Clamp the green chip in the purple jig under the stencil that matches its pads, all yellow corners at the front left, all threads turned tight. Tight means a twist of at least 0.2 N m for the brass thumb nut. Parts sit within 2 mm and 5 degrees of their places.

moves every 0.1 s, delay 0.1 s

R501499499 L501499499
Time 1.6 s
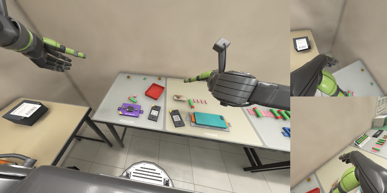C547 R556561338471564571592500538096t515488623i521606624m504606625r487607622l472604602e617540272 L429540339553566553585462463096t515512623i521394624m504394625r487393622l472396602e370520257

R500497499 L501496499
R500490499e500491500 L500490499e500491500
R501482499e500482500 L500482499e499483500
R501476499e500477500 L501476499e500477500
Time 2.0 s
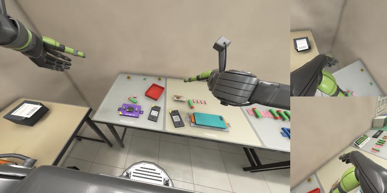C547 R556560338471564571592499538096t515488623i521606624m504606625r487607622l472604602e617542272 L429539339553566553585462463096t515512623i521394624m504394625r487393622l472396602e370521257

R501474499e500476500 L501473499e501475500
R500473499e500476500 L500473499e501476499
R500478499e500479500 L500477499e500479500
R500479499e500480500 L501479499e500480500
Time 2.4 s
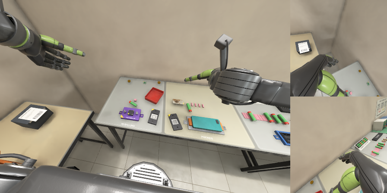C547 R556559338471564571592500538096t515488623i521606624m504606625r487607622l472604602e617541272 L429538339553566553585462463096t515512623i521394624m504394625r487393622l472396602e371520257

R501480499e500481500 L501480499e500481500
R501483499e500483500 L501483499e499483500
R501490499e500487500 L501490498e498489501
hold
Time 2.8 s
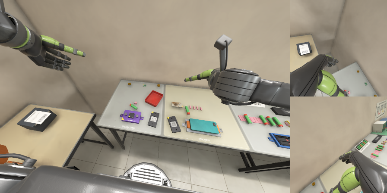C547 R556560338471564571592499538096t515488623i521606624m504606625r487607622l472604602e617541272 L429539339553566553585462463096t515512623i521394624m504394625r487393622l472396602e371520257

L500499499
hold
hold
hold
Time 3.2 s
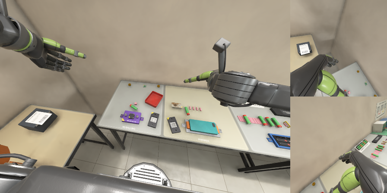C547 R556561338471564571592500538096t515488623i521606624m504606625r487607622l472604602e617540271 L429540339553566553585462463096t515512623i521394624m504394625r487393622l472396602e370520257

B501500503
B503500513
B505499526
B508499540
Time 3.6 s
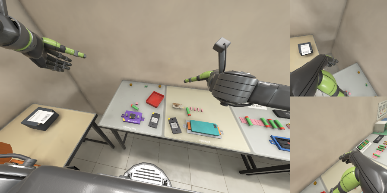C547 R556561338471564571592499538096t515488623i521606624m504606625r487607622l472604602e617540272 L429540339553566553585462463096t515512623i521394624m504394625r487393622l472396602e370520257

B511499551
B514498561
B515498568
B515498572
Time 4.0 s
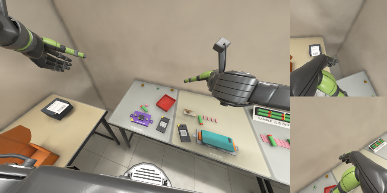C547 R556561338471564571592499538096t515488623i521606624m504606625r487607622l472604602e618540268 L429540339553566553585462463096t515512623i521394624m504394625r487393622l472396602e371520260

B515499573
B515499572
B515499568
B514498562
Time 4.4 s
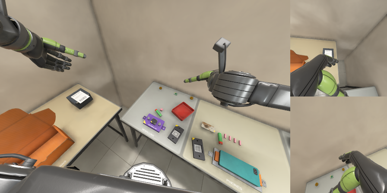C547 R556561338471564571592500538096t515488623i521606624m504606625r487607622l472604602e617540272 L429540339553566553585462463096t515512623i521394624m504394625r487393622l472396602e370520257

B511498553
B509499542
B506500529
B503500515
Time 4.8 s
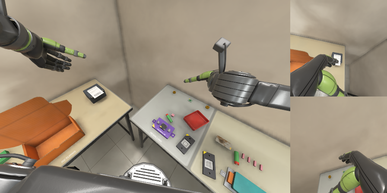C547 R556561338471564571592500538096t515488623i521606624m504606625r487607622l472604602e618540269 L429540339553566553585462463096t515512623i521394624m504394625r487393622l472396602e370520257

hold
hold
hold
hold
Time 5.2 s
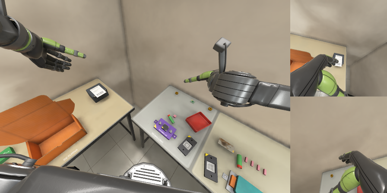C547 R556561338471564571592499538096t515488623i521606624m504606625r487607622l472604602e617540272 L429540339553566553585462463096t515512623i521394624m504394625r487393622l472396602e370520257

hold
hold
hold
hold
hold
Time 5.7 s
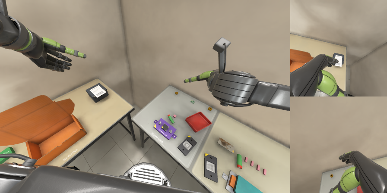C547 R556561338471564571592500538096t515488623i521606624m504606625r487607622l472604602e617540271 L429540339553566553585462463096t515512623i521394624m504394625r487393622l472396602e370520257

hold
Rm500499500
Ri498500500m500485500r500492501l500499501
Ri496500500m500453485r500462496l502480507
Ri495500500m501445465r502437471l505448498
Rm502457453r502446450l507437471
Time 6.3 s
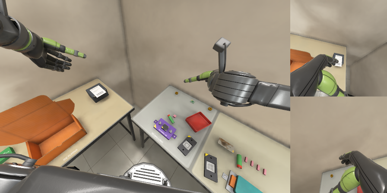C547 R556561338471564571592500538093t515488623i519606624m504587624r487594623l472600605e617540271 L429540339553566553585462463096t515512623i521394624m504394625r487393622l472396602e370520257

Ri498500500m502481464r502472451l505458452
Rr501495472
Rm501499494l500500482
Rm500500498r500501497
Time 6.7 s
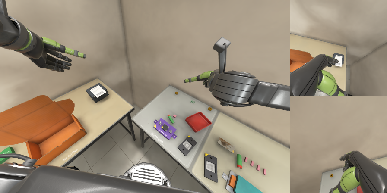C547 R556561338471564571592500538072t515488623i516605624m506544576r490540570l478538565e617540272 L429540339553566553585462463096t515512623i521394624m504394625r487393622l472396602e370520257

R501500501500501503500t500511501i499489501r500500498l501500498
R501502504501504509500
R502506509501509517500t500513501i500487500
R503510514502514526500t500510496i500491496
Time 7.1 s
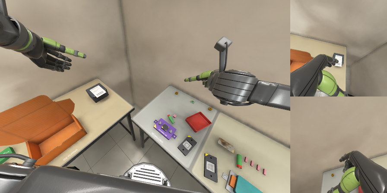C547 R556562339469562572593505536059t515496624i515596625m506544575r490540566l479539560e618541272 L429540339553566553585462463096t515512623i521394624m504394625r487393622l472396602e370520257

R504512517502517532500t500506498i500493495
R507514519502521536500t500505494i500497495
R509515518502523536500t500507501i500494500m500500499r500500499l500500499
R509516516502523534500t500500499i500500499r501500500
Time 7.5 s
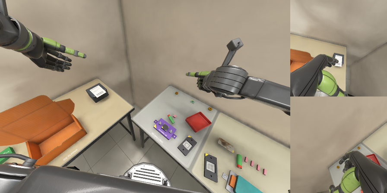C547 R558566348464543583587547513044t515506621i515586620m506544575r490540566l479539560e617549273 L429540339553566553585462463096t515512623i521394624m504394625r487393622l472396602e370520257

R510516515501523534500t499500498r500500501
R512518515501525535500t497498497r500500501e498516499
R514519514500527535500t500500498m500500501
R514519512500527533500
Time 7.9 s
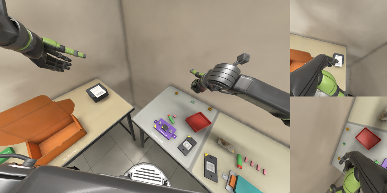C547 R563574356479526594552585488042t514508619i515586619m506544574r490540566l479539559e616558273 L429540339553566553585462463096t515512623i521394624m504394625r487393622l472396602e370520257

R514520510499527531500
R514521509499527531500
R513521508499527531500
R513521507499528531500
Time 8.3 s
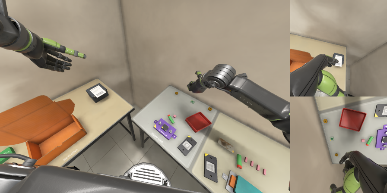C547 R570583361507523597498597477042t515508619i515586619m506544575r490540566l479539559e615566272 L429540339553566553585462463096t515512623i521394624m504394625r487393622l472396602e370520257

R513522507498529531500
R513523506497530530500
R512522505497530530500
R512521504498529529500e498512496
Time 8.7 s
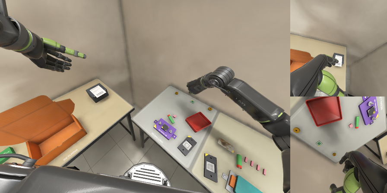C547 R576594364535536587446583488042t515508619i515586619m506544575r490540566l479539559e613573271 L429540339553566553585462463096t515512623i521394624m504394625r487393622l472396602e370520257

R512521504498530529500e498513495
R511520504497531530500
R510521504497530530500
R510523504498529528500
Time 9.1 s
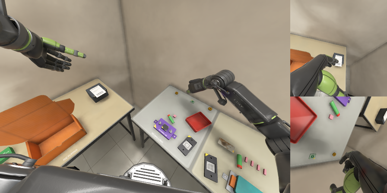C547 R582604366549559565416551518042t515508619i515586619m506544575r490540566l479539559e611579269 L429539339553566553585462463096t515512623i521394624m504394625r487393622l472396602e370520257

R510529504498529527500
R509536504498528527500
R508542504498525524500
R507545503498520519500
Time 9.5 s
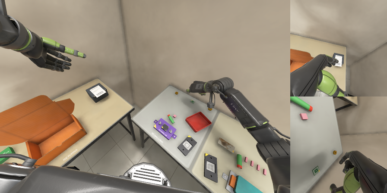C547 R586618367542581541418515555042t515508619i515586619m506544575r490540566l479539559e608588266 L429539339553566553585462463096t515512623i521394624m504394625r487393622l472396602e370520257

R505538501499513513500
R503525500500506506500
R501513499501502501500
hold
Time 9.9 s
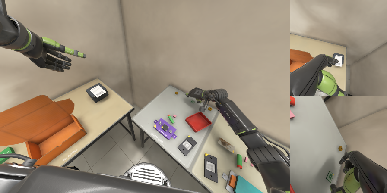C547 R588635368532589531430500571042t515508619i515586619m506544575r490540566l479539559e604595264 L429540339553566553585462463096t515512623i521394624m504394625r487393622l472396602e370520257

hold
hold
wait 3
R500498499
hold
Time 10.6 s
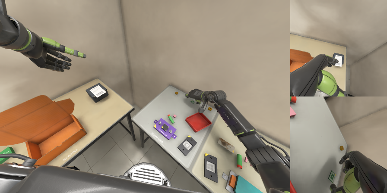C547 R588636368533589532430500571042t515508619i515586619m506544575r490540566l479539559e604596263 L429540339553566553585462463096t515512623i521394624m504394625r487393622l472396602e370520257

hold
hold
R505504501t500504493i500495493
R510509504t500504492
R512513505500501500500t500504492i500496492
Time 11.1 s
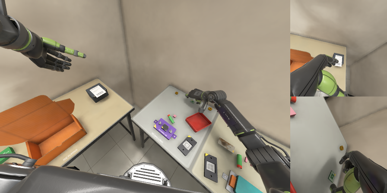C547 R588637369533589532430500571040t515509618i515585618m506544575r490540566l479539559e604596264 L429540339553566553585462463096t515512623i521394624m504394625r487393622l472396602e370520257

R511515505t501504494i501496494
R508513503t501505495i501496495
R504510501i501496498
R501507500t500505498i500496499
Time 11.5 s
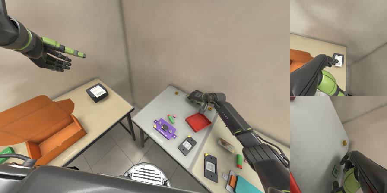C547 R593643371533589531430500572031t516515608i516578608m506544575r490540566l479539559e602596265 L429540339553566553585462463096t515512623i521394624m504394625r487393622l472396602e370520257

R501504499t500505500i500495500
R501501499i501495500
Rt501503500i501495500
Rt501502500i501495500
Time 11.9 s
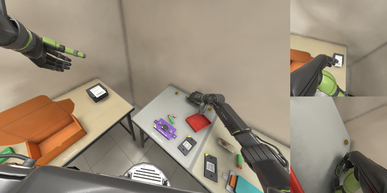C547 R593645371533589532430500572022t516521607i517573608m506544575r490540566l479539559e601597266 L429540339553566553585462463096t515512623i521394624m504394625r487393622l472396602e370520257

Ri500495500
Rt500501500i500495500
Rt500503500i500495500
Rt500504500i500495500
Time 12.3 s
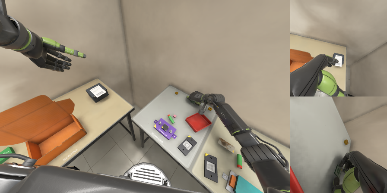C547 R593645371533589532430500572018t517523607i517568608m506544575r490540566l479539559e601597266 L429540339553566553585462463096t515512623i521394624m504394625r487393622l472396602e370520257

Rt501504500i501495500
Rt501504500i501495500
Rt500502500i500497500
Rt500501499i500498499m500500499r500500499
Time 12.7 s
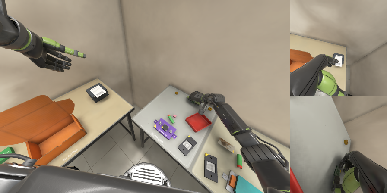C547 R593645371533589532430500572013t517526607i518565608m506544575r490540566l479539559e601597266 L429540339553566553585462463096t515512623i521394624m504394625r487393622l472396602e370520257

Rt500502498i501496498m500500497r500500497l500500498
R501497499i501496498l501500497
R501493499t500504498i501494498m500500497r500500497
R500489499t500503499i501495499m500500497r500500497l501501497
R500488499t500502499i501496499m500500497r500500497
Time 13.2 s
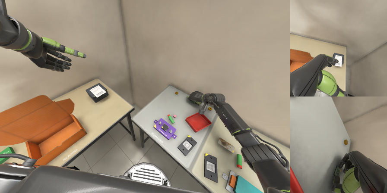C547 R593644371533589531430500572013t517527607i518565608m506544572r490540563l479539557e601597265 L429540339553566553585462463096t515512623i521394624m504394625r487393622l472396602e370520257

Rm500500497r500501498
Ri500496498l500501499
R500499499
hold
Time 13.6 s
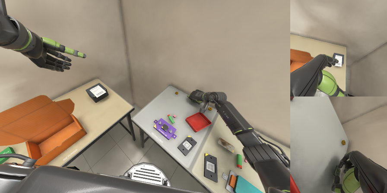C547 R593641371533589531430500572013t518527607i518565609m506544568r490540561l479540554e602596265 L429539339553566553585462463096t515512623i521394624m504394625r487393622l472396602e370520257

R500497499
R499490499
R498481497501499500500
R494469492502494500500e513490494
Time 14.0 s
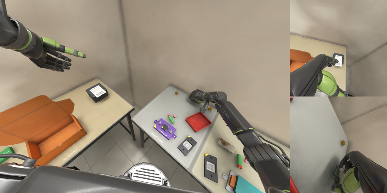C547 R593640371533589531430500572013t518527607i517565609m506544568r490541561l479541554e602596265 L429540339553566553585462463096t515512623i521394624m504394625r487393622l472396602e370520257

R488459486503490499500e518487490
R479458479505484498500
R471462472507479498500
R467470467507475497500t499502499i501495498
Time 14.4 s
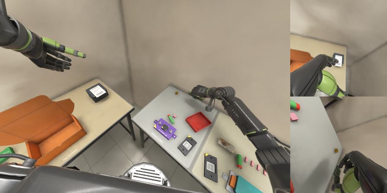C547 R587624366529587541420498561013t518527607i517565609m506544568r490541561l479541554e609591261 L429539339553566553585462463096t515512623i521394624m504394625r487393622l472396602e370520257

R465477465506473496500r500501499
R463484464505473495500t499503498i501494497m500500499
R462488464505473494500m500501498r499501498l500500499
R461493464503473493500
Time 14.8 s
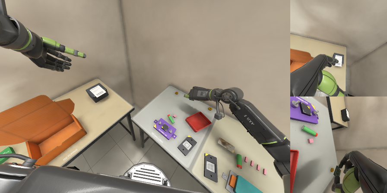C547 R571613352515580557403500526013t517527607i517565609m506544567r490541560l479541554e615588253 L429539339553566553585462463096t515512623i521394624m504394625r487393622l472396602e370520257

R461496464501474492500m500501498r500501498l500500499
R461499464500474490500
R461503465498474490500
R461507466497474491500
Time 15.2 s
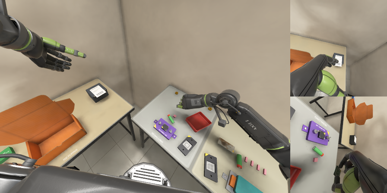C547 R554612337502578563402513487013t517527607i517565608m506545565r490542558l478541553e616587252 L429539339553566553585462463096t515512623i521394624m504394625r487393622l472396602e370520257

R463511467495474494500
R466515469491473500500
R469520473486473504500
R475526479484477507500
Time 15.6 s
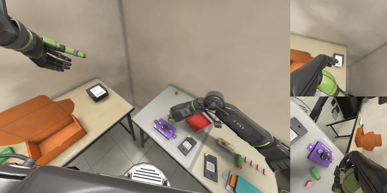C547 R537617323485583554416518449013t517527607i517565608m506545565r490542558l478541553e612589259 L429539339553566553585462463096t515512623i521394624m504394625r487393622l472396602e370520257

R482529485486482507500
R491525491491490505500
R497516496496496502500t500501499i501495498m500499501r499500501
R500508497m500499502l500500501
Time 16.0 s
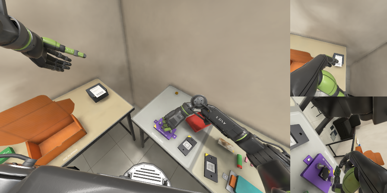C547 R528629315465589530433499426013t517527607i517565608m506545565r490542558l478541553e604595264 L429540339553566553585462463096t515512623i521394624m504394625r487393622l472396602e371520257

Rr500499502
Rm500500502
hold
hold
hold
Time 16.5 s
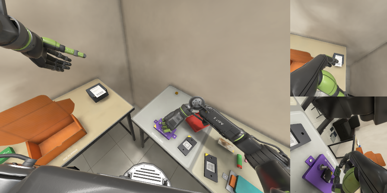C547 R527631315465589529433498426013t517526607i518565608m506544568r490541560l478541554e603596264 L429540339553566553585462463096t515512623i521394624m504394625r487393622l472396602e370520257

R501505501
R502511502501501499500
R502512502501502499500
R502510502501502499500
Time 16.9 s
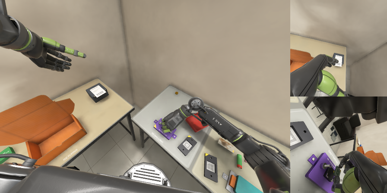C547 R528634316466589530433499426013t517526607i518565608m506544568r490541560l478541554e603597264 L429539339553566553585462463096t515512623i521394624m504394625r487393622l472396602e370520257

R501509501
R500507499
R500505498
R501503499
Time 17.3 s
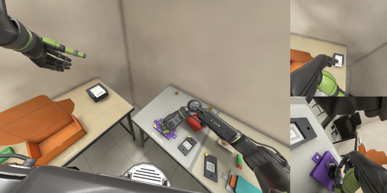C547 R528638316467589530432500427013t517526607i518565608m506544568r490541560l478541554e602598263 L429539339553566553585462463096t515512623i521394624m504394625r487393622l472396602e370520257

R501502499
R501502499
hold
hold
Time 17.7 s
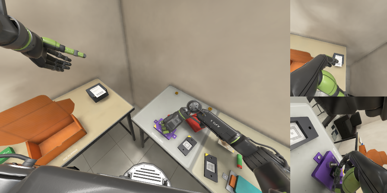C547 R528640316467589531432500427013t517526607i518565608m506544568r490541560l478541554e602598262 L429539339553566553585462463096t515512623i521394624m504394625r487393622l472396602e370520257

Ri501497498l501500501
Rt500501500i500499500l500500501
Rt500499500i500501500l500500499
Rt500496501i500503500l500500499
Rt499494500i499506500
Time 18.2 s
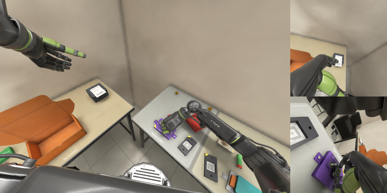C547 R528640316467589531432500427013t517526607i518565608m506544568r490541560l478541554e602598263 L429540339553566553585462463096t515512623i521394624m504394625r487393622l472396602e370520257

Rt499491501i499510499m500500503r500500502l501499502
Rt499492501i499507500m500499505l500499504
Rt500498499i500503499l500499504
Rt500502499m500500503r500500502l500499504
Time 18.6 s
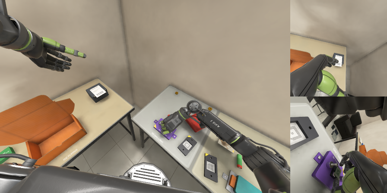C547 R528640316467589530432500427026t516518608i517574608m506544570r490541561l479540555e602598262 L429540339553566553585462463096t515512623i521394624m504394625r487393622l472396602e370520257

Ri500499500m500500502l500500502
R501498499t500502499r500500502
R501497499m500500501r500500502l501500501
R500494500
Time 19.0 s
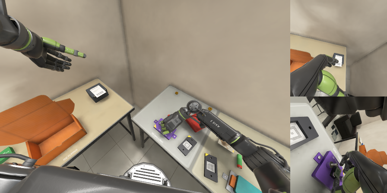C547 R528640316467589530432500427024t516520607i517574608m506543574r490541563l478539559e602598262 L429539339553566553585462463096t515512623i521394624m504394625r487393622l472396602e370520257

R500489500
R501484499r500499501
R501481498
R500481499
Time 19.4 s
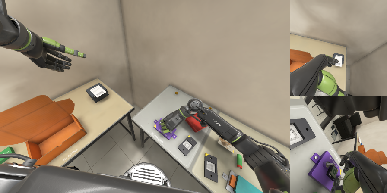C547 R528634316467589531432500427023t516520606i517573608m506543574r490541565l479539560e603596264 L429539339553566553585462463096t515512623i521394624m504394625r487393622l472396602e370520257

R501485499
R501490499
R501494499
hold
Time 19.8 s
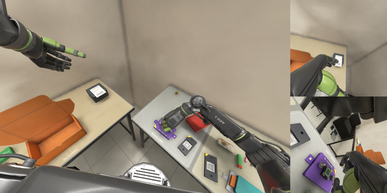C547 R528629316467589531431500427023t516520606i517573608m506543574r490540566l479539560e604595265 L429539339553566553585462463096t515512623i521394624m504394625r487393622l472396602e370520257

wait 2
Rt500500501i500501502m500500501
Rt501495509i500508511m499501512
Rt502485516i501520516m499511532
Rt500474516i503527513m499540547
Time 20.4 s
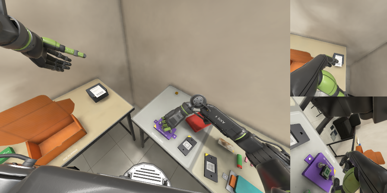C547 R528629316467589531432500427025t516519609i516576612m506543577r490540566l479539560e604595265 L429539339553566553585462463096t515512623i521394624m504394625r487393622l472396602e370520257

Rt499474509i506522506m501559538
Ri505509501m501544519
Rt498492499i504504500m501526502
Rm501511499
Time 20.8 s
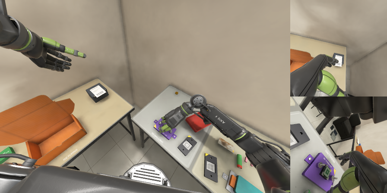C547 R528629316467589531432500427094t516491624i522604625m506595626r490540566l479539560e604595265 L429539339553566553585462463096t515512623i521394624m504394625r487393622l472396602e370520257

hold
Rm500504500
hold
hold
R501491499501499499500t500509501i500492501m500495500
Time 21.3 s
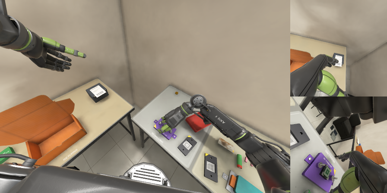C547 R528629316467589531432500427096t515488623i523606624m506606625r490540566l479539560e604595265 L429539339553566553585462463096t515512623i521394624m504394625r487393622l472396602e370520257

R503482497503497497500
R508474491510492492500t500507501i500493501m500495500
R514469485517486486500m500495500
R519473480520481480500
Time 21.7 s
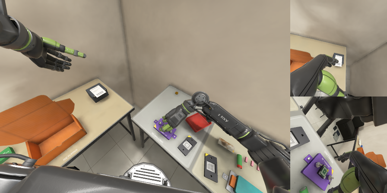C547 R530622315471589535436509423088t515497624i523598625m506601625r490540566l479539560e606591266 L429540339553566553585462463096t515512623i521394624m504394625r487393622l472396602e370520257

R521481478519478476500m500497500
R523489478517477473500
R523494478514476472500e503479512
R524499478509475472500e505468515
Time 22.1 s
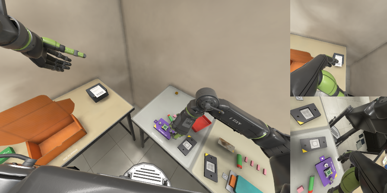C547 R541613306489583555480552417085t515497624i523597626m506597625r490540566l479539560e611579271 L429539339553566553585462463096t515512623i521394624m504394625r487393622l472396602e370520257

R526504477504473472500e505460517
R526510478497473475500e500465516
R524514481488475478500e496470517
R519518486477478484500e492471519
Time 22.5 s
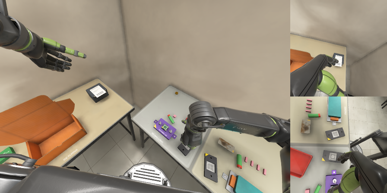C547 R550615298498583556529555421085t515497624i523597626m506597625r490540566l479539560e612567275 L429540339553566553585462463096t515512623i521394624m504394625r487393622l472396602e370520257

R515520491468482491500e489472519
R511522495466487496500e486478519
R508524498471491499500e486491516
R505521498482495501500e488503510
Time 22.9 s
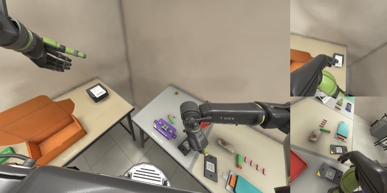C547 R558625292502598518558514420085t515497624i523597626m506597625r490540566l479539560e607556284 L429540339553566553585462463096t515512623i521394624m504394625r487393622l472396602e370520257

R502516498491498501500
R501508498
hold
hold
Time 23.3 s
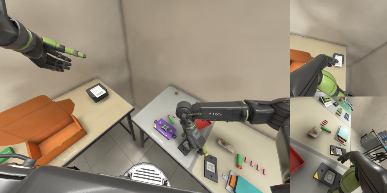C547 R559632291500600500562499421085t515497624i523597626m506597625r490540566l479539560e604557286 L429540339553566553585462463096t515512623i521394624m504394625r487393622l472396602e370520257

hold
R500505500t500506500i500496500m500495500
R500511500
R500514500t500506500m500495500
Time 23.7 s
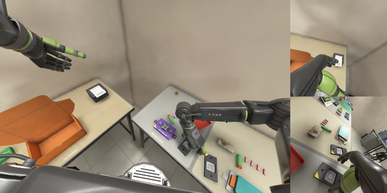C547 R559634291500600500561500421077t515501624i523594626m506594625r490540566l479539560e604559287 L429540339553566553585462463096t515512623i521394624m504394625r487393622l472396602e370520257

R500515500t500505500i500497500m500495500
R500514499t500505500i500497500m500495500
R500511499t500505500i500497500m500495500
R500507499t500505500i501497500m500495500
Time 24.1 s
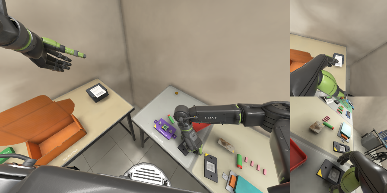C547 R558640292501600500562500421068t515506624i523591626m506589625r490540566l479539560e603562287 L429540339553566553585462463096t515512623i521394624m504394625r487393622l472396602e370520257

R500504499t500505500i501497500m500495500
R501502500t500505500i500496500m500495500
Rt500504500i500496500m500495500
Rt500504500i500496500m500495500
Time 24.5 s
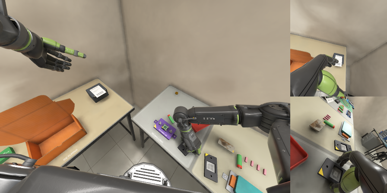C547 R558642292500600500562500421058t515511624i524587626m506583625r490540566l479539560e602563287 L429540339553566553585462463096t515512623i521394624m504394625r487393622l472396602e370520257

Rt500504500i500496500m500495500
Rt500499500i500496500m501500500
Ri500496500
Ri500495500
Ri500495500
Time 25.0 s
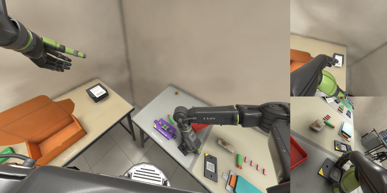C547 R558642292500600500562500421055t515511624i524581626m507581625r490540566l479539560e602563287 L429540339553566553585462463096t515512623i521394624m504394625r487393622l472396602e370520257

Rt500502500i500499500m499499500
Rt500507500i500498500m499497500r500500499l500500499
Rt501510499i499497499m499495499r500500497l500500497
R500499499m500496499l501500497
R500496499t501509499i499495499m500495499r500500497
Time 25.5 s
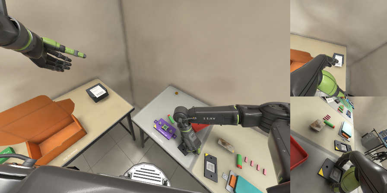C547 R558642292501600500562500421052t515513624i524580625m506580625r490540564l479539558e602563287 L429540339553566553585462463096t515512623i521394624m504394625r487393622l472396602e370520257

R501492498r500500497l501501497
R501488499t500509500
R501487499r500500497
R501490499i500495500r500500497l500500498
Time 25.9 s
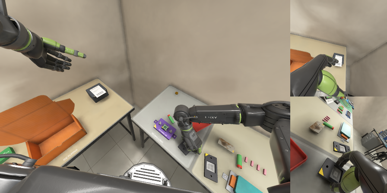C547 R558638292500600500562500421052t515513624i523580625m506580625r491540561l479540555e603562287 L429540339553566553585462463096t515512623i521394624m504394625r487393622l472396602e370520257

hold
Rt500509499r499501498l500500498
hold
hold
Rr500501499l500501499
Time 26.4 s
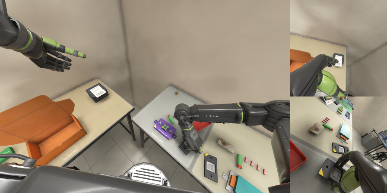C547 R558637292500600500562500421052t515513625i524580625m506580625r490541558l479540552e603560287 L429540339553566553585462463096t515512623i521394624m504394625r487393622l472396602e370520257

R500500498
hold
Rr500501499l500501499
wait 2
R501491500501499502500
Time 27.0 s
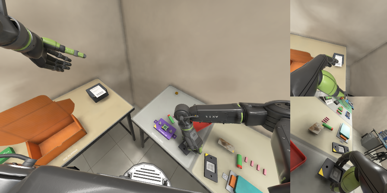C547 R558637291500600500562500421052t515513625i524580625m506580625r490542556l478542551e603561287 L429540339553566553585462463096t515512623i521394624m504394625r487393622l472396602e370520257

R500481500504497505500
R498472501512492511500
R496468503519486517500
R493469507522479519500
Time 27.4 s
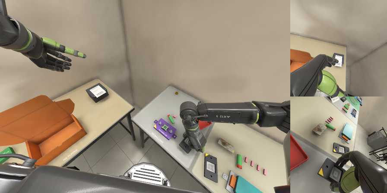C547 R557628293488599512567517428052t515513624i524580625m506580625r490542556l478542551e608556283 L429540339553566553585462463096t515512623i521394624m504394625r487393622l472396602e370520256

R488474511522473516500
R483480515519467507500e505486495
R479484519515463498500
R476489521514462493500
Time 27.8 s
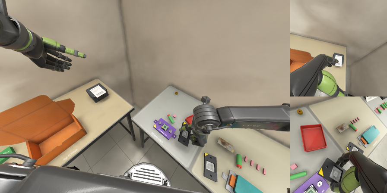C547 R548617301461588527587545480052t515513624i524580625m506580625r490542556l478542551e614548277 L429539339553566553585462463096t515512623i521394624m504394625r487393622l472396602e370520257

R475495522514462491500
R475501520514462491500
R477505519513463491500
R479509517506466485500e473494524
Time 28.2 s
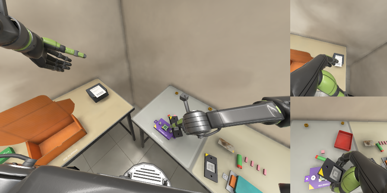C547 R539616309459588522588533533052t515513624i524580625m506580625r490542556l478542551e608547284 L429540339553566553585462463096t515512623i521394624m504394625r487393622l472396602e371520257

R481512516499470477500e457489533
R483515514494476472500e448491535
R486517509492482473500e447498529
R491515505494489481500e460501519
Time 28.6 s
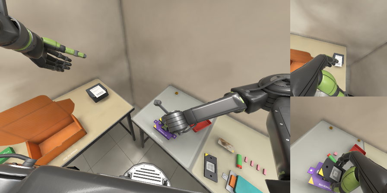C547 R531623315486599506573506568052t515513624i524580625m506580625r490542556l478542551e591544296 L429540339553566553585462463096t515512623i521394624m504394625r487393622l472396602e370520257

R496512501496495490500
R501507499
hold
hold
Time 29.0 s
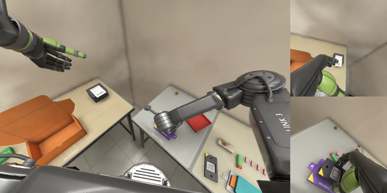C547 R530628316500600500568500573052t515513624i524580625m506580625r490542556l478542551e580545302 L430540339553566553585462463096t515512623i521394624m504394625r487393622l472396602e371520257

hold
R498500500
R497502500
R498503500
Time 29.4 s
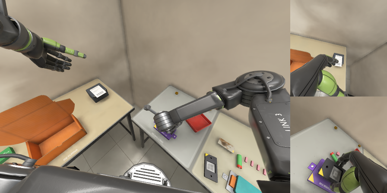C547 R530628316500600500568500573052t515513624i524580625m506580625r490542556l478542551e579545302 L430540339553566553585462463096t515512623i521394624m504394625r487393622l472396602e371520257

R499503500
R500502500
R501502499
R501502499
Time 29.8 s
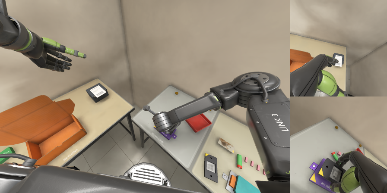C547 R529630317500600500569500573052t515513624i524580625m506580625r490542556l478542551e578547302 L430540339553566553585462463096t515512623i521394624m504394625r487393622l472396602e371520257

R501503499
hold
hold
hold
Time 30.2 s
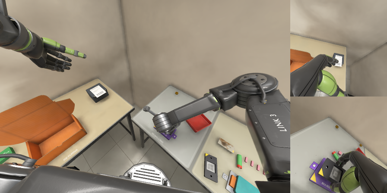C547 R529631317500600500569500573052t515513624i524580625m506580625r490542556l478542551e578548302 L430540339553566553585462463096t515512623i521394624m504394625r487393622l472396602e371520257

hold
R500502499
R500505499
R501507499
R501506499
R501504499
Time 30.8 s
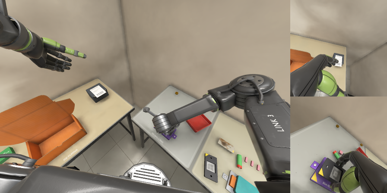C547 R529633317500600500569500573052t515513624i524580625m506580625r490542556l478542551e578549302 L430540339553566553585462463096t515512623i521394624m504394625r487393622l472396602e371520257

R501503499
hold
hold
Rt499507500i500496500m500497500r500501500
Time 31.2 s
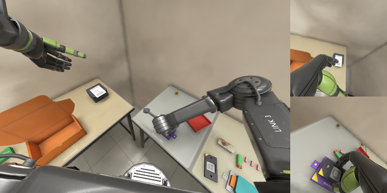C547 R529635317500600500569500573052t515513624i524579625m506580625r490542556l478542551e577550302 L430540339553566553585462463096t515512623i521394624m504394625r487393622l472396602e371520257

Rt500502500i500499500m500499500r500501500
Rt500499500i500501500m500501500r500499500
Rt500498500i500502500m500502500r500499500
Ri500502500
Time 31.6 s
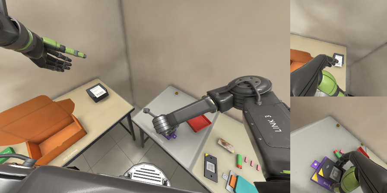C547 R529635317500600500569500573054t514511625i524580626m506581625r490542556l478542551e577550302 L430540339553566553585462463096t515512623i521394624m504394625r487393622l472396602e371520257

hold
R500498499i500501500
R500494499t501501500r500498503l500499501
R501487499502500499500r500499506l501498505
R503475503510500496500
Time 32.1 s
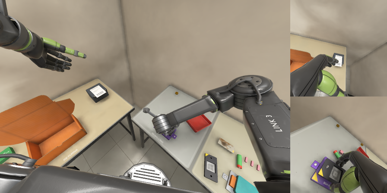C547 R529634317500600500569500573057t515510625i524582626m506582625r490541558l478541551e577550302 L430540339553566553585462463096t515512623i521394624m504394625r487393622l472396602e371520257

R504466508520500492500r500500503l500499503
R507468514529500487500r500500502l500500502
R511475522533501484500r500500502
R515481534529501484500l500500502
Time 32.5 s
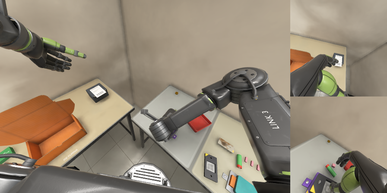C547 R532621323514593533566466567056t515511625i524582626m506582625r490541562l478540556e571544304 L430540339553566553585462463096t515512623i521394624m504394625r487393622l472396602e371520257

R520484544521501485500r500500502l500500502
R524487550511501489500r500500502
R525492552504501493500l500500502
R526496554501502494500r500500501
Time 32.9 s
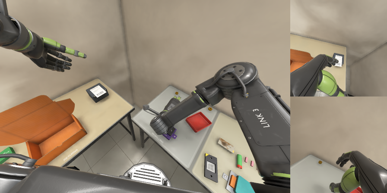C547 R541614344532577555557438554056t515511625i524582626m506582625r490541565l478540558e564541305 L430540339553566553585462463096t515512623i521394624m504394625r487393622l472396602e371520257

R525499555500501495500l501500501e512502498
R525504555500501496500e517516498
R526509553498501497500e517525498
R526512551490501504500l500499500e521522496
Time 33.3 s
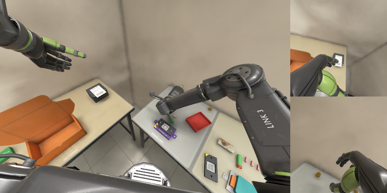C547 R553614368539574554554434552056t515511625i524582626m506582625r490541566l479540559e569542305 L430540339553566553585462463096t515512623i521394624m504394625r487393622l472396602e371520257

R525515548480501512500e519513496
R522516539474500519500e514507496
R516516531472499523500
R512517523474499522500
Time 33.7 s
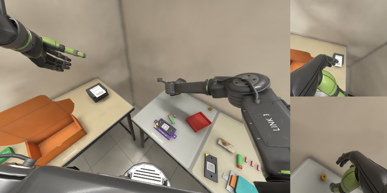C547 R562621386524593527565464567056t515511625i524582626m506582625r490541566l479539559e575548303 L430539339553566553585462463096t515512623i521394624m504394625r487393622l472396602e371520256

R508519517479499518500
R504517509487499513500
R502514503494499507500
R501507500
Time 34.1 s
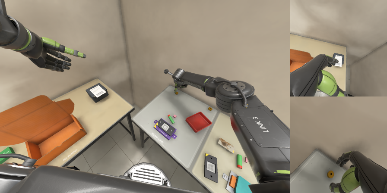C547 R565630392500600500568500573056t515511625i524582626m506582625r490541566l479539559e570557303 L429540338553566553585462463096t515512623i521394624m504394625r487393622l472396602e371520256

hold
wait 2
R501499499
hold
R501502499t500505500i500495500m500495500
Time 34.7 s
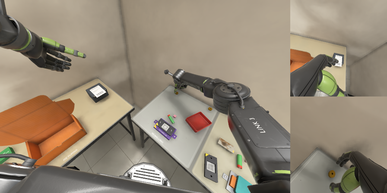C547 R565631392500600500568500573056t515511625i524582626m506582625r490541566l479539559e570558304 L430539338553566553585462463096t515512623i521394624m504394625r487393622l472396602e370520256

R502506500
R503510500t500505500i500495500m500495500
R502513501t500504500i500494500m500495500
R502514501t500504500m500495500
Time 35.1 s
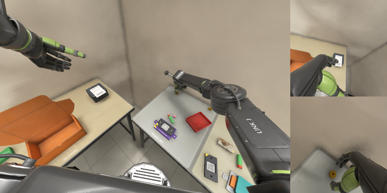C547 R565633393500600500568500573047t515515625i524577626m506577625r490541566l479539559e568560304 L430540338553566553585462463096t515512623i521394624m504394625r487393622l472396602e370520256

R501512499t500504500i500494500m500495500
R501508499t500504500i500494500m500495500
R501505499t500505500i500494500m500495500
R501502498t500505500i500494500m500495500
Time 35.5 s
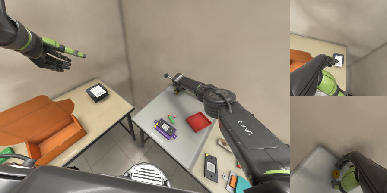C547 R566639394500600500568500573036t515520625i524571626m506571625r490541566l479539559e563565303 L430540338553566553585462463096t515512623i521394624m504394625r487393622l472396602e371520256

R501500498t500505500i500494500m500495500
Rt500505500i500494500m500495500
Rt500505500i500494500m500495500
Rt500506500i500494500m500495500
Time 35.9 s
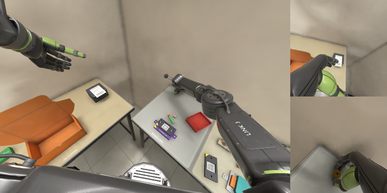C547 R566640394500600500568500573024t515525625i524563626m506565625r490541566l479539559e563566303 L430539338553566553585462463096t515512623i521394624m504394625r487393622l472396602e371520256

Rt500502500i500498500m500499500
Rt500507498i499497498m500498498
Rt501513496i499495497m500495497r500500497l500501498
Rt501516495i498493497m500493497l501500497
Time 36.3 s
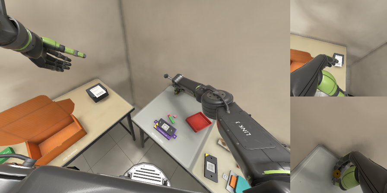C547 R566640394500600500568500573020t515527625i524560626m506563626r490541566l479539559e563566303 L430539338553566553585462463096t515512623i521394624m504394625r487393622l472396602e371520256

Rl501501497
Ri498492498r499500497l501501497
Rm500492497
R501497498r500500497l500500498
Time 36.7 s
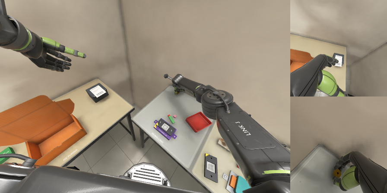C547 R566640394500600500568500573018t515529624i524561625m506563625r490541562l479540556e563566303 L430540338553566553585462463096t515512623i521394624m504394625r487393622l472396602e371520256

R501494498r500501497l500500498
R501490498
R500486499r500501497l500501498
R501487499
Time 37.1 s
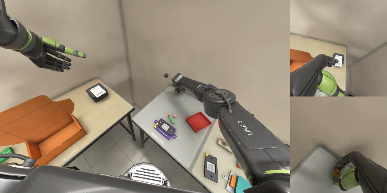C547 R566637394500600500568500573018t515528624i523560626m507563625r490541559l479540553e565563304 L430540338553566553585462463096t515512623i521394624m504394625r487393622l472396602e370520256

R501492498
Rt502514496r500501499l500501499
hold
hold
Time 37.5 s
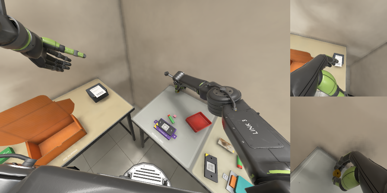C547 R566635394500600500568500573018t515528624i523560626m507563625r490542557l478541552e566562304 L430540338553566553585462463096t515512623i521394624m504394625r487393622l472396602e370520256

R499491497501500499500
R498483495504500497500
R496479491510500492500
R494479486515500488500e519480498
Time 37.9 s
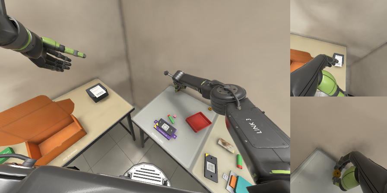C547 R565632393503600503568496573018t516528624i523560626m507563625r490542556l478542551e569559304 L430540338553566553585462463096t515512623i521394624m504394625r487393622l472396602e371520256

R491479482519500485500e515487497
R486479477524501482500e505494499
R481480470527500481500e495497502
R476480463526499483500
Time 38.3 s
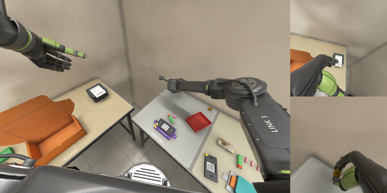C547 R562623387525592530563461567018t516528624i523560626m507562625r490542556l478542551e576552303 L429540338553566553585462463096t515512623i521394624m504394625r487393622l472396602e370520256

R473483456519499489500
R472485453510499497500
R472488451503499502500e494491502
R473493450500499504500e491493503
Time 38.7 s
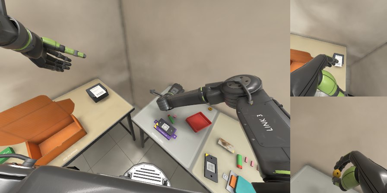C547 R550614370537574556554434552018t516528624i523560626m507562625r490542556l478542551e573550304 L430540339553566553585462463096t515512623i521394624m504394625r487393622l472396602e371520256

R472497450499499505500e490500503
R470501449499499506500e486507503
R471504449497499507500e477499505
R472508451492499509500e476495505
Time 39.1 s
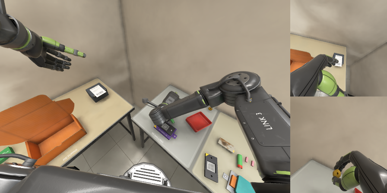C547 R537612349530576557557437553018t516528624i523560626m507562625r490542556l478542551e569549305 L430539339553566553585462463096t515512623i521394624m504394625r487393622l472396602e371520257

R475511457484499511500e489497502
R480512465474500514500e509497498 Le500500500
R486515474468500515500
R490518481467500513500
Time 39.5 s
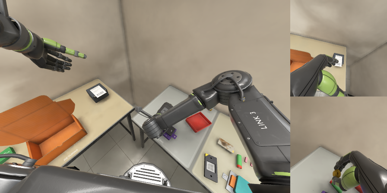C547 R526618331515591539565461565018t516528624i523560626m507562625r490542556l478542551e566547305 L430540339553566553585462463096t515512623i521394624m504394625r487393622l472396602e371520257

R493517488473500510500
R496515494483500506500
R499511497492500503500
hold
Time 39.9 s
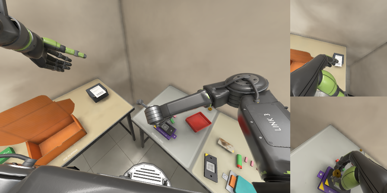C547 R522626324501600502569498573018t516528624i523560626m507562625r490542556l478542551e574549304 L430540339553566553585462463096t515512623i521394624m504394625r487393622l472396602e370520257

hold
hold
R501499499
R501501499
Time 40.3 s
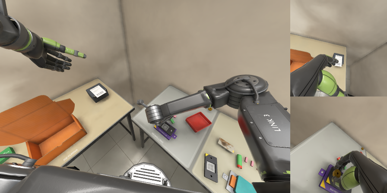C547 R522627323500600500569500573018t516528624i523560626m507562625r490542556l478542551e574550303 L430540339553566553585462463096t515512623i521394624m504394625r487393622l472396602e371520257

R501503499
R501504499
R501504499
R501503499
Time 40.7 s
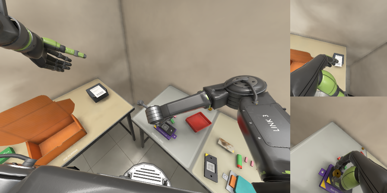C547 R522629323500600500569500573018t516528624i523560626m507562625r490542556l478542551e574551303 L430540339553566553585462463096t515512623i521394624m504394625r487393622l472396602e371520256

R501502499
R501502499
R501503499
R501502499
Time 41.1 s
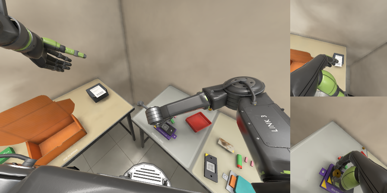C547 R522631323500600500569500573018t516528624i523560626m507562625r490542556l478542551e574552303 L430540339553566553585462463096t515512623i521394624m504394625r487393622l472396602e371520257

hold
hold
R501501499
R501502499500501500500
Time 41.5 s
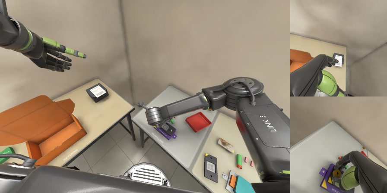C547 R522631324500600500569500573018t516528624i523560626m507562625r490542556l478542551e574552303 L430540339553566553585462463096t515512623i521394624m504394625r487393622l472396602e371520256

R501501499500506500500
R501501499500513500500
R501501499500525500500
R502500499500536500500
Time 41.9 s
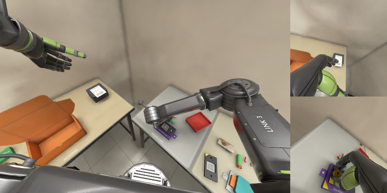C547 R522632324500600500578500562018t515528624i523560625m507562625r490542556l478542551e572554304 L430540339553566553585462463096t515512623i521394624m504394625r487393622l472396602e371520257

R502501498499545500500e478506504
R502501498499551499500e475496505
R502501497499554499500e478494504
R502501497499554500500
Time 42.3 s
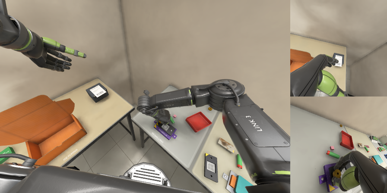C547 R523631324500600500600500498018t515528624i523560625m507562625r490542556l478542551e564556305 L430539339553566553585462463096t515512623i521394624m504394625r487393622l472396602e371519257

R502501497500554500500
R502501497500554500500
R501501497499554500500
R501501497499554500500
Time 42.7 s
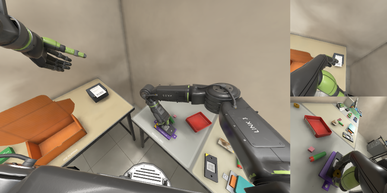C547 R523631323500600501568501427018t515528624i523559625m507562625r490542556l478542551e563559305 L430540339553566553585462463096t515512623i521394624m504394625r487393622l472396602e371519256

R501500497499555500500
R500500497500555500500
R500500497500554500500
R500500497499554500500
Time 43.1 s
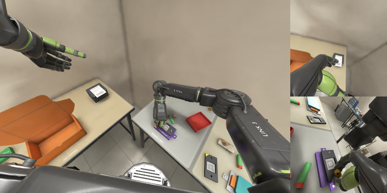C547 R523632322501600501493501400018t515528624i523559625m507562625r490542556l478542551e573564302 L430540339553566553585462463096t515512623i521394624m504394625r487393622l472396602e371519256

R500500498499554500500
R500500498500555500500t504516496i500494498m499494498r499501499
R500500498500555500500
R500500499500553501500
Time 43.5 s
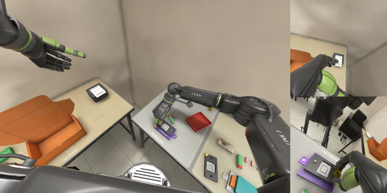C547 R522632322501600501423501436018t515528624i524559625m506562625r490543556l478542551e590566294 L430539339553566553585462463096t515512623i521394624m504394625r487393622l472396602e371520256

R500500499500550501500
R500500498499546501500
R499499498499538501500
R499499498500528501500
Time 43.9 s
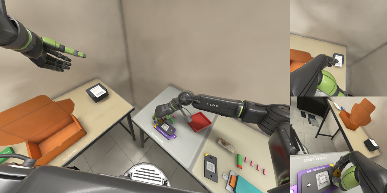C547 R521632322501600500400501508018t515528624i525560625m506562625r490543556l478542551e605563284 L429539339553566553585462463096t515512623i521394624m504394625r487393622l472396602e370520257

R499499498500517501500
hold
hold
R500499498t503514496
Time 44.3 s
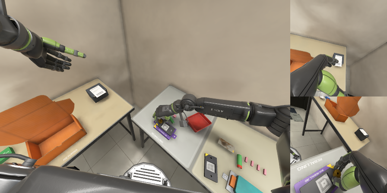C547 R521632322500600500403500522018t515528624i525559625m506562625r490543556l478542551e607562283 L429539339553566553585462463096t515512623i521394624m504394625r487393622l472396602e370520256

R500499499500499500500t501507499i499497499m500497499
R501498500500497500500t500499500i500501500m500501500
R501498500500492500500t500498500i500502500m500502500
R501499499500486500500t500496500i500504500m500504500
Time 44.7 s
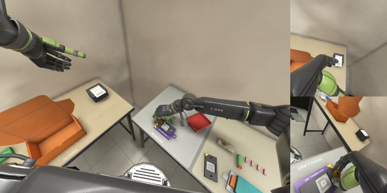C547 R522631323500600499402500519020t515527625i525561626m506563625r490543556l478542551e607562283 L429539339553566553585462463096t515512623i521394624m504394625r487393622l472396602e370520257

R501499499501474500500t500494500i500509500m500507500r500498502l500499502
R502500499501462500500t500496500i499508500m500505500r500499504
R501499499500452501500t500499500r501497504l501498505
R501499498500446501500t500502500r500499506l500499504
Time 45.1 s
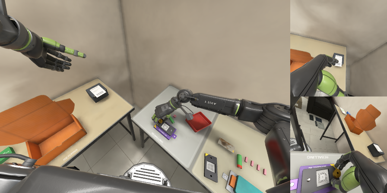C547 R522632323500600500407500464033t515522624i524570626m506569625r490541559l478541554e599566289 L429539339553566553585462463096t515512623i521394624m504394625r487393622l472396602e370520257

R501499498501444501500r500499503l500500503
R501499498501443500500r500500502l500500503
R501499499501443500500r500500502
R502500499501443500500
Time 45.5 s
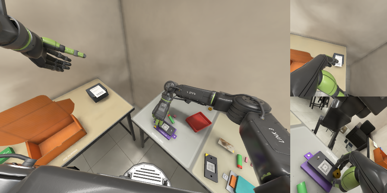C547 R522631322500600500456500410031t516524625i524570626m506569625r490540563l478540558e585566297 L429540339553566553585462463096t515512623i521394624m504394625r487393622l472396602e371520256

R503500500501443500500r500500502
R503499500501443499500r500500502
R502499500502443499500t499500500l501499501
R501499501502443500500e475477508
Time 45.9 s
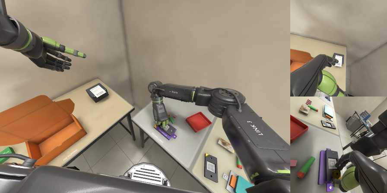C547 R523631322500600500549500413031t515524625i524570626m506569625r490540566l478540559e566562304 L430540339553566553585462463096t515512623i521394624m504394625r487393622l472396602e371520256

R501499501501443500500
R501499501501444500500
R501499500500444501500
R501498500500444501500e502479501
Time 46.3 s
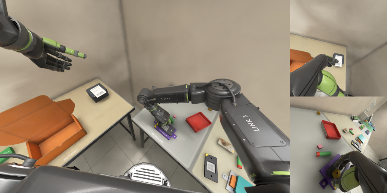C547 R523632323500600500598500480031t515524625i524570626m506569625r490540566l479539560e562554306 L430540339553566553585462463096t515512623i521394624m504394625r487393622l472396602e371520256

R500499500501444500500e506482500
R499499499501444500500
R500499498500444501500e526493496
R500498499500444501500e539505492
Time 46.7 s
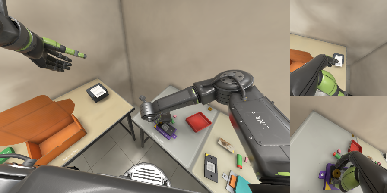C547 R522631323500600500585500553031t515524625i524570626m506569625r490540566l479539560e565547306 L430540339553566553585462463096t515512623i521394624m504394625r487393622l472396602e371520257

R500499500501444501500e544504489
R500499500501444501500
R500498499501445501500
R500500498500448501500e538486481
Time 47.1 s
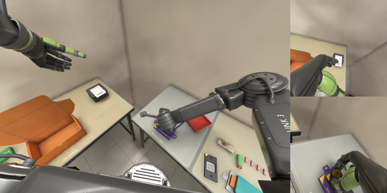C547 R522631323500600500516500599031t515524625i524570626m506569625r490540566l479539560e582546301 L430540339553566553585462463096t515512623i521394624m504394625r487393622l472396602e371519257

R501499499500460501500e535498481
R501498500501474501500e528508484
R501499501501487501500
hold
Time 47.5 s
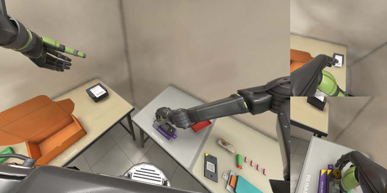C547 R521631323500600500464500593031t515524625i524570626m506569625r490540566l479539560e596543293 L429539339553566553585462463096t515512623i521394624m504394625r487393622l472396602e370519257

R501499500
hold
Rt500506500i500495500m501495500
Re502504499
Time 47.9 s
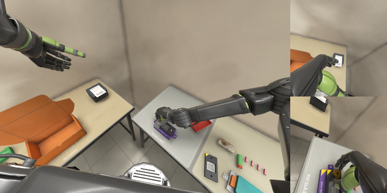C547 R522631323500600500463500593031t515524625i524570626m506569625r490540566l479539560e597544293 L429539339553566553585462463096t515512623i521394624m504394625r487393622l472396602e371519256

R501498499i500494500m500495500
R501498500500501500500t500500499i500494500m500495500e504506498
Ri500494500m499500500e505510497
R501499499500501500500i500494500m500501500
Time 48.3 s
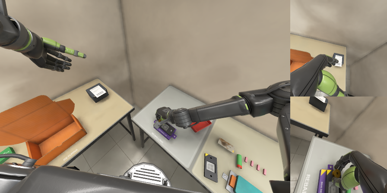C547 R522631323500600500463500593022t515527625i524563626m506564626r490540566l479539560e598546292 L429540339553566553585462463096t515512623i521394624m504394625r487393622l472396602e370520257

Rt500504499i500499499m500498499
Rt501509498i499497498m500495498r500500498l500500499
R501500499500501500500t501510498r500500497l501500497
R501499499t501507499i499496499m500496499
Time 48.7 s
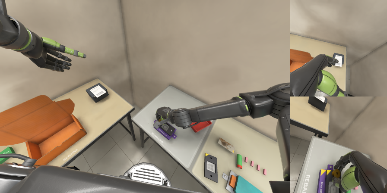C547 R522631323500600499464501593020t515528624i524562625m506563625r490540565l479539559e599548292 L429540339553566553585462463096t515512623i521394624m504394625r487393622l472396602e371520256

R501499499500502500500t501508499i499495499m500496499r500500497
R501499499501507500500t501509498r500500497l501500497
R501499499500513500500t501510498m500495498
R501499500500526500500r500500497
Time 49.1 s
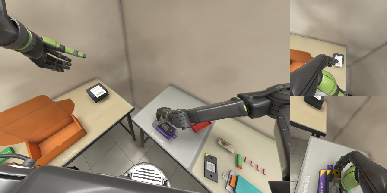C547 R522631323500600500472500596019t515528624i524561625m506563625r490540561l479539555e598549292 L430540339553566553585462463096t515512623i521394624m504394625r487393622l472396602e371520257

R501499500500538500500i499494498r500501497l500500498e473512516
R501499500500547499500t501511497l500500498
R501500500500554499500t502512497m499494498r500501498l500501498
R501500499500557499500t502514496i499494498r500501498e458520515
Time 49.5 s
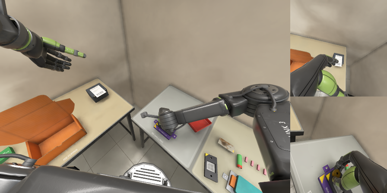C547 R522631324499600500542500591018t514528624i524561625m506562625r491540558l479539553e584557300 L429539339553566553585462463096t515512623i521394624m504394625r487393622l472396602e371520257

R502500499499556499500t503514496l500501499e460513512
R502500499499556499500r499501499l500501499e460497512
R502500498499557499500r499501499e463485511
R502500498500557499500e468484508
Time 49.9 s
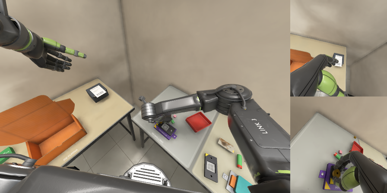C547 R522631323500600500592500538018t514529624i524561625m506562625r490541557l479541552e571559303 L430540339553566553585462463096t515512623i521394624m504394625r487393622l472396602e371519257

R502500498500557499500e478492504
R502500498500556500500i498493498r500501499l500501499
R502500498499556500500
R502500497499556500500
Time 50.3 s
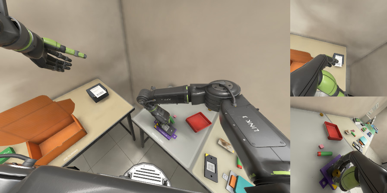C547 R523632323500600501589500455018t515529624i524561625m506562625r490542556l478541551e562557305 L430540339553566553585462463096t515512623i521394624m504394625r487393622l472396602e371519256

R502501497500557500500
R501501497500557500500e520509495
R501501497499556500500
R501500497500556500500
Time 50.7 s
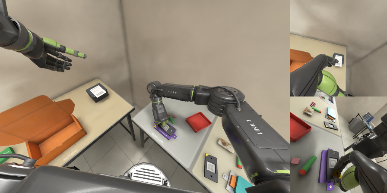C547 R523631322500600500524500403018t514528624i524561625m506562625r490543556l478542550e567562304 L430540338553566553585462463096t515512623i521394624m504394625r487393622l472396602e371519256

R500500497500557500500
R500500498500556500500e543512481
R500500499500556500500
R500500499500557500500
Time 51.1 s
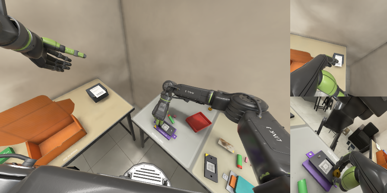C547 R522632322501600500443500418018t514528624i524560625m506562625r490543556l478542550e583566298 L430540338553566553585462463096t515512623i521394624m504394625r487393622l472396602e371520256

R500500499501556500500
R501499499501552501500
R501499500501548501500
R500499500501539500500
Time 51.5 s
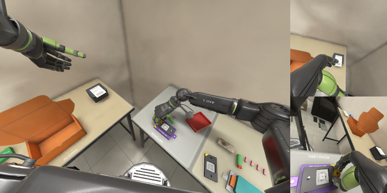C547 R522632323501600499400501494018t514529624i524561625m506562625r490543556l478542550e604564285 L429540339553566553585462463096t515512623i521394624m504394625r487393622l472396602e370520257

R500499499501528501500
R500499499501517501500
R500499499500507501500
hold
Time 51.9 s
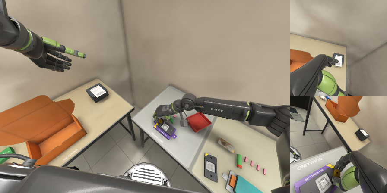C547 R522632323500600500403500522018t515529624i524561625m506562625r490543556l478542550e607562283 L429540339553566553585462463096t515512623i521394624m504394625r487393622l472396602e370520257

R500499499500500500500
hold
Rt502512497
R500499499501499500500t501506499i499497499m500497499
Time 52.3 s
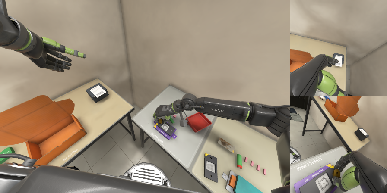C547 R522632323500600499403500523018t515529624i524561625m506562625r490543556l478542550e607562283 L429540339553566553585462463096t515512623i521394624m504394625r487393622l472396602e370520257

R500499499501498500500t500499500i500501500m500501500
R501499499500494500500t500498500i500503500m500503500
R501500499500489500500t500496500i500504500m500505500
R501500499500479500500t500495500i500508500m500507500r500499502l500499502
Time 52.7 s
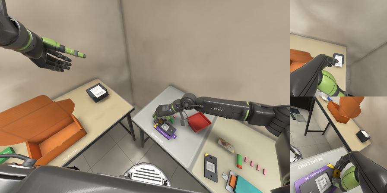C547 R522632323500600500401500516022t515526624i524563625m506564625r490543556l478542550e607562283 L429540339553566553585462463096t515512623i521394624m504394625r487393622l472396602e370520257

R501500498500467500500r500499504l500499503
R501499499500456500500t501499500i500504500r500498508l501498506
R501500499501448501500r500499506l501499503
R501500498501444501500m501500500l500500502
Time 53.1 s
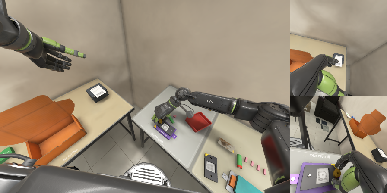C547 R522632323501600500407501462033t515523624i524570625m506570625r490541561l478540555e600565288 L429540339553566553585462463096t515512623i521394624m504394625r487393622l472396602e370520257

R501499498500443500500t500501500r500500502l500500502
R501499499501443500500r500500502
R502499499501443500500r500500502
R503499499501443500500r500500502l500500502
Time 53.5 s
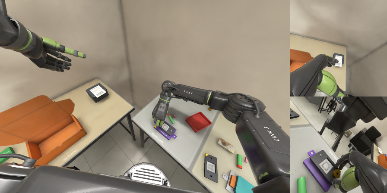C547 R522632322499600500468500405032t515524624i524570625m507570625r490540565l478540557e582566298 L429540339553566553585462463096t515512623i521394624m504394625r487393622l472396602e371520256

R502499500501443500500
R502500500501443500500
R502499501502443500500l501499501e474485508
R501499500502444500500e477475508
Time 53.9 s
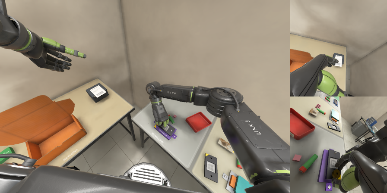C547 R523632322499600500551500414032t515524624i524570625m507570625r490540566l478540559e567563304 L430540339553566553585462463096t515512623i521394624m504394625r487393622l472396602e371520256

R501499500501444500500
R501499500500444500500
R501498500500444500500
R500498500501443501500
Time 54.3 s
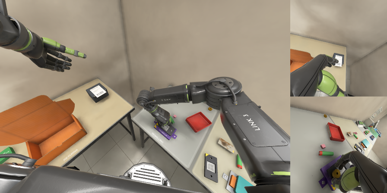C547 R523631323500600500600500493032t515524624i524570625m507570625r490540566l479539560e561552306 L430540339553566553585462463096t515512623i521394624m504394625r487393622l472396602e371519256

R500499500501444501500
R500499499500444500500e519487497
R500499499500444500500e534501494
R500499499501444501500e543507490
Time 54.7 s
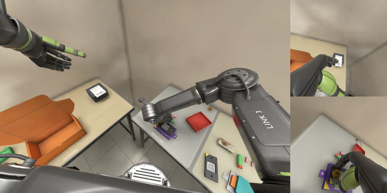C547 R522631323500600500577500563032t515524624i524570625m507570625r490540566l479539560e566545305 L430539339553566553585462463096t515512623i521394624m504394625r487393622l472396602e371519256

R500498500501444501500
R500500499500445501500
R500498499500446501500e543488480
R500499499501454501500e543503478
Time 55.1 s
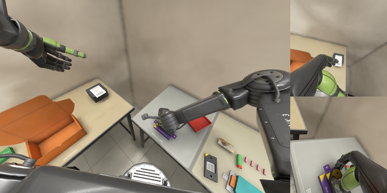C547 R522631323501600499504501600032t515524624i524570625m507570625r490540566l479539560e583543300 L430540339553566553585462463096t515512623i521394624m504394625r487393622l472396602e371519256

R501499499501468501500e534511481
R502498501500483501500
R501500501500494501500
R500500500
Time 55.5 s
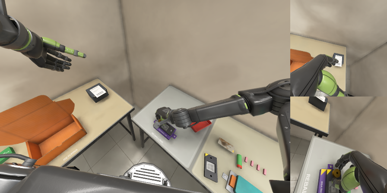C547 R521631323500600500463500593032t515524624i524570625m507570625r490540566l479539560e597545293 L429540339553566553585462463096t515512623i521394624m504394625r487393622l472396602e370520257

hold
Ri500498500m500499500
Rt500504500i500495500m500495500
R502498499i500495500
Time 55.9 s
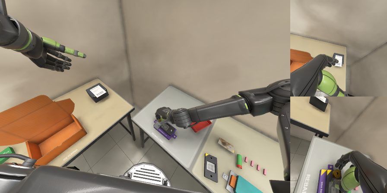C547 R522631323500600500463500593031t515524624i524569625m507570625r490540566l479539560e597545293 L429540339553566553585462463096t515512623i521394624m504394625r487393622l472396602e371520257

Ri500495500m500495500
R501499499500501500500t500503500i500494500m500495500
Rt500504500i500495500m500495500
R500499499t500499500m500497500
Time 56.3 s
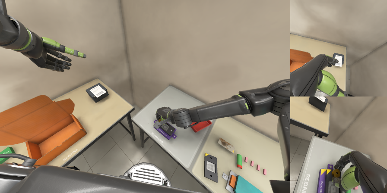C547 R522631323500600500464500593021t515527624i524562626m507563626r490540566l479539560e597545292 L429540339553566553585462463096t515512623i521394624m504394625r487393622l472396602e371520257

R500499499500501500500t500505499i499497499m500498499r500500499
Rt501511497i499495498m499496498r500500497l500500498
Rt501515496i499494498m499494497l501500497
Ri499494498r500500497
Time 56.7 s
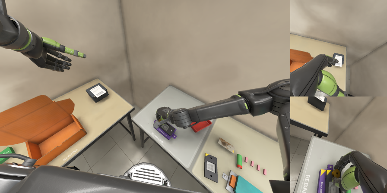C547 R522631323500600500465501594019t515528624i524561625m506562625r490540565l479539559e597545293 L429540339553566553585462463096t515512623i521394624m504394625r487393622l472396602e371520256

R501499499500504500500t501515496i499493497m500493497r500500497l501501497
R501499499500511500500i499492498r500500497
R501499499500522500500r500500497l500500498
R501499500500533500500r500500497l500500498
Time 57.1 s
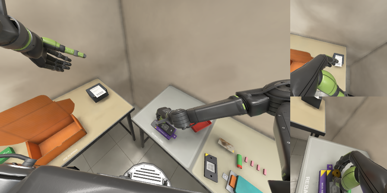C547 R522631323500600499476501597018t514529624i524561625m506562625r490540561l479540555e596546293 L429540339553566553585462463096t515512623i521394624m504394625r487393622l472396602e370520257

R501499500500544500500
R501499500500552499500t503514497r500501497l500501498
R501499500500555499500
R502500499499556499500e459516513
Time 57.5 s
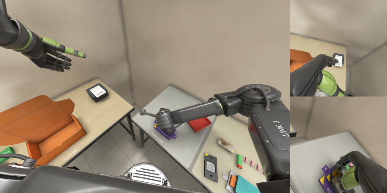C547 R522631324499600500544500590018t514528624i524560626m506562625r490541558l479540553e585555299 L429540339553566553585462463096t515512623i521394624m504394625r487393622l472396602e371520257

R502500499499557499500t504515496i498494498m500494498r499501499l500501499e459504512
R502500499499557499500e461493511
R502500498500556499500e466486509
R502500498500556499500r500501499l500501499e473490506
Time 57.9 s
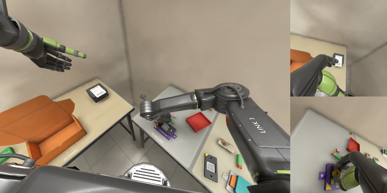C547 R523631323499600500597501526018t514528624i524561626m506562625r490542557l478541552e569558304 L430540339553566553585462463096t515512623i521394624m504394625r487393622l472396602e371519257

R502501498499557499500e481496503
R502501498499557500500
R502501498500556500500e501511499
R502501498500557500500
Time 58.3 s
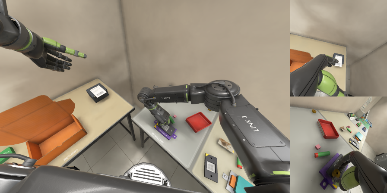C547 R523632323500600500583500444018t515528624i524561626m506562625r490542556l478542551e562556306 L430540339553566553585462463096t515512623i521394624m504394625r487393622l472396602e371519256

R501501497500557500500
R501501497499557500500
R501501498499556500500
R501501498500556500500
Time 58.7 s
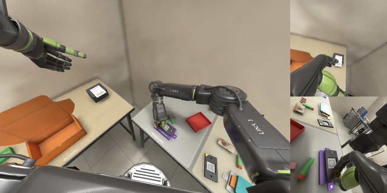C547 R522632322501600500511500401018t515528624i523561626m506562625r490542556l478542551e568561303 L430540339553566553585462463096t515512623i521394624m504394625r487393622l472396602e371519256

R501501498501556500500
R501501498500557500500
R501500498500557500500
R501500499500557500500
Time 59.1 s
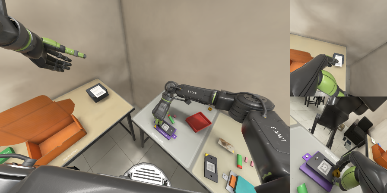C547 R522632322501600499433500426018t515528624i523561626m506562625r490542556l478542551e586564297 L430540339553566553585462463096t515512623i521394624m504394625r487393622l472396602e371520256

R501500499501554500500
R501500499501550500500
R500500499501544501500e522480486
R500499499501533501500
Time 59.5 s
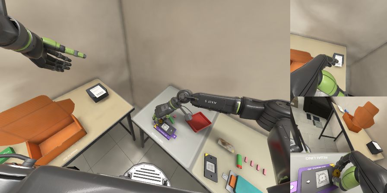C547 R522632323501600499400501503018t515529624i524561626m506562625r490542556l478542551e604559286 L429540339553566553585462463096t515512623i521394624m504394625r487393622l472396602e370520257

R500499499501521501500
R500499499501510501500
hold
hold
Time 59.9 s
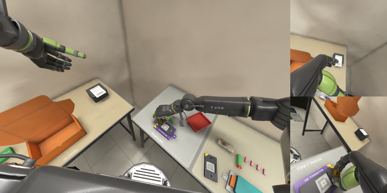C547 R522632323500600500403500523018t515528624i524561626m506562625r490542556l478542551e606555285 L429540339553566553585462463096t515512623i521394624m504394625r487393622l472396602e370520257

R500499499500498500500t503512497m500495498r500501500
R500500499500496500500t501505499i500497499m500498499
R501500499500492500500t500499500i500501500m500501500r500499500
R501500498500487500500t499497500i500503500m500503500r500499500
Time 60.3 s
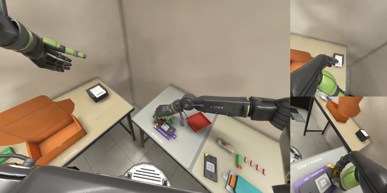C547 R522632323500600500401500516020t516527624i524562626m507562625r490543556l478542551e605556286 L429540339553566553585462463096t515512623i521394624m504394625r487393622l472396602e370520257

R501500498500475500500t499496500i499505500m500505500
R501500498500463500500t499494500i500508500m500507500r500499504l500498503
R501499499501453501500t500498500i500506500r500499503l500499503
R501499499501447501500m500503500r500499507l501498506
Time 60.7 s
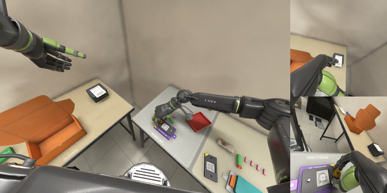C547 R522632322501600499403501475031t515523624i523568626m507568625r490541558l478541552e601560288 L429540339553566553585462463096t515512623i521394624m504394625r487393622l472396602e370520257

R501500498501444501500l500500503
R501499498501444500500l500500503
R501499499501444500500r500500502l500500502
R502499499501444500500r500500502
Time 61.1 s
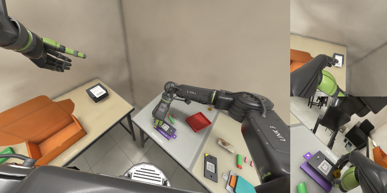C547 R522632322499600500454500411032t515523624i524570626m507570625r490541564l478540557e585564297 L429540339553566553585462463096t515512623i521394624m504394625r487393622l472396602e370520256

R503499499501444499500r500500502
R503500500501444499500l500500501
R502499501501444500500t500501500
R502499501501444500500
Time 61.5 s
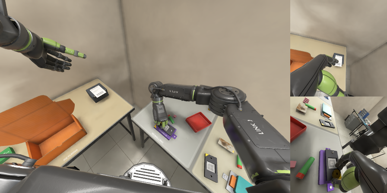C547 R522632322499600499546500411032t515523624i524570626m507570625r490540566l478540559e565561304 L430540339553566553585462463096t515512623i521394624m504394625r487393622l472396602e371520256

R502499501502445500500l501499501
R501499500501444500500e487480504
R501499500501444500500
R500498500501445500500
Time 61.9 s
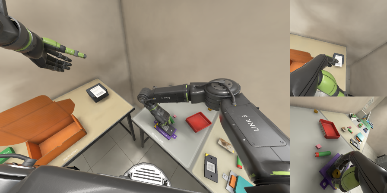C547 R523632323500600500594500466031t515524624i524570626m507570625r490540566l479539559e561555306 L430540339553566553585462463096t515512623i521394624m504394625r487393622l472396602e371519256

R500498500500445501500
R500499500500445501500
R501499499500445500500e520489497
R501499499500445500500e537507493
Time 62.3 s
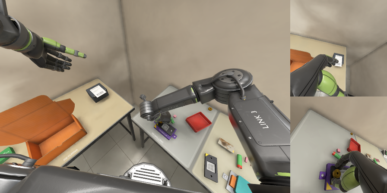C547 R522632323500600500583500556031t515524624i524570626m507570625r490540566l479539559e566546305 L430540339553566553585462463096t515512623i521394624m504394625r487393622l472396602e371519256

R500499499501445501500e545510489 Le499503500
R500498499501446501500
R500498499501446501500
R500499499501448501500
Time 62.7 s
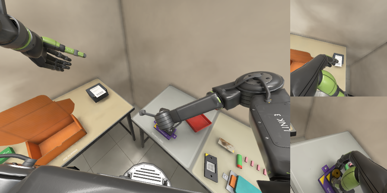C547 R522631323500600500524500597031t515524624i524570626m507570625r490540566l479539559e580546302 L430539339553566553585462463096t515512623i521394624m504394625r487393622l472396602e371519257

R500499499500460501500e534495483
R501499500500474501500e528507485
R501499501501488501500
R501499500
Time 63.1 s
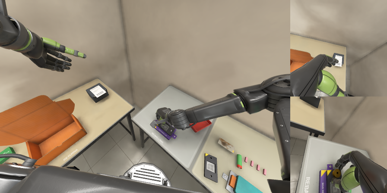C547 R522632323500600500472500596031t515524624i524570626m507570625r490540566l479539559e593543295 L430540339553566553585462463096t515512623i521394624m504394625r487393622l472396602e370520257

R500499499500500500500
hold
hold
Rt500505500i500494500m500495500
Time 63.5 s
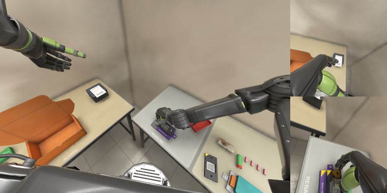C547 R522631323500600500471500596031t515524624i524570626m507570625r490540566l479539559e594543294 L429540339553566553585462463096t515512623i521394624m504394625r487393622l472396602e371520257

R501499500500501501500
Rt500505500i500493500m500495500
R501499499500501500500t500500499i500493500m500495500
Rt500500499i500494500m500495500
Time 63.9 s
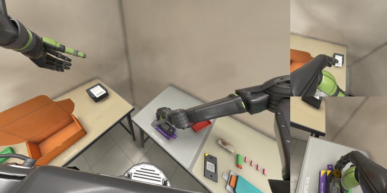C547 R522631323500600500472500596022t515527625i524563626m506564625r490540566l479539559e594544294 L430539339553566553585462463096t515512623i521394624m504394625r487393622l472396602e370520257

Ri500498500m500495500
Rt500505499i500497498m500499499
R501499498500501500500t501511498i499495498m500498498r500500498l500500498
Rt501516496i499493497m499496497r500500497
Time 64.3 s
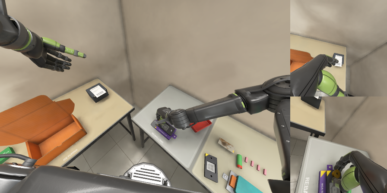C547 R522631323500600500473500596020t515527624i524561625m507563625r490540565l479539559e594544294 L430540339553566553585462463096t515512623i521394624m504394625r487393622l472396602e371520256

R501499499500502500500i498492498m499494498l501500497
R501499499500506500500r500500497
R501498500500513500500m500494498r500500497l501501497
R501499500500526500500
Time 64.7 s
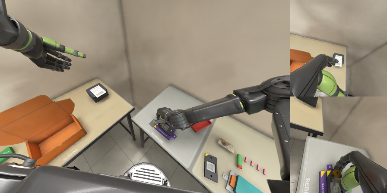C547 R522631323500600500480500598018t514529624i524561626m506562625r490540562l479539556e594544295 L430540339553566553585462463096t515512623i521394624m504394625r487393622l472396602e371520257

R501499500500538500500t502513497r500500497l500500498
R501499500500547499500l500500498
R502499500500552499500r500501497l500500498
R502499499500555499500
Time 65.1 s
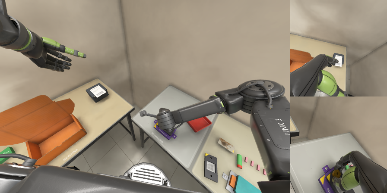C547 R522631324499600500539500592018t514528624i523560626m506562625r490540559l479540553e584552300 L430540339553566553585462463096t515512623i521394624m504394625r487393622l472396602e371520257

R502499499499556499500t503515496l500501498e466522508
R502500498499556499500r499501498e464503509
R502500498500555499500e466488509
R502500498500555499500e470487507
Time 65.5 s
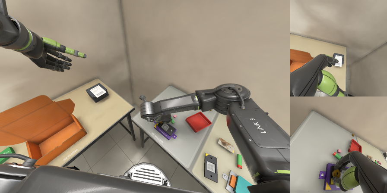C547 R522632323500600500595500532018t515528624i523560626m506562625r490542557l479541551e570559304 L430540339553566553585462463096t515512623i521394624m504394625r487393622l472396602e371520256

R502500497499555499500e479492504
R502500497499556500500e491501501
R501500497500556500500
R501501497500555500500
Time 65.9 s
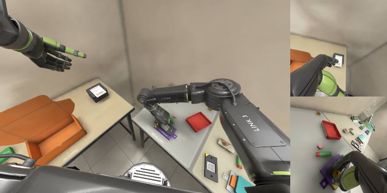C547 R523631323500600501587500450018t515528624i523560626m506562625r490542556l478541551e561555306 L430540339553566553585462463096t515512623i521394624m504394625r487393622l472396602e371519256

R501501497499555500500
R501501497499555500500
R501501497500555500500
R500501497500555500500
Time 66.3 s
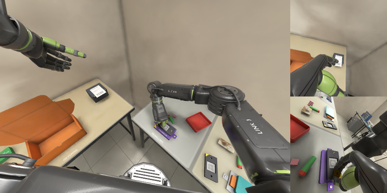C547 R523632322501600500511500401018t515528624i523560626m506562625r490542556l478541551e571562303 L430540339553566553585462463096t515512623i521394624m504394625r487393622l472396602e371520256

R500501498500555500500
R500500498500556500500
R500500498500556500500
R500500499500555500500
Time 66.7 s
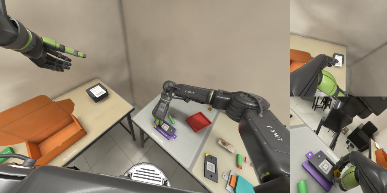C547 R522632322501600500441500419018t515528624i523560626m506562625r490542556l478541551e583564298 L430539339553566553585462463096t515512623i521394624m504394625r487393622l472396602e371520256

R500500499501555500500
R501500500501553500500
R501499500501549500500e528481482
R500499500501539501500e516476491
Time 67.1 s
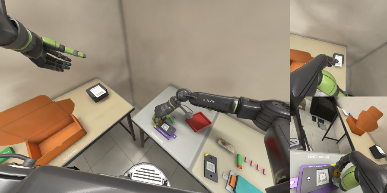C547 R522632323501600499401501488018t515529624i524561626m506562625r490542556l478541551e601563288 L429539339553566553585462463096t515512623i521394624m504394625r487393622l472396602e370520257

R500499499501527501500
R500499499500515501500
hold
hold
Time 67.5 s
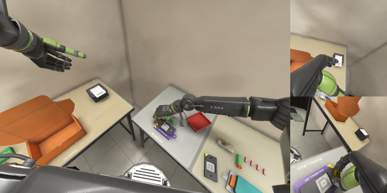C547 R522632323500600499403500523018t515528624i524561626m506562625r490542556l478541551e605555285 L429540339553566553585462463096t515512623i521394624m504394625r487393622l472396602e370520257

R500499499501498500500t502512497m500495498r500501500l500501500
R501499499501496500500t501505499i500497499m500498499
R501499499500492500500t500499500i500501500m500501500r500499500l500499500
R501500499500486500500t500497500i500503500m500503500r500499500l500499500
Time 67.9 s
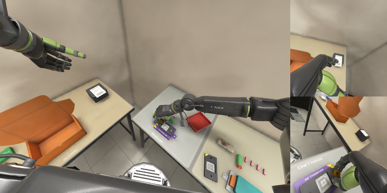C547 R522632323500600500402500519019t516528624i524561626m506562625r490542556l478542551e606556285 L429540339553566553585462463096t515512623i521394624m504394625r487393622l472396602e370520257

R501500499500475500500t499495500i499504500m500505500
R501500498500463500500t499494500i500509499m500507500r500500503l500500502
R501500498501453500500t499498500i500508499m500505500r500499503l501499503
R501500498501447501500i500504499r500499507l501499507
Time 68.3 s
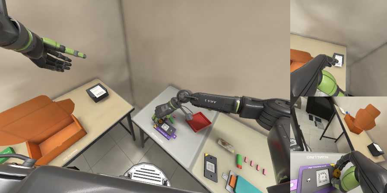C547 R522633323501600499403500475031t515523624i524568626m506569625r490541558l478541552e601561288 L429540339553566553585462463096t515512623i521394624m504394625r487393622l472396602e370520257

R501499498500444501500l501499505
R501499498500443500500t500501500i500499500
R501499499501444500500r500500502l500500502
R502499499501444500500r500500502
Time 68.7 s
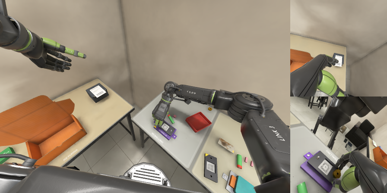C547 R522633322500600499454499411032t515523624i524570625m506570625r490540564l479539558e585564297 L429540339553566553585462463096t515512623i521394624m504394625r487393622l472396602e370520256

R503499499501444500500r500500502
R503500500501444500500l501500501
R502499500502444500500
R502499501502444500500
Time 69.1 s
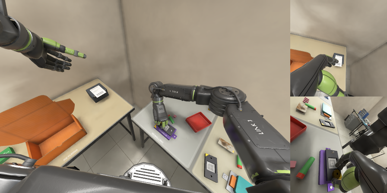C547 R523632322499600499536500407032t515523624i524570625m506570625r490540566l479539559e568562303 L430540339553566553585462463096t515512623i521394624m504394625r487393622l472396602e371520256

R502499501501444500500
R501498500501444500500e487482504
R500498500501445500500
R500499500501445500500
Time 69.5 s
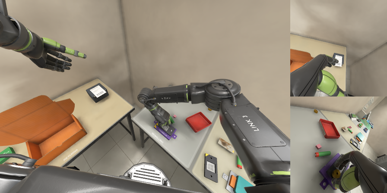C547 R523632323500600500594500465032t515523624i524570625m506570625r490540566l479539560e561556306 L430540339553566553585462463096t515512623i521394624m504394625r487393622l472396602e371520256

R500499500501445500500
R500499500500445501500
R500499499500444501500e520487497
R501499499500445501500e537504493
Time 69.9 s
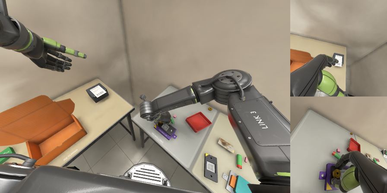C547 R522632324500600500588500547032t515523624i524570625m506570625r490540566l479539560e564547306 L430540339553566553585462463096t515512623i521394624m504394625r487393622l472396602e371520257

R501498499501445501500e544509489
R500499499501445501500
R500498500501446501500
R500498499501448501500
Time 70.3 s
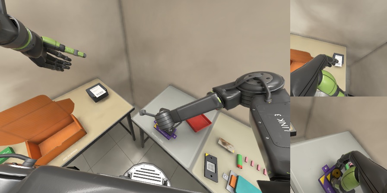C547 R522631323500600499524501597032t515523624i524570625m506570625r490540566l479539560e580546302 L430539339553566553585462463096t515512623i521394624m504394625r487393622l472396602e371519257

R500498499501460501500e532496483
R500499500501475501500e527507486
R501500500500488501500
hold
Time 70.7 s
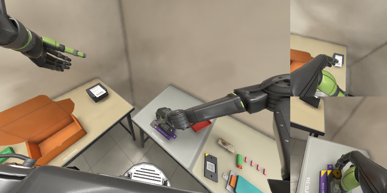C547 R522631323500600500472500596032t515523624i524570625m506570625r490540566l479539560e593543295 L429539339553566553585462463096t515512623i521394624m504394625r487393622l472396602e371520257

R501499500500500500500
hold
Rt500505500i500496500m500495500e503502499
hold
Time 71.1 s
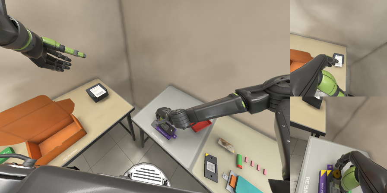C547 R522631323500600500471500596032t515524624i524570625m506570625r490540566l479539560e594543294 L429540339553566553585462463096t515512623i521394624m504394625r487393622l472396602e371520257

Ri500496500e504507498
R501499499500501500500t500499500i500496500m500495500e503509498
Ri500496500e503508498
Ri500496500m500495500
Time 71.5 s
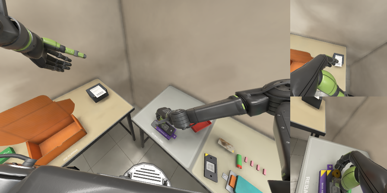C547 R522632323500600500472500596023t515526624i524564625m506563625r490540566l479539560e596547293 L429540339553566553585462463096t515512623i521394624m504394625r487393622l472396602e370520257

R501500499500501500500i500496500m500501500
Ri500496500m500501500
Rt500501500i500501500m500499500
Rt501507499i499498499m500496499r500500499l500500499
R501499498501502500500t501509498i499497499m500494498r500500497l500500497
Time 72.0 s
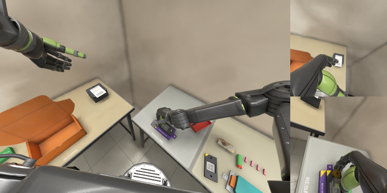C547 R522632323500600499473500596022t515525624i524561626m506563625r490540566l479539560e596547293 L429540339553566553585462463096t515512623i521394624m504394625r487393622l472396602e371520257

R501499498501507500500t501507498m500496498
R500499499500513500500t500507498m500495498r500500497
R501499499499525500500t501508498i499495498m500494498r500500497l501501498
R501499499499537500500t501509498l501501498e475513514
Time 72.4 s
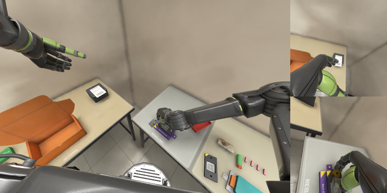C547 R522632323500600500483500599019t515528624i523562625m506562625r490540563l479539557e595549294 L430540339553566553585462463096t515512623i521394624m504394625r487393622l472396602e370520257

R501499499500546499500r500500497l501501498
R501499499500551499500t501511498m499493498r500500497l500500498e461518516
R501499499500553499500t502512497i499495499m499493497l500500498
R501499499500554499500t502513497i499494499r500501497l500500498
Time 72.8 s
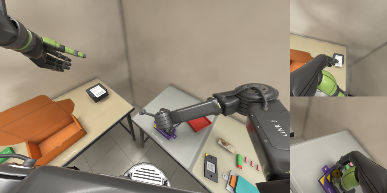C547 R522632323499600500547500588019t515528624i523561625m506562625r490540560l479540554e582556300 L429540339553566553585462463096t515512623i521394624m504394625r487393622l472396602e371520256

R502500499499555499500l500501498e465505509
R502500499499555499500e466486510
R502500498500555499500i499494498r500501499l500501499e470481508
R502500498500555500500e480492504
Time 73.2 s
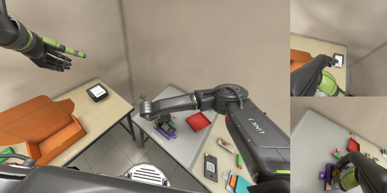C547 R522632323500600500597500526018t515528624i523561625m506561625r490541557l478541552e567558304 L430540339553566553585462463096t515512623i521394624m504394625r487393622l472396602e371520257

R502500498499554500500e488498502
R502500498499554500500r499502499
R501500498500554500500
R501501498500554500500
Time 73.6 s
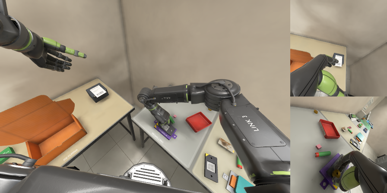C547 R523632323500600500584500446018t515528624i523561625m506561625r490542556l478542551e562557305 L430540339553566553585462463096t515512623i521394624m504394625r487393622l472396602e371519256

R501501498499554500500
R501500498499554500500
R501501498500554500500
R501501498500554500500
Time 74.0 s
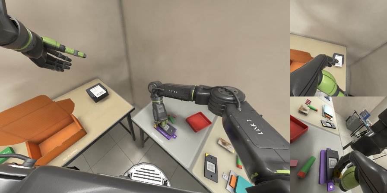C547 R523632322500600500518500402018t515528624i523561625m506561625r490543556l478542551e569562303 L430539339553566553585462463096t515512623i521394624m504394625r487393622l472396602e371519256

R501500498500554500500e541503485
R500500499500554500500
R500500499500554500500
R501500499500554500500
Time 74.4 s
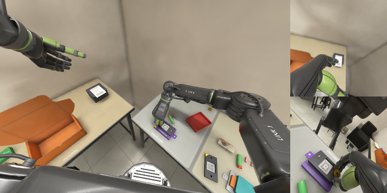C547 R522632322501600499440500420018t515528624i523561625m506561625r490543556l478542551e586564297 L430540339553566553585462463096t515512623i521394624m504394625r487393622l472396602e371520256

R501500500501554500500
R501499500501551500500
R501499499501539500500
R501499499501525501500
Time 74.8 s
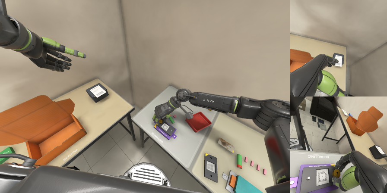C547 R522632323501600499401501487018t515528624i523561625m506561625r490543556l478542551e602561287 L429540339553566553585462463096t515512623i521394624m504394625r487393622l472396602e370520257

R501499499501512501500
hold
hold
hold
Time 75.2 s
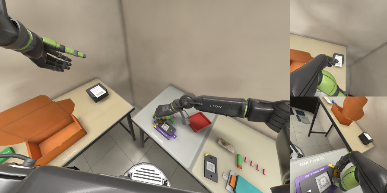C547 R522632323500600499401500511018t515528624i523561625m506562625r490543556l478542551e605559285 L429540339553566553585462463096t515512623i521394624m504394625r487393622l472396602e370520257

R500499499500500500500
Rt500509497i500495498m500495498
R501499499500499500500t500503499i500498499m500498499
R501500500501496500500t500499500i500501500m500501500
R501500500500492500500t500497500i499504500m500503500
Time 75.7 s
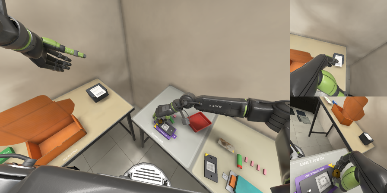C547 R522632323500600500400500509019t515528624i524562625m506562625r490543556l478542551e605559285 L429540339553566553585462463096t515512623i521394624m504394625r487393622l472396602e370520257

R501499499500487500500t500495500i499505500m500505500
R501500499500475500500t500495500i500508500m500508500r500498504l500499502
R501500499500464500500t500498500i500506500m500506500r500499504l501498505
R500499498500454501500i501503500m500503500r500498507l500499504
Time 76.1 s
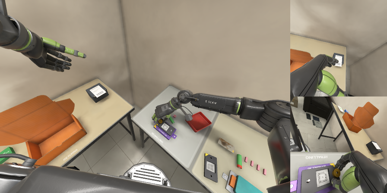C547 R522633323501600499402500480031t515523624i523568625m506568625r490542558l478541552e602562287 L429540339553566553585462463096t515512623i521394624m504394625r487393622l472396602e370520257

R501499498501448501500t500501500r500500504
R501500497501446501500r500500503l500500502
R501499498501446500500r500500502
R501499499501446500500r500500502
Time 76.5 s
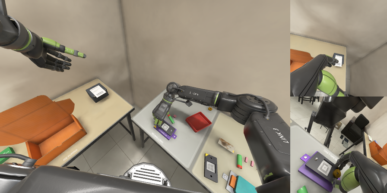C547 R522633322499600500444500417032t515523624i524570625m506570625r490541563l478540556e588565296 L429540339553566553585462463096t515512623i521394624m504394625r487393622l472396602e371520256

R502499499501446500500r500500502l500500502
R502500499501445500500r500500502
R502499499501446499500l501500501
R502499499501447499500r500499501l501500501e471487508
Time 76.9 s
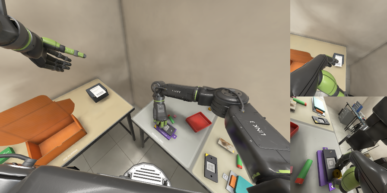C547 R522633322499600500522500402032t515523624i524570625m506570625r490541565l478540558e571563303 L430540339553566553585462463096t515512623i521394624m504394625r487393622l472396602e371520256

R502499500501449500500
R501499500501461500500l500499501
R501499500500475500500
R501499499500487500500
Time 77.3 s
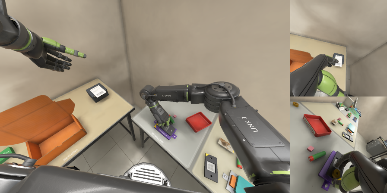C547 R523632323500600500577500436032t515523624i524570625m506570625r490540566l478539559e562558305 L430540339553566553585462463096t515512623i521394624m504394625r487393622l472396602e371520256

R501499499
hold
hold
R500499499t500504500i500496500m500495500
R500498500500501500500
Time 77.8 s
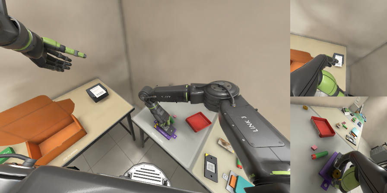C547 R523632323500600500582500442032t515523624i524570625m506570625r490540566l478539560e561557305 L430540339553566553585462463096t515512623i521394624m504394625r487393622l472396602e371520256

Ri500496500m500495500
R500499499t500503500i500496500m500495500
R500499498501501500500t500503500i500496500m500495500
Rt500504500i500496500m500495500
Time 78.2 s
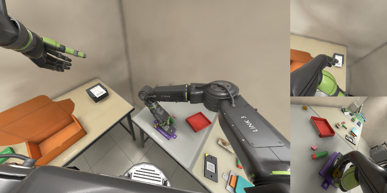C547 R522632323500600500581500442023t515527624i524565625m506564625r490540566l478539560e561557305 L430540339553566553585462463096t515512623i521394624m504394625r487393622l472396602e371520256

R501499499500501501500t500499500i500496500m500500499
Rt500501500i499500500m500499499
R501499499500501500500t501509498i499497499m500495498r500500499l501500499
R501499499500502500500t502518495i498494498m500491497r500500497l501500497
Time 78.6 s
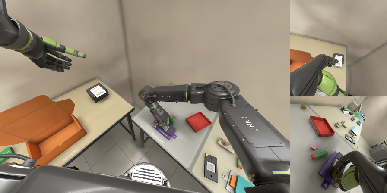C547 R522632323500600500580500440021t515527624i524562626m506563625r490540566l478539560e561557305 L430540339553566553585462463096t515512623i521394624m504394625r487393622l472396602e371520256

R501499499500506500500i499493498
R501499499500513500500i499493498m500491497r500500497
R501499499500526500500r500500497l501501497
R501499498500538500500
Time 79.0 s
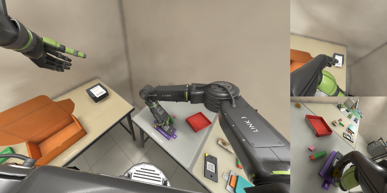C547 R522632323500600500570500429018t515529624i524562625m506562626r490540563l479539557e563559305 L430540339553566553585462463096t515512623i521394624m504394625r487393622l472396602e371520256

R501500498500547500500r500500497
R501500498500552500500r500500497l500500498
R501500498499548500500t502518495i499492498m499490496l500500498
R501499499499540500500t503520494i498491497m499489495r500501497l500500498
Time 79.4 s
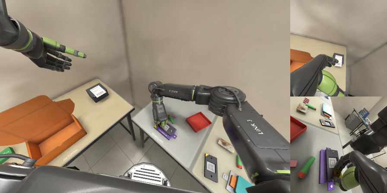C547 R522632323500600500516500401018t514529624i524562625m506562626r490540560l479540554e570562303 L430540339553566553585462463096t515512623i521394624m504394625r487393622l472396602e371520256

R500499499500532500500t504523493i498491497m499488495l500501498
R500500499500527500500
R500499499500526500500r500501499
R500499499500526500500t506523493l500501499
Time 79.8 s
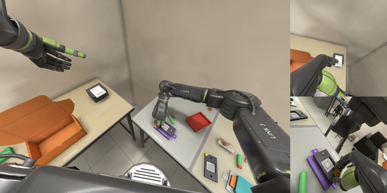C547 R522632323500600500464500407017t512529624i524561625m506562626r490541557l478541551e579564300 L430540339553566553585462463096t515512623i521394624m504394625r487393622l472396602e370520256

R500500499500525500500
R500500499500524500500t508523492m500487494r499501499
R501499498500520500500
R501499498500514500500t510522492i498490496m500489495r500502499
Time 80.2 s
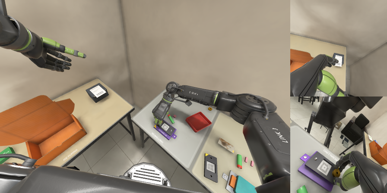C547 R522632323500600500432500426017t511530624i524561625m506561625r490542556l478542551e588565296 L429540339553566553585462463096t515512623i521394624m504394625r487393622l472396602e370520256

R501499498500507500500
hold
hold
R501499499500506500500
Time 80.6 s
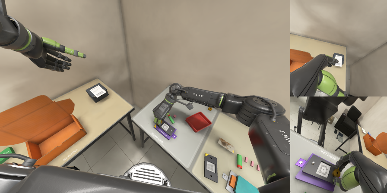C547 R522632323500600500423500436017t513529624i524561625m506561626r490543556l478542550e591565294 L429540339553566553585462463096t515512623i521394624m504394625r487393622l472396602e370520256

R501499499500511500500
R501499499501513500500
R500499499501512500500t509523492i498491497m499487494
R500499499500508500500
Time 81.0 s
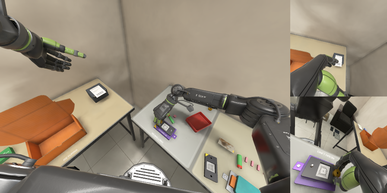C547 R522633322500600500416500446017t513529624i524560624m506562626r490543556l478542550e594565292 L429540339553566553585462463096t515512623i521394624m504394625r487393622l472396602e370520256

hold
hold
hold
Rt508518495i498494498m500490496
Rt503506499i499498500m500497499
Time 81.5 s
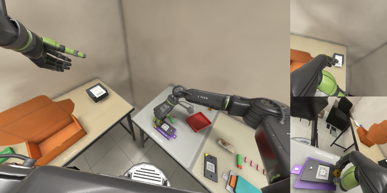C547 R522633322500600500412500452017t513529624i524560625m506562626r490543556l478542550e596564291 L429540339553566553585462463096t515512623i521394624m504394625r487393622l472396602e370520256

Rt500499500i500501500m500501500
Rt500497500i500503500m500503500
R501499500t500496500i500505500m500505500
Rt502484500i501517500m500518499r500498504l500498504
R501499499t502484500i500519500m500518499l500499503
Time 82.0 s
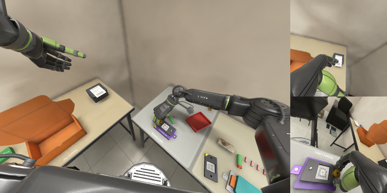C547 R522632323500600500412500452024t512525624i524564625m506565626r490543556l478542550e596564291 L429540339553566553585462463096t515512623i521394624m504394625r487393622l472396602e370520256

Rt502488500r500498507l501498506
Rt501496500i499506500m500505500l501499503
Rt501500500r500500502l500500502
Rr500500502l500500502
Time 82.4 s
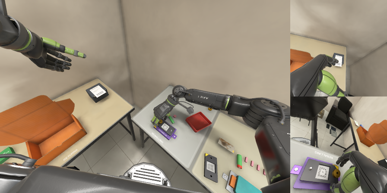C547 R522632323500600500412500452056t515511624i524582625m506583625r490541563l478540556e596564291 L429540339553566553585462463096t515512623i521394624m504394625r487393622l472396602e370520256

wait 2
Rr500500502l500500502
R501498499
R501494499
R502488499502500501500r500499501
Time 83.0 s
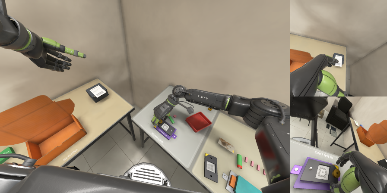C547 R522632323500600500412500452056t515511624i524582625m506583625r490541565l478539559e596564291 L429540339553566553585462463096t515512623i521394624m504394625r487393622l472396602e370520256

R509477499511503503500
R517470500521507506500e539477473
R527472501529510509500e549480457
R535479502533513510500e550490444
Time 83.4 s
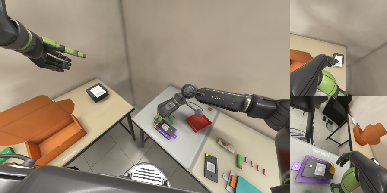C547 R527622324495597522409505459056t515511624i524582625m506583625r490540566l478539559e605558285 L430540339553566553585462463096t515512623i521394624m504394625r487393622l472396602e371520256

R541483505530517508500e543496440
R545486508523519507500e533497443
R550489513514520506500
R554492515505522505500
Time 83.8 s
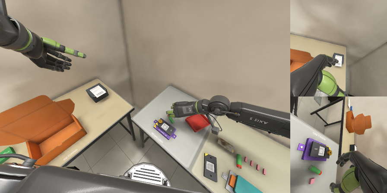C547 R545615329496580560401505486056t515511624i524582625m506583625r490540566l478539559e623555261 L429540339553566553585462463096t515512623i521394624m504394625r487393622l472396602e370520257

R557495516501523505500
R557498516501523505500
R556501515502522505500
R555503515503522506500
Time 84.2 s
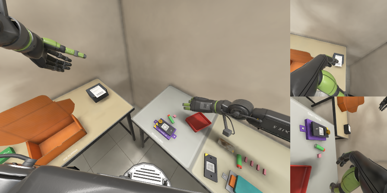C547 R570613336510578561402497521056t515511624i524582625m506583625r490540566l478539559e629554245 L429540339553566553585462463096t515512623i521394624m504394625r487393622l472396602e370520257

R555507515503522506500
R555510515501522505500
R553515516496522504500e499502504
R549520516490522503500e498501513
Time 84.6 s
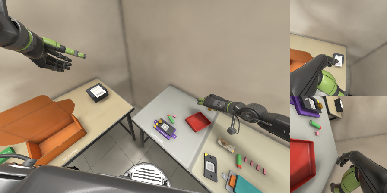C547 R595617342524579557415488551056t515511624i524582625m506583625r490540566l478539559e630555238 L429540339553566553585462463096t515512623i521394624m504394625r487393622l472396602e370520257

R540525514486519502500
R529529511485515501500
R517524506489510500500
R507517502
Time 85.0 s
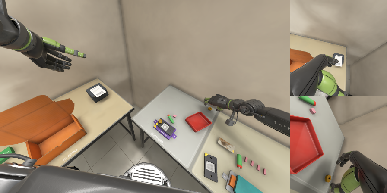C547 R611629347533589533432498573056t515511624i524582625m506583625r490540566l478539559e628556246 L429539339553566553585462463096t515512623i521394624m504394625r487393622l472396602e370520257

R501507500499501499500
R499501499
hold
R499499499
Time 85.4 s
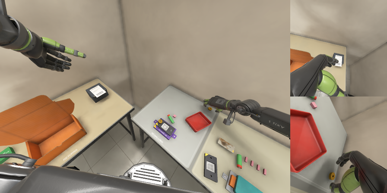C547 R612632347534589530433500575056t515511624i524582625m506583625r490540566l478539559e627558249 L429539339553566553585462463096t515512623i521394624m504394625r487393622l472396602e370520257

R500500500t500505500i500495500m500495500
R503504503
R507509506t500505500i500495500m500495500
R508512507t500504500i500495500m500495500
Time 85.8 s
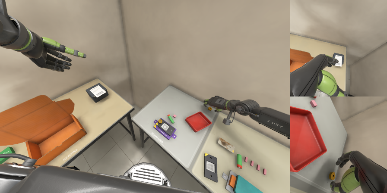C547 R613634349534589530433500575048t515515624i524578625m506578625r490540566l478539559e627558250 L429539339553566553585462463096t515512623i521394624m504394625r487393622l472396602e370520257

R508513507t500504500i500495500m500495500
R506511505t500504500i500495500m500495500
R503507503t500504500i500496500m500495500
R501504501t500504500i500496500m500495500
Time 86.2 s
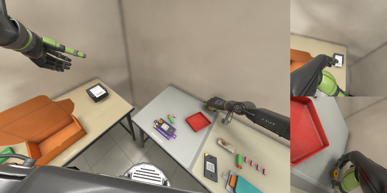C547 R616639352534589530433500574038t515520624i524572625m506573625r490540566l478539559e625561254 L429539339553566553585462463096t515512623i521394624m504394625r487393622l472396602e370520257

R501502499t500504500i500496500m500495500
Rt500504500i500496500m500495500
R500500499t500504500i500496500m500495500
Rt500504500i500495500m500495500
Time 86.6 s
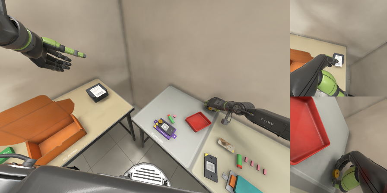C547 R617640352534589530433500574028t515524624i524568625m506566625r490540566l478539559e625562254 L429539339553566553585462463096t515512623i521394624m504394625r487393622l472396602e370520257

Rt500504500i500495500m500495500
Rt500504500i500495500m500495500
Rt500499500i500494500m500500499
Ri500494500m500501500
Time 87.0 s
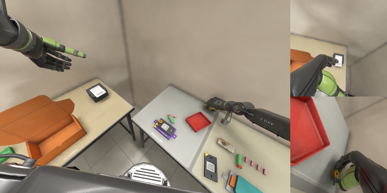C547 R617640352534589530433500575022t515527625i524564626m506562626r490540566l478539559e625562255 L429539339553566553585462463096t515512623i521394624m504394625r487393622l472396602e370520257

Ri500493500
Ri500492499
R501501497i500491499
R500500495t500505499i499495498m500498499
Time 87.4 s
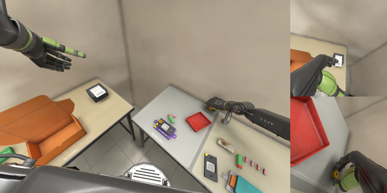C547 R616640352534589530433500575022t515524625i524560627m506563626r490540566l478539559e625562255 L429539339553566553585462463096t515512623i521394624m504394625r487393622l472396602e370520257

R498500492t501512498i499495498m500495498r500501498l501500499
R495500488500500500500t502518496i498494497m500493497r500500497l501500497
R492499484i498492497
R491499482i498490497m500494498r500500497
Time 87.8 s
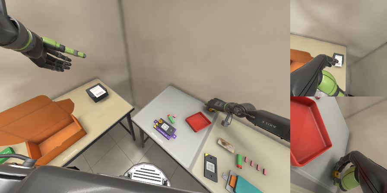C547 R614640348534589531433500575016t514529624i524558626m506561625r491540564l479539557e626561251 L429539339553566553585462463096t515512623i521394624m504394625r487393622l472396602e370520257

R491500482r500500497l500500498
R493500487l501500498
R496500492r500500497l501501498
R498501496l500501498
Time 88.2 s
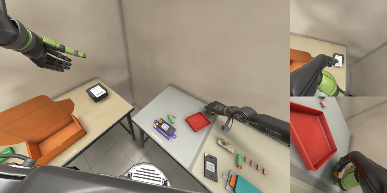C547 R612640343534589531433500575016t514529624i524558626m507561625r491540561l479540555e628560247 L429539339553566553585462463096t515512623i521394624m504394625r487393622l472396602e370520257

Rm499493497r499500497l500500498
Rt504514496r499501497l500500498
hold
Rt503511497i499494498m500495498
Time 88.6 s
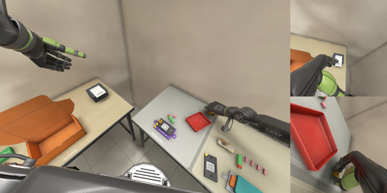C547 R612640342534589531433500575015t514529624i524557626m506561625r490540558l479540553e628561247 L429539339553566553585462463096t515512623i521394624m504394625r487393622l472396602e370520257

Rt501503499i500498499m500498499r500500501
R500500498499500501500t500499500i500501500m500501500r500499501l500500501
Rt500497500i500504500m500503500
R501500499498500501500t500495500i500505500m500506500
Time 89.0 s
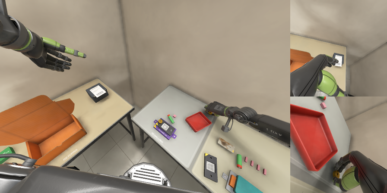C547 R612640342533590530433500575018t514527624i524559626m506562625r490540558l478540553e628560247 L429539339553566553585462463096t515512623i521394624m504394625r487393622l472396602e370520257

R503499500496500503500t501489500i499517499m501513500r500500502l501499502e499494506
R504498501495500506500t501494500i501516499m501513500r500501505l501498503
R505497502493500509500i500517499m501508500l501498503
R504497502491500510500i499504500m500501500r500500504l501499503
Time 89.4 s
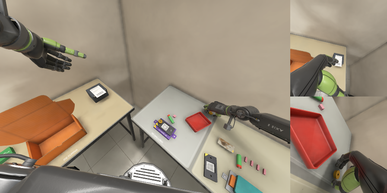C547 R613641342525594522433500575041t514520624i525575625m506575625r490540562l479538556e627560249 L429540339553566553585462463096t515512623i521394624m504394625r487393622l472396602e370520257

R503497502490500511500i499499501m500498501r500500502l500500502
R503497501490500512500i499496501r500500502
R502498501490500511500i500497500r500500502l500500501
R501498502491500510500l500500501
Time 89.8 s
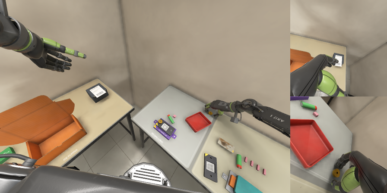C547 R614640342511599509433500575039t515520624i523574626m506574626r490540565l479538558e626562253 L429540339553566553585462463096t515512623i521394624m504394625r487393622l472396602e370520257

R501498501493500508500
R501499500495500505500l500501501
R500499499498500503500
hold
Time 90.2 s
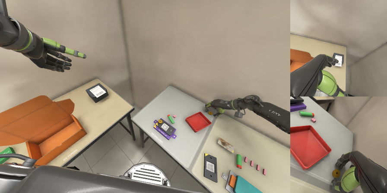C547 R614640343500600500433500574039t515520624i524573625m506573626r490540566l478539559e623564258 L429540339553566553585462463096t515512623i521394624m504394625r487393622l472396602e370520257

hold
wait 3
R499498500
hold
hold
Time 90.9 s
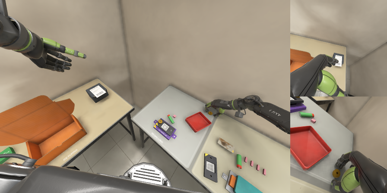C547 R614640343500600500433500574039t515520624i524573625m506573626r490540566l478539559e623564258 L429540339553566553585462463096t515512623i521394624m504394625r487393622l472396602e370520257

hold
R500500500t500504500i500496500m500494499
R500501500
R499501500t500504500i500496500m500495500
R499501500t500504500i500496500m500496500
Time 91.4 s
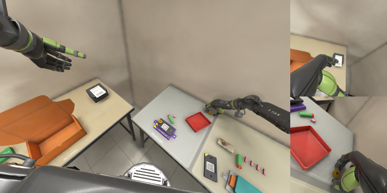C547 R614641343499600500433500574031t515523624i524570625m506568625r490540566l478539559e623564259 L429540339553566553585462463096t515512623i521394624m504394625r487393622l472396602e370520257

R500500500i500496500m500496500
Rt500503500i500496500m500495500
Rt500503500i500496500m500495500
Rt500504500i500496500m500495500
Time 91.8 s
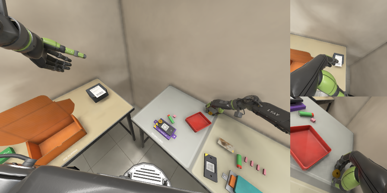C547 R614641343499600500433500574024t515526624i524565625m506564625r490540566l478539559e622565259 L429540339553566553585462463096t515512623i521394624m504394625r487393622l472396602e370520257

Rt500499500i500496500m500501500
Ri500496500m500501500
Ri500495500
Rt501505499i500499499m500497499
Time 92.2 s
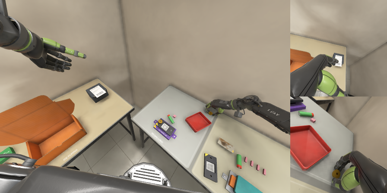C547 R614641343499600500433500574023t515525624i524561625m506564626r490540566l478539559e622565259 L429540339553566553585462463096t515512623i521394624m504394625r487393622l472396602e370520257

Rt501511498i499499499m500495498r500500498l500500498
Rt501510498r500500497l501500497
R499495499i499498499
R499491499t501508499i500496499m499496499r500500497l501501497
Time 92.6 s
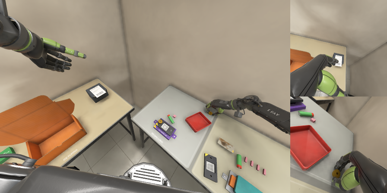C547 R614641343500600500433500574020t515527624i523562625m507562625r490540564l479539557e622565259 L429540339553566553585462463096t515512623i521394624m504394625r487393622l472396602e370520257

R500487499t501509498i500495499m499495498r500500497
R500486499l500500498
R500491499t500510498i499495499m500494498r500500497l500500498
R500496499l500500498
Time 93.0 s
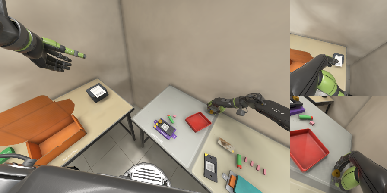C547 R614636343500600500433500574019t515528624i524561625m506562625r490540561l479540554e623563258 L429540339553566553585462463096t515512623i521394624m504394625r487393622l472396602e370520257

hold
Ri499495498r500501498l500501498
R499498499500500499500
R498490498502498498500
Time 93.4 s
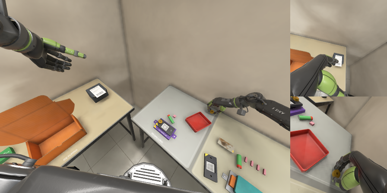C547 R613636343500600500433500574019t514527624i524561625m506562625r491541558l479541552e624562258 L429540339553566553585462463096t515512623i521394624m504394625r487393622l472396602e370520257

R496482497506495497500r499501499l500501499
R491476494512488493500
R486474491518479487500
R482476488521473483500t501511497r500501499
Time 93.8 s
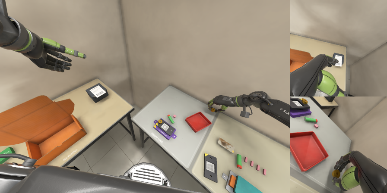C547 R611628342508599513423497564019t514527624i524561625m506562625r490541557l478542551e626559253 L429540339553566553585462463096t515512623i521394624m504394625r487393622l472396602e370520257

R480480487520469481500
R478484487516467478500r500502499
R478487488512466477500
R477488488506466477500t501510498
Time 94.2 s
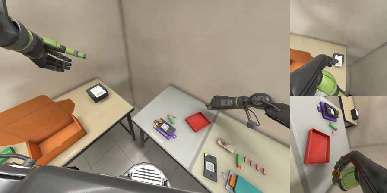C547 R603620338522586547403513523019t515528624i524561625m506562625r490543556l478542551e629556243 L429540339553566553585462463096t515512623i521394624m504394625r487393622l472396602e370520257

R476489488502466477500t502512497i499494498e499492509
R476491488497466477500t501511498i499495499
R477492489493466478500t501512497i499494499m500494498
R476493489491466478500t501514496i499493498m500493497
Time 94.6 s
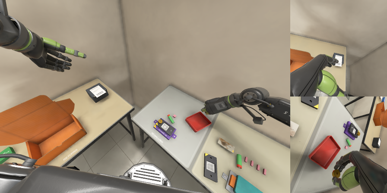C547 R593615334523577559415546473019t515528624i524561625m506562625r490543556l478542551e629553246 L429540339553566553585462463096t515512623i521394624m504394625r487393622l472396602e370520257

R476494488491465477500
R476495488492465477500m500492497
R477496489492466478500t502514496e486491533
R477496488492466478500
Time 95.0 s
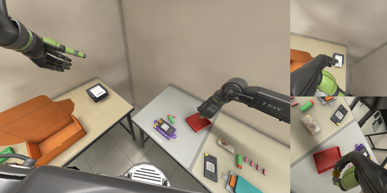C547 R582613329518578560461562432018t515528624i524560625m506562625r490543556l478542551e625551259 L429540339553566553585462463096t515512623i521394624m504394625r487393622l472396602e370520257

R476497488493466478500
R476498489494465479500
R477499489495465479500
R477500489496466479500
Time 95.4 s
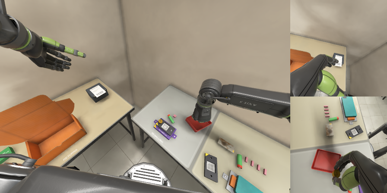C547 R572612325512579560522557421018t515528624i524561625m507562625r490543556l478542551e617547273 L429539339553566553585462463096t515512623i521394624m504394625r487393622l472396602e370520257

R477500488496465479500
R477501488496465478500e470492530
R476502488497464478500e465483531
R477503489498464479500e461482529
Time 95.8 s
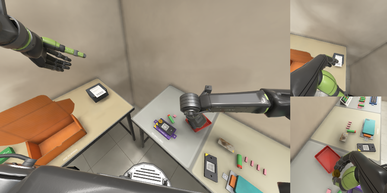C547 R561613320506580560576536445018t515528624i524561625m507562625r490543556l478542551e606545286 L429539339553566553585462463096t515512623i521394624m504394625r487393622l472396602e370520257

R478503489497465480500
R479503489494465481500
R479505489491465482500
R480506491487465483500
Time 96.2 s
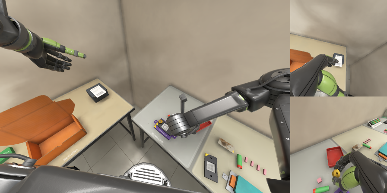C547 R551615316499583555600505494018t515528624i524561625m507562625r490543556l478542551e590540297 L429540339553566553585462463096t515512623i521394624m504394625r487393622l472396602e371520257

R480506493483466485500
R481508493480466487500t501510498i498495499m500495498
R482510494478467489500e493489501
R484512495477471492500e498492499
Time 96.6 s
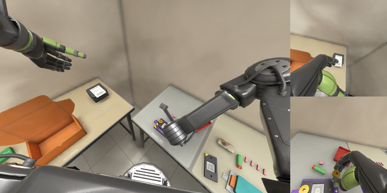C547 R542619312496596529588489545019t515528624i524561626m507562625r490543556l478542551e580535301 L430540339553566553585462463096t515512623i521394624m504394625r487393622l472396602e371520257

R487514497478476494500t502512497i499494498m499494498
R492513498485484496500t502514496m499493497
R496511498492491499500t502515496i499493497
R499506498497496500500t501513497i499494498
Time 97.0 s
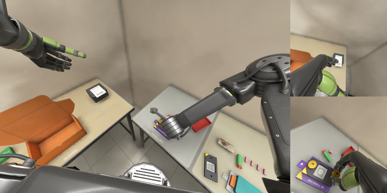C547 R537625310500600502570499572018t515528624i523561626m506561625r490543556l478542551e578533301 L430540339553566553585462463096t515512623i521394624m504394625r487393622l472396602e371520257

Rt501510498i499495498m500495498
hold
hold
hold
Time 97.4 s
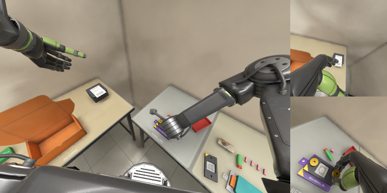C547 R537627310500600500568500573019t515527625i523561625m506561625r490543556l478542551e579534301 L430540339553566553585462463096t515512623i521394624m504394625r487393622l472396602e371520257

hold
R501500499
hold
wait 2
R501501499
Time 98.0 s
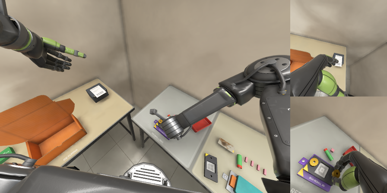C547 R537627310500600500568500573019t515527625i523561625m506561625r490543556l478542551e579534301 L430540339553566553585462463096t515512623i521394624m504394625r487393622l472396602e371520257

R501503499
R501504499
R501503499
R501503499
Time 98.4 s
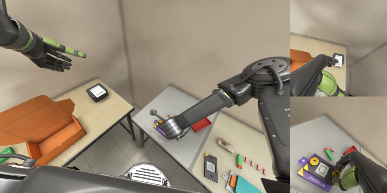C547 R537629310500600500568500573019t515527625i523561625m506561625r490543556l478542551e578535301 L430540339553566553585462463096t515512623i521394624m504394625r487393622l472396602e371520257

R500502499
R500502499t500511497
R501502499
R501502499
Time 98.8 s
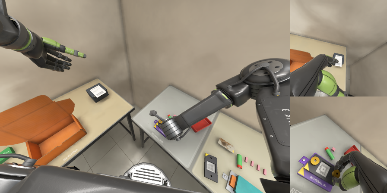C547 R537630310500600500568500573019t515527625i523561625m506561625r490543556l478542551e578537302 L430540339553566553585462463096t515512623i521394624m504394625r487393622l472396602e371520257

hold
R501499499
hold
hold
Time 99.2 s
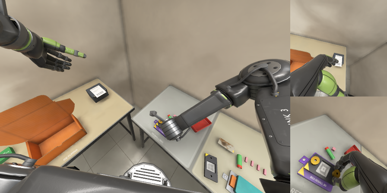C547 R537630310500600500568500573019t514527624i523561625m506561625r490543556l478542551e578537302 L430540339553566553585462463096t515512623i521394624m504394625r487393622l472396602e371520257

R501500499
R501502499500502500500
R501502499500507500500
R501500499500513500500
R501500499500524500500t502512497e498518502
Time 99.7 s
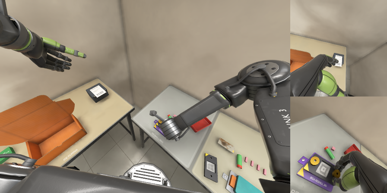C547 R537631310500600500573500568019t514527624i523560625m506561625r490543556l478542551e577539302 L430540339553566553585462463096t515512623i521394624m504394625r487393622l472396602e371520257

R501500499500535500500t502514497i499495499m500494498
R502500499499545500500t502512497
R502500498499551500500t503514496
R501501498500553499500t503515496i499494498m500493497
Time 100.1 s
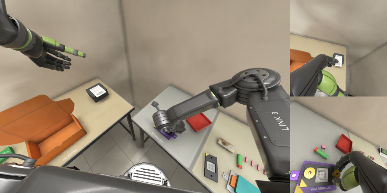C547 R537630310500600500596500527018t513527624i523560625m506561625r490543556l478542551e576545303 L430539339553566553585462463096t515512623i521394624m504394625r487393622l472396602e371519257

R501501498500554499500
R502500498500554500500
R502500498500554500500e512511495
R501500498500553500500
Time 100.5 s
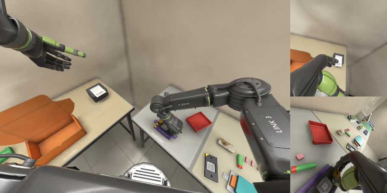C547 R537631309500600500586500449018t514528624i523560625m507561625r490543556l478542551e578553302 L430539339553566553585462463096t515512623i521394624m504394625r487393622l472396602e371519256

R501500498500553500500
R501500498500554500500
R500500498500553500500
R500500498500553500500
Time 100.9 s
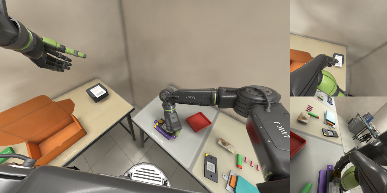C547 R537631309501600500522500403018t513528624i523560625m507561625r490543556l478542551e587557298 L430540339553566553585462463096t515512623i521394624m504394625r487393622l472396602e371520256

R500500498500553500500
R500499498500554500500
R500499499500553500500t504515496
R500499499500553500500
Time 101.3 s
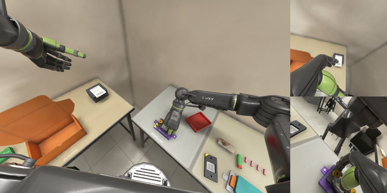C547 R537631308501600500445500416018t513528624i523560625m507561625r490543556l478542551e601559288 L430540339553566553585462463096t515512623i521394624m504394625r487393622l472396602e370520256

R500499500501553500500
R501499500501549500500
R501499500501544500500
R501499500501537501500
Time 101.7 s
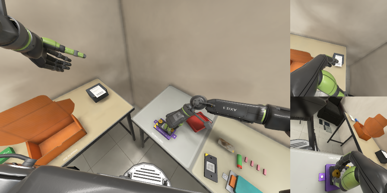C547 R536631309501600499401501488018t515528624i523561625m507562625r490543556l478542551e616557273 L429540339553566553585462463096t515512623i521394624m504394625r487393622l472396602e370520257

R500499499501527501500
R500499499500516500500
R500498499500507500500t503512497i499494498
Rt502510498i499495499m499494498
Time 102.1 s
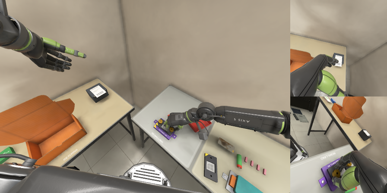C547 R536631309500600499402500522018t515528624i524561625m507562625r490543556l478542551e619555270 L429540339553566553585462463096t515512623i521394624m504394625r487393622l472396602e370520257

hold
Rt502510498
R501499499500499500500t501505499i500498499m500498499
R501500499500497500500t500500499i500501500m501500500
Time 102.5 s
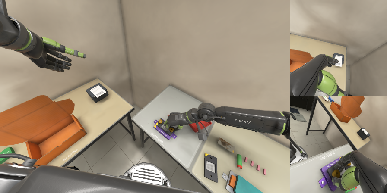C547 R536631309500600500403500523019t515527624i523561626m506561625r490543556l478542551e619555269 L429540339553566553585462463096t515512623i521394624m504394625r487393622l472396602e370520257

R501500499500494500500t500498500i500502500m501503500
R501499499501489500500t500496500i500504500m500504500
R501500499501479500500t500494500i500508499m500508499r500498502l500499502
R501500498500467500500t500497500r500499504l500499503
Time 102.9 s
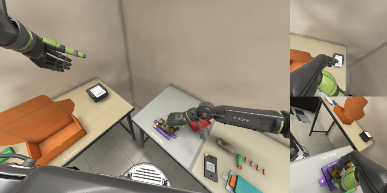C547 R536631309500600500400500509025t515525624i524564626m506565625r490543556l478542551e618556271 L429540339553566553585462463096t515512623i521394624m504394625r487393622l472396602e370520257

R501500498500456500500t500499500m500504500r500498507l501497504
R501499499501448500500t500502500i500501500l501499505
R500499499500444501500r500500504
R500499499500443501500r500500502l500500503
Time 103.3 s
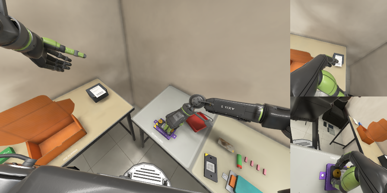C547 R537632309500600500417500444032t515523624i524570625m506570625r490541563l479539556e607560283 L429540339553566553585462463096t515512623i521394624m504394625r487393622l472396602e370520257

R501499498501443500500r500500502
R502499499501443500500l500500502e460495530
R502500500501443500500
R502500500501444500500r500499501
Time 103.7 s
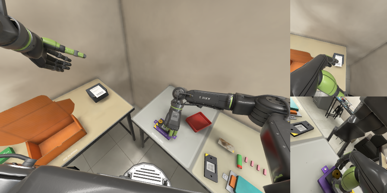C547 R537631308499600500478500402031t515524624i524570625m506570625r490541565l478539558e595560293 L429540339553566553585462463096t515512623i521394624m504394625r487393622l472396602e370520256

R502499500501443500500
R502499500501443500500
R501499500502444500500e472479513
R501499501501444500500e475473511
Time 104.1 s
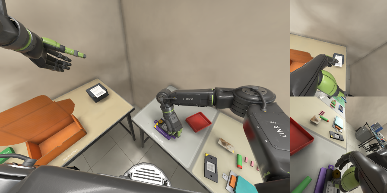C547 R537631309499600499560500420031t515524624i524570625m506570625r490540566l478540559e582557300 L430540339553566553585462463096t515512623i521394624m504394625r487393622l472396602e371520256

R501499501501444500500
R500499499500444501500e495489502
R500499499500444501500
R501499499501444500500
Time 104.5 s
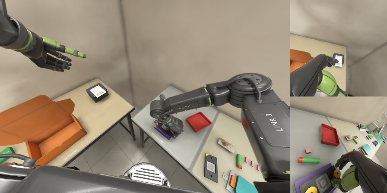C547 R537631310500600500600500493031t515524624i524570625m506570625r490540566l478540559e576548303 L430539339553566553585462463096t515512623i521394624m504394625r487393622l472396602e371520256

R500499500501444500500
R499499499500444501500
R500499499500445501500e525483489
R500499499501446501500e542498481
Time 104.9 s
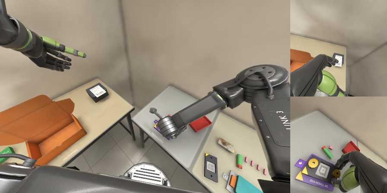C547 R537631310500600499571500571031t515524624i524570625m506570625r490540566l478540559e579540301 L430539339553566553585462463096t515512623i521394624m504394625r487393622l472396602e371519257

R500499499501454501500e550511475
R501499499501468501500e543516475
R501499500501482501500e527510483
hold
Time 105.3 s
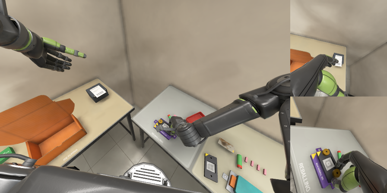C547 R536631310500600500508500600031t515524624i524570625m506570625r490540566l478540559e599542291 L430539339553566553585462463096t515512623i521394624m504394625r487393622l472396602e370520257

R500499500
hold
Rt500501500m500499500
Rt500505500i500497500m500495500e503504498
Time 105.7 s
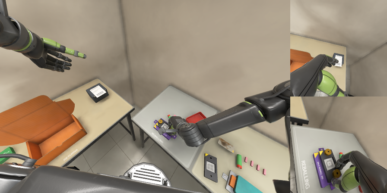C547 R536631310500600500505500600031t515524624i524570625m506570625r490540566l478540559e600543291 L429540339553566553585462463096t515512623i521394624m504394625r487393622l472396602e371520257

hold
R501500499500501500500t500504500i500496500m500495500e502508498
Rt500499500i500497500m500495500e505509497
Ri500497500m500495500
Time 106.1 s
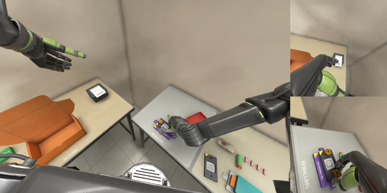C547 R536631310500600500506500600024t515527625i524567625m506566625r490540566l478540559e601545290 L429540339553566553585462463096t515512623i521394624m504394625r487393622l472396602e370520257

R500499500500501500500i500496501m500499500
Rm500501500
Ri500495500
R501499498500501500500i500493500
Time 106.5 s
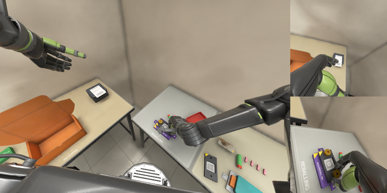C547 R536631310500600500507500600023t515525625i524563626m506563626r490540566l478540559e601546289 L429540339553566553585462463096t515512623i521394624m504394625r487393622l472396602e370520257

Ri500495500
R501499498500504500500t500506499i499497499m500497499
R501500498500510500500t500508499i499497498m500496499r500500497l501500498
R501500499500521500500i499496498
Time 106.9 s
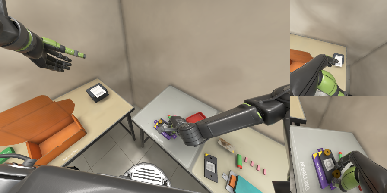C547 R536631310500600500510500599021t515526624i524560627m506564625r490540566l478540559e601547290 L429540339553566553585462463096t515512623i521394624m504394625r487393622l472396602e370520257

R501499499500534500500t501507499i499494498m500496499r500500497l501500497
R502500499500545499500t502508498m500495498r500500497e469521518
R502500499500553499500t502509498l500500498e465515519
R501500499499556499500r500500497l500500498e460496520
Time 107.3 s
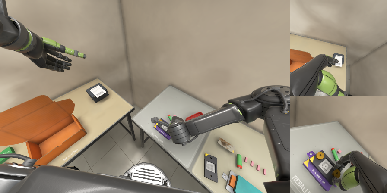C547 R536631310500600500555500583019t514528625i524560626m507563625r490540562l479540556e592554296 L429540339553566553585462463096t515512623i521394624m504394625r487393622l472396602e370520257

R502500498499557499500t502511497i498494498m499495498r500500497l500500498e461481518
R502499498500557499500t503512497i498493498m499494498l500501498e471482512
R502499498500558499500t503513496i498492497m499494497r500501497l500501498
R502499498500558500500l500501498
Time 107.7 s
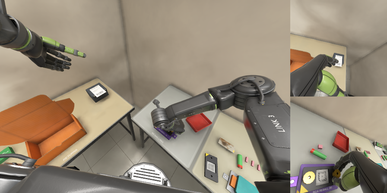C547 R537631310500600500599500513018t514528624i524560626m506562625r490540559l479540554e577549303 L430539339553566553585462463096t515512623i521394624m504394625r487393622l472396602e371519256

R502500497499557500500l500501498
R501500497499557500500r500501499
R501499497500557500500
R501499497500557500500
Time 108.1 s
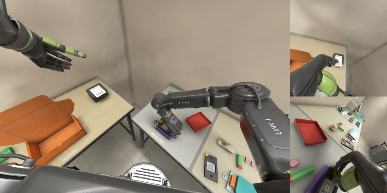C547 R537631309500600500573500432018t515528624i524560625m506562624r490541557l478541551e580556301 L430539339553566553585462463096t515512623i521394624m504394625r487393622l472396602e371519256

R500499498500557500500r499502499
R500499498500557500500t502512497i499494498m500496499
R500499498500557500500t502509498i499495498m500497499
R500500498499557500500
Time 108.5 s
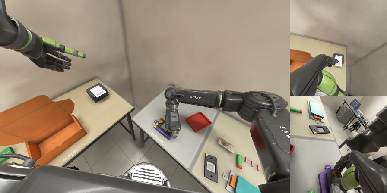C547 R537631309500600500495500400018t515528624i524560625m506562624r490543556l478541551e592560294 L430539339553566553585462463096t515512623i521394624m504394625r487393622l472396602e371520256

R500500499499557500500t502510498i499494498m500496499
R500499499500557499500t502512497i499493498m500495498
R500499500500557499500t502513497m500494498
R500499500500553500500i498492498
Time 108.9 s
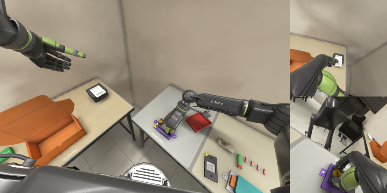C547 R536632309501600500420501439018t514528624i524560625m506562625r490543556l478541551e608561282 L429539339553566553585462463096t515512623i521394624m504394625r487393622l472396602e370520256

R501499500501546500500
R501499500501541500500
R500499500500534500500t503512497
R500499500500525501500i498491497e506492492
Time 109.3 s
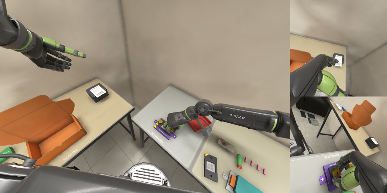C547 R536632309501600500400501507018t515529624i524561626m506563625r490543556l478541551e618559270 L429539339553566553585462463096t515512623i521394624m504394625r487393622l472396602e370520257

R500499500500514501500t502510498i498493498m500495498
R500499500500505500500t502508498i499494498m500496498
hold
Ri499494498
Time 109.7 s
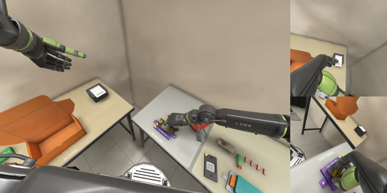C547 R536632309500600500405500531018t515528624i524561626m506562625r490543556l478541551e620557268 L429540339553566553585462463096t515512623i521394624m504394625r487393622l472396602e370520257

Rt501507498i499495498m500497499
R501499499500499500500t500503500i499498500m500499500
R501499499500497500500t500499500i500501500m500501500
R501499499500492500500t500497500i500503500m500503500
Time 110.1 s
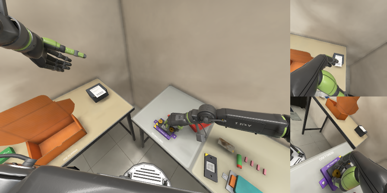C547 R536632309500600500405500530020t515527624i524561626m506562625r490543556l478541551e620557268 L429540339553566553585462463096t515512623i521394624m504394625r487393622l472396602e370520257

R501500499501487500500t500495500i500505500m500505500
R501500499501477500500t500495500i500510499m500507500r500499502l500499503
R501500498500466500500t500499500i499507499m500505500r500498506
R500499498500456500500r500499504l501498506
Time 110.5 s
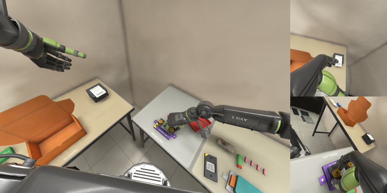C547 R536632309500600500400500503031t515522624i524568626m506568625r490542557l478541552e618557270 L429540339553566553585462463096t515512623i521394624m504394625r487393622l472396602e370520257

R500499498500447500500i499500500r500499503
R500499498500443501500m501500500r500498504l500500503
R501499498500442501500l500500502
R501499499501442500500
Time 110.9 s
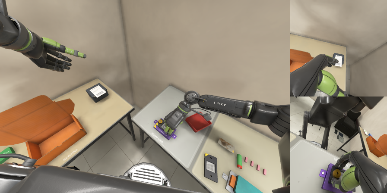C547 R536632309500600500428499431031t515524624i523570625m506570625r490540563l478540557e608561282 L429540339553566553585462463096t515512623i521394624m504394625r487393622l472396602e370520257

R502500499501443500500r500500502l501500501
R502500499501442500500l501500501
R502499500501442500500r500501501e463491523
R502499500501442500500r500501501
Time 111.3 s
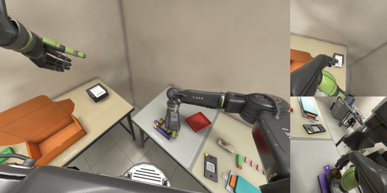C547 R537632309499600500517500402031t515524624i523570625m507570625r490540565l479539559e588560297 L429540339553566553585462463096t515512623i521394624m504394625r487393622l472396602e370520256

R502500500501442500500e471487515
R501500500501443500500e474478513
R501499500501443500500
R501499500501443500500
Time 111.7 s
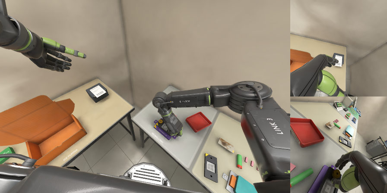C547 R537632309500600500587500450031t515524624i523570625m507570625r490540566l479539559e578552302 L430540339553566553585462463096t515512623i521394624m504394625r487393622l472396602e371520256

R500499500500443500500
R500499500500443501500
R500499500500443501500
R500499500501443501500
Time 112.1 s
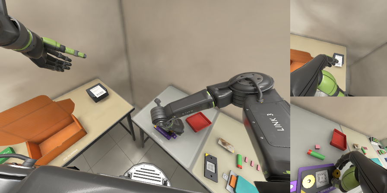C547 R537632310500600500594500535031t515524624i523570625m507570625r490540566l479539559e577545303 L430540339553566553585462463096t515512623i521394624m504394625r487393622l472396602e371520257

R499499499501443501500
R500499499501444501500
R500499499500445501500e541496480
R500498498500455500500e549509476
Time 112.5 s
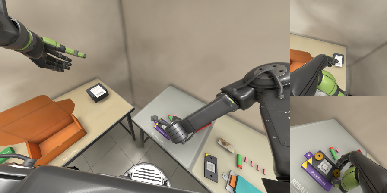C547 R537632310500600499545501590031t515524624i523570625m507570625r490540566l479539559e582538300 L430540339553566553585462463096t515512623i521394624m504394625r487393622l472396602e371520257

R501498499501469501500e542514476
R500499500501483501500
hold
R500499500
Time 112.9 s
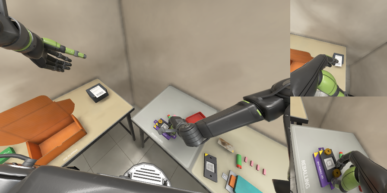C547 R536632310500600499505501600031t515524624i523570625m507570625r490540566l479539559e598542292 L429540339553566553585462463096t515512623i521394624m504394625r487393622l472396602e370520257

hold
Rt500502500i500498500m500498500
Rt500505500i500496500m500496500e504507497
Ri500496500m500496500
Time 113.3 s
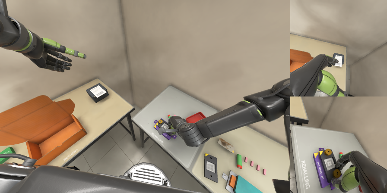C547 R536631310500600500506500600029t515525624i523569625m507569625r490540566l479539559e599542291 L429540339553566553585462463096t515512623i521394624m504394625r487393622l472396602e371520257

Rt500504500i500495500m500495500e504507497
R501499500501501500500t499499500i500495500m500495500e504509497
Ri500495500m500495500e504506498
Ri500495500m499500500
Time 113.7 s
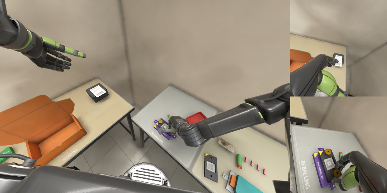C547 R536631310500600500507500600022t515526625i523563625m507564625r490540566l479539559e601545290 L429539339553566553585462463096t515512623i521394624m504394625r487393622l472396602e371520257

R501499499500501500500t500506499i500499499m500499499
Rt501512498i500498499m500497499r500500498l500500498
Rt501514496i499497498m500495498r500500497
R501499499500501500500t501511498m500496499l501500497
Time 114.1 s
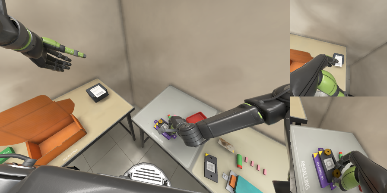C547 R536631310500600500507500600020t515528624i524562625m507563625r490540565l479540558e601546290 L429540339553566553585462463096t515512623i521394624m504394625r487393622l472396602e371520257

R501499499500505500500i499495499m499495498r500500497
R501499500500511500500t501510498r500500497l501501498
R501499500500523500500l500500498
R501499499500535500500r500500497l500500498e475516516
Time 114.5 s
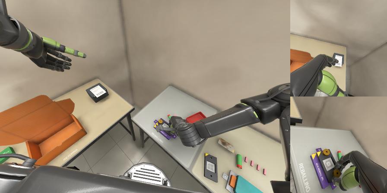C547 R536631310500600500520500598019t515528625i524562625m506563625r490540561l479540555e599547291 L429540339553566553585462463096t515512623i521394624m504394625r487393622l472396602e371520257

R501500500500546500500
R502500500500553499500r500501497l500501498e466515518
R502500499499556499500t501512497l500501498e461496519
R502500498499557499500t501514496m500494498r500501498l500501498e464486516
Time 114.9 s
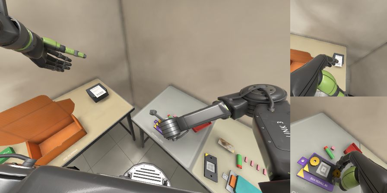C547 R537631310500600500579500561019t515528625i523561625m506562625r490540558l479540553e588554298 L429540339553566553585462463096t515512623i521394624m504394625r487393622l472396602e371520257

R502499498500558499500t502515496i499495498r500501498l500501498e473485511
R502500498500558499500m500493498e486498505
R502500498500558500500i499494498r500501499
R502499497499558500500m500493497r499502499
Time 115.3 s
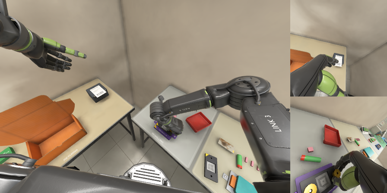C547 R537632310500600501598500478019t515528624i523562625m506563625r490541556l478542551e577551303 L430540339553566553585462463096t515512623i521394624m504394625r487393622l472396602e371519256

R502500497499557500500
R502500497499557500500e518511492
R501500497500557500500
R501500497500557500500
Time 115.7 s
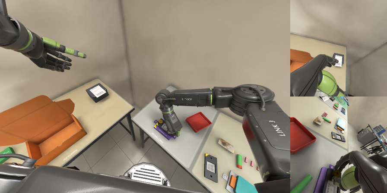C547 R537632309500600500545500411019t516528624i524561625m506562625r490543556l478542551e582557300 L430540339553566553585462463096t515512623i521394624m504394625r487393622l472396602e371520256

R501500497500557500500
R500500498500557500500
R500500498500557500500
R500500498500558500500
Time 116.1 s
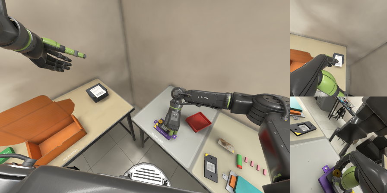C547 R537632309501600500461500408018t516528624i524561625m506562625r490543556l478542551e596560292 L430540339553566553585462463096t515512623i521394624m504394625r487393622l472396602e370520256

R500500499500558500500
R500500499500557500500
R500499500500552500500
R501499500500545500500
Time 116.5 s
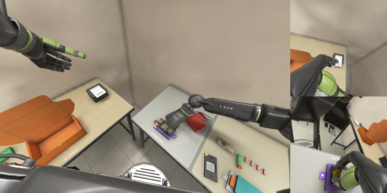C547 R536632309501600499405501470018t516529624i524561625m506563625r490543556l478542551e612560278 L429540339553566553585462463096t515512623i521394624m504394625r487393622l472396602e370520257

R501500500501540500500
R500499500501533500500t500512497i499495499
R500499500500524501500t500514496i499494498m500492497
R500499500500513501500t499509497i499496499m500494498
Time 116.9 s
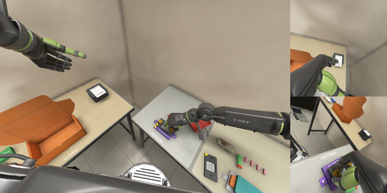C547 R536632309500600500403500524019t516529624i524562625m506563625r490543556l478542551e619556270 L429540339553566553585462463096t515512623i521394624m504394625r487393622l472396602e370520257

hold
Rt500511497
Rt500513497i499495499m500493498
Rt500511497i499496498m500495498
R501499499500499500500t500504499i500499499m500498499
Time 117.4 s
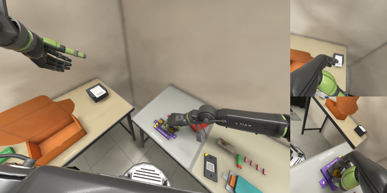C547 R536632309499600500405499531019t516528624i524562625m507563625r490543556l478542551e620556268 L429540339553566553585462463096t515512623i521394624m504394625r487393622l472396602e370520257

R501499499500497499500t500499500i500501500m500501500
R501499499500492499500t500496500i500503500m500503500
R501499499500485500500t500494500i500505500m500505500
R501500499500476500500t500496500
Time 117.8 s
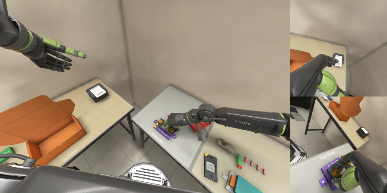C547 R536632309500600500403500522024t516526624i524564625m507565625r490543556l478542551e619556269 L429540339553566553585462463096t515512623i521394624m504394625r487393622l472396602e370520257

R500500498500467500500t500499500
R500499498500457501500i500503500m500502500r500498504l500498504
R500499498501448501500r500499504l500499503
R500499499501443501500r500498507l501498506
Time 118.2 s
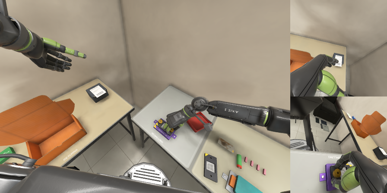C547 R537632309500600500405500468031t516524624i524569625m507569625r490542558l478540553e614559275 L429540339553566553585462463096t515512623i521394624m504394625r487393622l472396602e370520257

R501499499500442500500t499500500
R501500499500442500500r500500504l500500503
R501500499501442500500r500500502l500500502e461496530
R502499499501442500500r500500502
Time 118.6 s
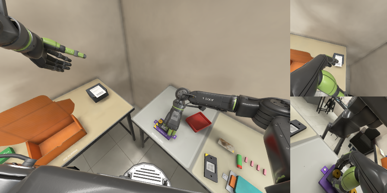C547 R537632309499600499464499407031t515524624i524570625m507570625r490541563l478540557e600561289 L429540339553566553585462463096t515512623i521394624m504394625r487393622l472396602e370520256

R502499499501442500500
R502500500501442500500r500500502l501500501
R502500501501442500500e470489515
R501499500501443500500e471476514
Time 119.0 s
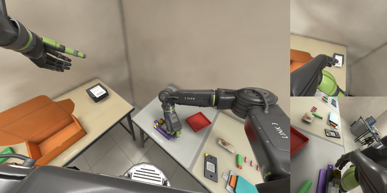C547 R537632309500600499558500418031t515524624i524570625m507570625r490541566l479539559e582557300 L430540339553566553585462463096t515512623i521394624m504394625r487393622l472396602e371520256

R501499500501443500500
R501499500501443500500
R500499500500443501500
R500499500500443501500
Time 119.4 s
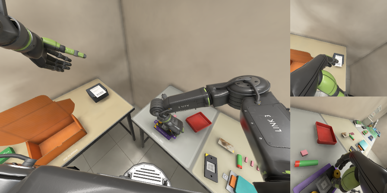C547 R537632310500600500600500492031t515524624i524570625m507570625r490541566l479539559e576549303 L430540339553566553585462463096t515512623i521394624m504394625r487393622l472396602e371520256

R500499499501443500500
R500499499501443501500
R500499500500443501500
R500499499500444501500e526486488
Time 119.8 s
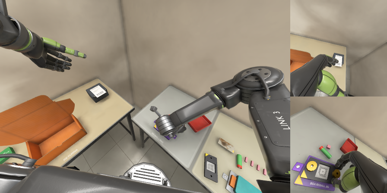C547 R537632310500600500578500563031t515524624i524570625m507570625r490541566l479539559e577542302 L430540339553566553585462463096t515512623i521394624m504394625r487393622l472396602e371520257

R499499498501445501500e547503479
R500499499501455501500e550511475
R501499499501469501500e542513476
R501499500501483501500
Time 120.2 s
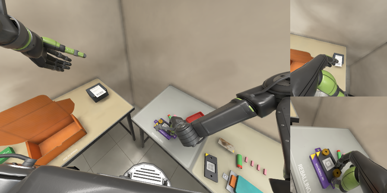C547 R536631310500600499515501599031t515524624i524570625m507570625r490541566l479539559e594541295 L430539339553566553585462463096t515512623i521394624m504394625r487393622l472396602e371520257

Re509506493
R500499500
hold
Rt500502500i500499500m500498500
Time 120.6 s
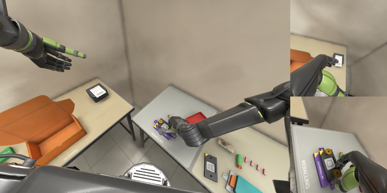C547 R536632310500600500505500600031t515524624i524570625m507570625r490541566l479539559e600544290 L429540339553566553585462463096t515512623i521394624m504394625r487393622l472396602e371520257

Rt500505500i500496500m500495500
Re502505498
R501499500500501500500t500504500i500496500m500495500e505507497
Rt500499500i500496500m500495500e503508497
Ri500496500m500495500
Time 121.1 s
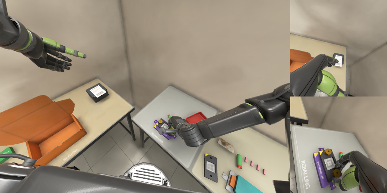C547 R536632310500600500506500600023t515527624i524566625m507565625r490541566l479539559e601545290 L429540339553566553585462463096t515512623i521394624m504394625r487393622l472396602e370520257

R501499499500501500500i500496500m500495500
Ri500496500m499500500
Ri500496500
R500500498500501500500i500497500
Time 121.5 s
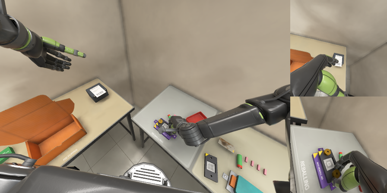C547 R536631310500600500507500600022t515525625i524562625m507562626r490541566l479539559e602546289 L429539339553566553585462463096t515512623i521394624m504394625r487393622l472396602e371519256

Rt501506499i499499499m500495498r500500499
R501499499500505500500t501510498i499497499m500493498r500500497l500500498
R501499499500511500500t501508499
R501499499500522500500t500508498i499496499r500500497l501500497
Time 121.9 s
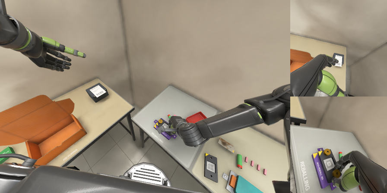C547 R536631310500600500513500599019t515527624i524561625m506561626r490541564l479539558e600547291 L429539339553566553585462463096t515512623i521394624m504394625r487393622l472396602e371519256

R501499499500535500500t501509498r500500497
R501500499500546499500t501510497i499496498l501501498e470522518
R501500499500553499500t501511497i499495498m500493497r500500497l500500498e464515519
R501500499499557499500t501512497l500500498e460495520
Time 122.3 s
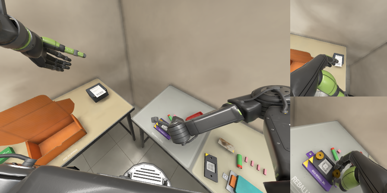C547 R537631310500600500557500582019t515527624i524561625m506561626r490541562l479540556e592554296 L429539339553566553585462463096t515512623i521394624m504394625r487393622l472396602e370520257

R501499499499557499500t501514496i499494498m500492496r500501497l500500498e461480518
R502499498500557499500l500501498e473485511
R501499498500558500500r500501497l500501498e488500504
R501500499500558500500e503516498
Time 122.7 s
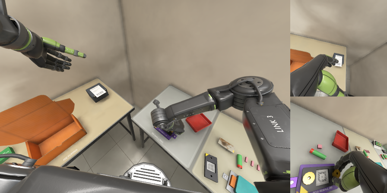C547 R537632310500600500599500511018t515528624i524560625m506561625r490541559l478540553e577551302 L430540339553566553585462463096t515512623i521394624m504394625r487393622l472396602e371520256

R502500498500558500500t502513497m499491497r500501498l500501499
R502499498500557500500
R501500498499557500500
R501500498499557500500
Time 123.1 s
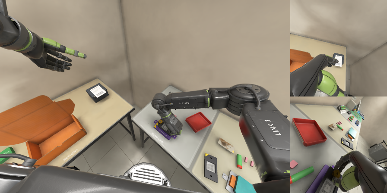C547 R537632309500600500564500423018t515527624i524560625m506561626r490542556l478541551e583559300 L430540339553566553585462463096t515512623i521394624m504394625r487393622l472396602e371520256

R501500498500557500500
R501500498500557499500
R501500499500557499500
R501500499500557500500
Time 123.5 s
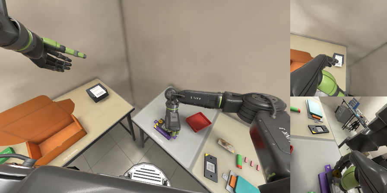C547 R537632309500600500493500400018t515527624i524560625m506561626r490542556l478541551e592562294 L430540339553566553585462463096t515512623i521394624m504394625r487393622l472396602e371520256

R501500499500557500500
R501500499500557499500e537496467
R501500500500557499500
R501500500501552500500
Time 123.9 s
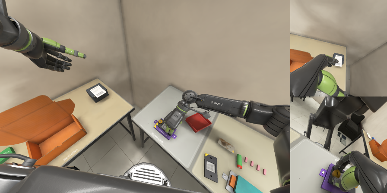C547 R536632309501600499419500441018t515528624i524560625m506561626r490542556l478541551e608562281 L429540339553566553585462463096t515512623i521394624m504394625r487393622l472396602e370520257

R501500499501546500500
R501499499501541500500
R501499499501532500500
R501499499501523500500
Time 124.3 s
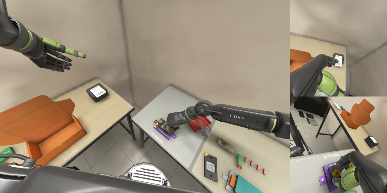C547 R536632309500600499400500510018t515528624i524561625m506561626r490542556l478541551e618559270 L429540339553566553585462463096t515512623i521394624m504394625r487393622l472396602e370520257

R501499499501512500500
R501499499501504500500
hold
hold
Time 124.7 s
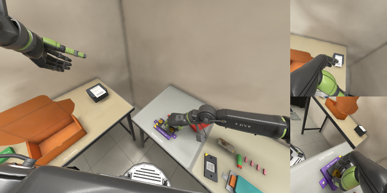C547 R536632309500600500405500532018t516528624i524561625m506561626r490542556l478541551e620558267 L429540339553566553585462463096t515512623i521394624m504394625r487393622l472396602e370520257

R501499499500498500500t500510498i499495499m500493497
R501499499500496500500t500503499i500498499m500498499
R501500499500492500500t500499500i500501500m500501500
R501500499500486500500t500497500i500503500m500503500
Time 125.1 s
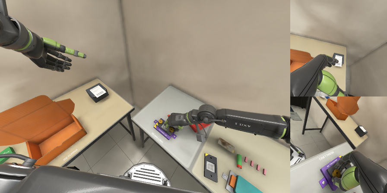C547 R536632309500600500404500529019t516528624i524562625m506561626r490542556l478541551e620558267 L429540339553566553585462463096t515512623i521394624m504394625r487393622l472396602e371520257

R501500498500475499500t499495500i500505500m500505500
R501500498500465500500t499494500i500507500m500509499r500500503l500499501
R501499498500455501500t499498500i500506500m500509499r500499504l501498505
R500499498501447501500i500503500m500504499r500500505l500499504
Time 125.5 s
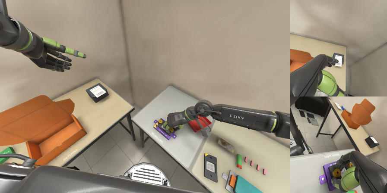C547 R537633309500600499401500485031t515522624i524568625m506569625r490542558l478541552e614561275 L429540339553566553585462463096t515512623i521394624m504394625r487393622l472396602e370520257

R500499498501443501500m501500500r500499504l500499503
R500499498501442500500t500501500r500500503l500500502e462501537
R501499499501442500500
R501499499501442500500m500499500r500500502l501500502
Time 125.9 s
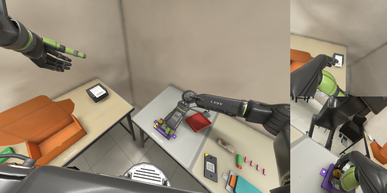C547 R537632309500600500437500422032t515523624i524570625m506571625r490541562l478540556e604562286 L429540339553566553585462463096t515512623i521394624m504394625r487393622l472396602e370520256

R502500500501442500500r500500502
R502500500501442500500l500500502
R502499500501442499500r500499501e466491519
R501499501501442499500r500499501l500500501e469479517
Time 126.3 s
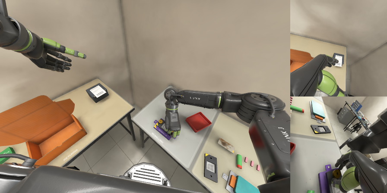C547 R537632309499600500519500402032t515524624i524570625m506570625r490541565l479540558e588561297 L429540339553566553585462463096t515512623i521394624m504394625r487393622l472396602e371520256

R501499500501442500500e473474514
R501499500501443500500
R501499500501443500500r500500501
R501499500500443501500
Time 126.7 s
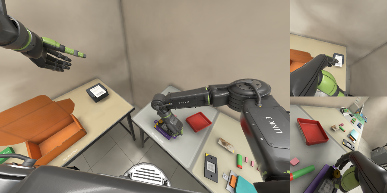C547 R537632309500600500588500452032t515523624i524570625m506570625r490540565l478539559e577552302 L430540339553566553585462463096t515512623i521394624m504394625r487393622l472396602e371519256

R500499500500443501500e501488501
R500499500500443500500
R500499499501443500500
R500499499501443501500
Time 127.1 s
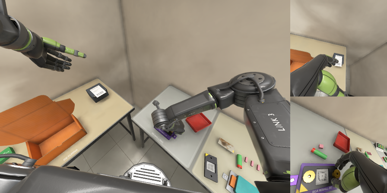C547 R537632310500600500593500537032t515523624i524570625m506570625r490540566l478539559e577546303 L430540339553566553585462463096t515512623i521394624m504394625r487393622l472396602e371519256

R499499499500444501500
R499499499500445501500e543495480
R500498499501456501500e550509475
R502499499501471501500e540512477
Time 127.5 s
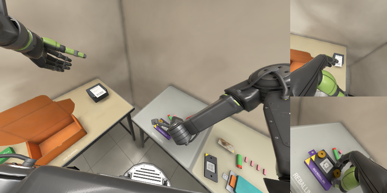C547 R537632310500600499525501597032t515523624i524570625m506570625r490540566l478539559e594541295 L430540339553566553585462463096t515512623i521394624m504394625r487393622l472396602e371520257

R501499500501485500500e522510486
hold
hold
hold
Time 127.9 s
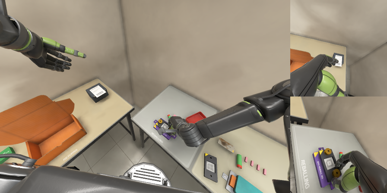C547 R536632310501600500505500600032t515523624i524570625m506570625r490540566l478539559e599543291 L429539339553566553585462463096t515512623i521394624m504394625r487393622l472396602e370520257

Rt500503500i500497500m500497500
Rt500504500i500495500m500495500e504507497
R501500499500501501500t500504500
Rt500504500i500495500m500495500e506509496
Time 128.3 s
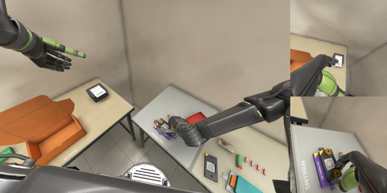C547 R536632310501600500506500600027t515525624i524568625m506567625r490540566l478539559e600544291 L429539339553566553585462463096t515512623i521394624m504394625r487393622l472396602e371520256

R501499499t500499500i500495500m500495500
Ri500495500m500495500
R501500499500501500500i500495500m500501500
Rt500504499i499499499m500499499
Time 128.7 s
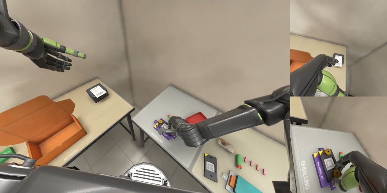C547 R536632310500600500507500600022t515525624i524562626m507562626r490540566l478539559e601547289 L429540339553566553585462463096t515512623i521394624m504394625r487393622l472396602e370520257

R500499498500501500500t500510498i499498499m500497498r500500498l501500499
R501499498500502500500t501512498i499496498m499494498r500500497l501500497
R501499499500507500500t501508499
R501499499500514500500t501508498i499494498r500500497
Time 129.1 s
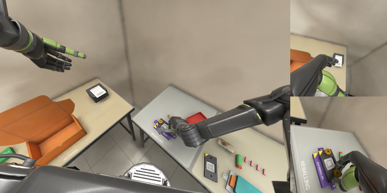C547 R536632310500600500509500600020t515528624i524562625m506563625r490540565l479540558e601547290 L429540339553566553585462463096t515512623i521394624m504394625r487393622l472396602e370520257

R501499500500526500500r500500497l500500498
R501499500500538500500t501509498l500500498e473516517
R501499500500549499500r500500497l500501498
R501499499499554499500t502511497r500500497l500501498e462509519
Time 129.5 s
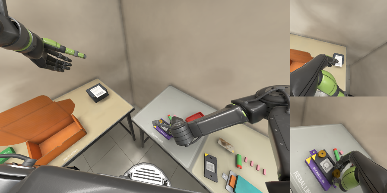C547 R536632310499600500545500589019t514527624i524561625m506561625r490540561l479540555e594552295 L429540339553566553585462463096t515512623i521394624m504394625r487393622l472396602e370520257

R502500499499557499500t502513497i499495499m500495498l500501498e461491519
R502499499500558499500t503514496i499494498m500494497r500501497l500501498e466484515
R502499499500558499500l500501498e477488509
R502500499500558499500
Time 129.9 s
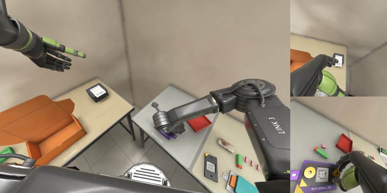C547 R537632310500600500597500526018t514528624i524561625m506562625r490540558l478541553e579552302 L430540339553566553585462463096t515512623i521394624m504394625r487393622l472396602e371519256

R502499499500557500500m500494498r499501499e501511499
R502500498500557500500
R502500498500558500500
R502500498499558500500t503513497r500502499
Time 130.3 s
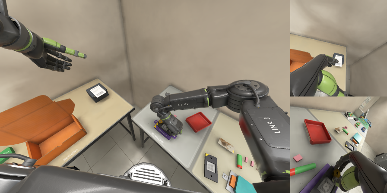C547 R537632309501600500582500443018t514528624i524561625m506562625r490542556l478542551e578555302 L430540339553566553585462463096t515512623i521394624m504394625r487393622l472396602e371519256

R502500498499557500500
R501500498500558500500
R501500498501558500500
R501500499501558500500
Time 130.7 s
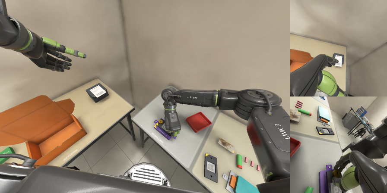C547 R537632309501600499509499400018t514528624i524560625m506561625r490543556l478542551e589560296 L430540339553566553585462463096t515512623i521394624m504394625r487393622l472396602e371520256

R501500499500557500500
R501500499500558500500
R501500499501558500500
R501499499501557500500
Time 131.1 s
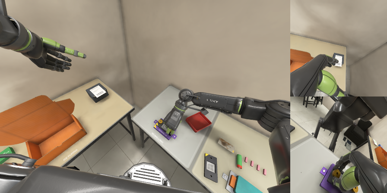C547 R536632309501600499429500429018t514528624i524560625m506561625r490543556l478542551e605561285 L429540339553566553585462463096t515512623i521394624m504394625r487393622l472396602e370520256

R501499500501551501500
R502500500501544500500
R501499500501539500500
R501499499501531501500
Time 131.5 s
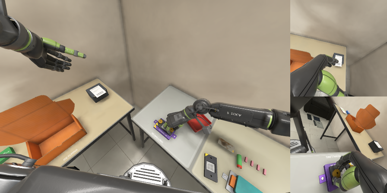C547 R536632309501600499400501499018t514529624i524561625m506562625r490543556l478542551e617559272 L429540339553566553585462463096t515512623i521394624m504394625r487393622l472396602e370520257

R501499499501520501500
R500499499500510500500
R500499499500503500500
hold
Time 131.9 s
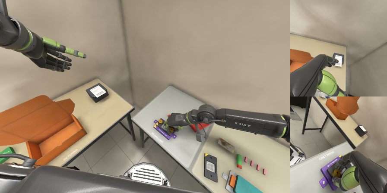C547 R536632309500600499405500531018t514529624i524561625m506562625r490543556l478542551e620557268 L429540339553566553585462463096t515512623i521394624m504394625r487393622l472396602e370520257

hold
R501499499501498500500t502508498i499496499m500496498
R501499499500496500500t500501500i500499500m500499500
R501499499500492500500t500498500i500502500m500502500
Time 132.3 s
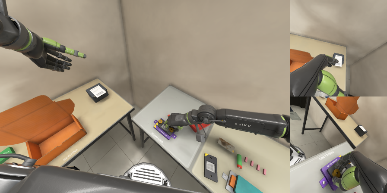C547 R536632309500600500405500530018t515528624i524561625m506562625r490543556l478542551e620557268 L429540339553566553585462463096t515512623i521394624m504394625r487393622l472396602e370520257

R501500499500487500500t500496500i500504500m500504500
R501500499500476500500t500495500i500506500m500507500r500499501l500499501
R501500499500465500500i499506500m500507500r500499502l500498504
R500499499501455501500t500499500m500504500r500498506l500499503
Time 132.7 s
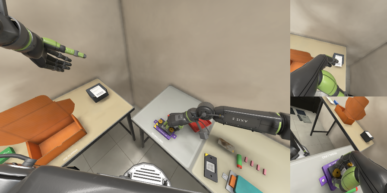C547 R537633309500600499400500501028t515524624i524567625m506568625r490543556l478541552e616559272 L429540339553566553585462463096t515512623i521394624m504394625r487393622l472396602e370520257

R500499498501448501500r500499504l501499506
R500499498501445501500r500498506l501499504
R500499499500445500500r500499505l501499504e463501536
R501499499500445500500
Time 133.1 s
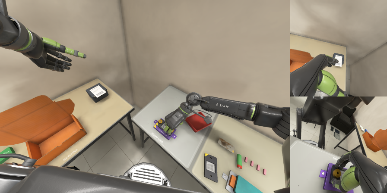C547 R537633309500600500421500439032t515524624i524570625m506570625r490541562l479539557e608562282 L429540339553566553585462463096t515512623i521394624m504394625r487393622l472396602e370520256

R501499499501444500500
R502500499501445500500r500500501l500500501
R502500499501445500500
R502499500501445500500e468490518
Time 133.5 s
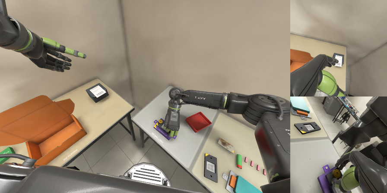C547 R537633309499600499492499400032t515524624i524570625m506570625r490540565l479539559e592561294 L429540339553566553585462463096t515512623i521394624m504394625r487393622l472396602e371520256

R502499500501445500500
R501499500501445500500e472479514
R501500499501445500500
R501499500501445500500e483480507
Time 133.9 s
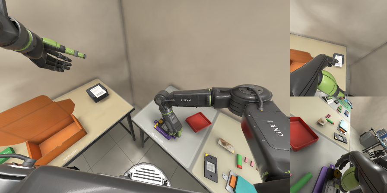C547 R537632309500600500576500435032t515524624i524570625m506570625r490540566l479539560e578553302 L430540339553566553585462463096t515512623i521394624m504394625r487393622l472396602e371519256

R501498500501445501500e491488503
R500499499500446501500
R500500499500449500500
R500498499501460500500
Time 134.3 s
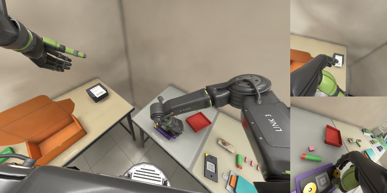C547 R537632309500600500600500503032t515524624i524570625m506570625r490540566l479539560e576548303 L430540339553566553585462463096t515512623i521394624m504394625r487393622l472396602e371519256

R500499499500473500500
R501499499500487500500
R501499499
hold
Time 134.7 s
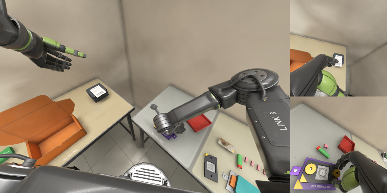C547 R537632310500600500589500545032t515524624i524570625m506570625r490540566l479539560e576544303 L430540339553566553585462463096t515512623i521394624m504394625r487393622l472396602e371519257

hold
Rt500504500i500496500m501495500
hold
Rt500504500i500496500m500495500
R501499499500501500500t500499500i500496500m500495500
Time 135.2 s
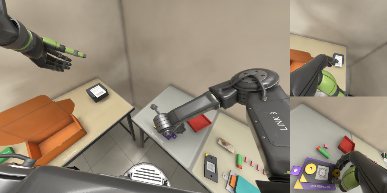C547 R537632310500600500589500545026t515526624i524567625m507567625r490540566l479539560e576544303 L430540339553566553585462463096t515512623i521394624m504394625r487393622l472396602e371519256

Ri500496500m500495500
Ri500495500m500495500
R501499499500501501500i500495500m500499500
R500499499t500502500i500499500m500498499
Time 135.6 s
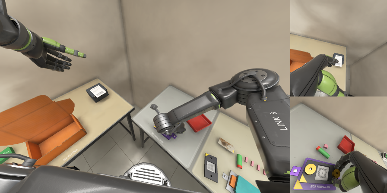C547 R537632310500600500590500544023t515525624i524563625m507562626r490540566l479539560e576544303 L430540339553566553585462463096t515512623i521394624m504394625r487393622l472396602e371519256

Rt501510498i499497499m500495498r500500499l500500499
R500500499500502500500t502517496i499494497m499492496r500500497l501500497
R500499499500507500500t501513497m499492497
R500499499500513500500t502514496i499493497m499491496r500500497l501501497
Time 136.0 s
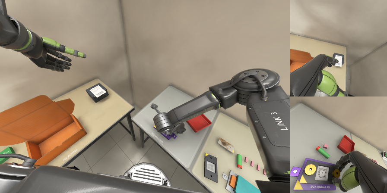C547 R537632310500600500591500542020t515527624i523562625m507562625r490540565l479539559e577544303 L430540339553566553585462463096t515512623i521394624m504394625r487393622l472396602e371520256

R501499499500525499500t502514496r500500497l501501497
R501499499500538499500t502515496
R501499499500547500500i499493498r500500497l500500498
R501499499500553500500t502516495i499492498m500490496r500500497l500500498
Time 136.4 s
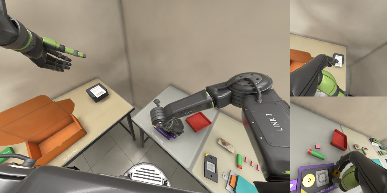C547 R537632310500600500600500507018t515528624i524561625m506561625r490540561l479540555e575549303 L430540339553566553585462463096t515512623i521394624m504394625r487393622l472396602e371519256

R501499498500555500500t502518494i498491497m500489495l500500498
R501500498500555500500t502520494i498490497m500488495r500501498l500501498
R501500499500556500500
R501499499500556499500r499501499l500501499e520508491
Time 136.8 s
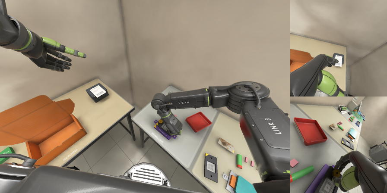C547 R537632309500600500573500432018t515528624i524561625m506561625r490540558l479540553e580556301 L430540339553566553585462463096t515512623i521394624m504394625r487393622l472396602e371519256

R501500498500555499500r499501499l500501499
R501500499500554500500
R501500499500547500500
R501500499500538500500i498491497r500501499
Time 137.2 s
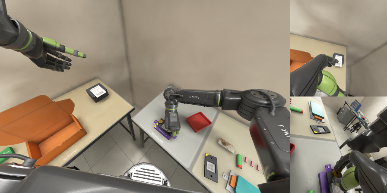C547 R537632309501600500497500400018t514528624i524561625m507561625r490542557l478541551e591559296 L430540339553566553585462463096t515512623i521394624m504394625r487393622l472396602e371519256

R501499499500531500500
R501499499500526500500
R500500499500525500500
R500500499500525500500t506520494m499487494r500501500
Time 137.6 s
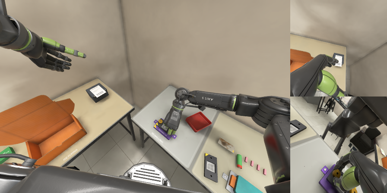C547 R537632309501600499449500414018t512528624i524561625m507562626r490542556l478542551e600560289 L429539339553566553585462463096t515512623i521394624m504394625r487393622l472396602e370520256

R501499499501524500500
R501499500501523500500e516495486
R500499500500520501500t508520494
R500499500500514501500
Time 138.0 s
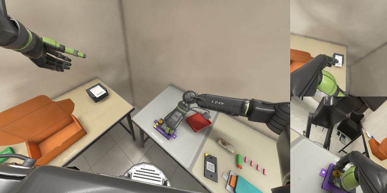C547 R536632309501600500422500438017t511529624i523560625m507562625r490543556l478542551e607560283 L429540339553566553585462463096t515512623i521394624m504394625r487393622l472396602e370520257

R501499500500507500500
hold
Rt509520494
hold
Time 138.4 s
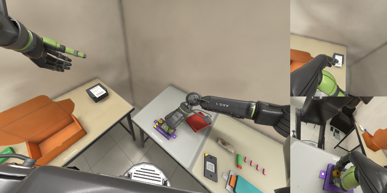C547 R536632309500600499414500448017t511529624i524560625m507562625r490543556l478542551e609559281 L429540339553566553585462463096t515512623i521394624m504394625r487393622l472396602e370520257

R501499500501501500500
R501499500501506500500
R501499500500511500500t509521493
R501499500500513500500
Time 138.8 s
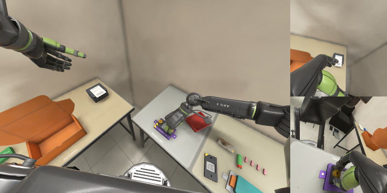C547 R536632309500600500413500451017t512528624i524560625m507562625r490543556l478542551e610559280 L429540339553566553585462463096t515512623i521394624m504394625r487393622l472396602e370520257

R501499500500512500500
R501499500500507500500
R500499500501503500500t510520493m499486493
hold
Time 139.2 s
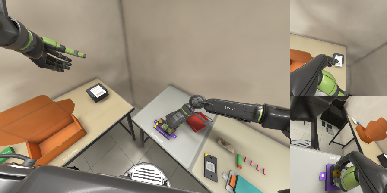C547 R536632309500600499406500465017t512529624i524560625m507562626r490543556l478542551e612559278 L429540339553566553585462463096t515512623i521394624m504394625r487393622l472396602e370520257

hold
R501499500t508516496i499494498m499490496
Rt503505499i499498499m499496499
Rt500499500i500501500m500501500
Rt500497500i500503500m500503500
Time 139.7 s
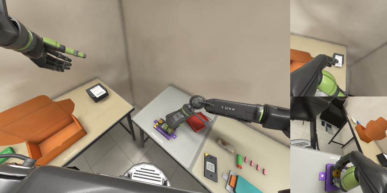C547 R536632309500600500406500466019t513528624i524561625m507563626r490543556l478542551e613559277 L429540339553566553585462463096t515512623i521394624m504394625r487393622l472396602e370520257

Rt500495500i500505500m500505500
Rt501483500i500518500m500517499r500498503l500499501
Rt502483500i499523499m500520499r500497504l501498505
Ri499517500r500498506l500499504
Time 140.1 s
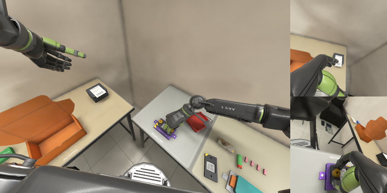C547 R536632309500600500406500466041t513518624i524573625m507574625r490542558l478541552e613559277 L429540339553566553585462463096t515512623i521394624m504394625r487393622l472396602e370520256

Rt502495500i500507500m500507500l500499503
Rl500500502
Rr500500502
Ri500499500r500500502l500500502
Rr500500502
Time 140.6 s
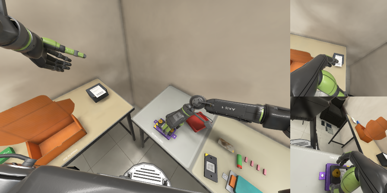C547 R536632309500600500406500466061t515509624i524584625m507585625r490540564l478540557e613559277 L429540339553566553585462463096t515512623i521394624m504394625r487393622l472396602e370520256

Rr500500502l500500502
R500498499r500500502
R500494499l501500501
R502489498502500500500
R507488496514500502500l501499501
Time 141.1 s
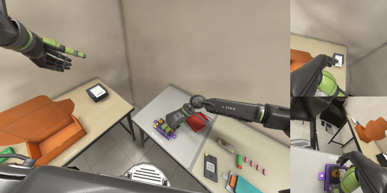C547 R536631309500600500406500466061t515509624i524584625m507585625r490540566l478540559e613558277 L429540339553566553585462463096t515512623i521394624m504394625r487393622l472396602e370520256

R513489493527500504500
R520487490534500503500
R527483489534500501500
R536475490523501497500
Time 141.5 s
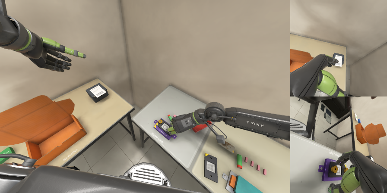C547 R543625308497592540406510468061t515509624i524584625m507585625r490540566l479539560e623554262 L429540339553566553585462463096t515512623i521394624m504394625r487393622l472396602e370520256

R543470491510502493500
R547468493502502491500
R548468493499502490500
R544470493499503489500
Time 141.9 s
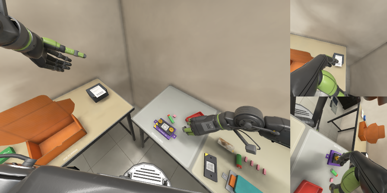C547 R562612305507584553407524473061t515509624i524584625m507585625r490540566l479539560e630550238 L429540339553566553585462463096t515512623i521394624m504394625r487393622l472396602e370520257

R539473493501503490500
R528481495502502493500
R517489497502501495500
R508494499
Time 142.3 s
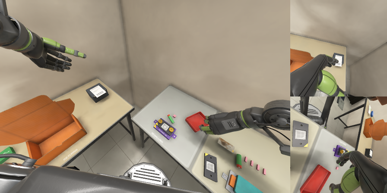C547 R577602302518582555410536477061t515509624i524584625m507585625r490540566l479539560e631548225 L429540339553566553585462463096t515512623i521394624m504394625r487393622l472396602e370520257

hold
hold
hold
hold
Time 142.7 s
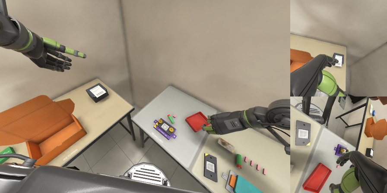C547 R578601302520581555410537477061t515509624i524584625m507585625r490540566l479539560e631548223 L429540339553566553585462463096t515512623i521394624m504394625r487393622l472396602e370520257

hold
hold
R499500500
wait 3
R500499499
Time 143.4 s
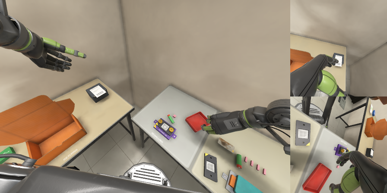C547 R578602302520581555410537477061t515509624i524584625m507585625r490540566l479539560e631548224 L429540339553566553585462463096t515512623i521394624m504394625r487393622l472396602e370520257

hold
hold
hold
hold
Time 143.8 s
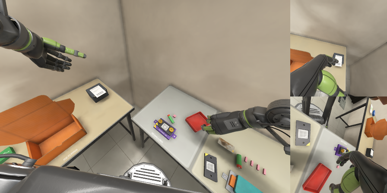C547 R578601302520581555410537477061t515509624i524584625m507585625r490540566l479539560e631548223 L429540339553566553585462463096t515512623i521394624m504394625r487393622l472396602e370520257

hold
hold
hold
hold
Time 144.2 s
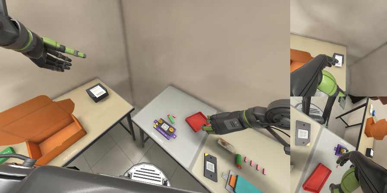C547 R578601302520581555410537477061t515509624i524584625m507585625r490540566l479539560e631548223 L429540339553566553585462463096t515512623i521394624m504394625r487393622l472396602e370520257

done
